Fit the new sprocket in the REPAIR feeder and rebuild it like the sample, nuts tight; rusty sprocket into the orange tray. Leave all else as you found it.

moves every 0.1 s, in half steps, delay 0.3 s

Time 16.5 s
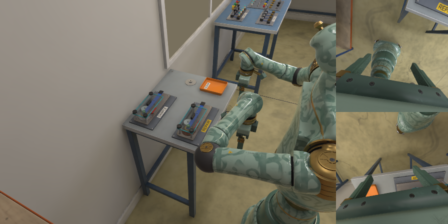C543 R581721509500600500459500409110e647697505 L562717422500600499541501591110e518663365

hold
B502499500
B506495501
L500500500 B512489501
B517484502
B522481502
B525478503
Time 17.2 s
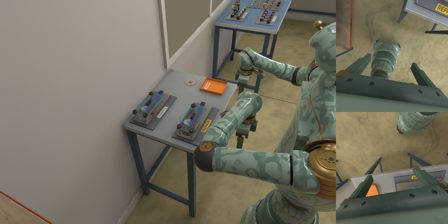C543 R580721511500600501460500409110e645697508 L561717425500600499540500591110e517663368

R500498497 B527476503
B527476503
B526477503
R501498499 B524479503
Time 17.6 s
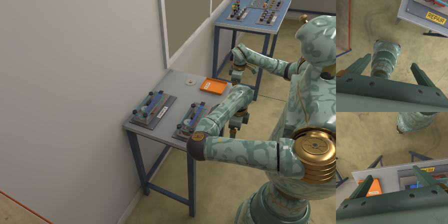C543 R574721522500600500460500408110e640697517 L555717435500600499540501592110e513663376

B520483502
B516487501
B509492501
hold
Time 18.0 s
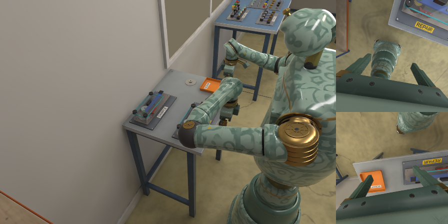C543 R566722536500600500461500408110e632697533 L548717449500600499539501592110e505663391

hold
hold
hold
hold
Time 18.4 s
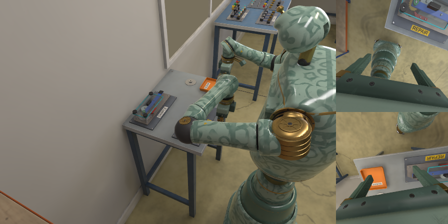C543 R564721539500600500461500408110e630697536 L547717452500600499539501592110e504663394

hold
hold
L487500484
L470500470503500500500
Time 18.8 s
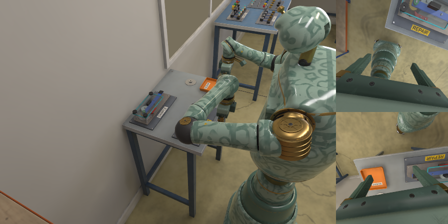C543 R564722539500600500461500408110e630697536 L547717452500600499539501592110e504663394

L451498453
L435498438e482502414
L428500431e486506404
L428500428499500501500e493508400
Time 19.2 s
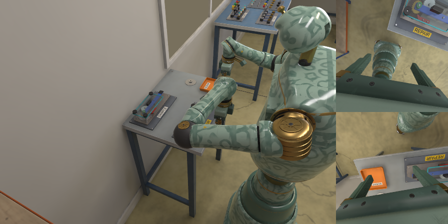C543 R564722539500600500461500408110e630697536 L541717446500600500539499592110e501663385

L428500428
L428500428
L427500429
L427500429
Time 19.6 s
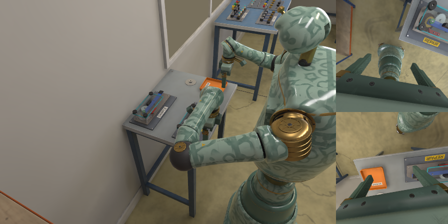C543 R564721539500600500461500408110e630697536 L525717431500600501539499592110e499664363

L427500429
L427498429
L428498428e527500431
L428500428
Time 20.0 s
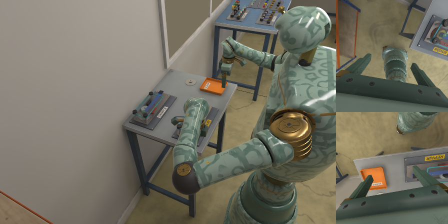C543 R564721539500600500461500408110e630697536 L511717418501600501539499592110e501663348

L429500429
L431498433
L445498448
L463500463
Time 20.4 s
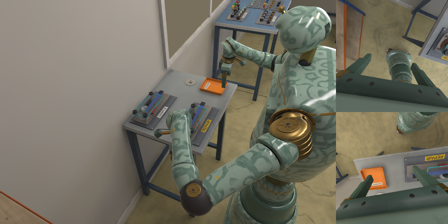C543 R564721539500600500461500408110e630697536 L493717401501600501539499592110e507662330

L482500482
L494500494
hold
L500498500499500501500
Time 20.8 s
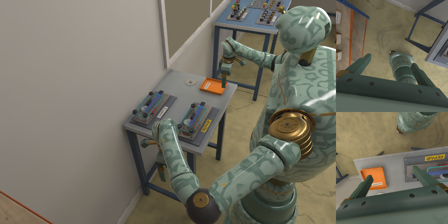C543 R564721539500600500461500408110e630697536 L484717393501600501539499592110e510661325

hold
hold
L503500500
R499500501
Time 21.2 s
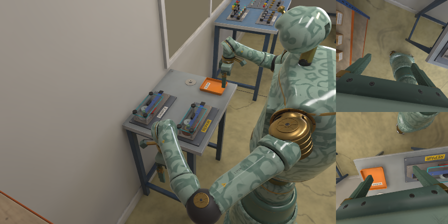C543 R564721539500600500461500408110e630697536 L484717393500600500539500592110e510661325

R497502506506498500500
R493506510513498501500
R487508516517496503500
R480508523524494504500
R474506528528492506500
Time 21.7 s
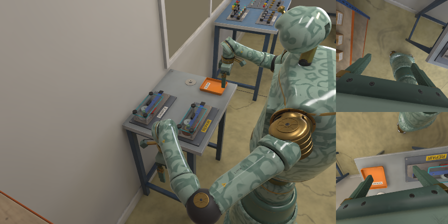C543 R564722540500600503462503408110e630697536 L484717393500600500539500592110e510661325

R469504531535490507500e489510491
R462500532541488510500e489510491
R453490532547486513500
R443478531552482516500
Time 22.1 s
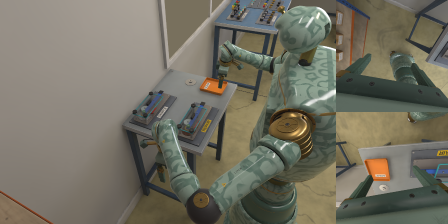C543 R559724545496598521466519408110e628699534 L484717393500600500539500592110e510661325

R435462525559480517500e477518483
R426446514562476520500e476514484
R417428498566472524500e476516482
R411406479571468528500
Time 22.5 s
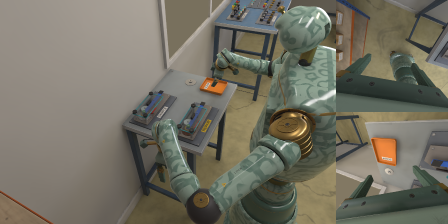C543 R547719553482580558474553419110e623703531 L484717393500600500539500592110e510661325

R411380462578466530500
R425362456585472528500
R448350465588484523500
R472342480592498513500e466490508
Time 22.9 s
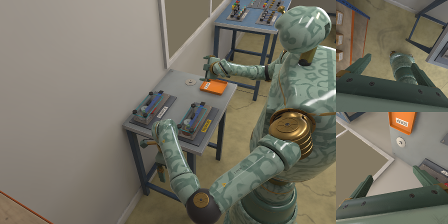C543 R531704551459543580476580445110e618705528 L484717393500600500539500592110e510661325

R496342493593516506500e466478520
R514340492596532503500e466472523
R526342477596542503500e466470523
R533352453595548504500e466468523
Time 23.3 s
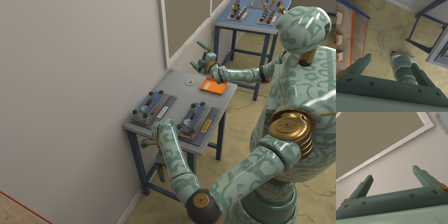C543 R521668545453475585470595511110e609705527 L484717393500600500539500592110e510661325

R538362431595556507500e466466523
R540378410596562512500e467464521
R538402391593568514500e469462523
R534430376590572520500e470458521
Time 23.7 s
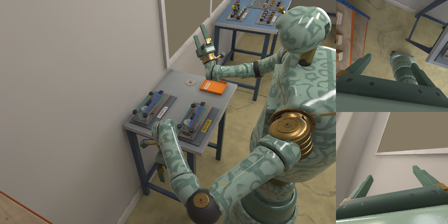C543 R528636535481422559486562577110e601698532 L484717393500600500539500592110e510661325

R527458366590574526500e473456521
R517484361589574533500e473456521
R503514367586574538500e474456520
R490540377585572545500e476450521
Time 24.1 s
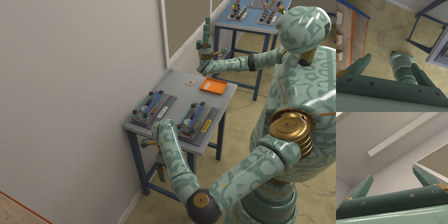C543 R534620509509400499531501595110e595690536 L484717393500600500539500592110e510661325

R480560384586566553500e476442521
R476570397589554558500e472428523
R480566415585536557500e469414523
R489556435579520551500e469404520
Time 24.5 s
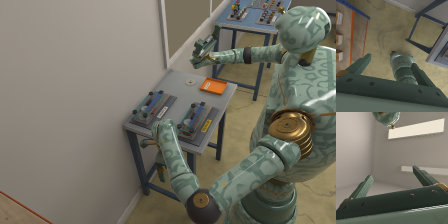C543 R532628482519427434578470555110e590680540 L484717393500600500539500592110e510661325

R492546458572510544500e477402517
R490544479568508543500e484402513
R484544499565506540500e491406508
R480546514564506538500e501410507
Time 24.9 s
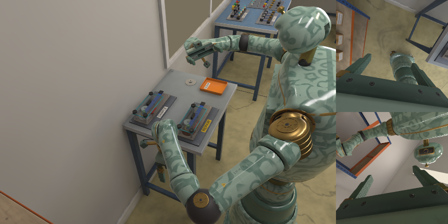C543 R529639468521476405594479526110e585667543 L484717393500600500539500592110e510661325

R480554528565504534500e501416501
R480568542571502528500e503422497
R481580555573500523500e499432493
R483582565572500516500e499442490
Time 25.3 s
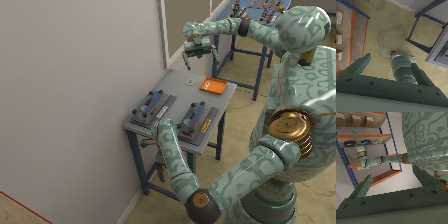C543 R524651470515535407599499515110e583642546 L484717393500600500539500592110e510661325

R484572575568500511500e496448487
R487558581564498510500
R488546582559500509500
R488530579552500507500
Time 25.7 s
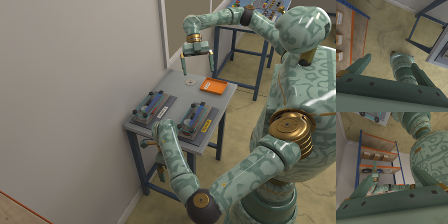C543 R520668484508578437599503516110e583630544 L484717393500600500539500592110e510661325

R491520576548500506500
R493512569542502506500
R496506561535502504500
R497500551528500503500
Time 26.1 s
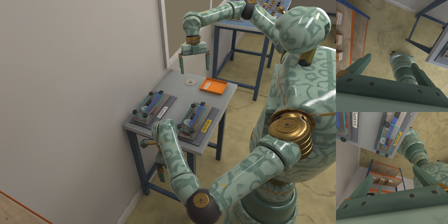C543 R518676501503596473598501517110e584622542 L484717393500600500539500592110e510661325

R498498541523500503500
R499498530518500501500
R499498518513500501500
R500498508
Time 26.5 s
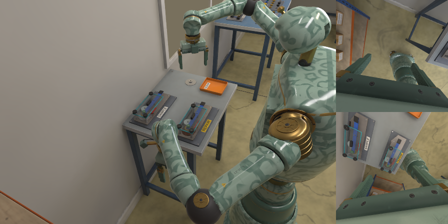C543 R517676512501600493599500517110e584618541 L484717393500600500539500592110e510661325

hold
hold
hold
hold
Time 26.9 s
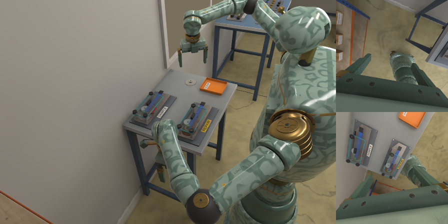C543 R517676516500600500599500517110e584616540 L484717393500600500539500592110e510661325

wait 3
R501500499 L500502500
R501508499e500510503 L500510500e499508499
R500520500e497526506 L500520500e497516500
R499532501e496540507 L500530500e496526499
R499540501e496546510 L500538500e494534497
R501548499e494554511 L500548500e494540497
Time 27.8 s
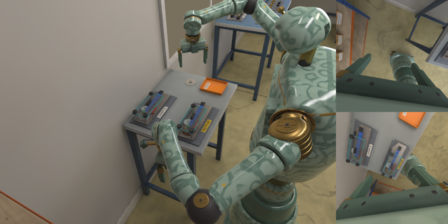C543 R517677515500600500599500517110e584617540 L484718393500600500539500592110e510662325

R501550499e494554511 L500548500e494542497
R501548501e494552511 L500546500e493542499
R500544500499500499500e496550510 L501546501e493542499
R500542500e493550510 L501544501e493542499
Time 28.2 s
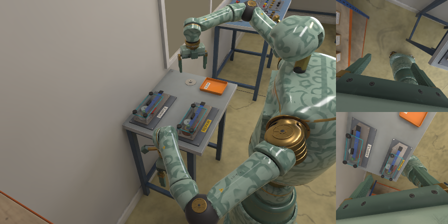C543 R516687515500600500599500517110e583630543 L484728393500600500539500592110e508671325

R500540500e494548508 L501540499e494540497
R501540499e496546510 L501540499e494540497
R501538499e496546510 L501538499e493540499
R500542500e494548511 L500540500e493540499
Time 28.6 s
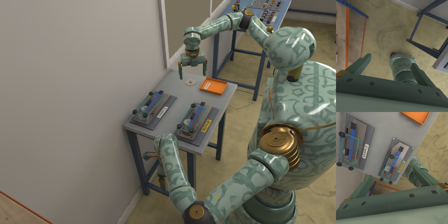C543 R516697516501600499599499517110e582641545 L484738393500600500539500592110e507680324

R500540500e493546510 L500540500e492538500
R501538499e496544510 L500538500e492538500
R503540500e494546511 L501538499e493540499
R501536501e494546511 L501536499e493538499
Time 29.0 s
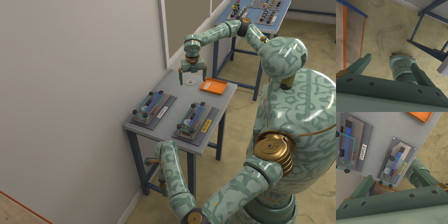C543 R516706516501600500599499517110e581651547 L484747393500600500539500592110e506689324

R500538500e493546510 L500538500e492540500
R501538499e493546510 L500540500e490540499
R501540499e493550513 L501540501e490542499
R501542499e493554513 L503542500e492544497
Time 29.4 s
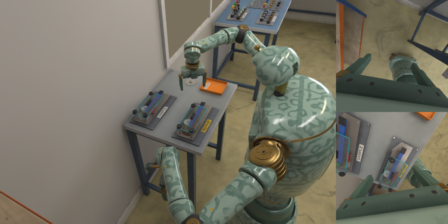C543 R516714516501600500599500517110e580661549 L484755393500600500539500592110e504697323

R501542499e491552511 L501542499e492542497
R503542500e493554513 L501542499e492544497
R501536499e493554513 L500538500e490542499
R501528499e491548511 L500528500e492538497
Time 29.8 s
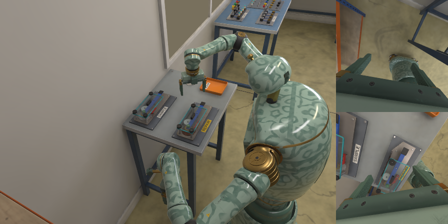C543 R516724516501600500599499517110e578672552 L484764393500600500539500592110e502707323

R503518500e494538508 L501518499e492528497
R504506499501500501500e497524506 L503508500
hold
hold
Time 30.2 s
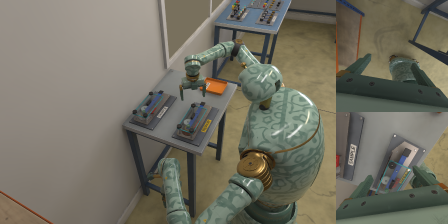C543 R516730516501600500599500516110e577681554 L484771393500600500539500592110e501713322

hold
hold
R500502500500498500460
R501510501499488499460
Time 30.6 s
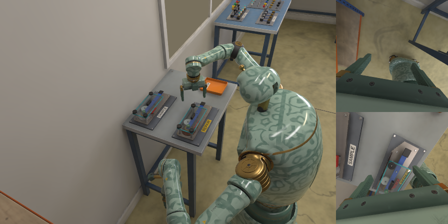C543 R517731515500600500599500516110e577683555 L484772393500600500539500592110e500714322

R500524503499478499460
R500548503500476500469
R499564501500478500500
R500556500500486500500
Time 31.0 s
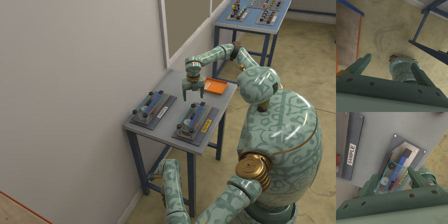C543 R517733516500600500597500522059e577685555 L484772393500600500539500592110e500715322

R501536499500494500494
R501518499
R500508500
hold
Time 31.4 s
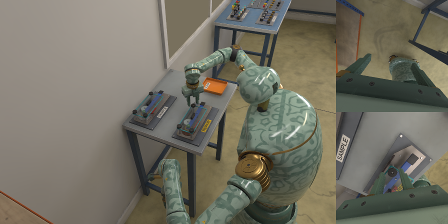C543 R516744516501600500594499535033e576690556 L484772393500600500539500592110e500715322

hold
R503498500500502500480
hold
hold
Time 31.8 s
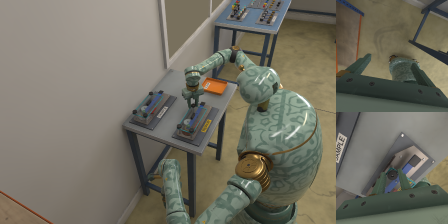C543 R516746516501600500594499535033e576690556 L484772393500600500539500592110e500715322

hold
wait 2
R501498499499454501500
R501498499499408501500
R501498499499388501500
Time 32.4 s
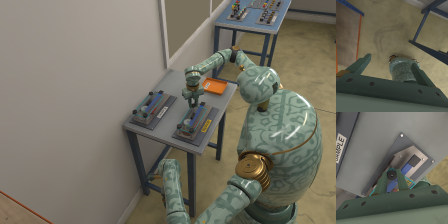C543 R517746516501600500594499535025e576690556 L484772393500600500539500592110e500715322

R501498499499388501500
R501498499499390501500
R501498499499398501500
R503498500499434501500
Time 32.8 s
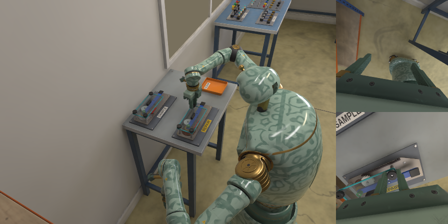C543 R516746516501600500545499589025e576688556 L484772393500600500539500592110e500715322

R503498500
hold
hold
R503498500497500500511
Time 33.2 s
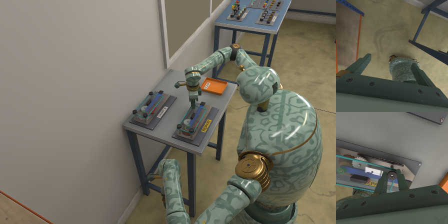C543 R516746516500600500497500600025e576687555 L484772393500600500539500592110e500715322

hold
hold
R500500500500502500500
R494500503
R486500506
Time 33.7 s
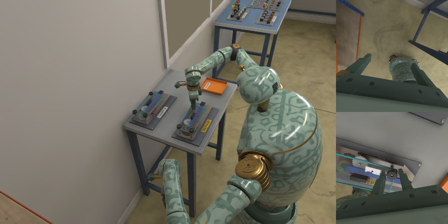C543 R517746516500600499497501600036e577687556 L484772393500600500539500592110e500715322

R496500507
R523498506e523494509
R538498507
R537498511
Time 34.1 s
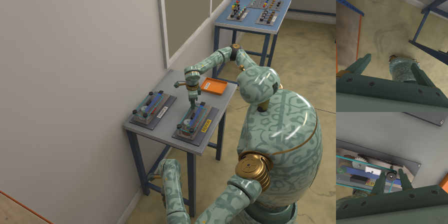C543 R515746517500600499498501600036e576687555 L484772393500600500539500592110e500715322

R524498521
R511498534
R498498538
R490498533
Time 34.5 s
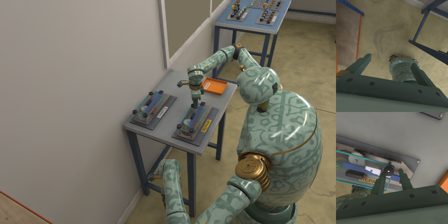C543 R521746518500600499497501600037e583687558 L484772393500600500539500592110e500715322

R482498521
R469498511
R460498503
R458498494
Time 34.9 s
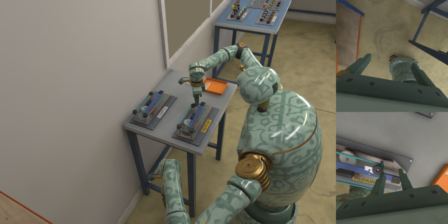C543 R521746525501600499497501600036e585687558 L484772393500600500539500592110e500715322

R466500489
R477500480
R490500470
R500498463
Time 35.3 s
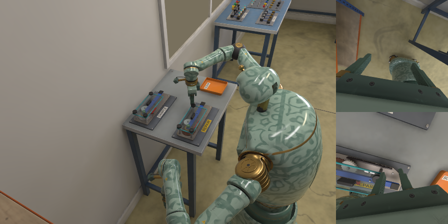C543 R513746526501600499498501600036e578686556 L484772393500600500539500592110e500715322

R510498465
R521498473 L501498499
R534498486
R545498497
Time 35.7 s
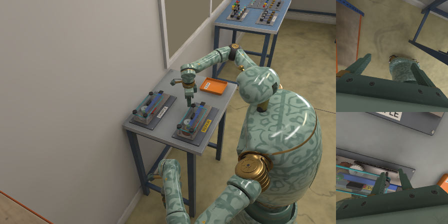C543 R511746520500600500498500600036e574686554 L484772393500600500539500592110e500715322

R547498504
R535498510
R523498523
R511498534
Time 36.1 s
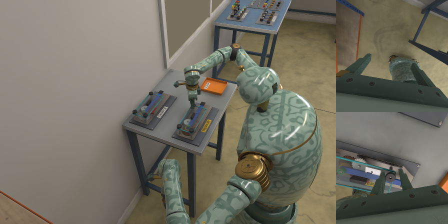C543 R517746517500600500498500600037e578686556 L484772393500600500539500592110e500715322

R498500538
R489500534
R480498523
R469498511
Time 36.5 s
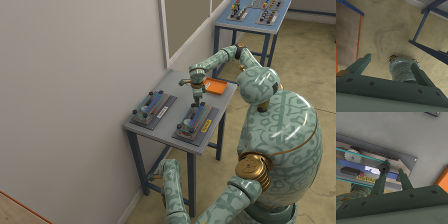C543 R522745521500600499497501600036e584687558 L484772393500600500539500592110e500715322

R460500503
R459500496
R466498489
R477498480
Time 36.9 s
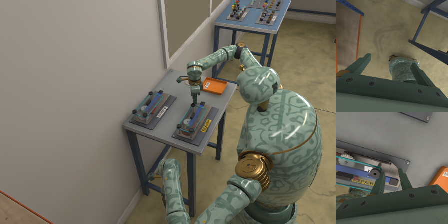C543 R518745526501600499498501600036e581687557 L484772393500600500539500592110e500715322

R490498470
R500498463
R510498465
R521498473e501492499
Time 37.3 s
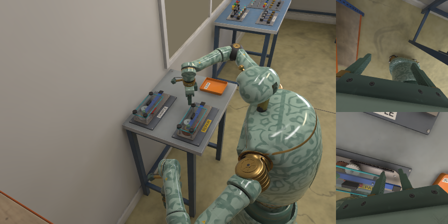C543 R511745524501600500498500600036e575686555 L484772393500600500539500592110e500715322

R533498485
R545498497
R545498506
R535500510
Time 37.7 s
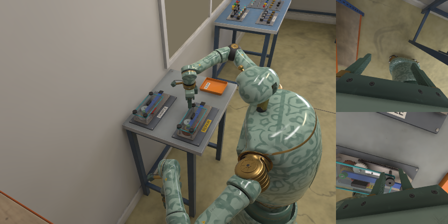C543 R512745518500600500498500600036e575686555 L484772393500600500539500592110e500715322

R524500521
R513500535
R500500540
R489500534
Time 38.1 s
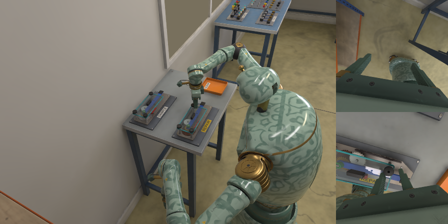C543 R521745518500600499497501600037e583686558 L484772393500600500539500592110e500715322

R482498521
R469498511
R460498503
R459498496
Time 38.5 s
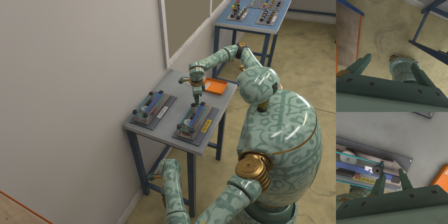C543 R521745525501600499498501600036e585687558 L484772393500600500539500592110e500715322

R466498489
R476498479
R489498469
R500498463
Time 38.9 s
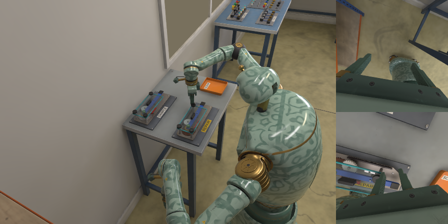C543 R513745526501600499498501600036e578686556 L484772393500600500539500592110e500715322

R509498469
R520500477
R527500485
R528498489
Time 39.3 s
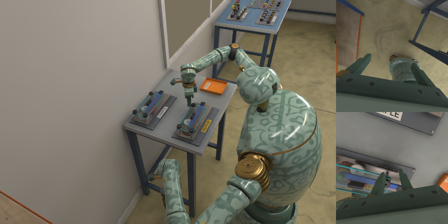C543 R511745520500600500498500600036e575686555 L484772393500600500539500592110e500715322

R520498492
hold
hold
R501500499
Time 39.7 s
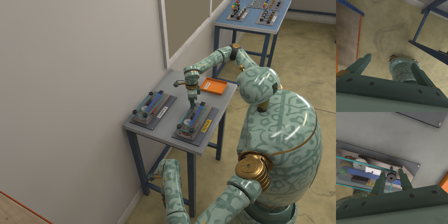C543 R516745516500600500498500600036e577686556 L484772393500600500539500592110e500715322

hold
R501498499500500500484
R500498500
hold
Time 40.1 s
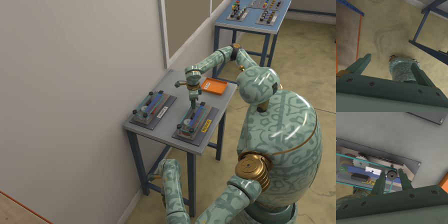C543 R517745516500600499498501600036e577686556 L484772393500600500539500592110e500715322

hold
R500498500500476500500
R500496500500432500500
R500496500500400500500
R500496500499390501500
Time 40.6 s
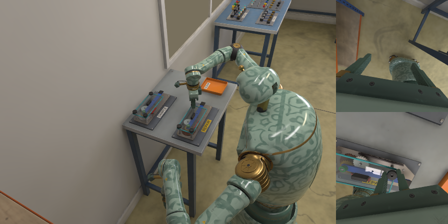C543 R516745516500600499498501600026e577686556 L484772393500600500539500592110e500715322

R500496500499390501500
R501498501500390503500e501484496
R500498500501414501500
R500498500500458500500
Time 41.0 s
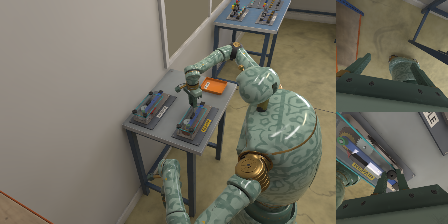C543 R516744516501600499431501572026e577683555 L484772393500600500539500592110e500715322

R500498500500488500500
hold
hold
R500490500
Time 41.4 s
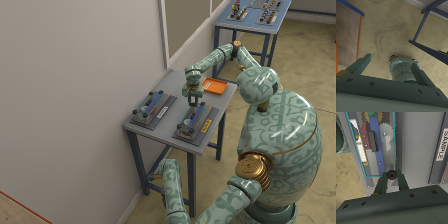C543 R517744516501600500405501531026e577681554 L484772393500600500539500592110e500715322

R499482501500506500500
R486476508500534500500
R472478517500564500500
R459486527500582500500
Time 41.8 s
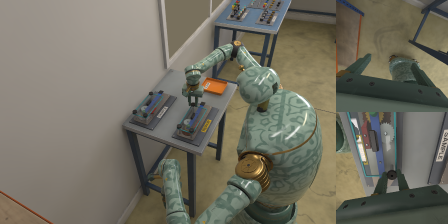C543 R516743516500600500405500530026e577681554 L484772393500600500539500592110e500715322

R450496532500588500500
R453510530500588500500
R463526523501582501500
R473552515501566501500
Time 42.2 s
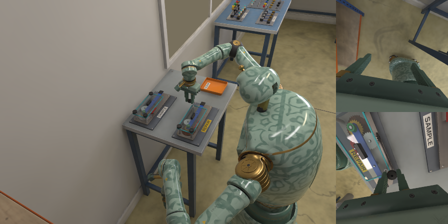C543 R509739520501600499430501572026e573681553 L484772393500600500539500592110e500715322

R484576510501550501500
R494588506501542501500
R499582501500536500500
R501556499500522500500
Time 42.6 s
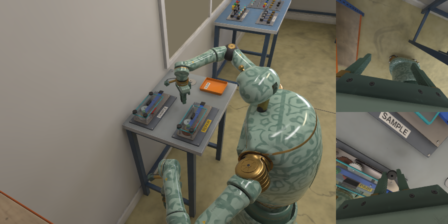C543 R502748525501600499478501598026e568688552 L484772393500600500539500592110e500715322

R501530499
R501512499
hold
R503504500
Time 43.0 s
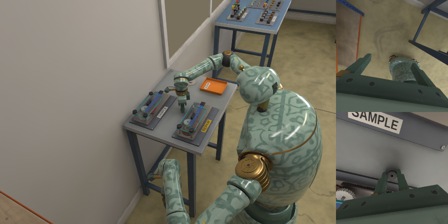C543 R501763525500600500499500600026e567695552 L484772393500600500539500592110e500715322

hold
hold
R501502499500498500514
hold
R500498500500500500500
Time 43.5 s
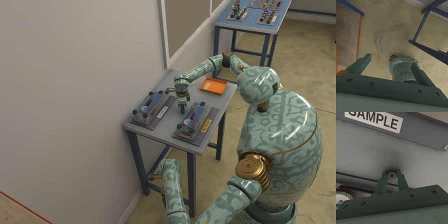C543 R501763525500600500499500600026e567695552 L484772393500600500539500592110e500715322

hold
R500494500
R501484499
R501448499500506500500
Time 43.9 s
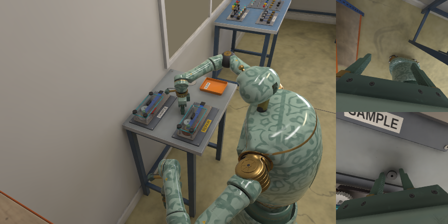C543 R501763525500600500499500600040e567695552 L484772393500600500539500592110e500715322

R501414499500512500500e504452496
R500400483500520500500e497444489
R497408460500528500500
R493438431499540499500
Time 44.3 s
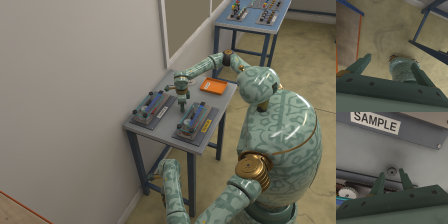C543 R501753525500600500503500600040e568690552 L484772393500600500539500592110e500715322

R492470407499550499500
R489490395500554500500
R489498392500552500500
R490500391500552500500
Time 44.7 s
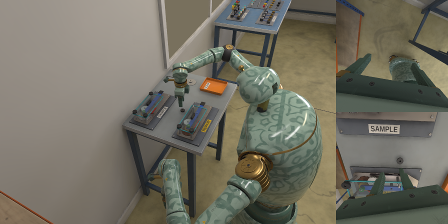C543 R500740515500600499527501596040e565683549 L484772393500600500539500592110e500715322

R490502391500552500500
R490510400500550500500
R492522415499544499500
R496526450497526500500
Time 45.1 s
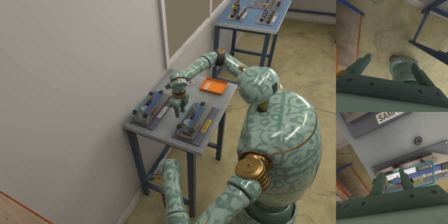C543 R497739491500600500562500579040e553684540 L484772393500600500539500592110e500715322

R500526483499510501494
R501516499
R501508501500500500479
hold
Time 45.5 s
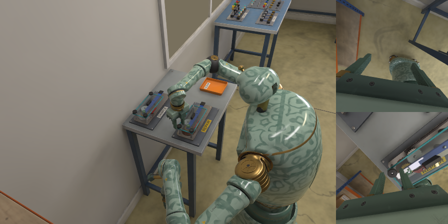C543 R495745477500600500580500560034e543688531 L484772393500600500539500592110e500715322

hold
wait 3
R500500500500452500500
R500500500500406500500
R500500500499390501500
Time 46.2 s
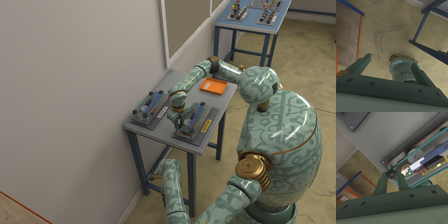C543 R496746477500600500580500560026e543689531 L484772393500600500539500592110e500715322

R500500500499390501500
R500500500499390501500
R500500500499398501500
R500500500499434501500
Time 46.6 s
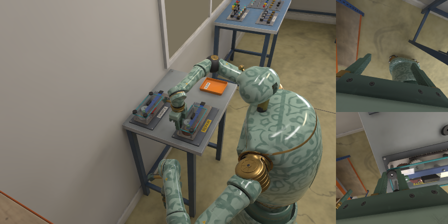C543 R496746477501600500538500593026e544686530 L484772393500600500539500592110e500715322

R499500499499476501500
hold
hold
R500500500499500501511
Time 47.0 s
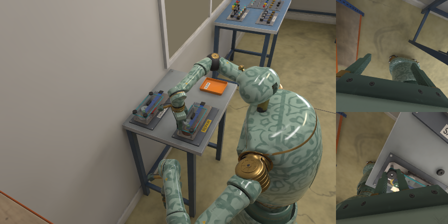C543 R496746477501600500469500595026e544683530 L484772393500600500539500592110e500715322

hold
R500500500
hold
R499498499
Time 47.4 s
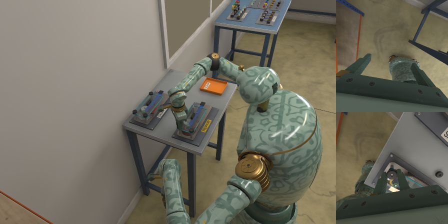C543 R496746477500600500468500595037e544683530 L484772393500600500539500592110e500715322

R490500501
R484500504
R506498508
R531498514
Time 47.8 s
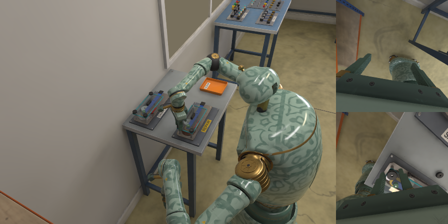C543 R494746477500600500468500595037e544684530 L484772393500600500539500592110e500715322

R534498520
R523498523
R507498530
R496498538
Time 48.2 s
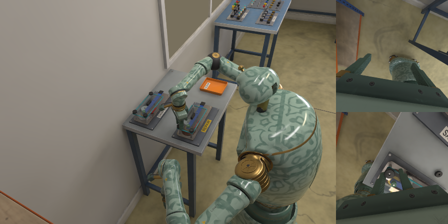C543 R498746479500600499468500595037e546684533 L484772393500600500539500592110e500715322

R483498534
R477500523
R470500507
R463500494
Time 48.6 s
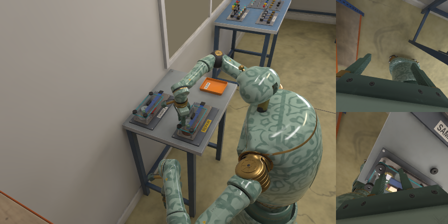C543 R499746485500600499468501595037e549684536 L484772393500600500539500592110e500715322

R462500484
R466498480
R479498476
R492498472
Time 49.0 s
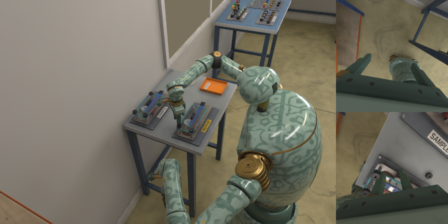C543 R492746487500600500468501595036e548684534 L484772393500600500539500592110e500715322

R504498465
R514498463
R523498475
R531498489
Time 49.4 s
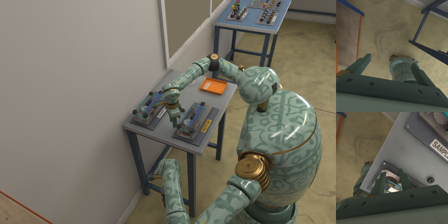C543 R488746482500600500469500595036e543684529 L484772393500600500539500592110e500715322

R540498503
R545498514
R537498520
R523500523
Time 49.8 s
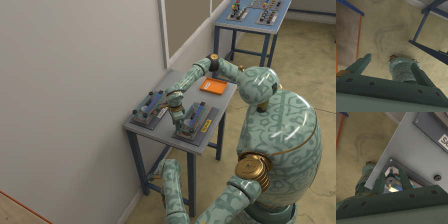C543 R494745478500600500469500595037e544684530 L484772393500600500539500592110e500715322

R507500530
R496500538
R483500534
R477500523
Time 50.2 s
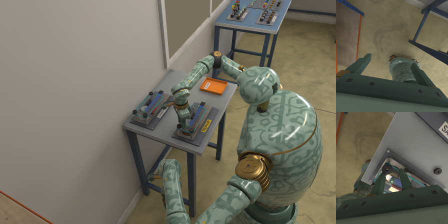C543 R499745481500600499468501595037e548683534 L484772393500600500539500592110e500715322

R470498507
R462498496
R460498486
R466498480
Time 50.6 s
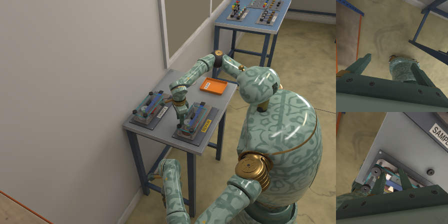C543 R496745487500600500468501595036e549683536 L484772393500600500539500592110e500715322

R479498476
R492498472
R504498465
R516498465
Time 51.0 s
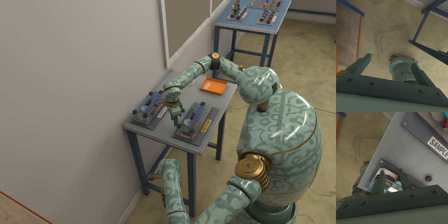C543 R488745484500600500468500595036e544684530 L484772393500600500539500592110e500715322

R523498475
R531500489
R540500503
R542500514
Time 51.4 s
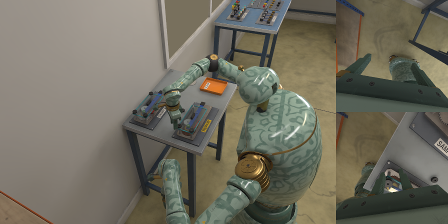C543 R489745478500600500468500595036e542684528 L484772393500600500539500592110e500715322

R535498518
R523498523
R508498531
R496498538
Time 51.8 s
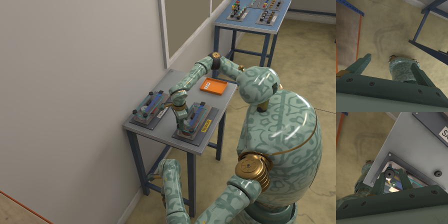C543 R498745479500600500468500595037e547683533 L484772393500600500539500592110e500715322

R483498534
R477498523
R469498508
R462498496
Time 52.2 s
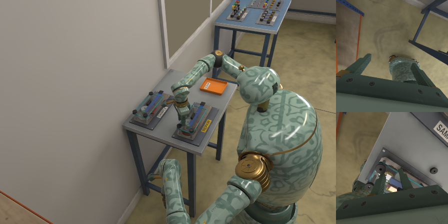C543 R498745486500600499468501595037e550683536 L484772393500600500539500592110e500715322

R462498484
R466498480
R479498476
R492498472
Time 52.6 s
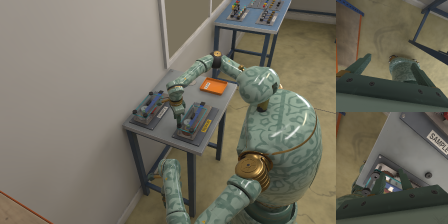C543 R491745486500600500468500595036e546683533 L484772393500600500539500592110e500715322

R506498466
R516500465
R523500475
R530500487
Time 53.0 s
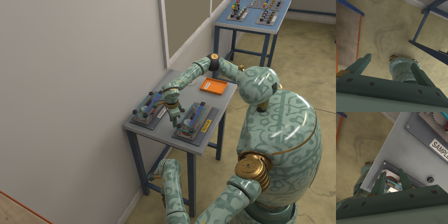C543 R488745481500600500468500595036e543683528 L484772393500600500539500592110e500715322

R533498496
R530498499
R517498497
hold
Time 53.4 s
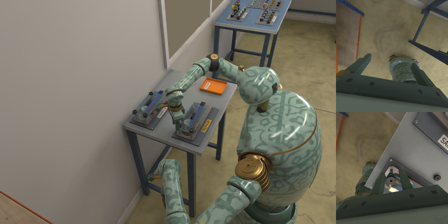C543 R492745477500600500469500595037e543683528 L484772393500600500539500592110e500715322

hold
R501500501
R501500501500500500484
hold
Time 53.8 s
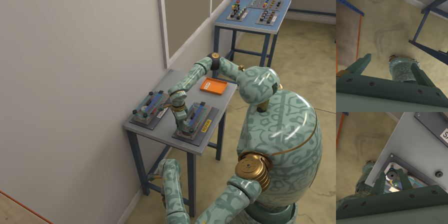C543 R495745477500600500469500595037e544683530 L484772393500600500539500592110e500715322

hold
R501498499
R501498499500494500500
R501498499500454500500
R500498500500412500500
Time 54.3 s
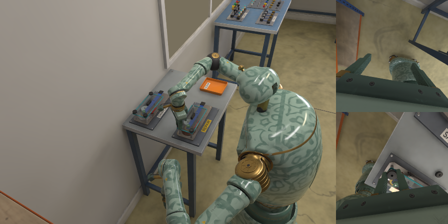C543 R495745477500600500469500595025e544683530 L484772393500600500539500592110e500715322

R500498500500394500500
R500496500500392500500
R500496500500390500500
R500498500499388501500
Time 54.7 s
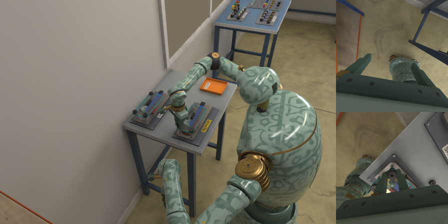C543 R495745477500600500431500573025e544681529 L484772393500600500539500592110e500715322

R500498500499388501500
R500498500500390500500
R500496500500388500500
R500496500500396500500
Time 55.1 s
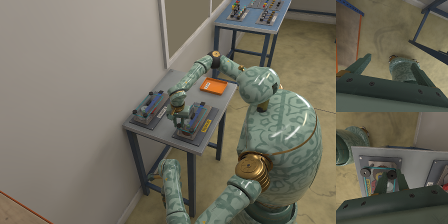C543 R495744477500600500400500509025e545679529 L484772393500600500539500592110e500715322

R500498500500436503500
R500498500500476503500
R500498500500496500500
hold
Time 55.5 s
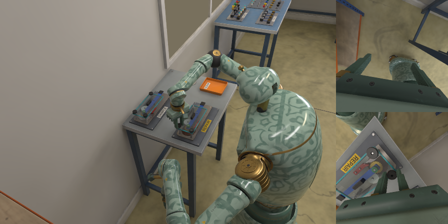C543 R496744477501600500428500430025e545677528 L484772393500600500539500592110e500715322

hold
R500490500
R499480501500506500500
R497476508500534500500
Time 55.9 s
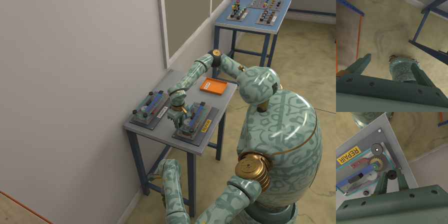C543 R496744477501600500432500427025e545677528 L484772393500600500539500592110e500715322

R493478518500566500500
R487484532500588500500
R483490542500598500500
R483496545500596500500
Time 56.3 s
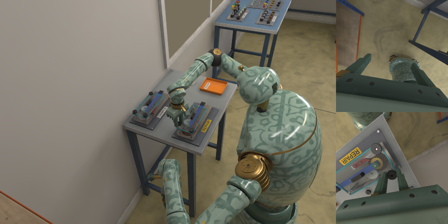C543 R495740478500600500420500440025e546675529 L484772393500600500539500592110e500715322

R481498547500596500500
R483504542503598500500
R486510537503598500500
R489516531500594500500
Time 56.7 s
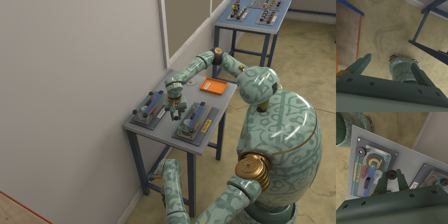C543 R492739486500600499400500498025e548676531 L484772393500600500539500592110e500715322

R490524527500588500500
R491546523501578501500
R494568517501566501500
R497582508500560500500
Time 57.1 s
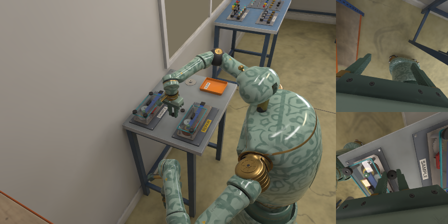C543 R488741495501600499429501571025e548680534 L484772393500600500539500592110e500715322

R500582503500552500500
R501558499500532500500
R501530499
R501512499
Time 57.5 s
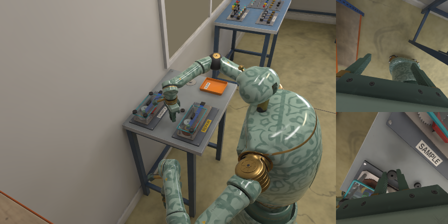C543 R487757498501600500471501596025e547691536 L484772393500600500539500592110e500715322

R501506501
hold
hold
R500500500500500500514
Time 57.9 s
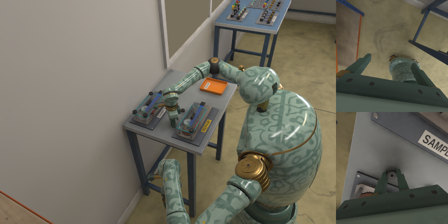C543 R487763498501600500480501598025e547693536 L484772393500600500539500592110e500715322

hold
R500498500
R501496501
R503494500
R501486499500502500500
R500452500500508500500
R503416497500514500500
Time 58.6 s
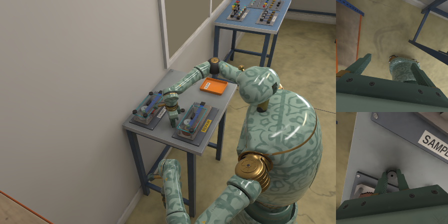C543 R487763498501600499480501598027e547693536 L484772393500600500539500592110e500715322

R513398484500524500500
R526406469500534500500
R547438448500548500500
R564472428501558499500
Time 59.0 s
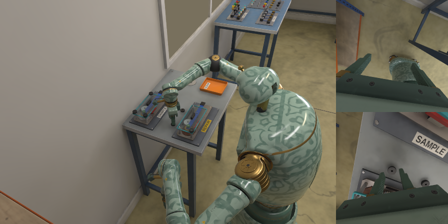C543 R487753498500600499486501599039e548688536 L484772393500600500539500592110e500715322

R572490417500562497500
R571500415499562499500
R568512421499558499500
R560524432499550499500
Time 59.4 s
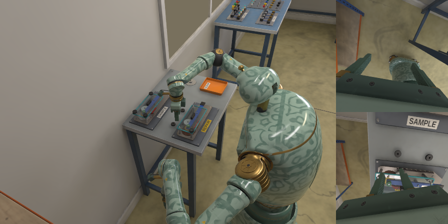C543 R498739485500600500525500597039e549681535 L484772393500600500539500592110e500715322

R535528459499532499500
R513526484500512500494
R503518497
R501510499499498499480
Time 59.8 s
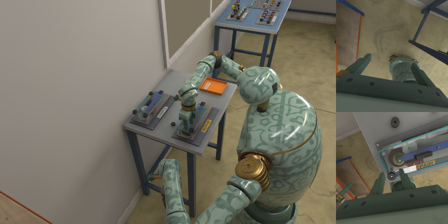C543 R509741471500600500558500581039e546683533 L484772393500600500539500592110e500715322

hold
R500502500500500500500
hold
hold
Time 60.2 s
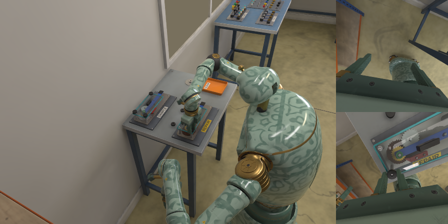C543 R511745469500600500563500578025e545686532 L484772393500600500539500592110e500715322

hold
R500502500500454500500
R500500500500408500500
R500500500500388500500
R500500500499388501500
R500500500499390501500
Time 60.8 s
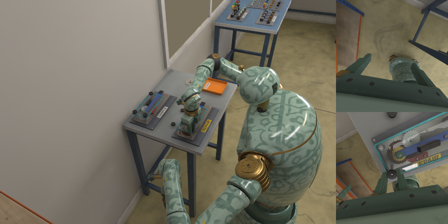C543 R511745469500600500544500590025e545684532 L484772393500600500539500592110e500715322

R500500500499396501500
R500502500500434500500
R500502500500476500500
hold
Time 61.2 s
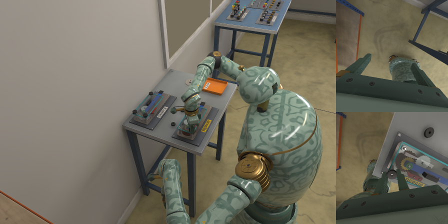C543 R511745469500600500473500596025e546682531 L484772393500600500539500592110e500715322

hold
R500500500500500500500
hold
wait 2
R500500500500500500500
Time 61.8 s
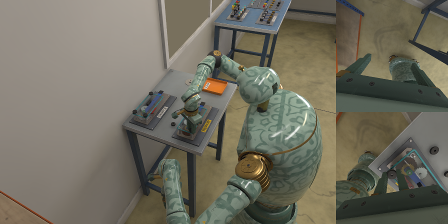C543 R511745469500600500446500584025e546680531 L484772393500600500539500592110e500715322

hold
hold
hold
R500500500500500500511
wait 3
R506498500
R514500500
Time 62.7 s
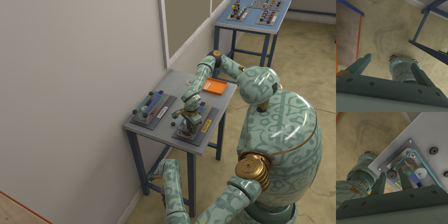C543 R511745469500600501446500584036e546680531 L484772393500600500539500592110e500715322

R517500497499502499500
R497500489
R476500479
R473500473
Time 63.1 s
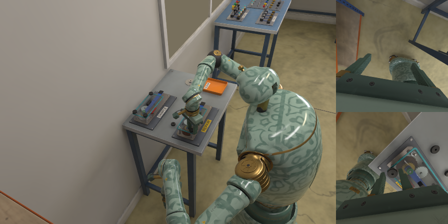C543 R513746469500600500446500584036e546680531 L484772393500600500539500592110e500715322

R485498470
R503498466499500501500
R517498466
R526500475
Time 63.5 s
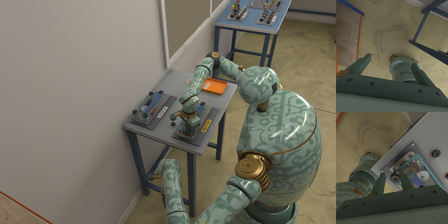C543 R508745464501600500446500584037e543681527 L484772393500600500539500592110e500715322

R528500486
R533500499
R537500514
R535500524
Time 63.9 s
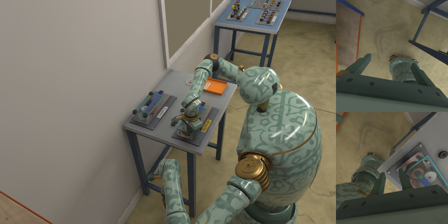C543 R512745459500600500446500584036e541681524 L484772393500600500539500592110e500715322

R530498527
R517498528
R503500531
R487500532
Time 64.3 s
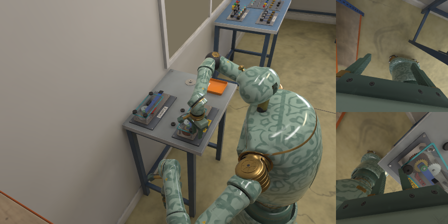C543 R518745461500600499446500584036e544681528 L484772393500600500539500592110e500715322

R476500530
R472498517
R466498503
R462498484
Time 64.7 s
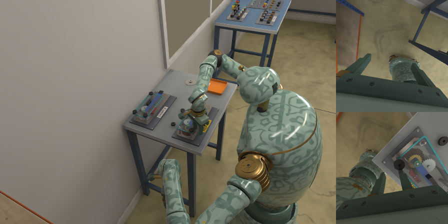C543 R518745468501600500447501585036e548681533 L484772393500600500539500592110e500715322

R462498473
R472498472
R487498470
R504498467
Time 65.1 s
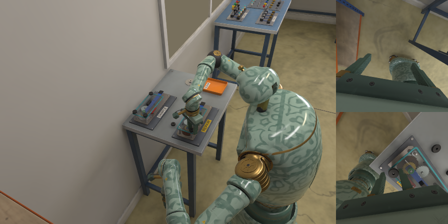C543 R511745468501600500447500585037e546681531 L484772393500600500539500592110e500715322

R517498466
R526500475
R527500487
R531500500
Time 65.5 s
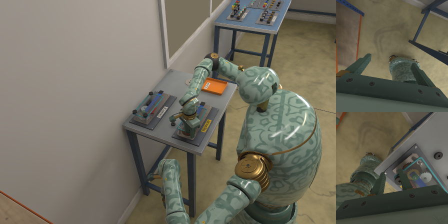C543 R509745461500600500446500584036e542680526 L484772393500600500539500592110e500715322

R537500514
R537500523
R530500527
R517500528
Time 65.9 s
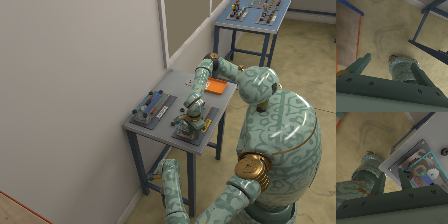C543 R514745459500600500446500584036e542680525 L484772393500600500539500592110e500715322

R503500531
R489500534
R477500531
R472500517
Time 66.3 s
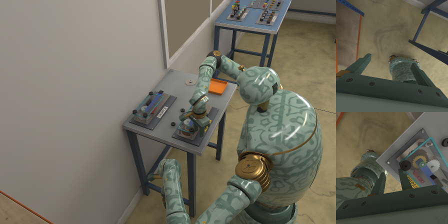C543 R520745465500600499446501584036e546680532 L484772393500600500539500592110e500715322

R465498504
R460500486
R462500473
R473498473
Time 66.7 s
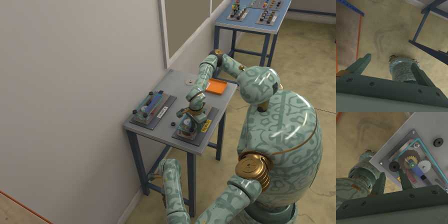C543 R516745469501600500447501585037e548680533 L484772393500600500539500592110e500715322

R486498472
R503498466
R517498466
R526498475
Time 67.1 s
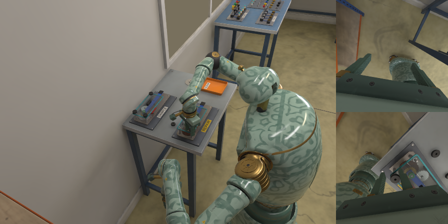C543 R508745464500600500447500585037e543680527 L484772393500600500539500592110e500715322

R527498487
R531498500
R537498514
R537498523
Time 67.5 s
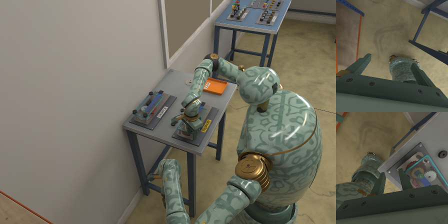C543 R511745459500600500446500584036e541680524 L484772393500600500539500592110e500715322

R530500527
R517500528
R503500531
R489500534
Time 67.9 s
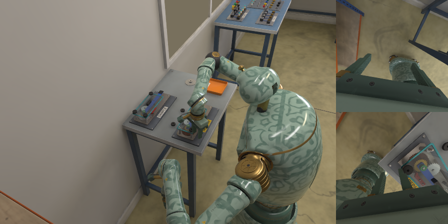C543 R518745461500600499446500584036e544680528 L484772393500600500539500592110e500715322

R477500531
R470500518
R466500506
R469500497
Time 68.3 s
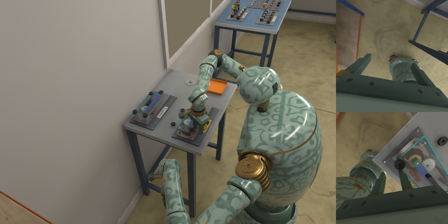C543 R518745468501600500447501585036e548680533 L484772393500600500539500592110e500715322

R476498496
R487498499
hold
hold
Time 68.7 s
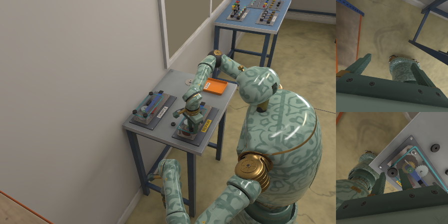C543 R512745469500600500446501584036e546680531 L484772393500600500539500592110e500715322

R500498500500500500484
R500500500
R501500501500492500500
R501500501500454500500
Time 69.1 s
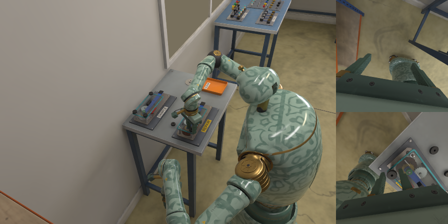C543 R511745469500600500447500585026e546680531 L484772393500600500539500592110e500715322

R500498500500414500500
R500498500499392501500
R500498500499390501500
R500496500499388501500
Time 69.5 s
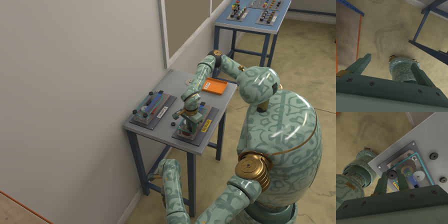C543 R511745469501600500429501570026e546680531 L484772393500600500539500592110e500715322

R500496500500396500500
R500496500501434501500
hold
hold
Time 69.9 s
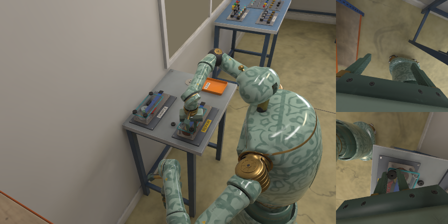C543 R511744469500600499400500496026e547677531 L484772393500600500539500592110e500715322

R500500500500500500500
hold
R500498500
R500488500
R499478504500506500500
R489472528500534500500
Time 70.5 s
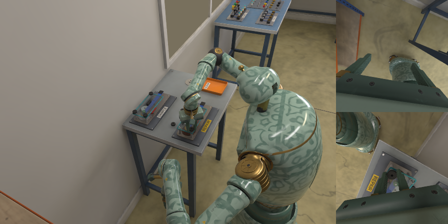C543 R511744469500600500403500477026e547676530 L484772393500600500539500592110e500715322

R477474557500566500500
R467482581500588500500
R462494595500598500500
R459500600500602500500
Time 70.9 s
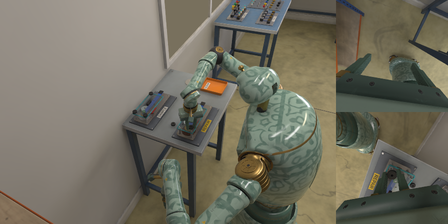C543 R510740471500600500401500487026e549674531 L484772393500600500539500592110e500715322

R459502597503602500500
R462508592503604500500
R466520582503600500500
R474548562501580501500
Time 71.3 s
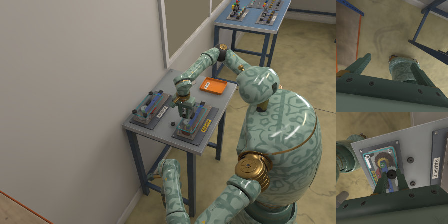C543 R501738493500600499422501562026e556677540 L484772393500600500539500592110e500715322

R484576538501556501500
R493590518501540501500
R499590504500530500500
R501564499500516500500
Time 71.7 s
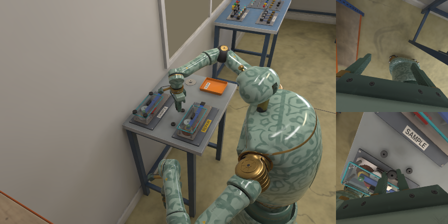C543 R495746509500600499476501597026e557684544 L484772393500600500539500592110e500715322

R501532499
R501512499
hold
R501502499
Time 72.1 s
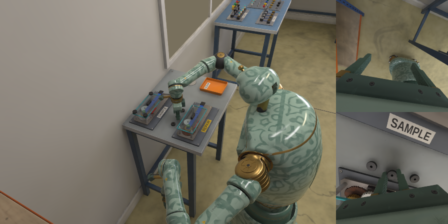C543 R494761510501600499494501600026e556692544 L484772393500600500539500592110e500715322

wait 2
R501500499500500500514
hold
R501498499
R501492499
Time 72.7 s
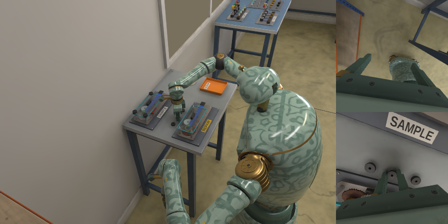C543 R494763510500600500495500600026e556693544 L484772393500600500539500592110e500715322

R500474500500494500500
R500454500500488500500
R501428499500482500500
R507410496500474500497
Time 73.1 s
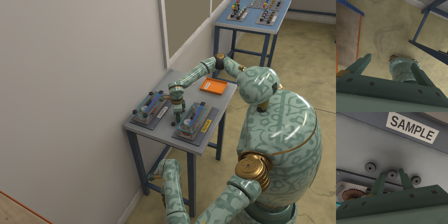C543 R494762510501600500494500600040e556692544 L484772393500600500539500592110e500715322

R523412483500456500500
R541428468500438500495
R561458451500424500500
R574486438499416499497
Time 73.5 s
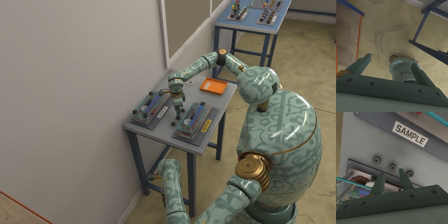C543 R494748510500600500481500598037e557685544 L484772393500600500539500592110e500715322

R571512441499416499500e513492507
R558530453499426499500e506498503
R535534473499454499500e500506503
R514528489500484500493e494512500
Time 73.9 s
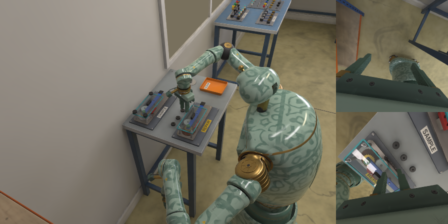C543 R506739500500600500433500574029e562677545 L484772393500600500539500592110e500715322

R503524497
R500508500500502500485
hold
hold
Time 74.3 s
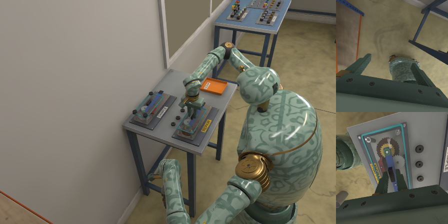C543 R514745493500600500411500546022e562679546 L484772393500600500539500592110e500715322

hold
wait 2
R500480500
R497458506499498499500
R494456534500484500500
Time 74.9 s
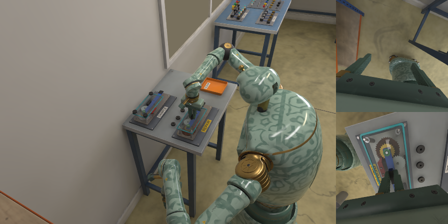C543 R514746493500600500411500547011e562679546 L484772393500600500539500592110e500715322

R489466568500468500500
R487482592500462500500
R486492599500460500500
R486498599501460501500
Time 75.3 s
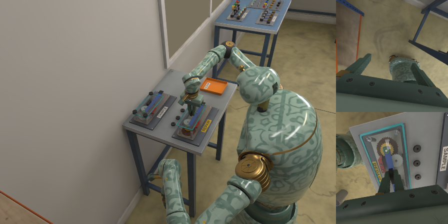C543 R513739498500600500408500539011e567675547 L484772393500600500539500592110e500715322

R484498600501460501500
R486500602501458501500
R486500602501458501500
R484498600501460501500
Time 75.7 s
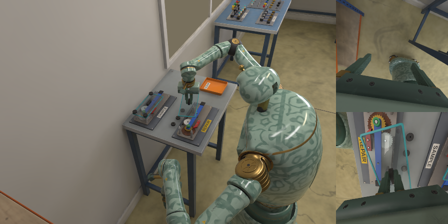C543 R510737516500600499401501514011e574676551 L484772393500600500539500592110e500715322

R484498600503458500500
R486500599503458500500
R484500600501458501500
R486508599501456501500
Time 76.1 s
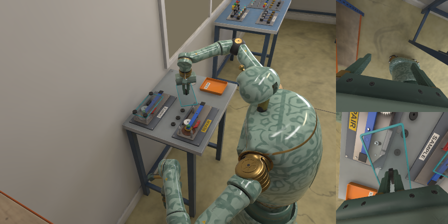C543 R507737541500600499402500479011e578677554 L484772393500600500539500592110e500715322

R487522592503456500500
R489550568503464500500
R493578541503476500500
R497592520500484500500
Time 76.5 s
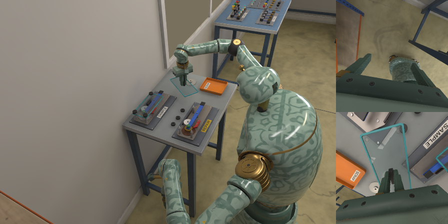C543 R504739562500600499414500450011e575680553 L484772393500600500539500592110e500715322

R499586504500488500500
R500560497
R501532496
R501512499
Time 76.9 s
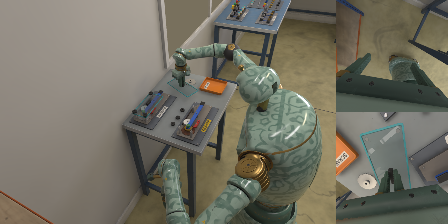C543 R503756570501600499424500435011e571689554 L484772393500600500539500592110e500715322

R501504499
hold
hold
R501500499500500500517
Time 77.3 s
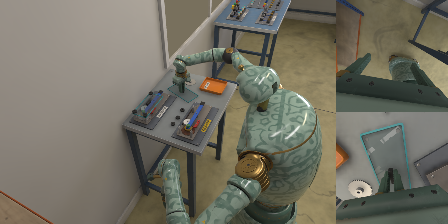C543 R503762570501600500425500434011e571691554 L484772393500600500539500592110e500715322

hold
R500498500
R500494500
hold
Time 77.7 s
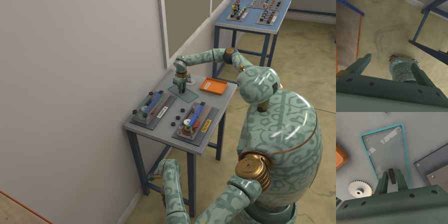C543 R503762570500600500425500434028e571691554 L484772393500600500539500592110e500715322

R501488499
R503452497500504500500
R501418490500512500500
R504416462500522500500
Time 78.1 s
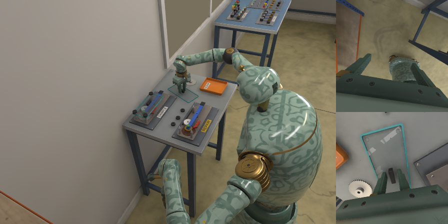C543 R503761570501600499425500434028e571691554 L484772393500600500539500592110e500715322

R506438429500532500500
R507464408500538500500
R509486395500540500500e507478499
R509496390499540499500
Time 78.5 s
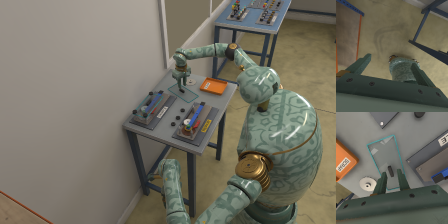C543 R503747564500600500417500444028e573684554 L484772393500600500539500592110e500715322

R507500388499540499503
R507500388497540500500
R509500390499540501500
R509500390500540500500
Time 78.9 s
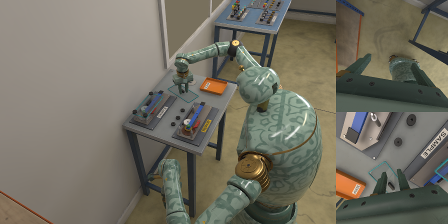C543 R504744539500600500404501474032e575679553 L484772393500600500539500592110e500715322

R507500388499538499500
R507500388497538500500
R509500390497540500500
R510500391497540500500
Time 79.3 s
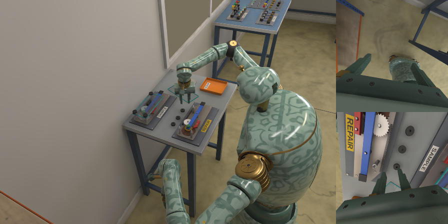C543 R506744516500600501400500503031e569678549 L484772393500600500539500592110e500715322

R509500393500538500500
R507512400500536500500
R506522412497534500500
R503528449497522500500
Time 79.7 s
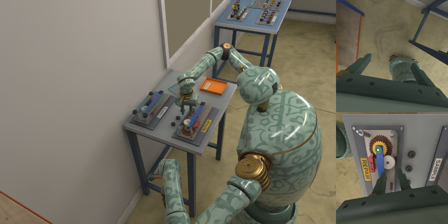C543 R507744493500600500405500532031e558678542 L484772393500600500539500592110e500715322

R501526484500506500495
R501518499500500500500
R501508501499500501487
hold
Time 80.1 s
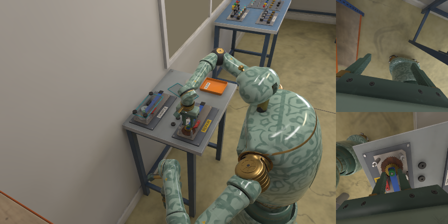C543 R508749481501600500411500546026e551681537 L484772393500600500539500592110e500715322

hold
hold
hold
hold
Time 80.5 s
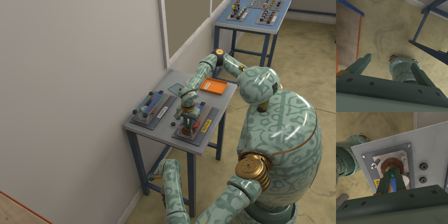C543 R508750481500600499411500546017e551682537 L484772393500600500539500592110e500715322

R501482501
R503464506
R518460530
R537466559
R548480579
R552494586
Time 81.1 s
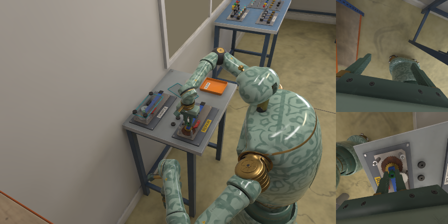C543 R509745483500600500411500546017e554679539 L484772393500600500539500592110e500715322

R555500589
R555500589
R555500589
R555500589e595508533
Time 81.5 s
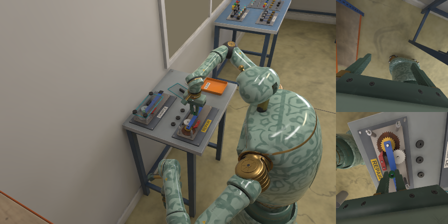C543 R520742501499600499411500546017e572679551 L484772393500600500539500592110e500715322

R555500589
R555498589
R555500589
R555500589
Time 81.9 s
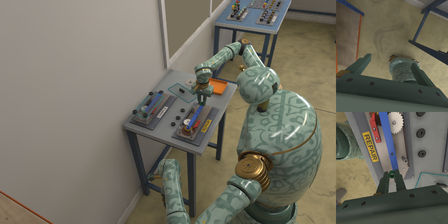C543 R532742520499600499411500546017e593682559 L484772393500600500539500592110e500715322

R555502589
R552508586
R544534575
R535562558
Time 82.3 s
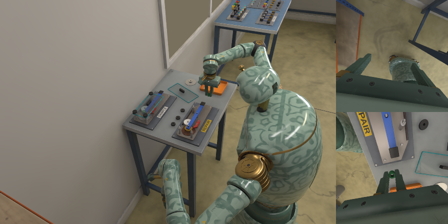C543 R543743538499600499411500546017e613689561 L484772393500600500539500592110e500715322

R521580535
R508582514
R503562503
R501532499
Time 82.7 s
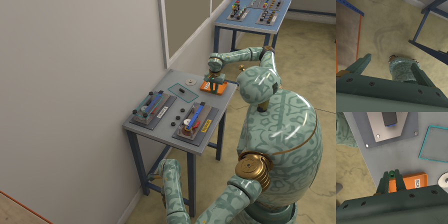C543 R551754551500600499411500546017e623698560 L484772393500600500539500592110e500715322

R501512499
R501504499
hold
hold
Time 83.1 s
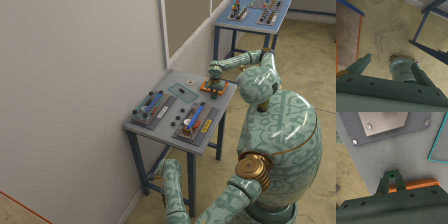C543 R551763551500600500411500546017e622699561 L484772393500600500539500592110e500715322

R501502499499500499515
hold
R500500500500500500500
R500496500
R500492500
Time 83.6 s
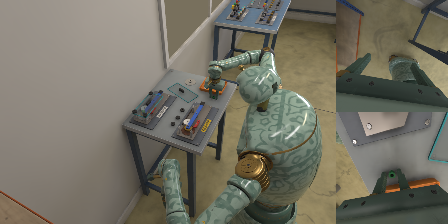C543 R551763551501600499411501546032e622699561 L484772393500600500539500592110e500715322

R500486500
R500452500
R500416497
R490402482
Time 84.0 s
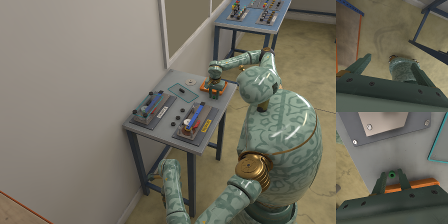C543 R551762551500600500411501546032e622699561 L484772393500600500539500592110e500715322

R477410463
R459440439
R446472418
R442492408
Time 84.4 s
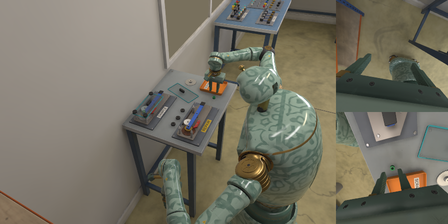C543 R549744547500600500411500546032e619695561 L484772393500600500539500592110e500715322

R442500405
R442500405
R441500407
R441504407
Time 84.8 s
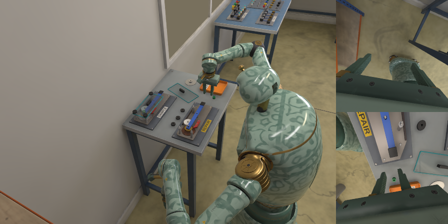C543 R537740529501600500411501546032e601686561 L484772393500600500539500592110e500715322

R444512409
R454536428
R469560449
R486556475
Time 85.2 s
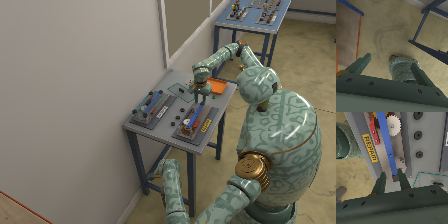C543 R524741510501600500411501546032e579683556 L484772393500600500539500592110e500715322

R496538490499500501495
R499518499
R500508500
hold
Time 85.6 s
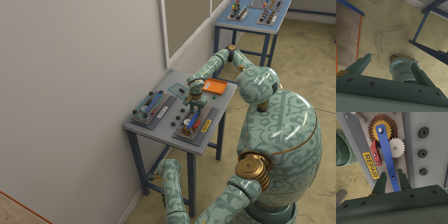C543 R519751503501600500411501546027e570688553 L484772393500600500539500592110e500715322

hold
R503500500500500500485
hold
hold
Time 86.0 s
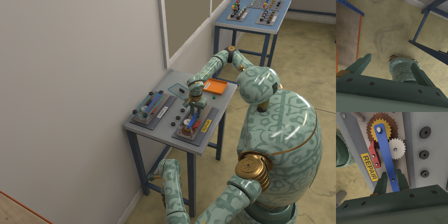C543 R519752503501600500411501546027e570688553 L484772393500600500539500592110e500715322

R500500500
hold
R500500500500500500504
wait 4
R501490499
R501480499
R500468500
R497458503
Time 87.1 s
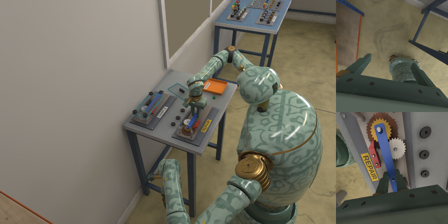C543 R519752503501600500411501546019e570688553 L484772393500600500539500592110e500715322

R473450515
R446450528
R422468541
R411490549501500501500
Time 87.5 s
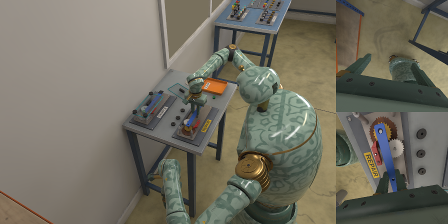C543 R519746503501600500411501546019e571685553 L484772393500600500539500592110e500715322

R405502552
R408512549
R426544539
R449576528
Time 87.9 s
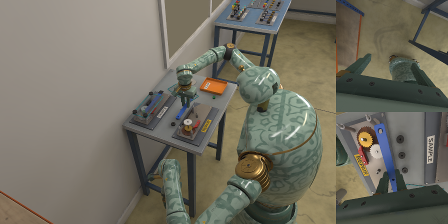C543 R504739512501600499411502546019e565682549 L484772393500600500539500592110e500715322

R475596517
R492594506
R500568500
R503534500
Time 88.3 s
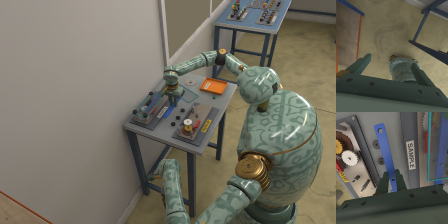C543 R487751521501600499411501546019e555690543 L484772393500600500539500592110e500715322

R504514499
hold
R501502499
hold
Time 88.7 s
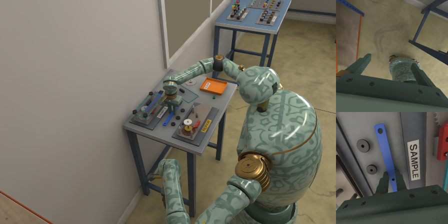C543 R487763521501600500411501546019e554695543 L484772393500600500539500592110e500715322

hold
R501502499500500500514
R501500499
R500498500
R501496501
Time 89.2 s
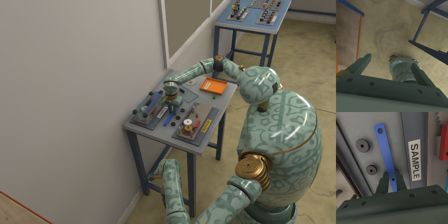C543 R487763521501600499411501546031e554695543 L484772393500600500539500592110e500715322

R503492500
R501484499
R506452494
R516422484
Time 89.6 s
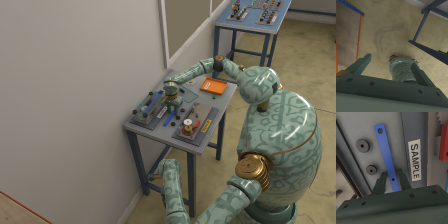C543 R487763521501600499411501546033e554695543 L484772393500600500539500592110e500715322

R541428462
R565454441500500500497
R577480429
R581492425
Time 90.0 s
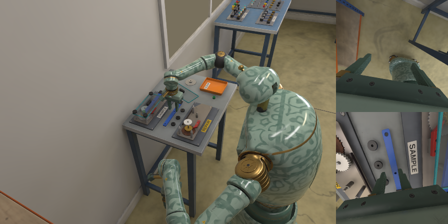C543 R491750517500600500411500546033e557688545 L484772393500600500539500592110e500715322

R584498422
R584502422499500499497
R578514428
R565526438e492510497
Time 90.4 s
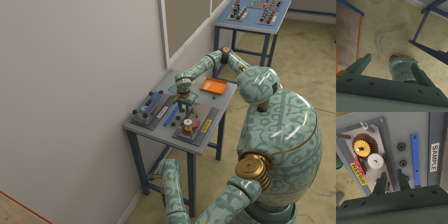C543 R507747501499600500411499546030e562686548 L484772393500600500539500592110e500715322

R540530463
R516528487499500499494
R503518497499500499500
R501508499
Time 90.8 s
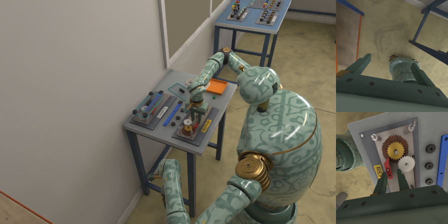C543 R520751489499600500411499546027e562687548 L484772393500600500539500592110e500715322

hold
hold
R500500500500500500488
hold
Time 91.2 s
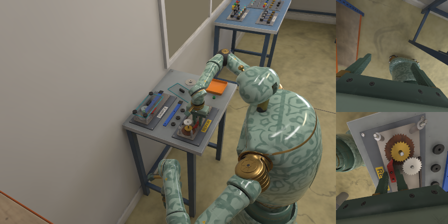C543 R520754489500600500411500546021e561689548 L484772393500600500539500592110e500715322

hold
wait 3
R503480500
R504460504
R521458527
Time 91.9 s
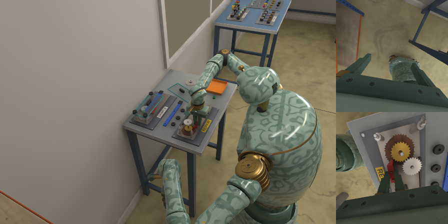C543 R520754489500600500411500546013e561689548 L484772393500600500539500592110e500715322

R541470555
R554484574
R558494581
R559498582
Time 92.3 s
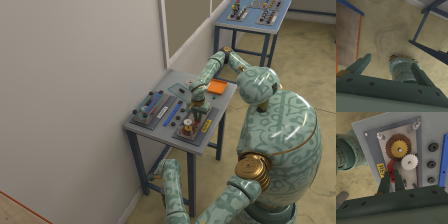C543 R523748492500600500411500546013e569685552 L484772393500600500539500592110e500715322

R561500584
R561500584
R562500582
R561500581
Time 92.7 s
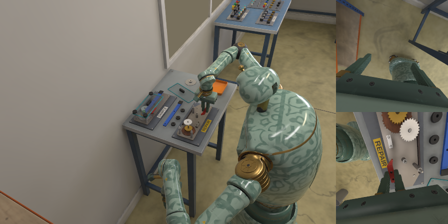C543 R536746510500600499411500546013e592688560 L484772393500600500539500592110e500715322

R559502582
R555518578
R551540571
R535564547
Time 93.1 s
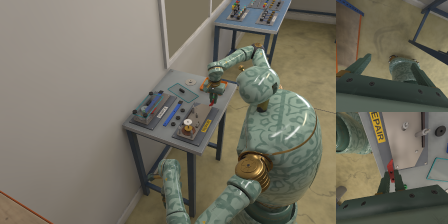C543 R549746527500600499411500546013e615695562 L484772393500600500539500592110e500715322

R517576523
R507560507
R501532501
R501512499
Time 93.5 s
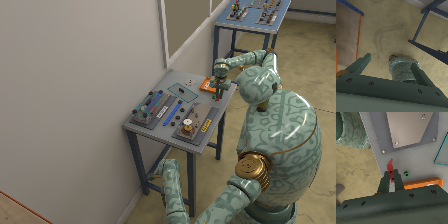C543 R558757539500600499412500547013e627702559 L484772393500600500539500592110e500715322

R501504499
hold
hold
R501502499499500499514
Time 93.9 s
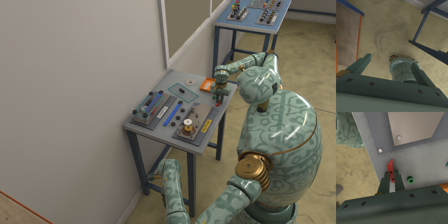C543 R558763540500600500411500547013e627702559 L484772393500600500539500592110e500715322

R501500499
R500498500500500500500
R500496500
R500494500
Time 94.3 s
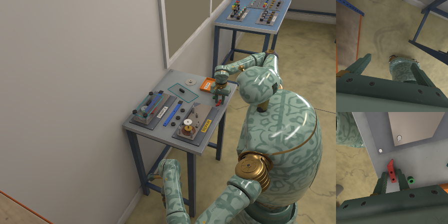C543 R558763539501600499411501547027e627702559 L484772393500600500539500592110e500715322

R500486500
R500450500
R499414499500500500503
R484402484
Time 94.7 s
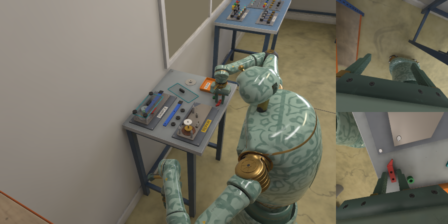C543 R558762539501600500411501547027e627702559 L484772393500600500539500592110e500715322

R468412467500500500507
R445442448e419446510 Le500500500
R428474431500500500505e398438505
R420490422e383446498
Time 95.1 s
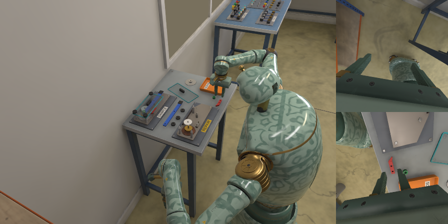C543 R555743536500600500412500547036e622698561 L484772393500600500539500592110e500715322

R420498422500500500506
R420502422
R421502421499500501506
R420500419
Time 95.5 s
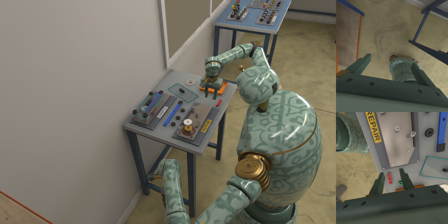C543 R540740523501600500411500546047e605688561 L484772393500600500539500592110e500715322

R418500421499500501506
R418506421
R424518426
R444546443
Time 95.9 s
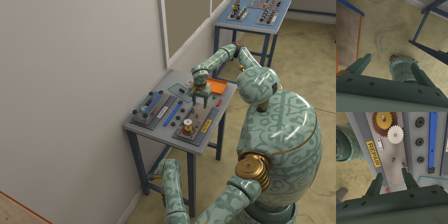C543 R523740507501600500411501546059e580683556 L484772393500600500539500592110e500715322

R466570466
R484564484
R497542494499500501495
R501520499
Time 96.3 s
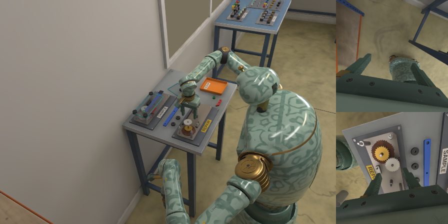C543 R508749493501600500411501547059e558687545 L484772393500600500539500592110e500715322

R500508500
hold
hold
R501498499500500500487
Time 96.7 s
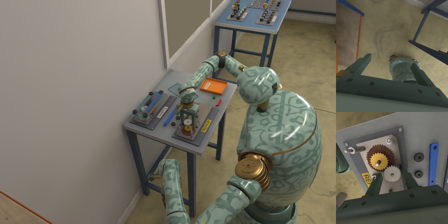C543 R507755493501600500411501547054e557690545 L484772393500600500539500592110e500715322

hold
hold
hold
hold
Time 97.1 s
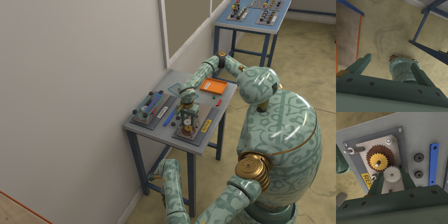C543 R507755492501600500411501547046e556690545 L484772393500600500539500592110e500715322

hold
R501480501
R503456503
R508436514
R517430531
R530448555
R542474574500500500500
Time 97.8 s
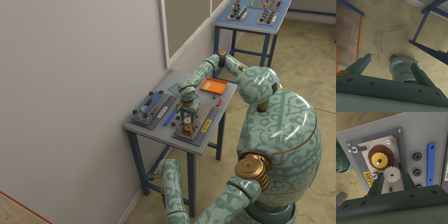C543 R508749493501600499411501546046e559686545 L484772393500600500539500592110e500715322

R548490585
R548498588
R549500589
R549500589
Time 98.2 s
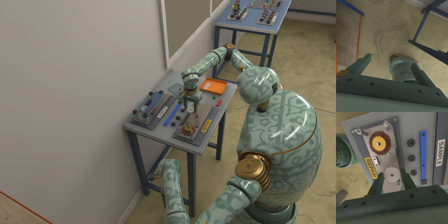C543 R515740506500600499412500547046e573683553 L484772393500600500539500592110e500715322

R549500589
R549502589
R548508588
R545520582
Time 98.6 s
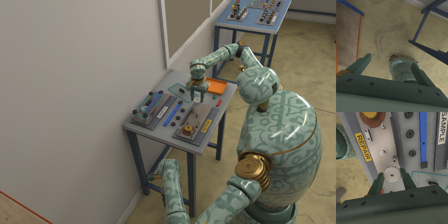C543 R525739525500600499411501547046e591686560 L484772393500600500539500592110e500715322

R535550564
R523576540e530526504
R510588518e511522503
R504584504
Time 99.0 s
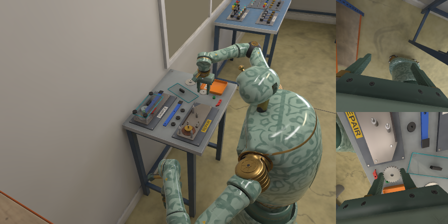C543 R535743542500600499412500547046e606691562 L484772393500600500539500592110e500715322

R503560500
R501532499
R500512500
hold
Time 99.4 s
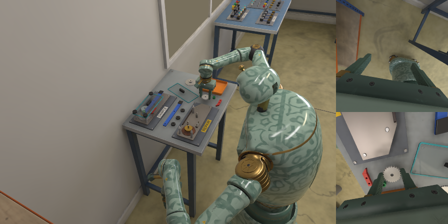C543 R537761546501600499412501547046e606696562 L484772393500600500539500592110e500715322

R500502500
hold
hold
R500500500500500500514
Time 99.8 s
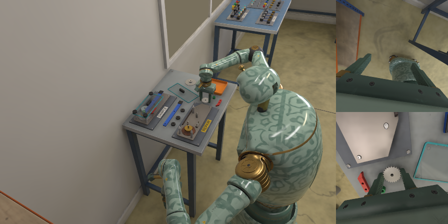C543 R537763546501600500412501547046e606696562 L484772393500600500539500592110e500715322

hold
R500498500
R500496500
R500492500
R501484499
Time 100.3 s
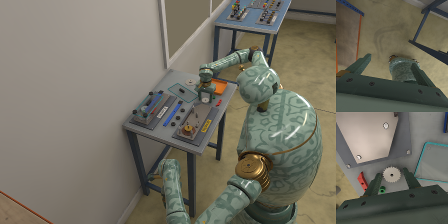C543 R537763546501600500412501547060e606696562 L484772393500600500539500592110e500715322

R501454499
R500422497
R494408486
R487412470
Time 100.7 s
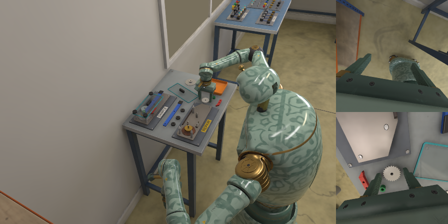C543 R537759546501600500412501547060e607695562 L484772393500600500539500592110e500715322

R476440445
R465468422e439468493
R461488409e426472488
R461496407500500500497e424478483
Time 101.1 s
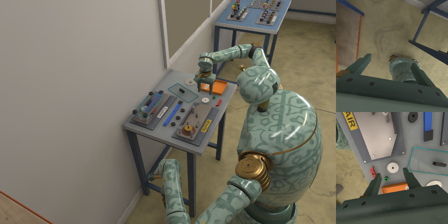C543 R535742542500600500412500547060e605690562 L484772393500600500539500592110e500715322

R459500405e421484480
R459500405499500501500e417488473
R459500405e418490469
R459500405
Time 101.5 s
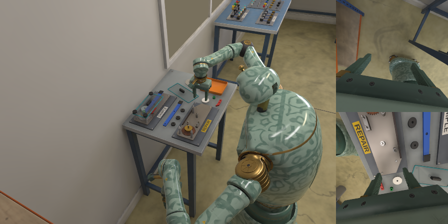C543 R527740523501600500411501547057e591685559 L484772393500600500539500592110e500715322

R459500405
R459502405
R461510407
R463522412
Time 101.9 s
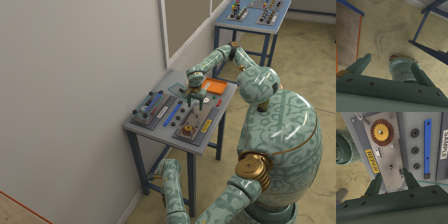C543 R518740503501600500411501546057e573682553 L484772393500600500539500592110e500715322

R473546436
R485568462
R493560484
R499538496499500501493
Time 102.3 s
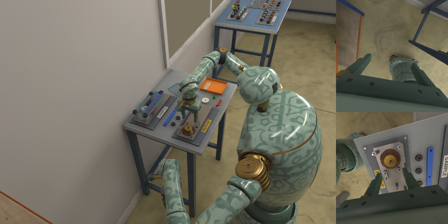C543 R509745483501600500411501546057e553684540 L484772393500600500539500592110e500715322

R501518499
hold
R500502500
hold
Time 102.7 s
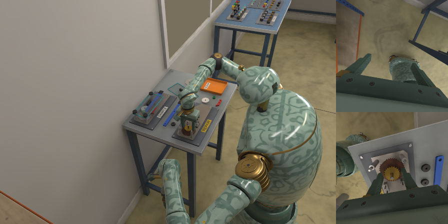C543 R508754481501600500411501547050e550689538 L484772393500600500539500592110e500715322

R500500500500500500487
hold
hold
hold
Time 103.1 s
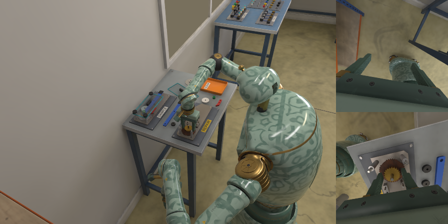C543 R507755481500600499411501546042e550690539 L484772393500600500539500592110e500715322

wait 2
R501486501
R501474501
R501458499
R497450500
R473444504
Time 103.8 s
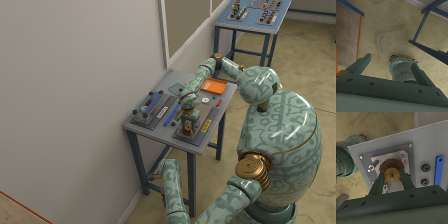C543 R507753481500600499411501546042e550689539 L484772393500600500539500592110e500715322

R445446507
R419466510
R407488514501500501500
R402506515
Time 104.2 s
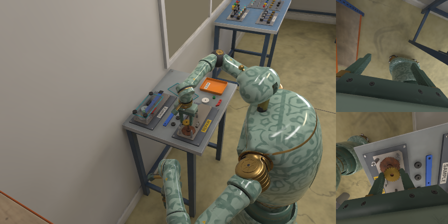C543 R502741482501600499411501546042e550682536 L484772393500600500539500592110e500715322

R405518512
R428548510
R455576506
R479590504
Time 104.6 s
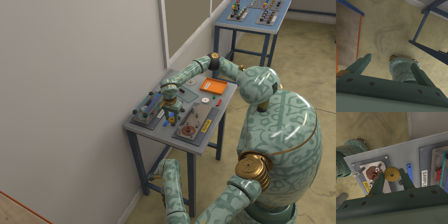C543 R481741485502600499411502546042e541683525 L484772393500600500539500592110e500715322

R496588501
R501564499
R501534499
R503512500
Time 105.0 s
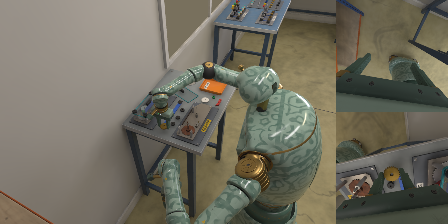C543 R475759486501600500411501546042e537693522 L484772393500600500539500592110e500715322

R503506500
hold
hold
R501502501500500500514
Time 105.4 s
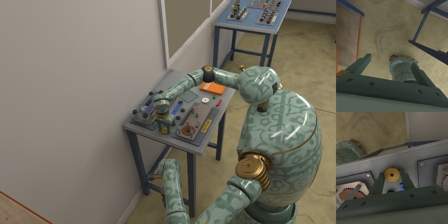C543 R475763486500600500411501546042e537696522 L484772393500600500539500592110e500715322

hold
R500498500
R500496500
R501492499
R503484500
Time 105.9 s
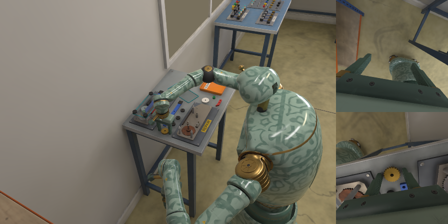C543 R475763486501600499411501546056e537696522 L484772393500600500539500592110e500715322

R501456501
R503426500
R511410497
R527412496500500500493
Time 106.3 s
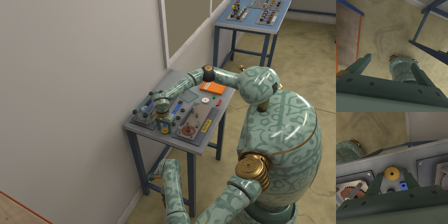C543 R475761486501600500411501547056e537695522 L484772393500600500539500592110e500715322

R552438493
R578464490500500500489
R592484487
R596496486499500499494
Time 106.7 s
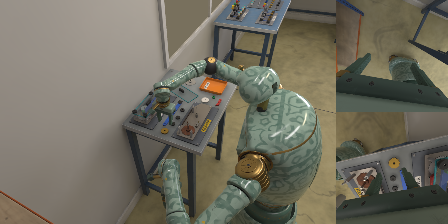C543 R479743485500600500411500546049e539685523 L484772393500600500539500592110e500715322

R591518486
R581538487
R554562492
R527574496
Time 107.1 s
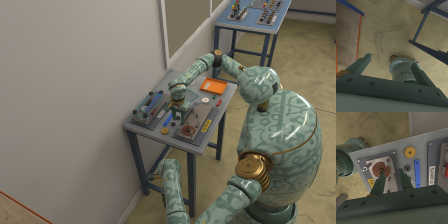C543 R498740482499600500411500546038e548681533 L484772393500600500539500592110e500715322

R510560499
R504536499501500499495
R503518500
R501508499
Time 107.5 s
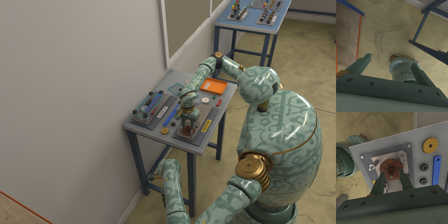C543 R507755481500600499411500547038e550689539 L484772393500600500539500592110e500715322

R500502500
hold
R500498500500500500483
hold
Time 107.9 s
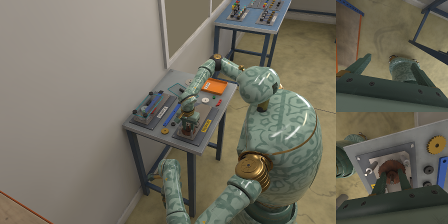C543 R508757481500600500411500547033e550690538 L484772393500600500539500592110e500715322

hold
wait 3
R503480500
R503458500
R501440499
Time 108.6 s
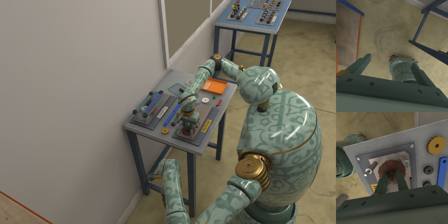C543 R507757481501600500411501547024e550690538 L484772393500600500539500592110e500715322

R503432503
R513432527
R525442557
R538466581
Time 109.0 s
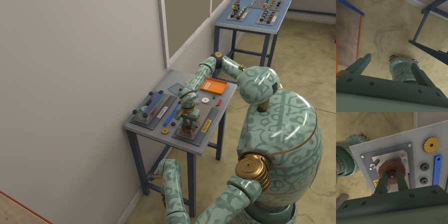C543 R508748481500600500411500546024e551684538 L484772393500600500539500592110e500715322

R545488593
R546498601500500500500
R546500601
R546500601
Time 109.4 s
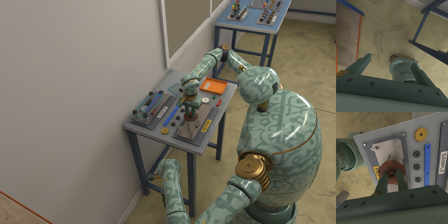C543 R512739491500600500411500546024e561680545 L484772393500600500539500592110e500715322

R548500602
R546498601
R548498599
R548500599
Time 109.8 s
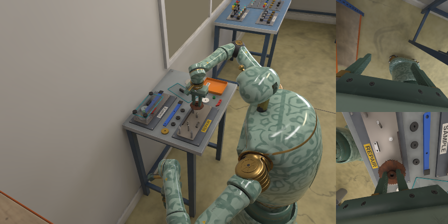C543 R524739515500600499411500546024e586683558 L484772393500600500539500592110e500715322

R546500601
R545500602
R546500601
R546500601
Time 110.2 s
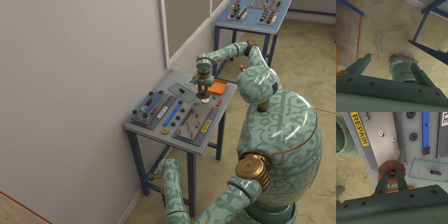C543 R533739534500600499411500546024e600686561 L484772393500600500539500592110e500715322

R548500602
R546502601
R546510598
R537540579
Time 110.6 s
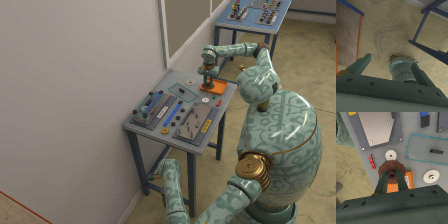C543 R543739555500600499411500546024e615692561 L484772393500600500539500592110e500715322

R527568558
R515570533
R507554510
R503530500
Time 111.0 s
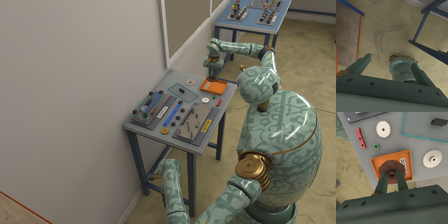C543 R553745576500600499411500547024e623698560 L484772393500600500539500592110e500715322

hold
hold
hold
R500512497
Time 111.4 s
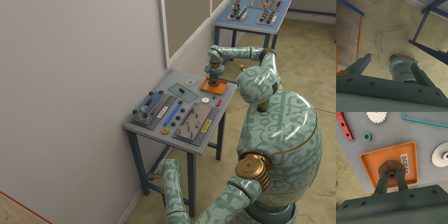C543 R554755579500600500411500546024e624699560 L484772393500600500539500592110e500715322

R500526494
R500532494
R500526497
R501516499
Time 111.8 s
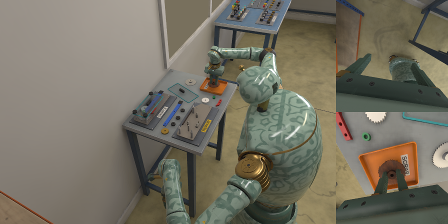C543 R554757578500600500411500547024e624700560 L484772393500600500539500592110e500715322

R501506499
hold
hold
R503502500500500500515
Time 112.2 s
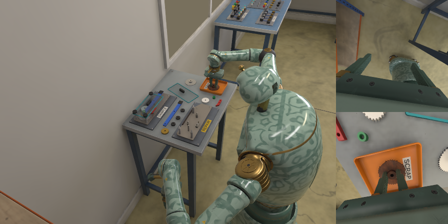C543 R554761578500600500411500546024e624700560 L484772393500600500539500592110e500715322

R503500500
hold
R500494500
R500480500
R496466501
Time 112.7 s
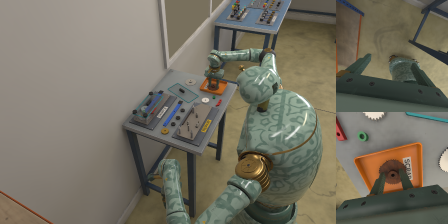C543 R554761578500600500411500546039e624700560 L484772393500600500539500592110e500715322

R473464513
R445470527e439466510
R426484537e417458510
R421492539
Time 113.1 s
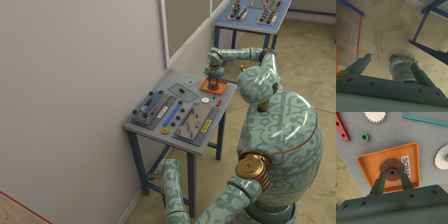C543 R552756579500600500411500547039e621699561 L484772393500600500539500592110e500715322

R419498541
R418498539
R418500539
R425504538
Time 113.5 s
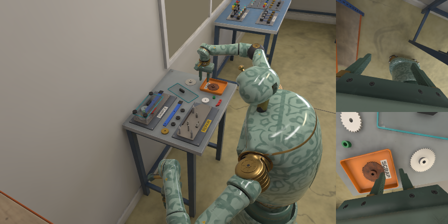C543 R537754586501600499411501546039e607693562 L484772393500600500539500592110e500715322

R442508530
R462512518
R483510508
R496506504
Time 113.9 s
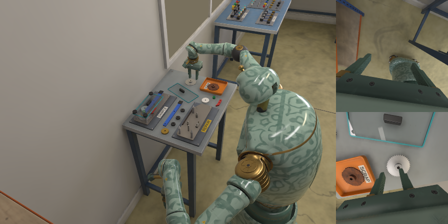C543 R520755595501600499411501546039e580692558 L484772393500600500539500592110e500715322

hold
R500500500501500501500
hold
hold
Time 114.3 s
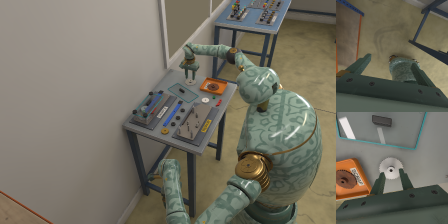C543 R517756596501600499411501546039e577693557 L484772393500600500539500592110e500715322

R503510497
R506520494
R504526496
R503526497500500500494
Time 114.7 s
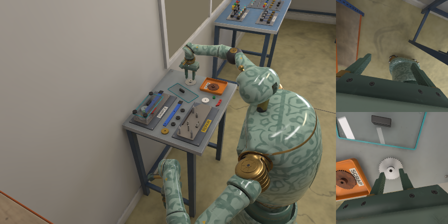C543 R517757596500600500411500546039e577694557 L484772393500600500539500592110e500715322

R501518499
R501508499
hold
hold
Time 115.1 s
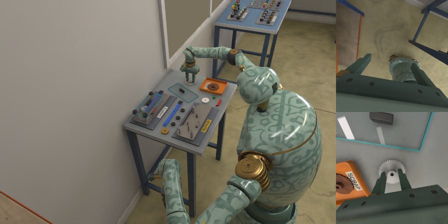C543 R518763596500600500411500546033e578696558 L484772393500600500539500592110e500715322

R500500500500500500484
hold
hold
hold
R500500500500500500493
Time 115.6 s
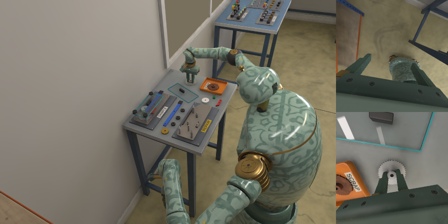C543 R518763596500600499411500546023e578696557 L484772393500600500539500592110e500715322

R500500500500500500504
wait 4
R501494499
R501480499
R501446501
R500414497
R499400482
R497410460
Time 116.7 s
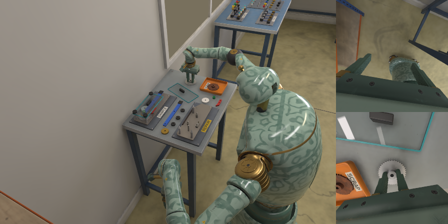C543 R518761596500600499411500546023e578695558 L484772393500600500539500592110e500715322

R497440432
R495470409
R493488397
R492496392
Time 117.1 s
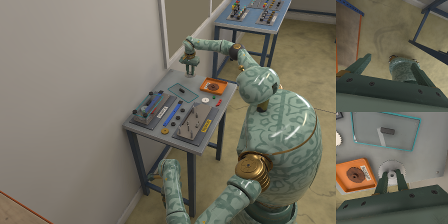C543 R517741590500600500411500546023e583685557 L484772393500600500539500592110e500715322

R493498391
R493500394
R492500392
R493498391e483492491
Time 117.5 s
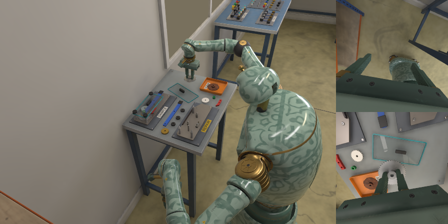C543 R515739568500600501411500546023e587683558 L484772393500600500539500592110e500715322

R493498391e476488490
R493498391
R493498391497500500500
R493500391
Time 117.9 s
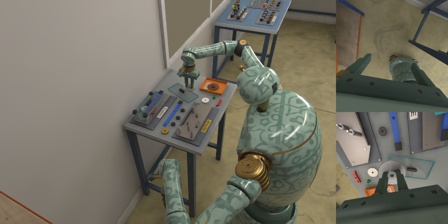C543 R513739546500600501411500546023e584681557 L484772393500600500539500592110e500715322

R492500392
R493498391
R492498390
R492498390
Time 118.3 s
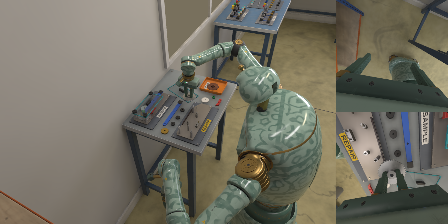C543 R512739526500600500411500546023e578680554 L484772393500600500539500592110e500715322

R493500391
R495502395
R493516405
R495530421
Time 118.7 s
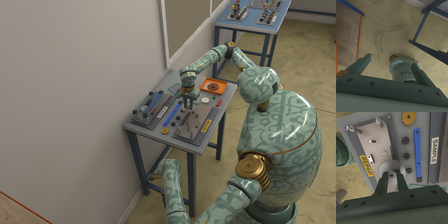C543 R509739503500600500411500546023e565679548 L484772393500600500539500592110e500715322

R497528452
R500518483
R501510499
hold
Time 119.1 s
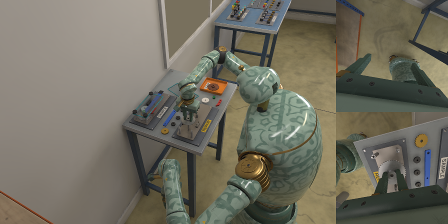C543 R508743482500600500411500546023e552681538 L484772393500600500539500592110e500715322

hold
hold
R501500499
R501504499
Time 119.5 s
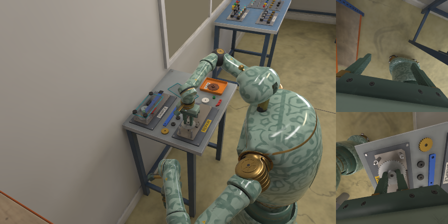C543 R508745481500600499411500546023e552682538 L484772393500600500539500592110e500715322

R501508499
R501508499
R501508499
R501510499
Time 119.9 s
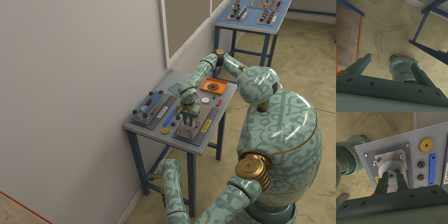C543 R508746481500600500411500546023e551683538 L484772393500600500539500592110e500715322

hold
hold
hold
R500508500
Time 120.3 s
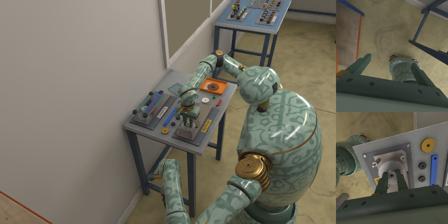C543 R508748481500600500411500546023e551684538 L484772393500600500539500592110e500715322

R500520500
R501528499
R503528500
R503526500
R500524500
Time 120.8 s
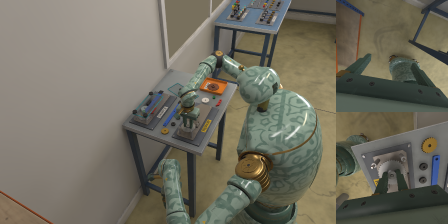C543 R507751481500600499411500546023e551686538 L484772393500600500539500592110e500715322

R500516500
R501508499
hold
hold
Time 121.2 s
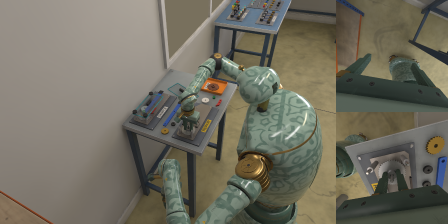C543 R507757481500600500411500546023e550689538 L484772393500600500539500592110e500715322

R503504500500500500515
R503502500
R499500501
hold
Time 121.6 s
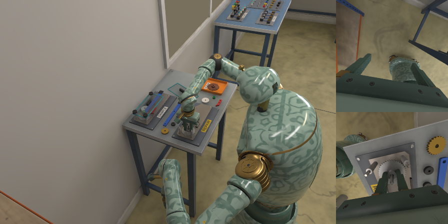C543 R508757481500600500411500546036e550689538 L484772393500600500539500592110e500715322

R500494500
R500484500
R497454500
R490426501500500500505
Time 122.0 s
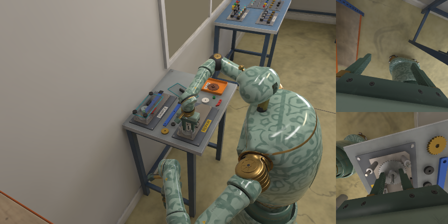C543 R508757481500600500411500546038e550689538 L484772393500600500539500592110e500715322

R466422506
R439438510500500500506
R418466511
R408490513500500500506
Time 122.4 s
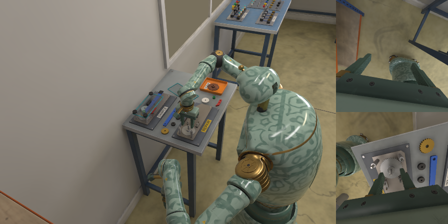C543 R506746481500600500411500546043e551684538 L484772393500600500539500592110e500715322

R407508514
R412524514
R435552511
R459572507
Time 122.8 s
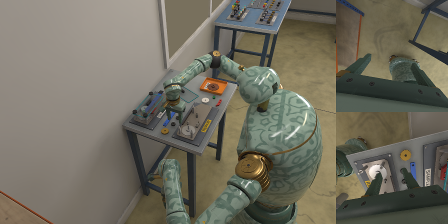C543 R488740484501600499411501546055e545680530 L484772393500600500539500592110e500715322

R483568503
R496552501
R500528500
R501512499
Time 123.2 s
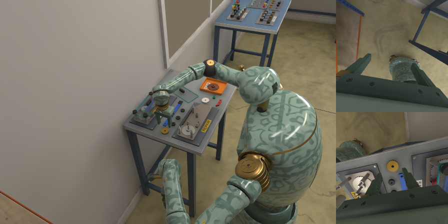C543 R475753486501600499411501546055e537689522 L484772393500600500539500592110e500715322

hold
hold
hold
R503510500
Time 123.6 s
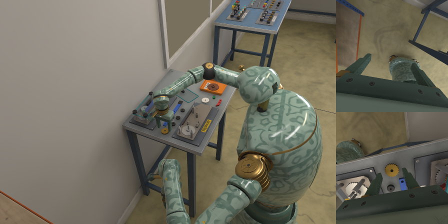C543 R475757486500600499411501546055e537692522 L484772393500600500539500592110e500715322

R501520499500502500500
R501526499
R501524499500500500495
R503516500
R501506501
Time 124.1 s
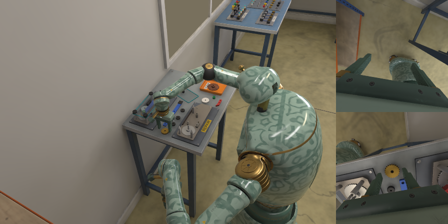C543 R475760486500600499412500547055e537693522 L484772393500600500539500592110e500715322

hold
R500500500500500500487
R501500499
hold
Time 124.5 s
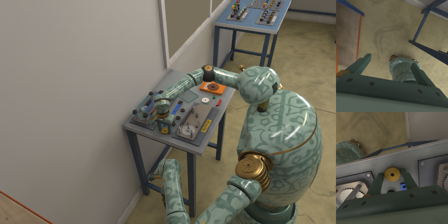C543 R475763486500600499412500547050e537695522 L484772393500600500539500592110e500715322

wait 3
R501494499
R501482499
R500448500
R503418500
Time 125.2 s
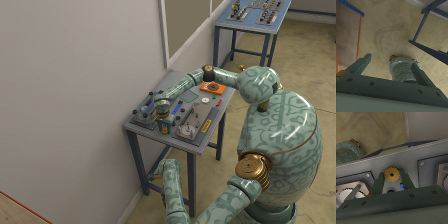C543 R475763486500600500412500547042e537695522 L484772393500600500539500592110e500715322

R516406499
R533412496
R559438492
R585466489
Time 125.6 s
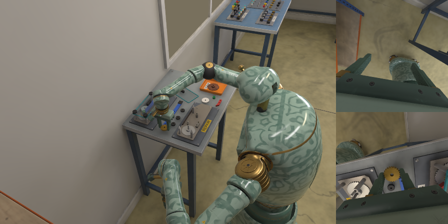C543 R475754486500600499412500547042e538689522 L484772393500600500539500592110e500715322

R599486489
R600498488
R591516486
R575530490
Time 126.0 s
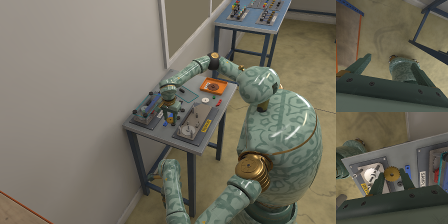C543 R490740484499600500412499547042e547679531 L484772393500600500539500592110e500715322

R542530494
R514520497
R503512497
R501506499
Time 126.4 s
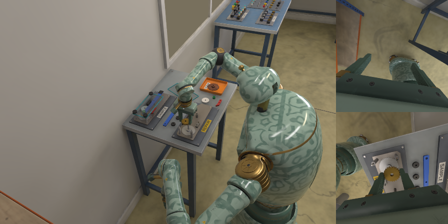C543 R506743481499600500412499547042e552681537 L484772393500600500539500592110e500715322

R503502500500498500500
hold
R500498500
hold
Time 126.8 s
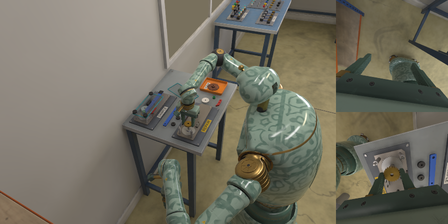C543 R508746481500600500412500547042e552682538 L484772393500600500539500592110e500715322

hold
R501500499
R501502499
R501506501
R501510501
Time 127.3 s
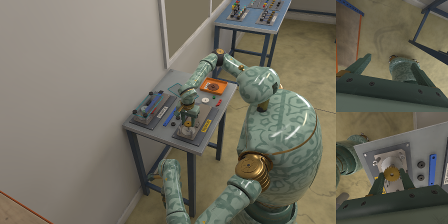C543 R508746481500600500411500546042e552682538 L484772393500600500539500592110e500715322

R501510499
R501508499
hold
hold
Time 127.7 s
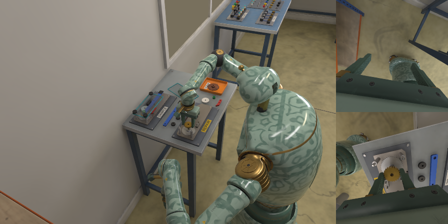C543 R508748481500600500411500546042e551684538 L484772393500600500539500592110e500715322

hold
R501508499
R501520499
R501524501
R501522501
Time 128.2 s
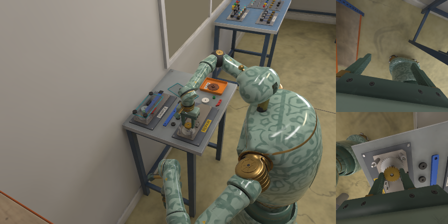C543 R508749481500600500411500546042e551684538 L484772393500600500539500592110e500715322

R503516500
R501508499
R500502500
hold
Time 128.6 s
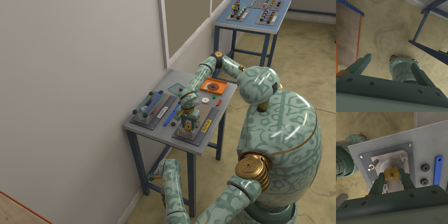C543 R508754481500600500411500546042e550687538 L484772393500600500539500592110e500715322

hold
R500500500500500500514
hold
R500498500
R501492499
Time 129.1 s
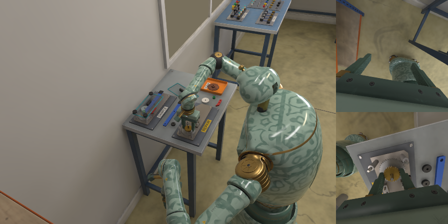C543 R508755481500600500411500546042e550687538 L484772393500600500539500592110e500715322

R501474499
R504454504
R511436525
R523430551
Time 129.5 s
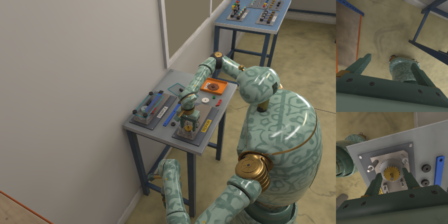C543 R508753481500600500411500546056e551686538 L484772393500600500539500592110e500715322

R534452576
R542480593
R544496601
R545500602501502499503
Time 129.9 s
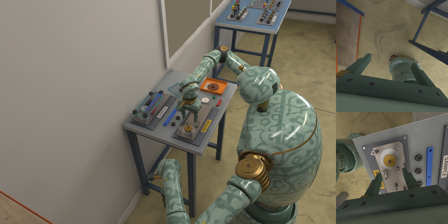C543 R511741489500600500411500546056e556680542 L484772393500600500539500592110e500715322

R546500601
R546500601
R545500602
R544502603
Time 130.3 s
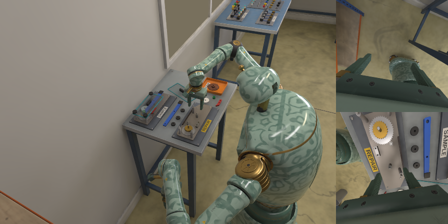C543 R522740512500600500412500547059e580681555 L484772393500600500539500592110e500715322

R545506602
R545514599
R535544578
R522572554
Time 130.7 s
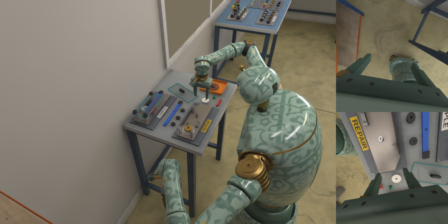C543 R532740534500600499412500547059e599686561 L484772393500600500539500592110e500715322

R513576527501500499500
R506558508
R501532501
R500512500
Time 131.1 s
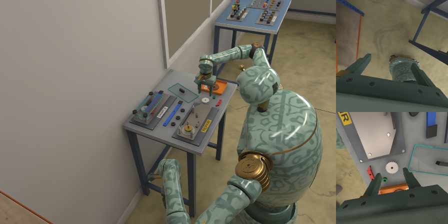C543 R537753546501600499412501547059e607692562 L484772393500600500539500592110e500715322

hold
hold
hold
R503510500
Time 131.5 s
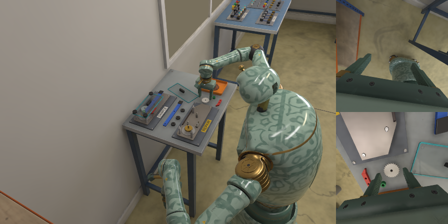C543 R537757546501600500412501547059e607694562 L484772393500600500539500592110e500715322

R504520499
R504526499e501500501
R501526499500500500495
R500516500
R501506499
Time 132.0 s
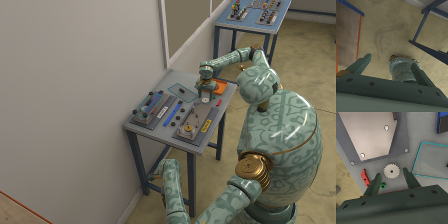C543 R538760546500600500412501547059e607694562 L484772393500600500539500592110e500715322

hold
R500500500
R500500500500498500487
hold
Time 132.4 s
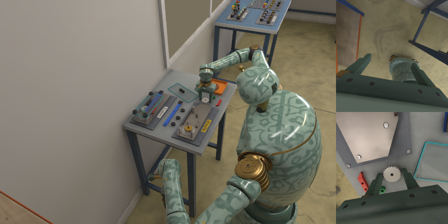C543 R538763546501600500412501547054e606695562 L484772393500600500539500592110e500715322

R503500500500500500500
hold
hold
R500500500
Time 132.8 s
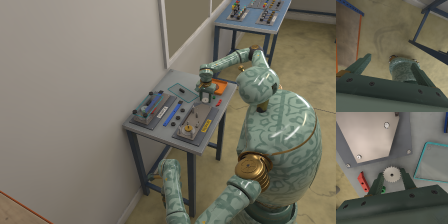C543 R538763546500600500411500546046e606695562 L484772393500600500539500592110e500715322

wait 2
R500494500
R500480500
R500444500
R499410496
R490400479
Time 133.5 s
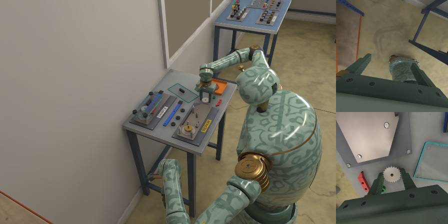C543 R537762546501600500411501546046e607694562 L484772393500600500539500592110e500715322

R476410456
R461444429
R452476409
R448494399e412470480
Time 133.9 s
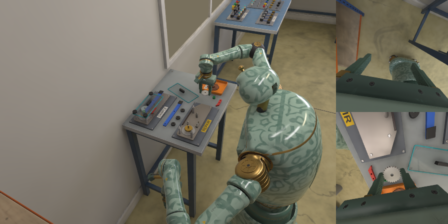C543 R535743542500600500411500546046e604688561 L484772393500600500539500592110e500715322

R447500398
R447500398
R445502399
R445502399
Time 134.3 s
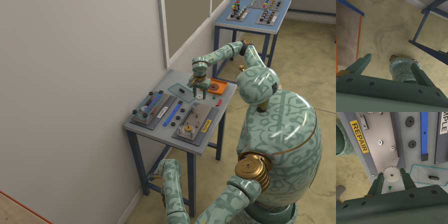C543 R525739524501600501411501546046e591682559 L484772393500600500539500592110e500715322

R448508402
R458532418
R470556442
R483550469
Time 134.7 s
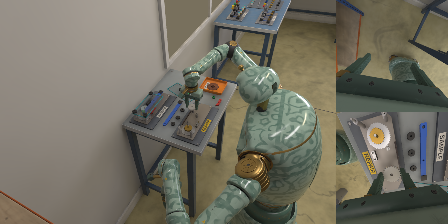C543 R513740503501600500411501546046e570680551 L484772393500600500539500592110e500715322

R494528489
R501512499
R501506501
hold
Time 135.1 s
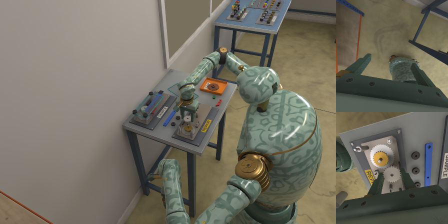C543 R507749492501600500411501546046e557684544 L484772393500600500539500592110e500715322

hold
hold
hold
hold
R501502499
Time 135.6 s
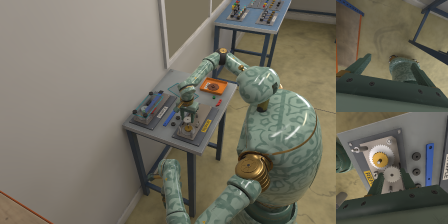C543 R507750492501600500411501546046e557685544 L484772393500600500539500592110e500715322

R501506499
R500510500
R500512500
R501510499
R501512499
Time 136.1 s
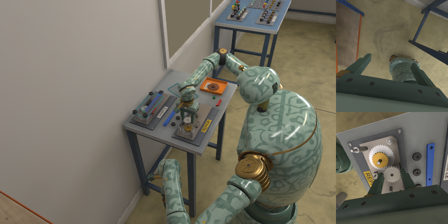C543 R507752492501600500411501546046e557686544 L484772393500600500539500592110e500715322

R500512500
R500510500
R501508499
hold
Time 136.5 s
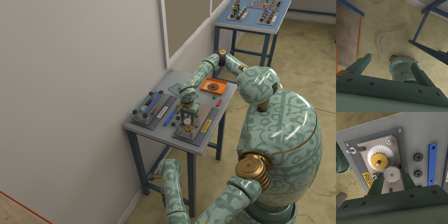C543 R507754492501600500411501546046e557687544 L484772393500600500539500592110e500715322

hold
R501500499500500500514
R500498500
hold
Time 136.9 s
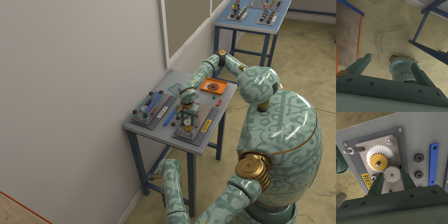C543 R507755492500600500411500546046e556688544 L484772393500600500539500592110e500715322

R503492500
R503476500
R504456504500500500497
R518436518
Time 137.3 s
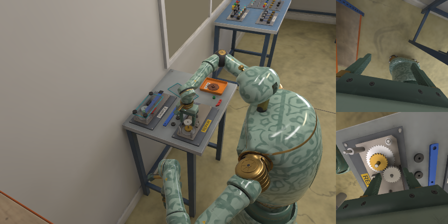C543 R507755492500600500411500546060e556688544 L484772393500600500539500592110e500715322

R538428535500500500494
R558452552
R572480567500500500495
R579496574
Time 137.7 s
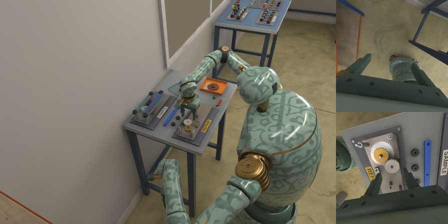C543 R511742496500600500411500546051e563681547 L484772393500600500539500592110e500715322

R582498577499500499494
R582500577
R580500575501500499495
R579500574
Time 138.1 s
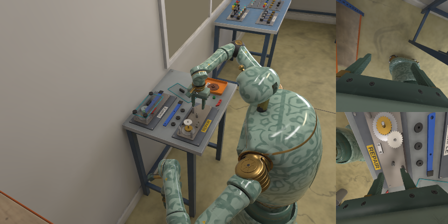C543 R525740509500600499411500546040e578681555 L484772393500600500539500592110e500715322

R579500577501500499494
R579506577
R576516571
R561546555
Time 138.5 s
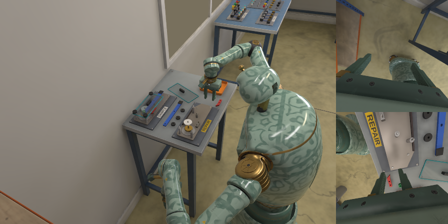C543 R544740527499600499411500546029e608689561 L484772393500600500539500592110e500715322

R541574538
R523574520
R508554506501500499497
R503530500501500499497
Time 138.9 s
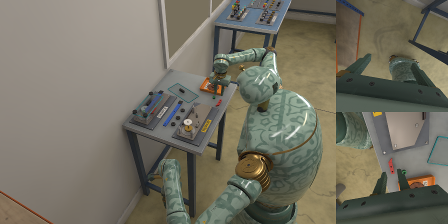C543 R557747538500600499411500546029e624698560 L484772393500600500539500592110e500715322

R500512500
R500504500
hold
hold
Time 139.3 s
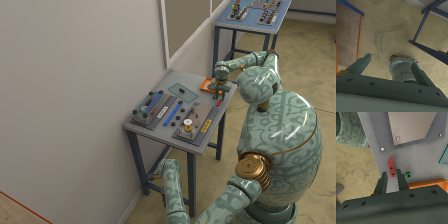C543 R558757540501600500411501546026e628701559 L484772393500600500539500592110e500715322

hold
R500508500
R501518499
R501524499
R501524499500502500495
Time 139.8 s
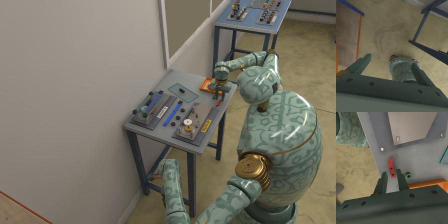C543 R558757540501600500411501546026e627701559 L484772393500600500539500592110e500715322

R500518500
R500508500
hold
hold
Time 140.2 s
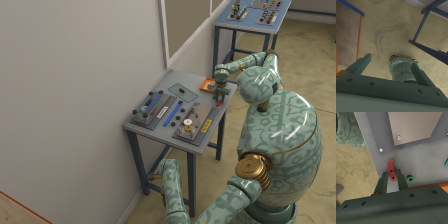C543 R558763539501600500412501547021e627702559 L484772393500600500539500592110e500715322

R500498500499500501488
hold
hold
hold
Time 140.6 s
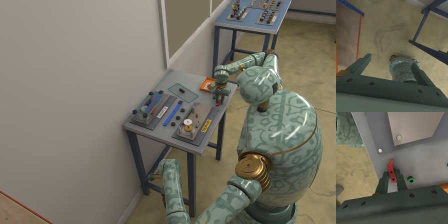C543 R558763540501600500412501547021e627702559 L484772393500600500539500592110e500715322

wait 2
R501494499
R501482499
R497450497
R493422490
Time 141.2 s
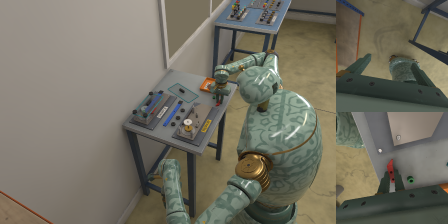C543 R558763540500600499412501547013e627702559 L484772393500600500539500592110e500715322

R477424466
R459442442e431450513 Le499500501
R446470426
R442488419500500500500
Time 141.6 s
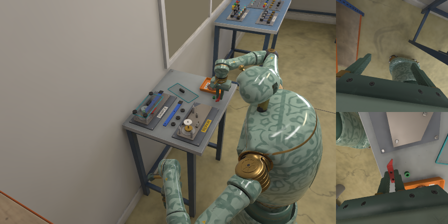C543 R556750537500600499412500547013e624699560 L484772393500600500539500592110e500715322

R441498415
R441500415
R441502415
R441500415
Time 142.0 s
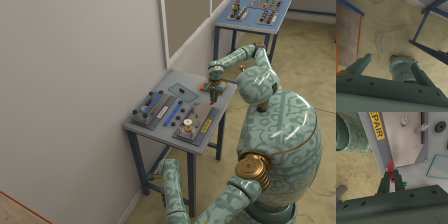C543 R545746522501600500412501547013e608690562 L484772393500600500539500592110e500715322

R441500415
R441502415e397482453
R444508418e405490450
R451514431
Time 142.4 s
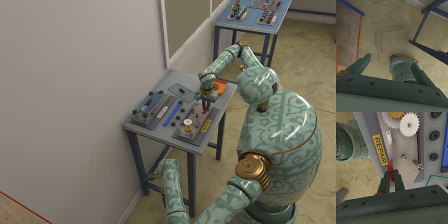C543 R531746503501600500412501547013e579683556 L484772393500600500539500592110e500715322

R470518459
R490516484
R500512497
hold
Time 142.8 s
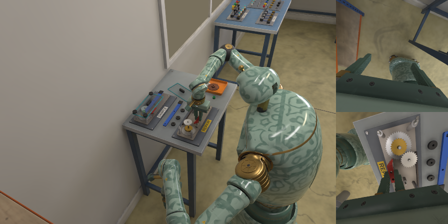C543 R520748489501600500412501547013e562682547 L484772393500600500539500592110e500715322

R501502501
R501500501
hold
hold
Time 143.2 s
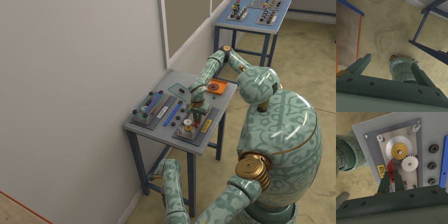C543 R520750489500600499412501547013e562683547 L484772393500600500539500592110e500715322

hold
R503500500
R504502501
R501506501
R500510500
R501512499
R503512500
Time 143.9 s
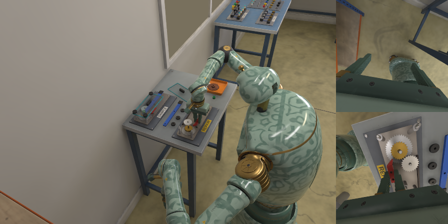C543 R521750489500600499412501547013e562684547 L484772393500600500539500592110e500715322

R501510501
R501510501
R503510500
R503510500
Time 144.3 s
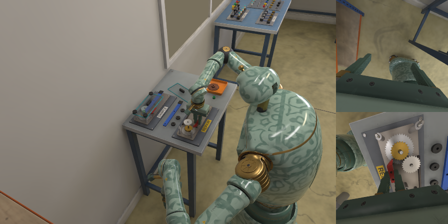C543 R521753489500600499412501547013e562685547 L484772393500600500539500592110e500715322

hold
hold
R501502501500500500514
R501500501
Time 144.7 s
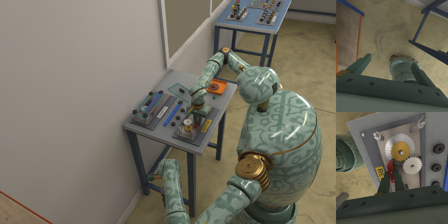C543 R521755489500600499412500547013e561686547 L484772393500600500539500592110e500715322

hold
R500492500
R496478504
R486464514
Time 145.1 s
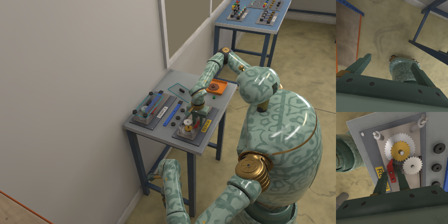C543 R521755489500600499412501547027e562686548 L484772393500600500539500592110e500715322

R462466535
R438476556500498500503
R428490566
R423496571501500501500
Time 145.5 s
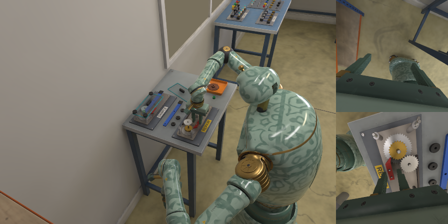C543 R519751490500600499412500547027e563684548 L484772393500600500539500592110e500715322

R425500572
R423502573501500501503
R426514571
R435528562
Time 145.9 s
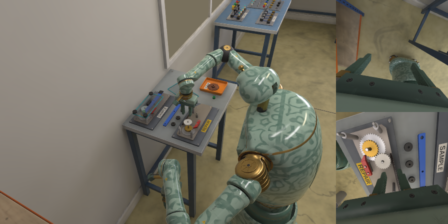C543 R505748504501600499411501546030e562683547 L484772393500600500539500592110e500715322

R457540539
R482542518
R496530504
R500514500
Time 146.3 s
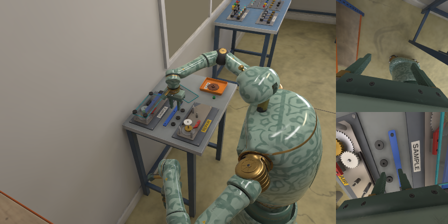C543 R488752520501600499411501546033e555687543 L484772393500600500539500592110e500715322

hold
hold
hold
R501510501
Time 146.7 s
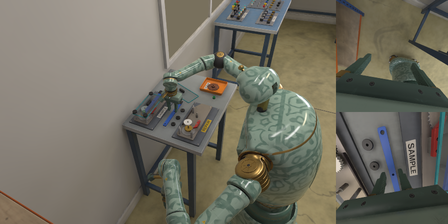C543 R487757521500600499411501546033e555690543 L484772393500600500539500592110e500715322

R503520500
R503528500
R501526501500500500494
R501516501
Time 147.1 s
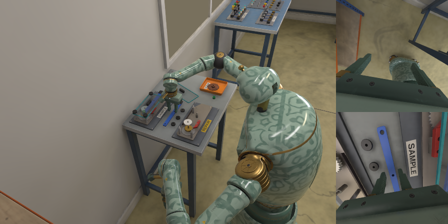C543 R487760521500600499411501546033e555691543 L484772393500600500539500592110e500715322

R501506499
R501502499
hold
hold
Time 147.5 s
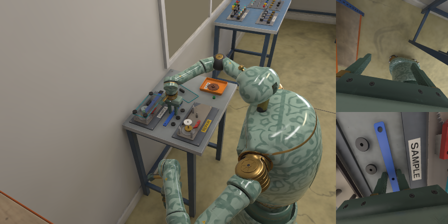C543 R487764521500600499411501546027e554693543 L484772393500600500539500592110e500715322

R501500499500500500485
hold
hold
hold
R501500499500500500493
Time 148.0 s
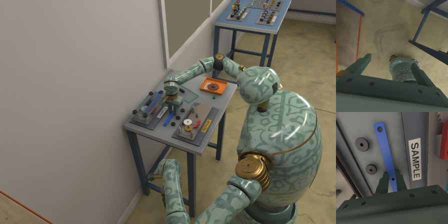C543 R487764521500600500411500546019e554693543 L484772393500600500539500592110e500715322

R501500499500500500504
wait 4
R500492500
R500478500
R500444500
R504414499
R518402490
R538410479
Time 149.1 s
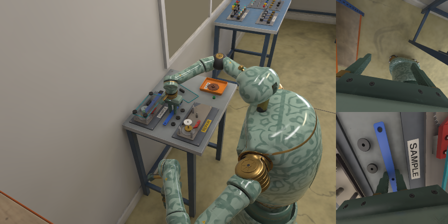C543 R487760521500600500411500546019e555692543 L484772393500600500539500592110e500715322

R564440465
R585472455
R596492449
R598500448
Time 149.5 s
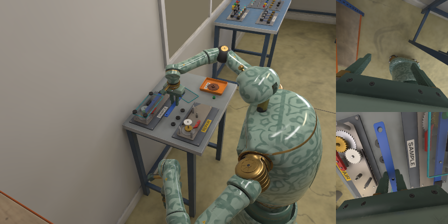C543 R495740517499600500411499546019e561680545 L484772393500600500539500592110e500715322

R586516451
R571530461
R544530476
R517522492
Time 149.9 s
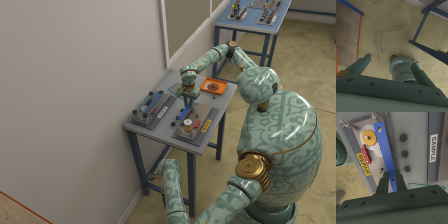C543 R512740508499600500411499546019e569679550 L484772393500600500539500592110e500715322

R503512497499500499500
R501506499
hold
hold
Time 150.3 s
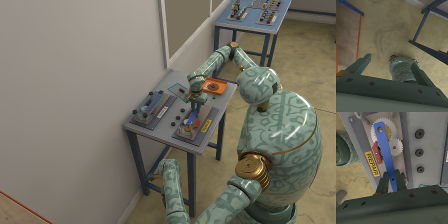C543 R519745503500600500411500546019e572682552 L484772393500600500539500592110e500715322

hold
R501500501
hold
R504504501
R503508500
R501510501
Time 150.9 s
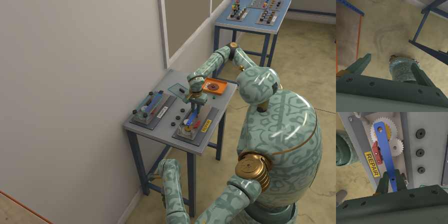C543 R519746503500600500411500546019e572683553 L484772393500600500539500592110e500715322

R500510500
R501510499
R503510500
R501510501
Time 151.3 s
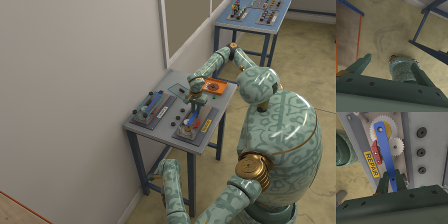C543 R520748504500600499411500546019e572683553 L484772393500600500539500592110e500715322

R501510501
R501510501
R501510501
R501510501
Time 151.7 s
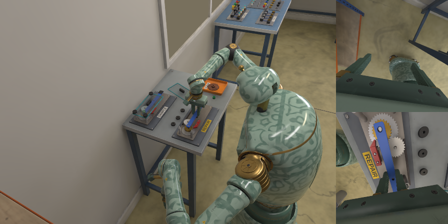C543 R520750504500600499411500546019e572685553 L484772393500600500539500592110e500715322

R501508501
hold
hold
R503502500501500499514
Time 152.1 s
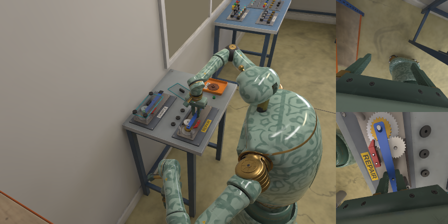C543 R520753504500600499411500546019e571686553 L484772393500600500539500592110e500715322

hold
R500498500500500500500
R500492500
R501476501
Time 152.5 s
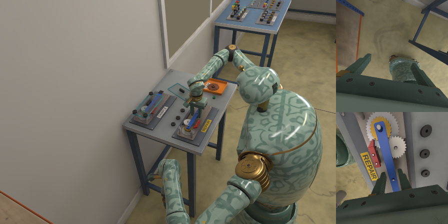C543 R520753504500600500411500546033e571686553 L484772393500600500539500592110e500715322

R506458506
R517442525e537466509
R531440548
R546460569
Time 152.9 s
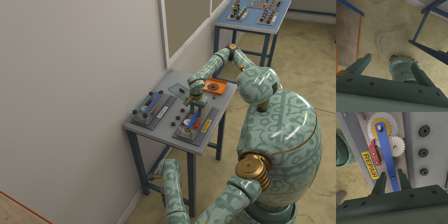C543 R520748504500600500411500546033e572684553 L484772393500600500539500592110e500715322

R555486584
R558498589
R558500589
R559500588
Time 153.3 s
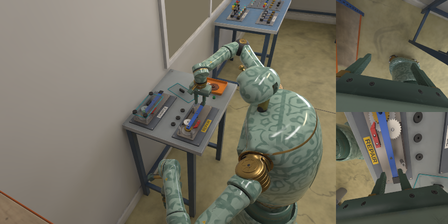C543 R529740518500600499411500546033e589681558 L484772393500600500539500592110e500714322

R559502588
R558508589
R556518585
R544546564
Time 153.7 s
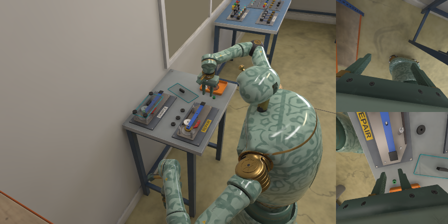C543 R540740534500600499411500546033e605686561 L484772393500600500539500592110e500714322

R528572542
R514572523
R506554508
R503530500
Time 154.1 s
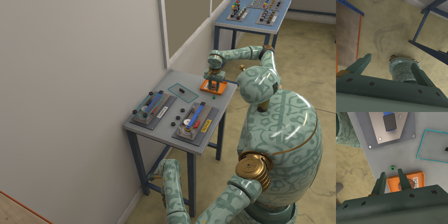C543 R551749550500600499411500546033e622697560 L484772393500600500539500592110e500714322

R501512499
hold
hold
hold
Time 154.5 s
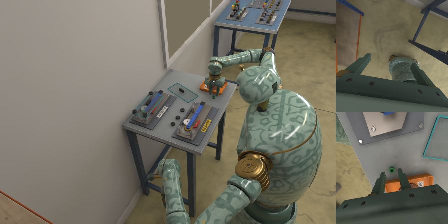C543 R551757551500600500411500546033e623699560 L484772393500600500539500592110e500714322

R500510500
R499520499
R500524497
R501524499500500500493
R501516501
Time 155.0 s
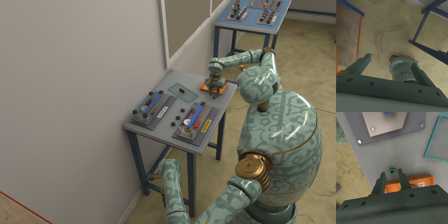C543 R551759551500600500411500546033e622699561 L484772393500600500539500592110e500714322

R500506500
hold
hold
R500500500500500500486
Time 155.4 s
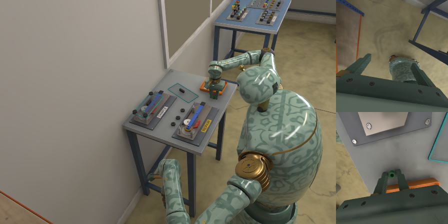C543 R551763551501600500411501546026e622699561 L484772393500600500539500592110e500714322

hold
hold
hold
hold
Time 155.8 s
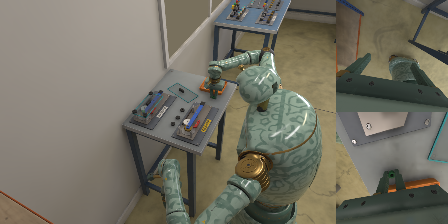C543 R551763551501600500411501546017e622699561 L484772393500600500539500592110e500714322

hold
R503494500
R503482500
R500450500
R496420496
R487412479
R476422456
R462450433
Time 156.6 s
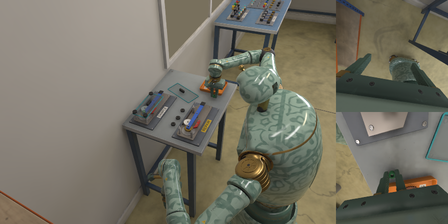C543 R551756551500600500411500546017e622698560 L484772393500600500539500592110e500714322

R451478419
R448494411e418462497
R446500409e415464494
R446500409e410470488
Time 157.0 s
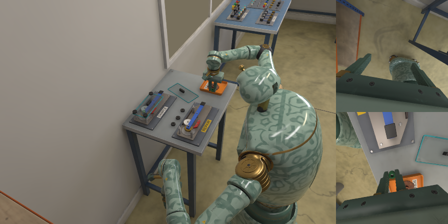C543 R545742541501600500411501546017e611691562 L484772393500600500539500592110e500714322

R446500409e410474483
R446500409
R446500409
R446500409
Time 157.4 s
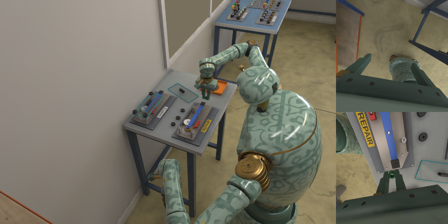C543 R534742524501600501411501546017e596685560 L484772393500600500539500592110e500715322

R448500411
R446500409
R446502409
R449508415
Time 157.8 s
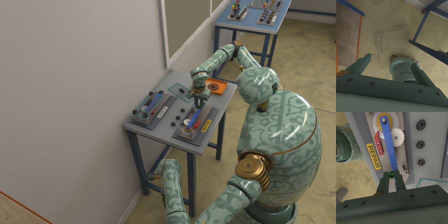C543 R523742505501600500411501546017e575681554 L484772393500600500539500592110e500715322

R458514426
R475518455
R490516484
R499512499
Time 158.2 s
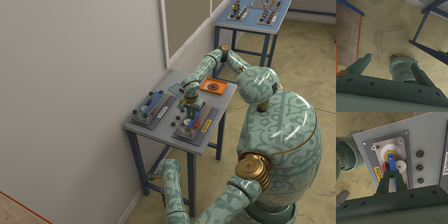C543 R511742486501600500411501546017e556681542 L484772393500600500539500592110e500715322

R500506503
hold
R500500500
hold
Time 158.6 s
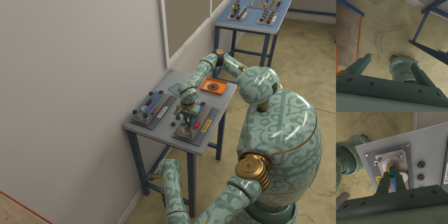C543 R508746481501600500411501546017e551683538 L484772393500600500539500592110e500715322

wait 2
R503500500
R501502501
R500506500
R500510500
R501512499
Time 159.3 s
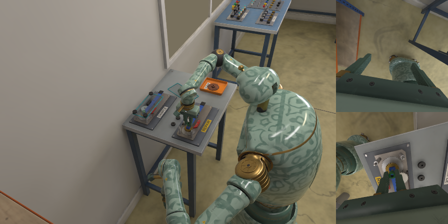C543 R508746481501600500411501546017e551683538 L484772393500600500539500592110e500715322

R503510500
R503510500
R501510499
R501510499
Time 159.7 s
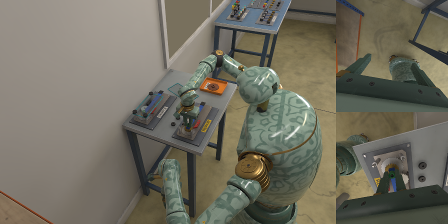C543 R508749481501600500411501546017e551684538 L484772393500600500539500592110e500715322

hold
hold
R501502501500500500515
R500500500
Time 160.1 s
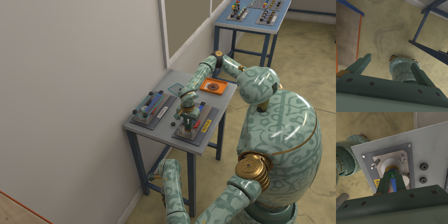C543 R508750481500600500411501546017e551685538 L484772393500600500539500592110e500715322

hold
R501492501
R501478507
R500466520500496500500
R497468551500480500500
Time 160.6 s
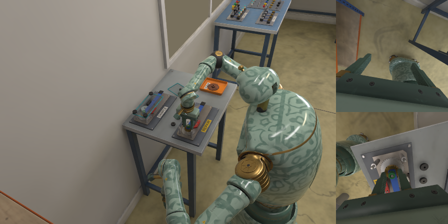C543 R508750481501600500411501546032e551685538 L484772393500600500539500592110e500715322

R494478585500466500500
R494488602500462500500
R494496605500462500500
R494498605500460500500
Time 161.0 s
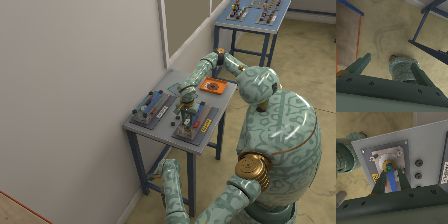C543 R507745486500600500409500541032e554682541 L484772393500600500539500592110e500715322

R494498605501460501497
R494500605501460501500
R494500605501460501500
R493500603501462501500
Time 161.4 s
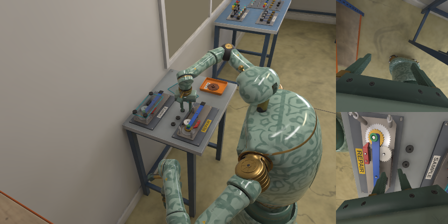C543 R506744511501600499400501509032e568681550 L484772393500600500539500592110e500715322

R493500603503462500500
R493498606501460499500
R493498603500460500500
R494498602501460501500
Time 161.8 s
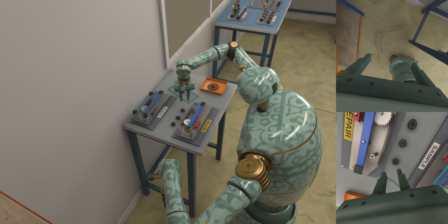C543 R505744534500600499402500481029e574682554 L484772393500600500539500592110e500715322

R494504602503460500500
R494522593503462500500
R494542576501466501500
R496550547501476501500
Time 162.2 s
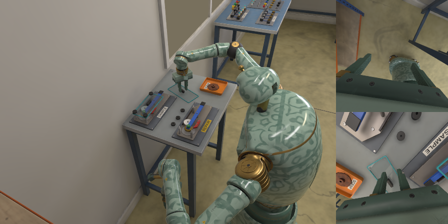C543 R504744556500600499412500452029e575683554 L484772393500600500539500592110e500715322

R499546518503488500500
R499530501503494500500
R499512499
hold
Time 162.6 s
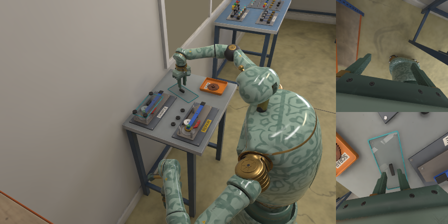C543 R503751570500600499423500436029e573687554 L484772393500600500539500592110e500715322

hold
hold
R501492499500524500500
R501484499500550500500
R501486499500580500500
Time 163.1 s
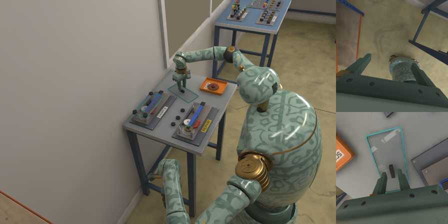C543 R503756570500600500425500434029e572689554 L484772393500600500539500592110e500715322

R501494499499600501500
R501500499500612500500
R500500500500614500500
R500500500500614500500
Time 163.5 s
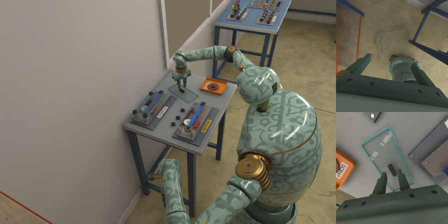C543 R503753570501600500407501463029e572689554 L484772393500600500539500592110e500715322

R503502500500616500500e503498500
R501502499500614500500
R500502497501612501500
R501502499500614500500
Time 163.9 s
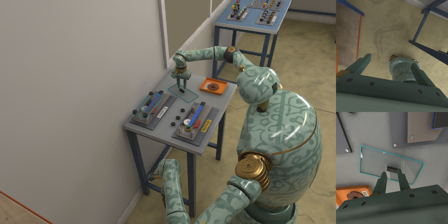C543 R503754570501600499416501554029e572690554 L484772393500600500539500592110e500715322

R501502501500614500500
R500502500500614500500
R501504499500614500500
R501504499500610500500
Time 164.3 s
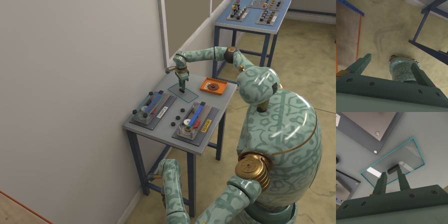C543 R503754570500600499485501599029e573691555 L484772393500600500539500592110e500715322

R501502501501598499500
R500502500500562500500
R501504499
hold
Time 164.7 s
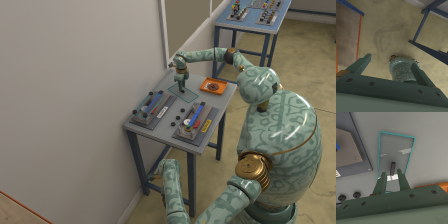C543 R503755570500600499562500578029e573693555 L484772393500600500539500592110e500715322

hold
hold
R503510500
R503522500
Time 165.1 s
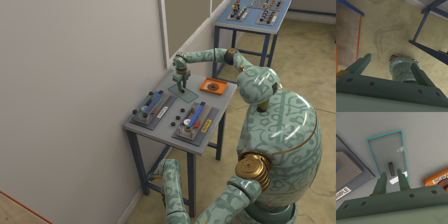C543 R503756570500600499575500566029e573693555 L484772393500600500539500592110e500715322

R503528500
R501528499500500500493
R501518499
R500506500
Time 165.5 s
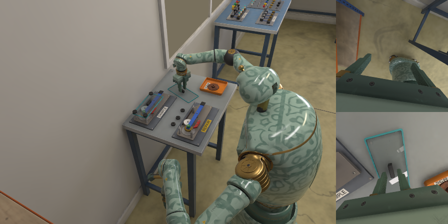C543 R503760570500600499575500566029e573695555 L484772393500600500539500592110e500715322

R500500500
hold
R501500499500500500485
hold
hold
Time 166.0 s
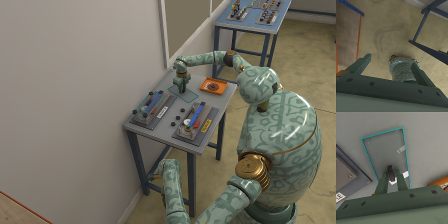C543 R503763570500600499575500566022e573697555 L484772393500600500539500592110e500715322

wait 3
R500492500
R500480500
R500448500500504500500
R503418497500510500500
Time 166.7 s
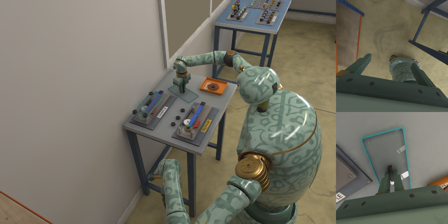C543 R503762570500600499575500566011e573696555 L484772393500600500539500592110e500715322

R503402489500514500500
R504406473500516500500
R509432443501528499500
R514460418501542499500
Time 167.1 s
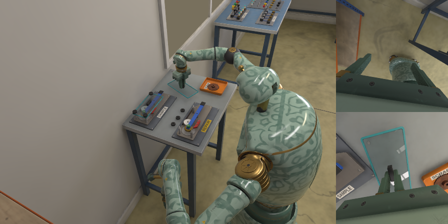C543 R503747569500600499579501561011e574689555 L484772393500600500539500592110e500715322

R517482404499546499500
R516494400497542500500
R517500398497542500500
R517500395499542499500
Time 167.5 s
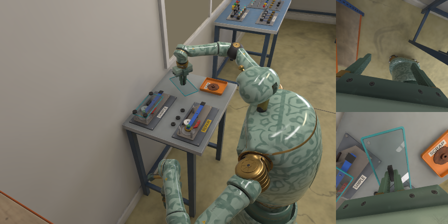C543 R505737554500600500593500538011e577684555 L484772393500600500539500592110e500715322

R517500395499542499500
R516500397499540499500e479496490
R517500395497542500500
R517500395497542500500
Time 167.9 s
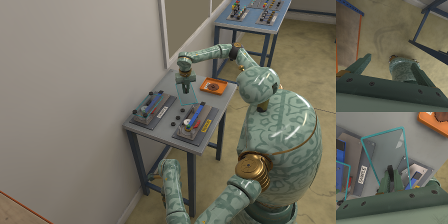C543 R508737535500600500599500511011e577685556 L484772393500600500539500592110e500715322

R517500395499540499500
R516500397499540499500
R516508402500540500500
R516514414500536500500
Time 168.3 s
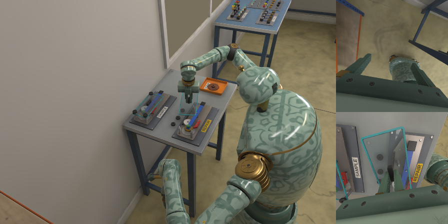C543 R511737510500600500597500477011e570685552 L484772393500600500539500592110e500715322

R510518448497522500500
R504514482
R501510499
R500504500
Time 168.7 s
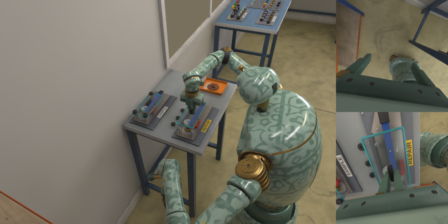C543 R514739493500600500589500454011e561688548 L484772393500600500539500592110e500715322

hold
R501500499
hold
hold
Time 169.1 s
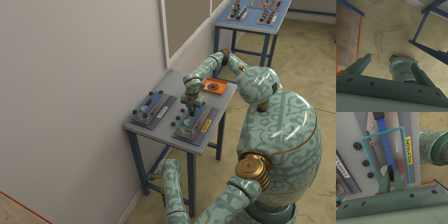C543 R514741493500600499589500454011e561689548 L484772393500600500539500592110e500715322

hold
R501502501
R501504501
R503508500
R501508499
R501510499
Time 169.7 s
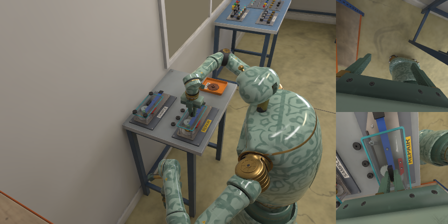C543 R514742493500600499589500454011e561689548 L484772393500600500539500592110e500715322

R501510499
R501510501
R501510501
R501510499
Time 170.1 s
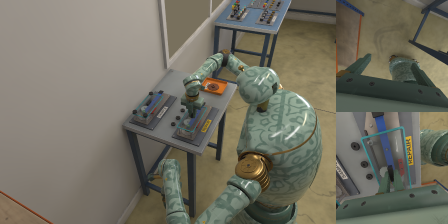C543 R514744493500600499589500454011e561690548 L484772393500600500539500592110e500715322

R501506499
hold
hold
R500498500500500500500
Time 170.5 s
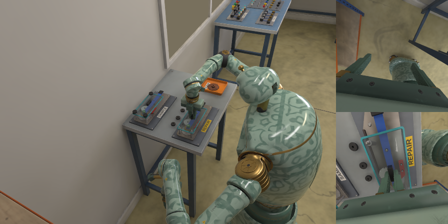C543 R514746493500600500589500454011e561692548 L484772393500600500539500592110e500715322

hold
hold
hold
R501500499500500500517
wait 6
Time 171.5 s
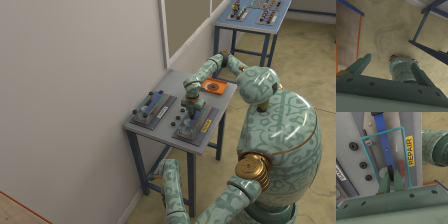C543 R514746493500600500589500454013e561692548 L484772393500600500539500592110e500715322

R501494501
R501486501500498500500
R494472506500476500500
R484460513500446500503
R473464521500420500500
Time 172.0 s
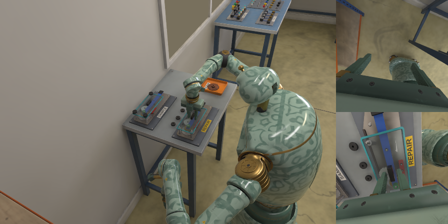C543 R514746493500600500589500454028e561692548 L484772393500600500539500592110e500715322

R466478528500404500503
R460490534500396500500
R457496537500392500503
R457502537500392503500
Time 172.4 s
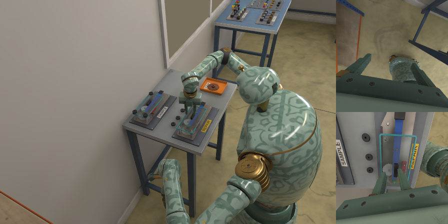C543 R510739497500600500600500497034e561685547 L484772393500600500539500592110e500715322

R462506532500392503500
R466514528500398503500
R472524525501404501500
R479548518500420500500
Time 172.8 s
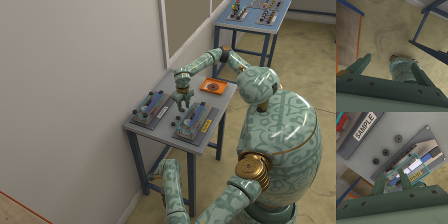C543 R501739504501600499573500569037e560682545 L484772393500600500539500592110e500715322

R484570513500436500503
R493570507500452503500
R499554501500468503500
R503530500500482500500
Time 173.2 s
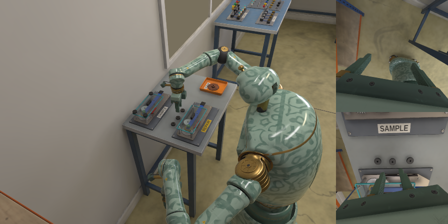C543 R495747509501600499515500599037e557686544 L484772393500600500539500592110e500715322

R500512500500494500500
R500502500
hold
hold
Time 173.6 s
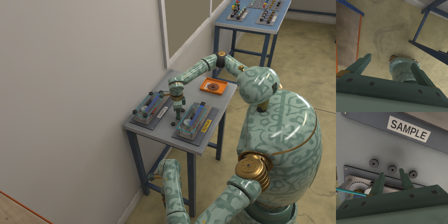C543 R494756510501600500494500600040e556690545 L484772393500600500539500592110e500715322

hold
R501510501
R501522501
R501528501
R501524501500500500493
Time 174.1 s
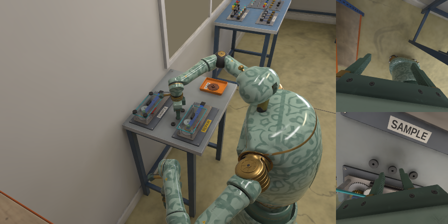C543 R494757510500600500494501600040e556690545 L484772393500600500539500592110e500715322

R503516500
R501506499
hold
R500500500501500501487
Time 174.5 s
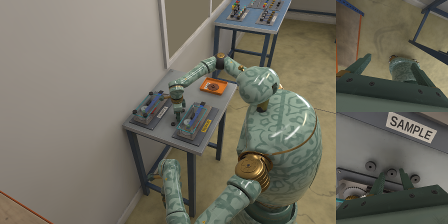C543 R494762510501600500495501600036e556693545 L484772393500600500539500592110e500715322

hold
hold
hold
hold
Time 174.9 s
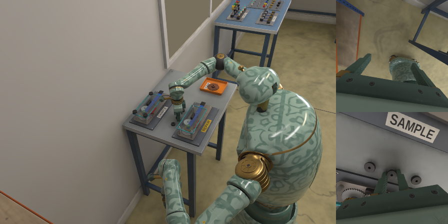C543 R494763510500600500495500600026e556693545 L484772393500600500539500592110e500715322

hold
R500492500
R500478500500496500500
R501444499500480500500
R503412497500462500500
R506404489500452500500
R510414479499444499500
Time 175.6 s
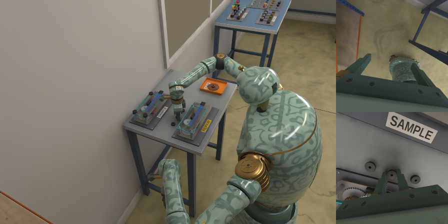C543 R494760510500600500491500600026e557690545 L484772393500600500539500592110e500715322

R513440468499424499500
R517464458500402500500
R524484448500392500500
R526492441500388500500
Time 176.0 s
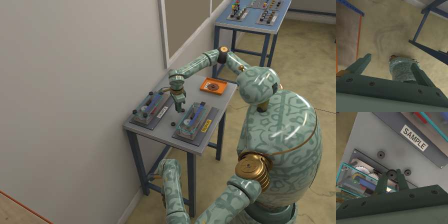C543 R496741507500600500454500589026e558679543 L484772393500600500539500592110e500715322

R528496435499386499500
R528498432499386499500
R527498434499390501500
R528498432499390501500
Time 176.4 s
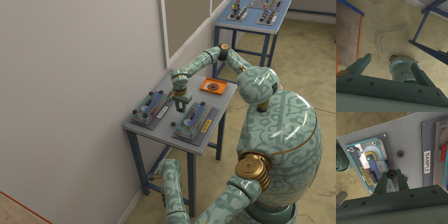C543 R500738495500600500404500528026e556676540 L484772393500600500539500592110e500715322

R530500431499392499500
R531502429499394499500
R526508438500396500500
R521512453499406501500
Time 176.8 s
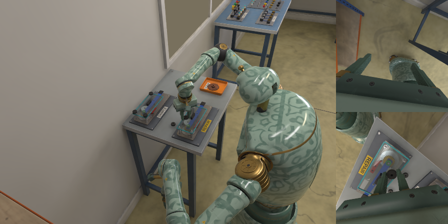C543 R505738483500600500410500456026e553674536 L484772393500600500539500592110e500715322

R511514477499444499500
R504514493499480499500
R500510500
R500506500
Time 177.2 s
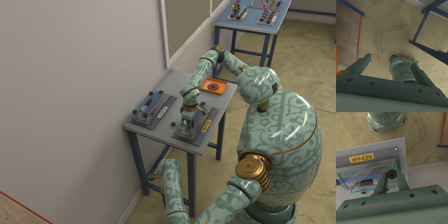C543 R511740469500600500470500405026e548673530 L484772393500600500539500592110e500715322

hold
hold
hold
hold
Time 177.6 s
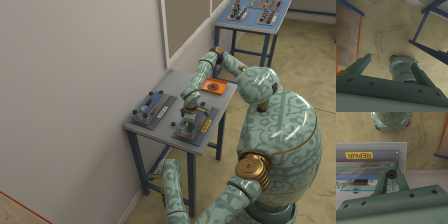C543 R511742469501600499474500404026e548674530 L484772393500600500539500592110e500715322

R501502501
R501506501
R503508500
R501510499
R501510499
R503510500
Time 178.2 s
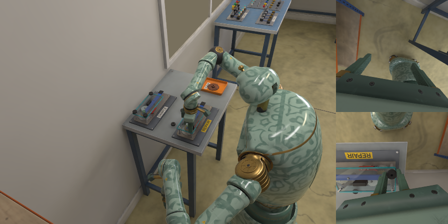C543 R511743469501600499473500404026e547675530 L484772393500600500539500592110e500715322

Re500496497
R500500500500500500500e500500500
R501492499
R500490500
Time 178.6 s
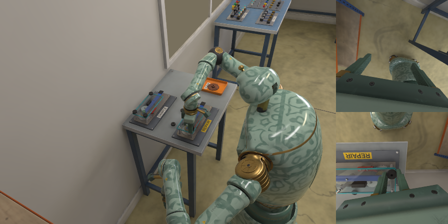C543 R511744469500600499473500404026e547675530 L484772393500600500539500592110e500715322

hold
hold
hold
hold
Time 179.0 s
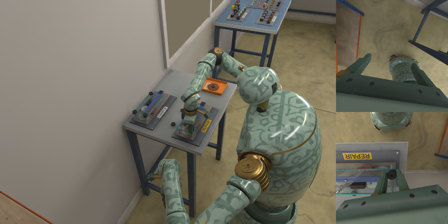C543 R511745469500600499473500404025e547676530 L484772393500600500539500592110e500715322

R503504500501498499500
R503508500
R501508499
hold
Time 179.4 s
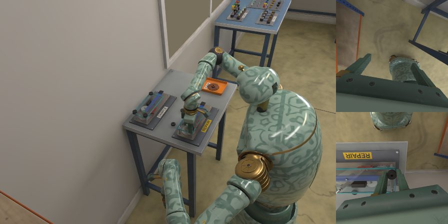C543 R511744469500600499473500404025e547675530 L484772393500600500539500592110e500715322

hold
R501502501500546500500
R501502501501592501500
R501502501501610501500
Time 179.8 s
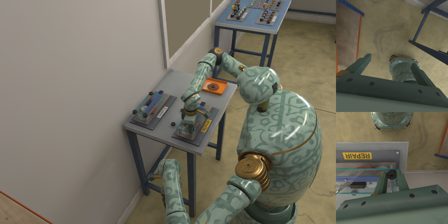C543 R511745469501600500474500403025e547675530 L484772393500600500539500592110e500715322

R501502501500612500500
R503502500500614500500
R503502500500604500511
R503502500500566500500
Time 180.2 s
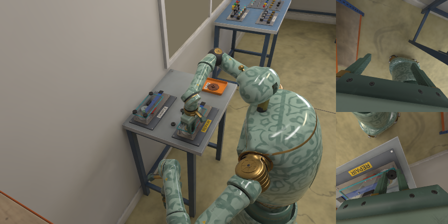C543 R511745469500600500429500429025e547677530 L484772393500600500539500592110e500715322

R501500499500526500500
R509498489
R513498484
R508498506
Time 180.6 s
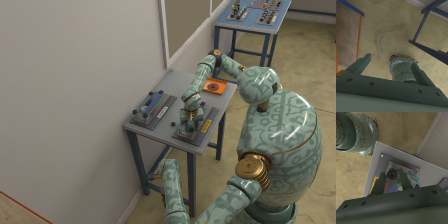C543 R511745469500600500400500491036e546679531 L484772393500600500539500592110e500715322

R503500534
R507500541
R518500533
R532498518
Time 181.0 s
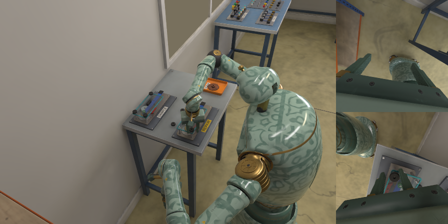C543 R512745468500600500400500493037e546679531 L484772393500600500539500592110e500715322

R542498506
R538498490
R525500480
R516500462
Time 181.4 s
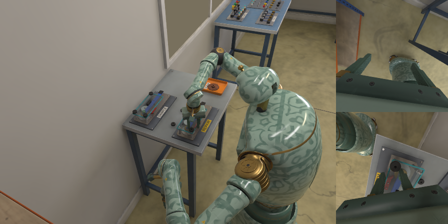C543 R515746475500600500400500494037e551679537 L484772393500600500539500592110e500715322

R507500451
R496500456
R485498470
R470498482
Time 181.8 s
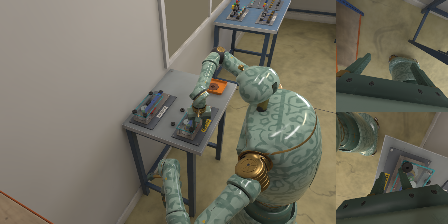C543 R521745469500600500400500494036e549679534 L484772393500600500539500592110e500715322

R462500493
R465498507
R472500523
R481498541
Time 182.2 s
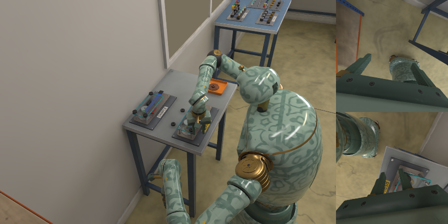C543 R519745464501600500400501493036e545679530 L484772393500600500539500592110e500715322

R496498552
R507498547
R517500531
R532500518
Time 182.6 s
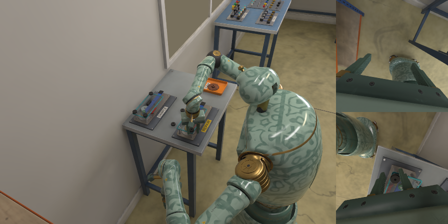C543 R512746467500600499400500493037e546679531 L484772393500600500539500592110e500715322

R542500506
R538498490
R525498480
R516498462
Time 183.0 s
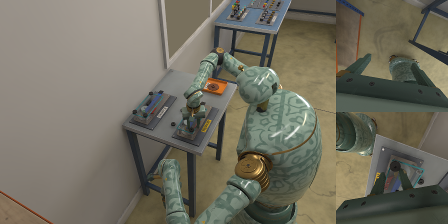C543 R516746475500600500400500494037e552679537 L484772393500600500539500592110e500715322

R507498451
R494498455
R486500469
R470500482
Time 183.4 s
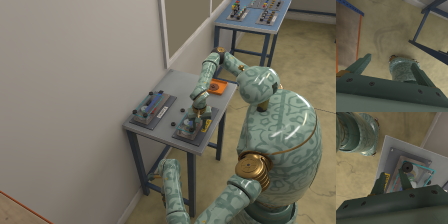C543 R521745470500600500400500494036e549679534 L484772393500600500539500592110e500715322

R460500494
R465500507
R474500520
R486500520
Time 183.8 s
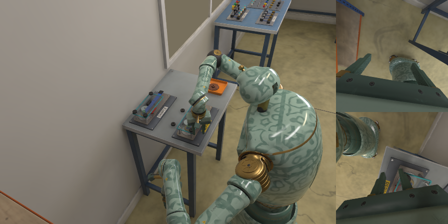C543 R517745464500600500400500493036e545679529 L484772393500600500539500592110e500715322

hold
hold
hold
R500498525
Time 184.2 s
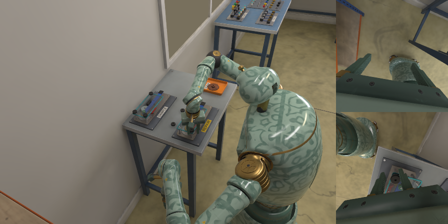C543 R513746466500600499400500493037e545680530 L484772393500600500539500592110e500715322

R500498545
R507498547
R515498533501500499500
R531498517
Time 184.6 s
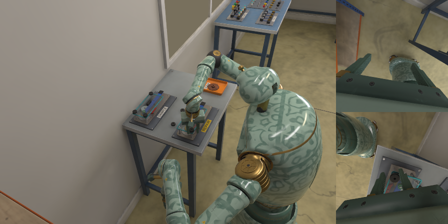C543 R512746469500600500400500493037e548679533 L484772393500600500539500592110e500715322

R540498506
R535498493
R525498480
R517500463
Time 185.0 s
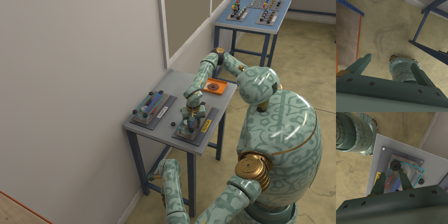C543 R516745475500600500400500493036e552679537 L484772393500600500539500592110e500715322

R509500449
R497500449
R486500460
R470500476
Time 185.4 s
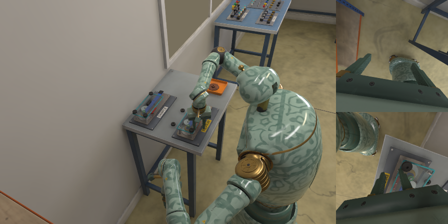C543 R521745470500600500400500494036e549679534 L484772393500600500539500592110e500715322

R459498493
R459498521
R466500542
R483500537
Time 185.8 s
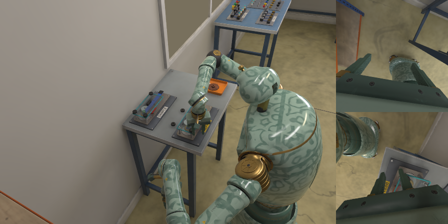C543 R517746463501600500400501493036e544679528 L484772393500600500539500592110e500715322

hold
R500498500
hold
R500500500500500500482
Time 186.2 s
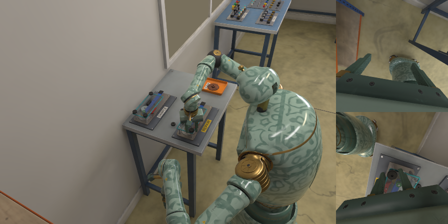C543 R511746469501600500400501493036e546679531 L484772393500600500539500592110e500715322

hold
hold
hold
R500500500501524501500
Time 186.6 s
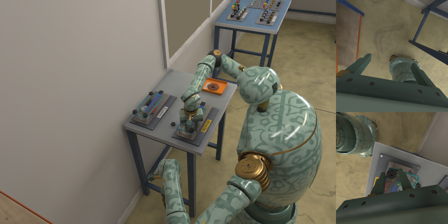C543 R511745469501600500400501493026e546679531 L484772393500600500539500592110e500715322

R500500500501568501500
R500500500501598501500
R500500500500610500500
R500500500501612501500
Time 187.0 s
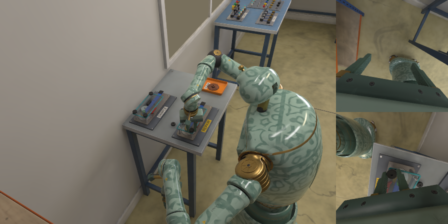C543 R511745469501600500400501507026e546679531 L484772393500600500539500592110e500715322

R500500500501610501500
R499500501501612501500
R499500501501610501500
R499500501501610501500
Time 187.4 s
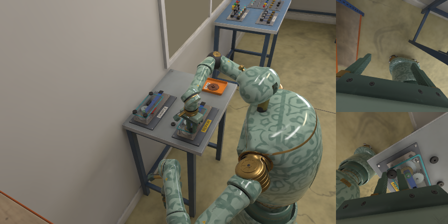C543 R511746469501600500436500577026e546682532 L484772393500600500539500592110e500715322

R499500501501610501500
R497500503501610501500
R497500503503610500500
R497500503503612500500
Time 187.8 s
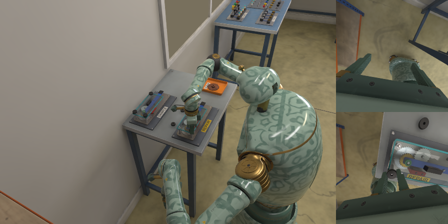C543 R511746469501600499522500597026e545687533 L484772393500600500539500592110e500715322

R500500503503612500500
R501500501501612501500
R503500500500614500500
R503500500500614500500
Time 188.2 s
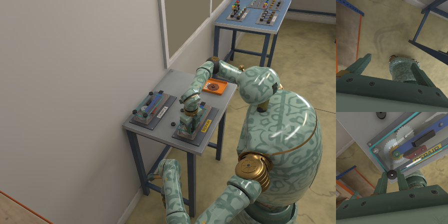C543 R511746469500600500586500551026e544692533 L484772393500600500539500592110e500715322

R501500499501610499500
R501500499501586499500
R500500500500546500500
R500500500
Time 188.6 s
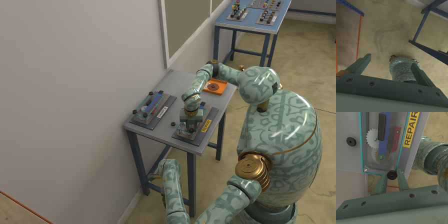C543 R511746469500600500598500482027e544696533 L484772393500600500539500592110e500715322

hold
R500500500500502500504
R500498500500502500514
hold
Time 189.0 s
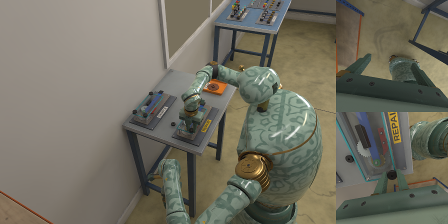C543 R511746469500600500589500454025e544698533 L484772393500600500539500592110e500715322

R501496499
R501496499
hold
R501496501
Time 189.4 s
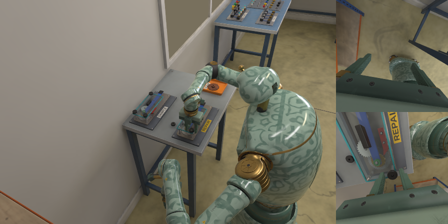C543 R511745469500600500588500453039e544698533 L484772393500600500539500592110e500715322

R496486507500482500500
R486470517500450500500
R473466532500422500500
R460478548500404500500
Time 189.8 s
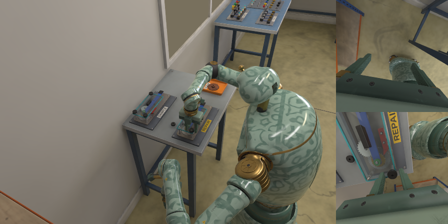C543 R510744470500600500590500457039e544697533 L484772393500600500539500592110e500715322

R453492558500396500500
R452498559500392500500
R452498559499390501500
R452498556499388501500
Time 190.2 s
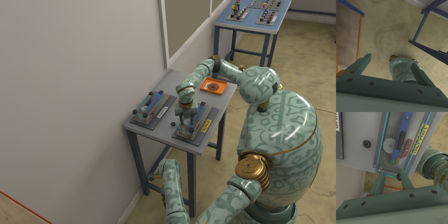C543 R503739479501600500597499523039e547689535 L484772393500600500539500592110e500715322

R455504554500388500500
R462514547501390501500
R469534537500404503500
R477560528499426501500
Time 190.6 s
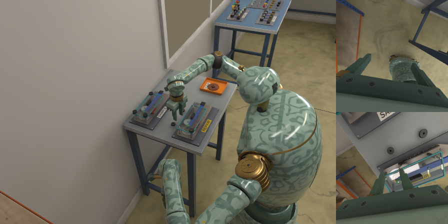C543 R492740492501600500549500587039e549684536 L484772393500600500539500592110e500715322

R487570518500448500500
R494562508501466501500
R500542500501480501500
R501520499
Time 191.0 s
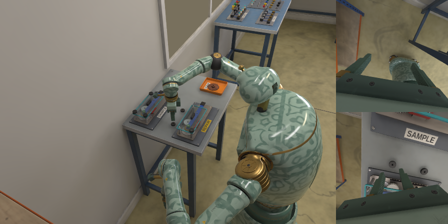C543 R487751498501600500494500600039e548689536 L484772393500600500539500592110e500715322

R501506499
hold
hold
hold
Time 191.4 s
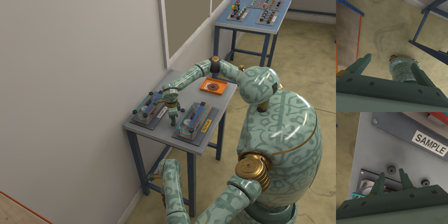C543 R487757498501600500485500599039e547692536 L484772393500600500539500592110e500715322

hold
R500508500
R500520500
R501526499
R501526499500502500494
R501516499
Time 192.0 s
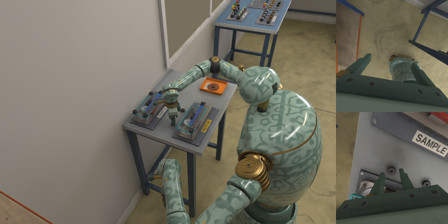C543 R487759498501600500486500599039e547693536 L484772393500600500539500592110e500715322

R501506501
hold
hold
R501498499500500500487
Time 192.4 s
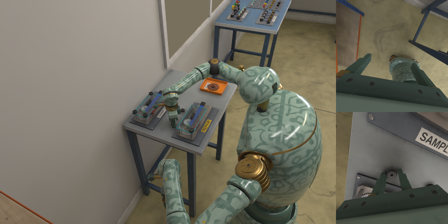C543 R487763498501600500487500599033e547695536 L484772393500600500539500592110e500715322

hold
hold
hold
hold
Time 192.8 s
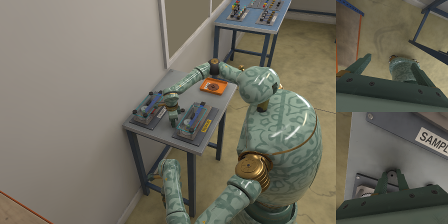C543 R487763498501600500487500599026e547695536 L484772393500600500539500592110e500715322

hold
R500494500
R500482500500494500500
R500448500499470501500
R501414499499442501500
R506404492500428500500
R509416483501424499500
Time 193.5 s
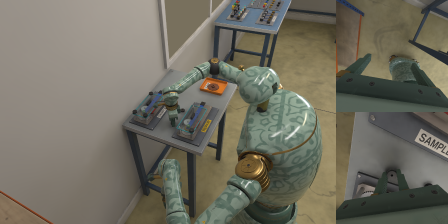C543 R487758498500600500477500597026e547692536 L484772393500600500539500592110e500715322

R509444477500418497500
R510468476499410499500
R511482472500400500500
R516486468500394500500
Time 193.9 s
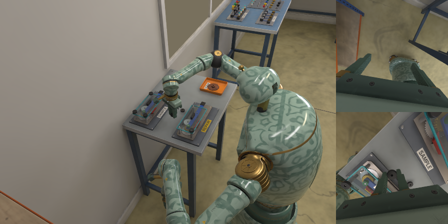C543 R488741495500600500428500570026e548681534 L484772393500600500539500592110e500715322

R518492462499394499500
R520498458499396499500
R521502453500394500500
R520502452500392500500
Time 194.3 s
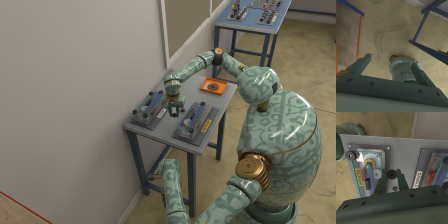C543 R490738489500600501401500511026e548678532 L484772393500600500539500592110e500715322

R516506462499394499500
R511512475499406499500
R507514487500440500500
R504514496500478500500
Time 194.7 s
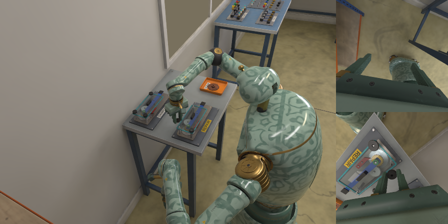C543 R495739479501600501429501429026e546675528 L484772393500600500539500592110e500715322

R501510499
hold
R500500500
hold
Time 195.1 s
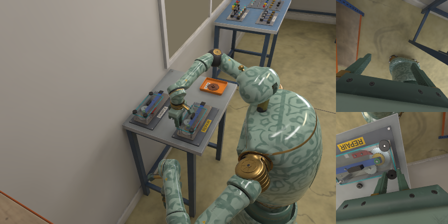C543 R495742477501600500450501413026e545676528 L484772393500600500539500592110e500715322

R501500501
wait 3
R501498499
R503500497
R503502497
R504506499
R503510500
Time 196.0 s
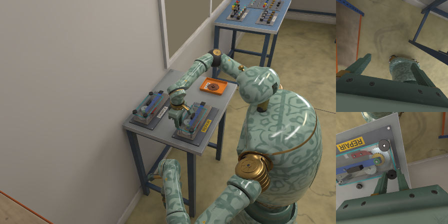C543 R495742477501600500450501413026e545677528 L484772393500600500539500592110e500715322

R500510500
R500510500
R500510500
R503504500
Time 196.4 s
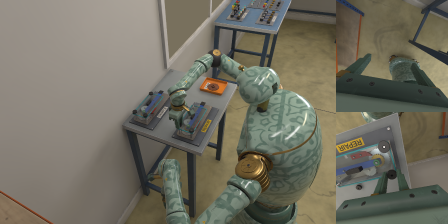C543 R496744477501600500450500413026e545678528 L484772393500600500539500592110e500715322

hold
hold
hold
R503504500500546500500
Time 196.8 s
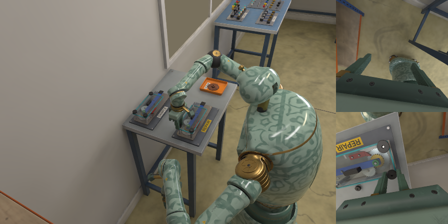C543 R495745477500600500450500413025e545678528 L484772393500600500539500592110e500715322

R503504500500592500500
R503504500500608500500
R503504500500610500500
R503504500500614500500
R503504500500606500511
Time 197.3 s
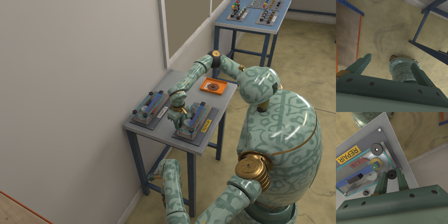C543 R496745477500600500425501434025e545679528 L484772393500600500539500592110e500715322

R501504499500566500500
R500502500500524500500
hold
R501498501
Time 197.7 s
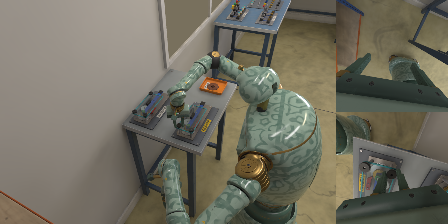C543 R496745477501600500401501514036e544681529 L484772393500600500539500592110e500715322

R497498511
R494498517
R493500496
R492500466
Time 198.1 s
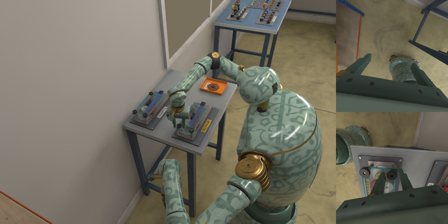C543 R496745477501600500402501519036e544682529 L484772393500600500539500592110e500715322

R486500460501500501500
R477498472
R467498490
R460498506
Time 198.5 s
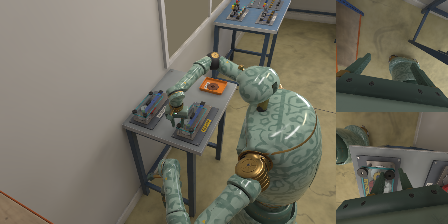C543 R494746476501600500402501519037e543682528 L484772393500600500539500592110e500715322

R467500518
R482500527
R496500541
R508500551
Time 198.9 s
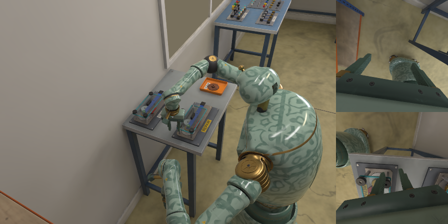C543 R487746473501600500402501519037e539682522 L484772393500600500539500592110e500715322

R518500544
R527498527
R537498509
R541498496
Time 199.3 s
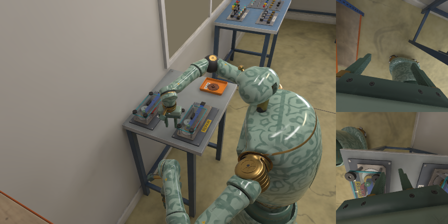C543 R486746481500600500402500519036e543682527 L484772393500600500539500592110e500715322

R533498485e507508513
R523498472e497508500
R509500458e487504484
R494498449e477502469
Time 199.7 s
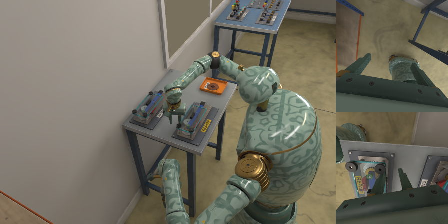C543 R492746483500600500402500519036e545681531 L484772393500600500539500592110e500715322

R485498459e479498467
R479500476
R466500491
R459498504
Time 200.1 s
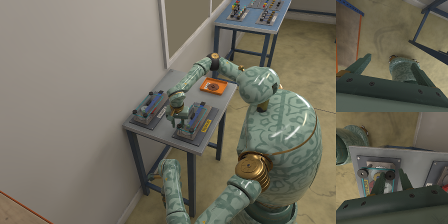C543 R494746476501600501402501518037e543683528 L484772393500600500539500592110e500715322

R466498520
R482500527
R496500541
R508500551
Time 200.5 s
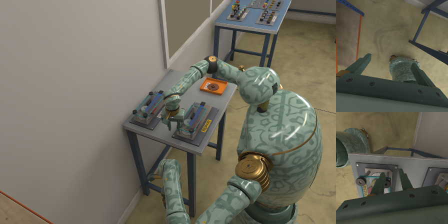C543 R488746473501600500402501519037e539683522 L484772393500600500539500592110e500715322

R520500542500500500500
R527498527
R537498509
R541498496
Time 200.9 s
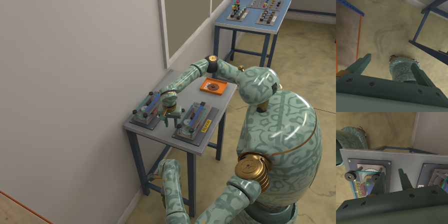C543 R486746481500600500402500519036e542683527 L484772393500600500539500592110e500715322

R533498485
R523498477
R511498480
hold
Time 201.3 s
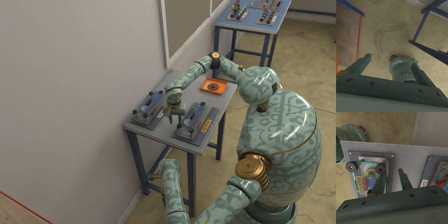C543 R493746483500600500402500519036e546682532 L484772393500600500539500592110e500715322

hold
hold
hold
R496498476
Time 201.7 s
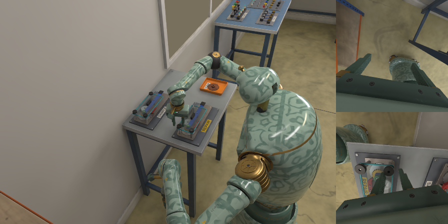C543 R495746480500600500402500519037e545682531 L484772393500600500539500592110e500715322

R492498458
R485498456
R477500472
R467498490
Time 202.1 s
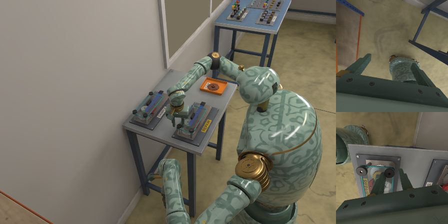C543 R494746477501600500402501519037e544682530 L484772393500600500539500592110e500715322

R460498506
R467498518
R482500527
R493500544
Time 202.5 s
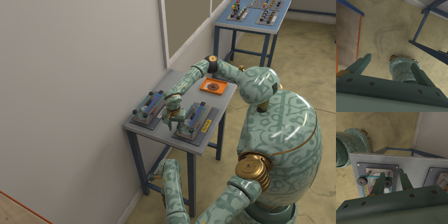C543 R488746473501600500402501519037e539683522 L484772393500600500539500592110e500715322

R501500555
R515498547
R527498530
R540498511
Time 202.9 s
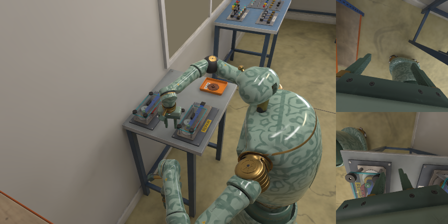C543 R485746479500600500402501519036e540683524 L484772393500600500539500592110e500715322

R545498494
R537498466
R523498449
R511500460
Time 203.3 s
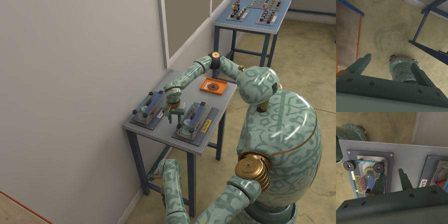C543 R493746484500600500402500519036e546682532 L484772393500600500539500592110e500715322

hold
hold
R501498501500500500482
hold
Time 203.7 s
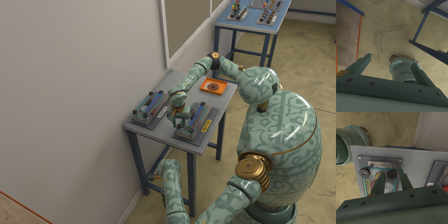C543 R496746477500600500402500519036e544682529 L484772393500600500539500592110e500715322

R500500500
hold
R501500499500508500500
R501500499500546500500
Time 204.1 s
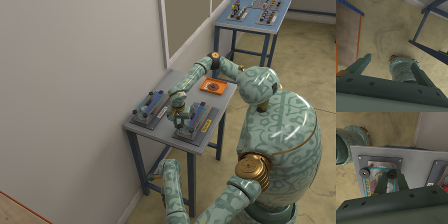C543 R496746477500600500402500519025e544682529 L484772393500600500539500592110e500715322

R501500499500588500500
R501500499500608500500
R501500499500610500500
R501500499500612500500
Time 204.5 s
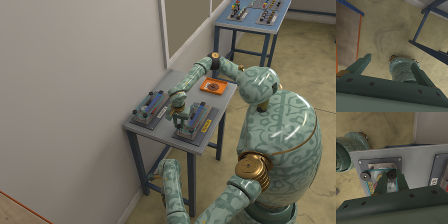C543 R496746477500600500413500550025e544683530 L484772393500600500539500592110e500715322

R501500499500612500500
R501500499500610500500e496522501
R501500499500610500500
R501500499500610500500
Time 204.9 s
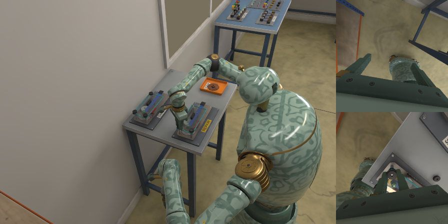C543 R496746477500600500478500598025e544686530 L484772393500600500539500592110e500715322

R501500499500612500500
R501500499501612499500
R501500499501612499504
R501500499500612500500
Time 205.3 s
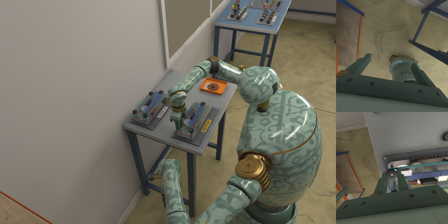C543 R496746477500600500548500588025e543689531 L484772393500600500539500592110e500715322

R500500500501616501500
R501500501503612500500
R501500499501612499500e496530499
R501500499500612500500
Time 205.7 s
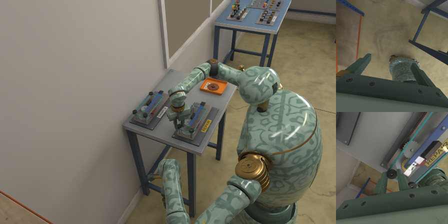C543 R496746477500600500597500524026e543693531 L484772393500600500539500592110e500715322

R503500500500606500500
R503500500500568500500
R503500500500526500500
hold
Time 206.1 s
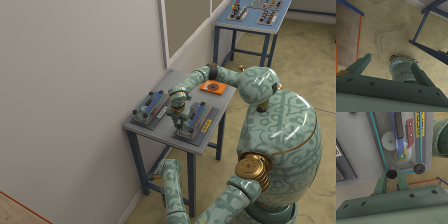C543 R495746477500600500584500446027e542699531 L484772393500600500539500592110e500715322

hold
R501500499500534500500
R501500499500564500500
R503500500500550497500
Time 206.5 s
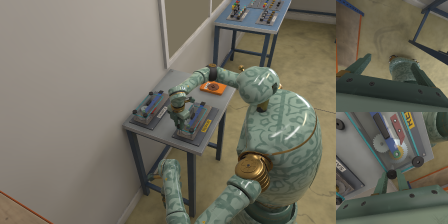C543 R495746477500600500571500430025e542701531 L484772393500600500539500592110e500715322

hold
R503500500500504500500
hold
hold
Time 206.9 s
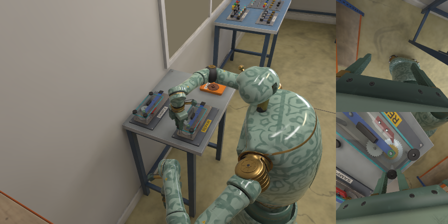C543 R495746477501600500547500412026e542703531 L484772393500600500539500592110e500715322

R501500499500500500510
hold
R503500500500498500500
R503498500500484500500
R500498500500470500500
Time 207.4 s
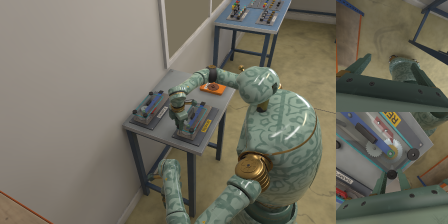C543 R495746477500600500547500412036e542703531 L484772393500600500539500592110e500715322

R500498500500476500500
hold
hold
R500500500500500500483
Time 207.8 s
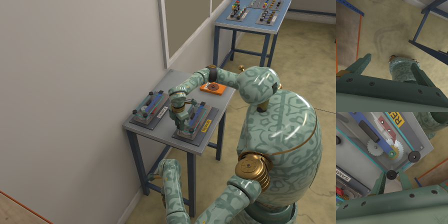C543 R496746477501600500556500417036e542702531 L484772393500600500539500592110e500715322

hold
hold
hold
R501498499500504500493
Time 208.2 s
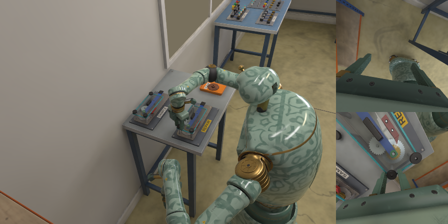C543 R495746477501600500560500420026e542702531 L484772393500600500539500592110e500715322

R501500499500522500500
R501500499500540500500
R503498500500532500500
R503498500500514500500
hold
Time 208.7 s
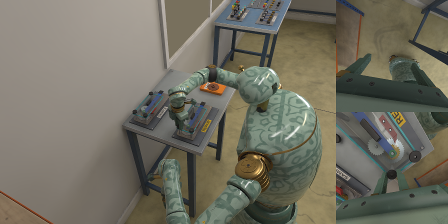C543 R495746477500600500548500412026e542703531 L484772393500600500539500592110e500715322

hold
R501498499500502500513
R501496499
hold
R503496500
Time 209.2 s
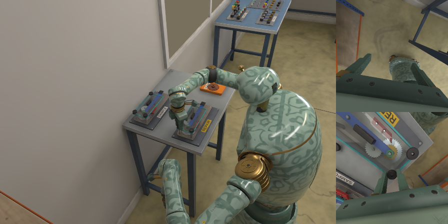C543 R495746477500600500543500410026e542703531 L484772393500600500539500592110e500715322

R503496500
R500492503500494500500
R501478516500468500500
R504466535500438500500
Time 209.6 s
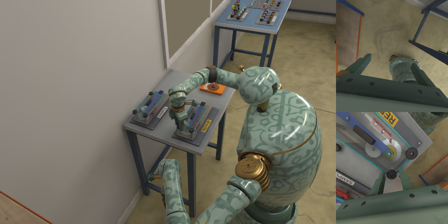C543 R496745477501600500542500409039e542703531 L484772393500600500539500592110e500715322

R507470558499414501500
R510484575499400499500
R511494582499392499500
R508498582500390500500
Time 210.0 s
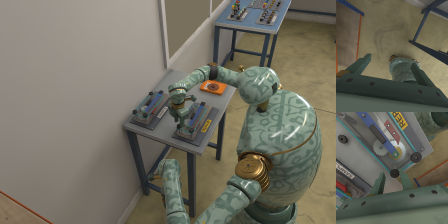C543 R496741481500600500563500422039e544698533 L484772393500600500539500592110e500715322

R510498581500390500500
R510498581500390500500
R508498582500390500500
R508500579500392500500
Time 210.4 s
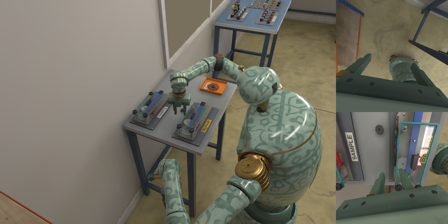C543 R498739497501600500599499488039e554692543 L484772393500600500539500592110e500715322

R508510571500392500500
R508522559501396501500
R506548545500416500500
R504568530500442500500
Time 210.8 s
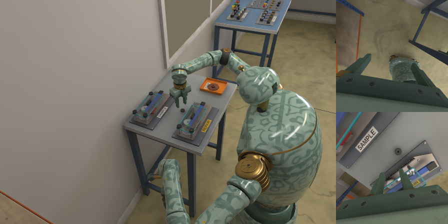C543 R500740517501600500570500571039e565687550 L484772393500600500539500592110e500715322

R504568516500462500500
R503552506501476501500
R500528500500488503500
R501512499
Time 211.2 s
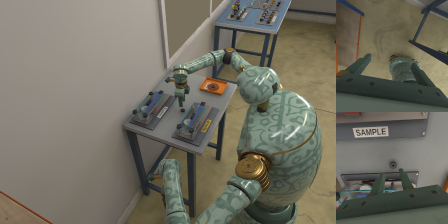C543 R501751525501600500522500598039e568692552 L484772393500600500539500592110e500715322

R501502499500500500500
hold
hold
hold
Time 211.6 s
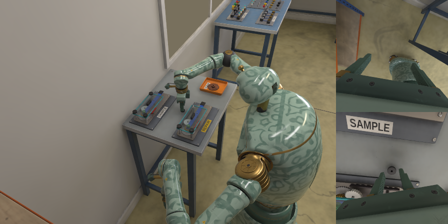C543 R501757526500600500514500599039e568694553 L484772393500600500539500592110e500715322

R500508500500502500500
R499518499
R500524500
R500524500500500500494
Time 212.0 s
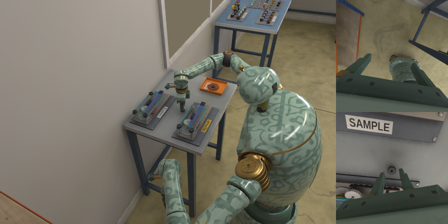C543 R501758525500600500514500599039e568695553 L484772393500600500539500592110e500715322

R501516499
R501506499
hold
R501500501500500500488
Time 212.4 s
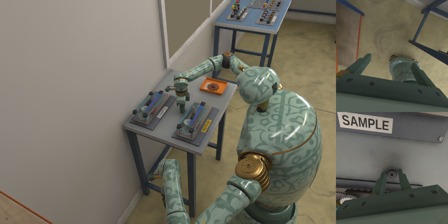C543 R501763525501600500515500599033e567697553 L484772393500600500539500592110e500715322

hold
hold
hold
hold
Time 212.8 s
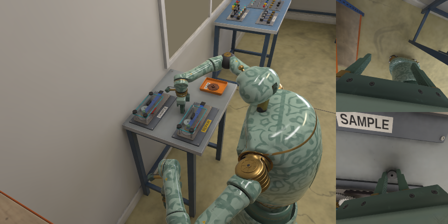C543 R501763525501600500515500599025e567697553 L484772393500600500539500592110e500715322

hold
R500494500
R500482500500494500500
R500448500500466500500
R501418499500434500500
R508406494500420500500
R514414492500418500500
R516440490500416500500
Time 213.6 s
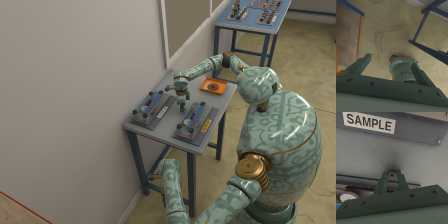C543 R501758526501600500504500600025e567695553 L484772393500600500539500592110e500715322

R518464487499412499500
R521482487499404499500
R524490487499398499500
R530494485500398500500
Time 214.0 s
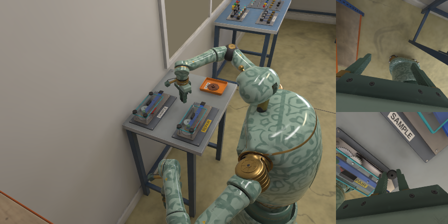C543 R503741524500600501446499584025e570684552 L484772393500600500539500592110e500715322

R534496480500400500500
R535500479499398499500
R534502480499396499500
R528508483499398499500
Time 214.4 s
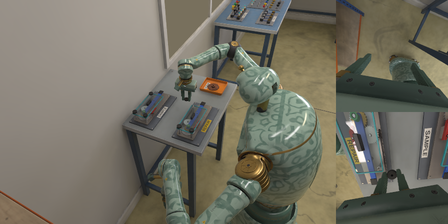C543 R508738521500600500403500526025e573681553 L484772393500600500539500592110e500715322

R520512489500406500500
R510514493500440500500
R504512496
R501510499
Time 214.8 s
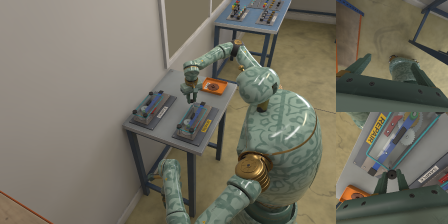C543 R515739517500600500412500452025e577679554 L484772393500600500539500592110e500715322

R500506500500500500500
hold
hold
hold
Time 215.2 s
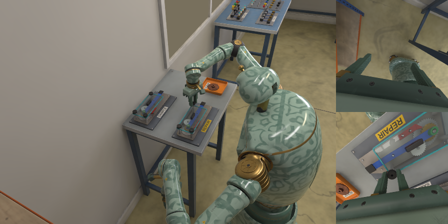C543 R516742516500600500428500431025e577680554 L484772393500600500539500592110e500715322

R503498500
R504498499
R504502499
R503506497
R501510499
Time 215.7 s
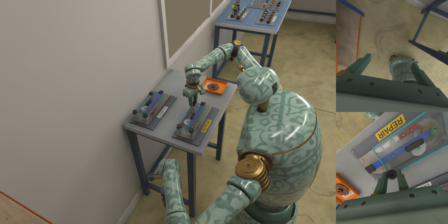C543 R517742516500600500428500431025e577680554 L484772393500600500539500592110e500715322

R500510500
R500510500
R501508499
hold
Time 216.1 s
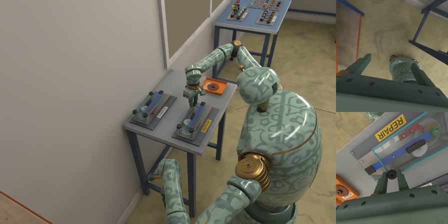C543 R517744516500600500428500431025e577681554 L484772393500600500539500592110e500715322

hold
R501502499500546500500
R501502499500592500500
R501502499500608500500e500510503
R501502499500610500500
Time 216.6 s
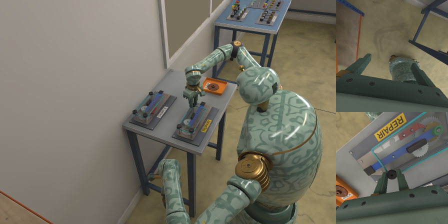C543 R517745516500600500428500431025e577682554 L484772393500600500539500592110e500715322

R501502499500612500500
R501502499500604500511
R501502499500566500500
R500500500501526501500
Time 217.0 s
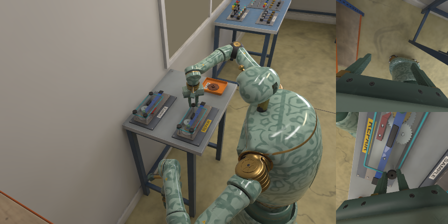C543 R517745516501600500400501507025e577684555 L484772393500600500539500592110e500715322

hold
R501500501
R501500513
R500500520
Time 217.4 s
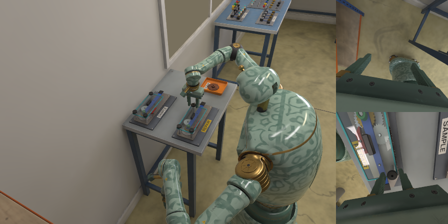C543 R517745516501600500411500546036e576685555 L484772393500600500539500592110e500715322

R492498497
R482498470
R475498466
R472500480
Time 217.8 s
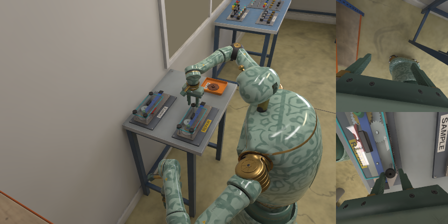C543 R517745518500600500411500546037e577686555 L484772393500600500539500592110e500715322

R466500500
R463500517
R472500528
R489500531
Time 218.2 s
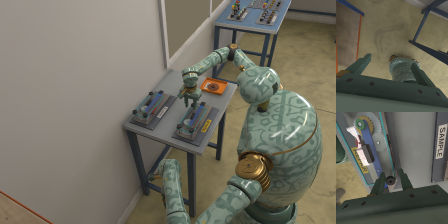C543 R512745512501600500411501546037e570685552 L484772393500600500539500592110e500715322

R508498540
R522500545
R530500535
R532498518
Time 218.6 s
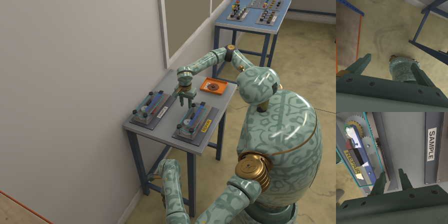C543 R506745517501600500411500546036e569685552 L484772393500600500539500592110e500715322

R537498500
R538498485
R528498475
R514498466e499492499
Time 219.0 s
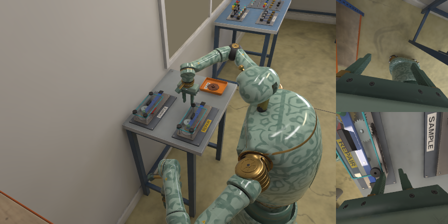C543 R512745524500600500411500546036e578686556 L484772393500600500539500592110e500715322

R496498456
R482498453
R475500466
R472500483
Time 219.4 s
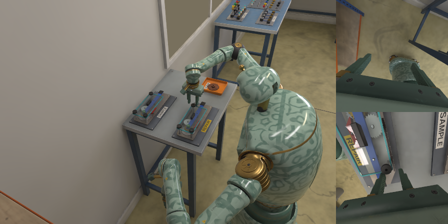C543 R517745519500600501411500546037e577685555 L484772393500600500539500592110e500715322

R466500500499500501500
R462500515
R473500527
R491498531
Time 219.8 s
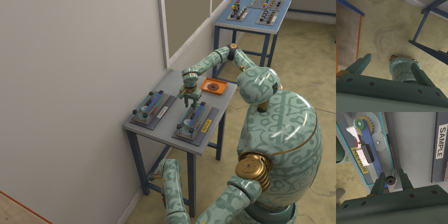C543 R511745512501600500411501546037e570685552 L484772393500600500539500592110e500715322

R508498540
R522498545
R531498534
R532498518
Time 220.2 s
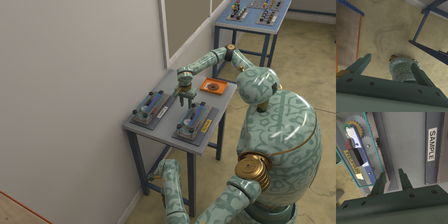C543 R506746517501600500411501546036e569685552 L484772393500600500539500592110e500715322

R537500497
R538500485
R528498475
R516498470
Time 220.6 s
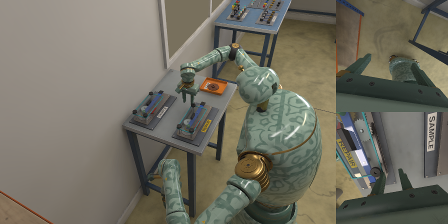C543 R511746524500600500411500546036e576685555 L484772393500600500539500592110e500715322

R506498477
hold
hold
hold
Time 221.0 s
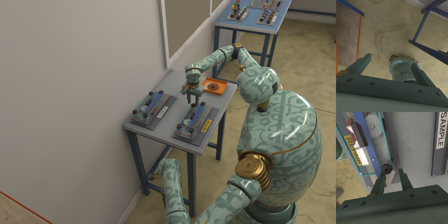C543 R517746520500600500411500546037e579686556 L484772393500600500539500592110e500715322

hold
R489498480
R480498463
R472498466
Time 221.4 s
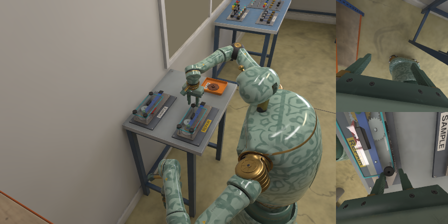C543 R517746519501600500411500546037e578686556 L484772393500600500539500592110e500715322

R469500480
R463500500
R463498517
R474498528
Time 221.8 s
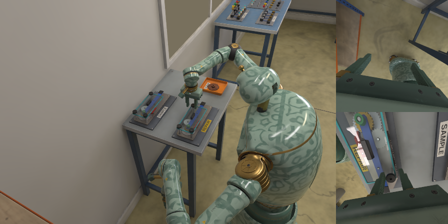C543 R513746513501600500411501546038e571685553 L484772393500600500539500592110e500715322

R490498530
R508498540
R522498545
R528498540
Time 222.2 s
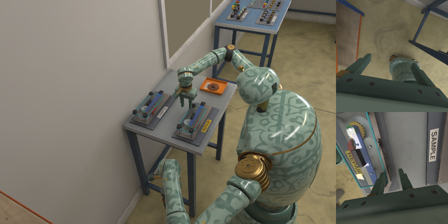C543 R506746516501600500411501546036e569685552 L484772393500600500539500592110e500715322

R531500526
R540500506
R541498485
R527498459
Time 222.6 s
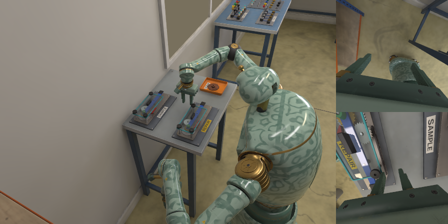C543 R510745524500600500411500546036e575686555 L484772393500600500539500592110e500715322

R507498445
R500500460
R499500484
R501500499
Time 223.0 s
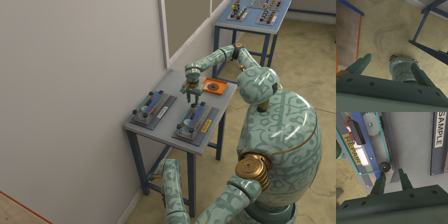C543 R517745519500600500411500546036e578686556 L484772393500600500539500592110e500715322

hold
R500498500500500500482
R500500500
hold
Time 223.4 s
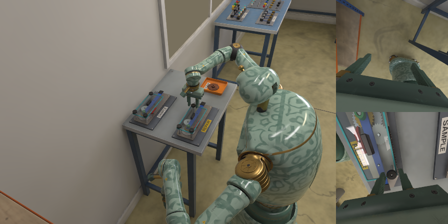C543 R517746516500600500411500546036e577686555 L484772393500600500539500592110e500715322

hold
R500500500500508500500
R500500500500546500504
R500500500501586501500
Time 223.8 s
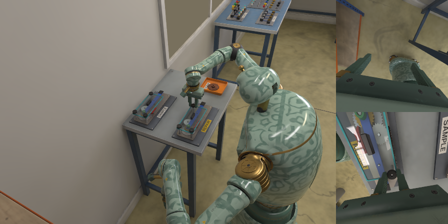C543 R517746516501600500411501546025e576686555 L484772393500600500539500592110e500715322

R500500500501606501500e503506503
R500500500500612500500
R500500500500612500500
R500500500501610501500
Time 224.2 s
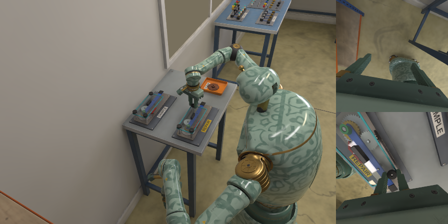C543 R517746516501600500446500584025e577687556 L484772393500600500539500592110e500715322

R500500500501612501500
R500500500500612500500
R500500500500612500500
R500500500501612499500
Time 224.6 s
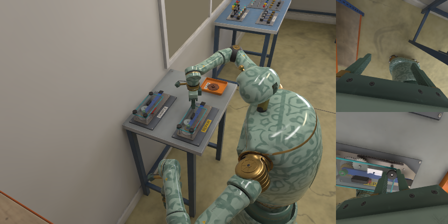C543 R517746516500600500526500596026e576690556 L484772393500600500539500592110e500715322

R501500499501614499500
R501500499500614500500
R501500499500612500500
R501500499501612499490
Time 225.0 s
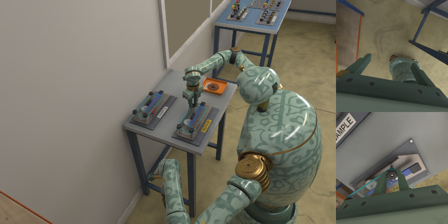C543 R516746516500600500583500556027e576693556 L484772393500600500539500592110e500715322

R500500500501614499500e497510500
R500500500500612500500
R500500500500616500500
R500500500500606500500
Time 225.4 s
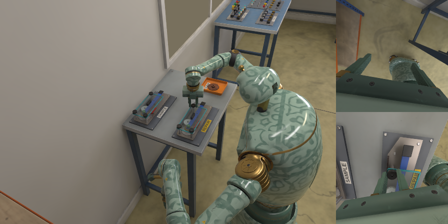C543 R517746516501600500597500477026e576697557 L484772393500600500539500592110e500715322

R500500500501568499500
R500500500500528500500
hold
hold
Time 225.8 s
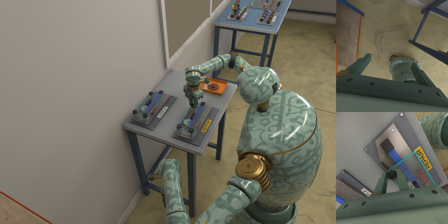C543 R517746516500600500554499416026e575700557 L484772393500600500539500592110e500715322

R500500500501532499500
R500500500501558499500
R500500500501544501500
hold
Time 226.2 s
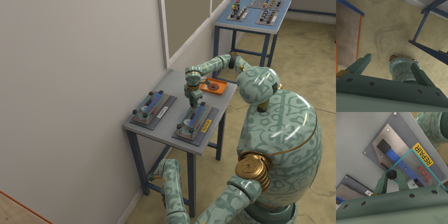C543 R517746516501600500541500409026e575701557 L484772393500600500539500592110e500715322

hold
R500500500500504500504
hold
hold
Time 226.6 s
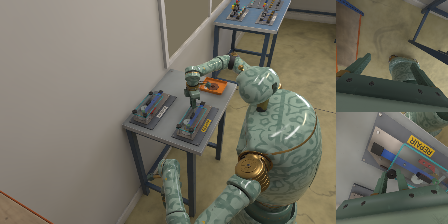C543 R516746516500600500524500403025e575702557 L484772393500600500539500592110e500715322

R501498501500502500514
hold
R501496499
R501494499
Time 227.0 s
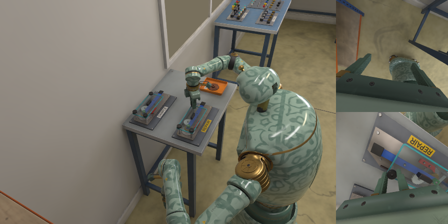C543 R516746516500600500523500403038e575702557 L484772393500600500539500592110e500715322

R501482499
R501470501
R507456510500496500500
R514450523500492500505
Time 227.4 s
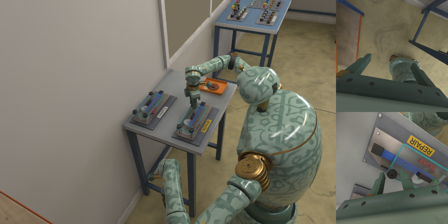C543 R517744516500600500523500403039e575701557 L484772393500600500539500592110e500715322

R525458542500482500500
R535474558500472500505
R542488571500468500500
R545494576500466500504
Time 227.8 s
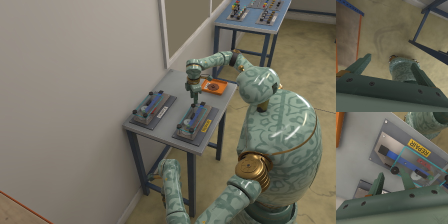C543 R520735521500600500530500405044e579696558 L484772393500600500539500592110e500715322

R545498576500466500500
R545500576501466499504
R545498576501466499500
R545498574500466500503
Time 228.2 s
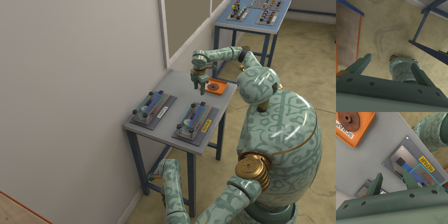C543 R528733535500600500550500413053e591694561 L484772393500600500539500592110e500715322

R537500559500472500500
R525500542501482499500
R513498521501490499500
R504498507
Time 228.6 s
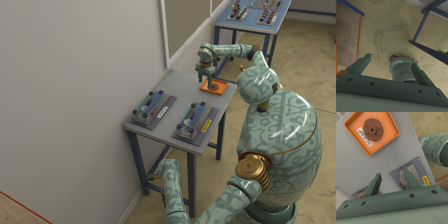C543 R538733552500600499571500429060e608695562 L484772393500600500539500592110e500715322

hold
hold
hold
hold
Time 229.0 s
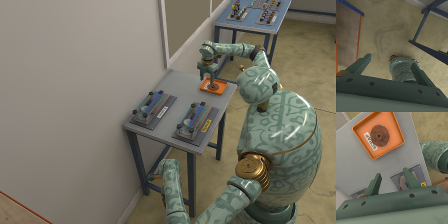C543 R540733555501600500574499433060e609695562 L484772393500600500539500592110e500715322

hold
hold
hold
hold
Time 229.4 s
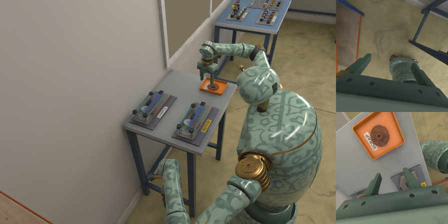C543 R540733555501600500574499433060e609695562 L484772393500600500539500592110e500715322

hold
hold
hold
hold
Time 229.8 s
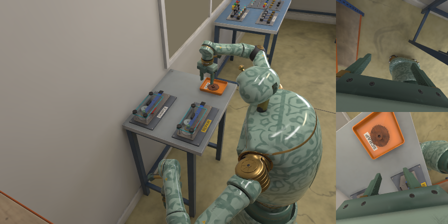C543 R540733555501600500574499433060e609695562 L484772393500600500539500592110e500715322

done
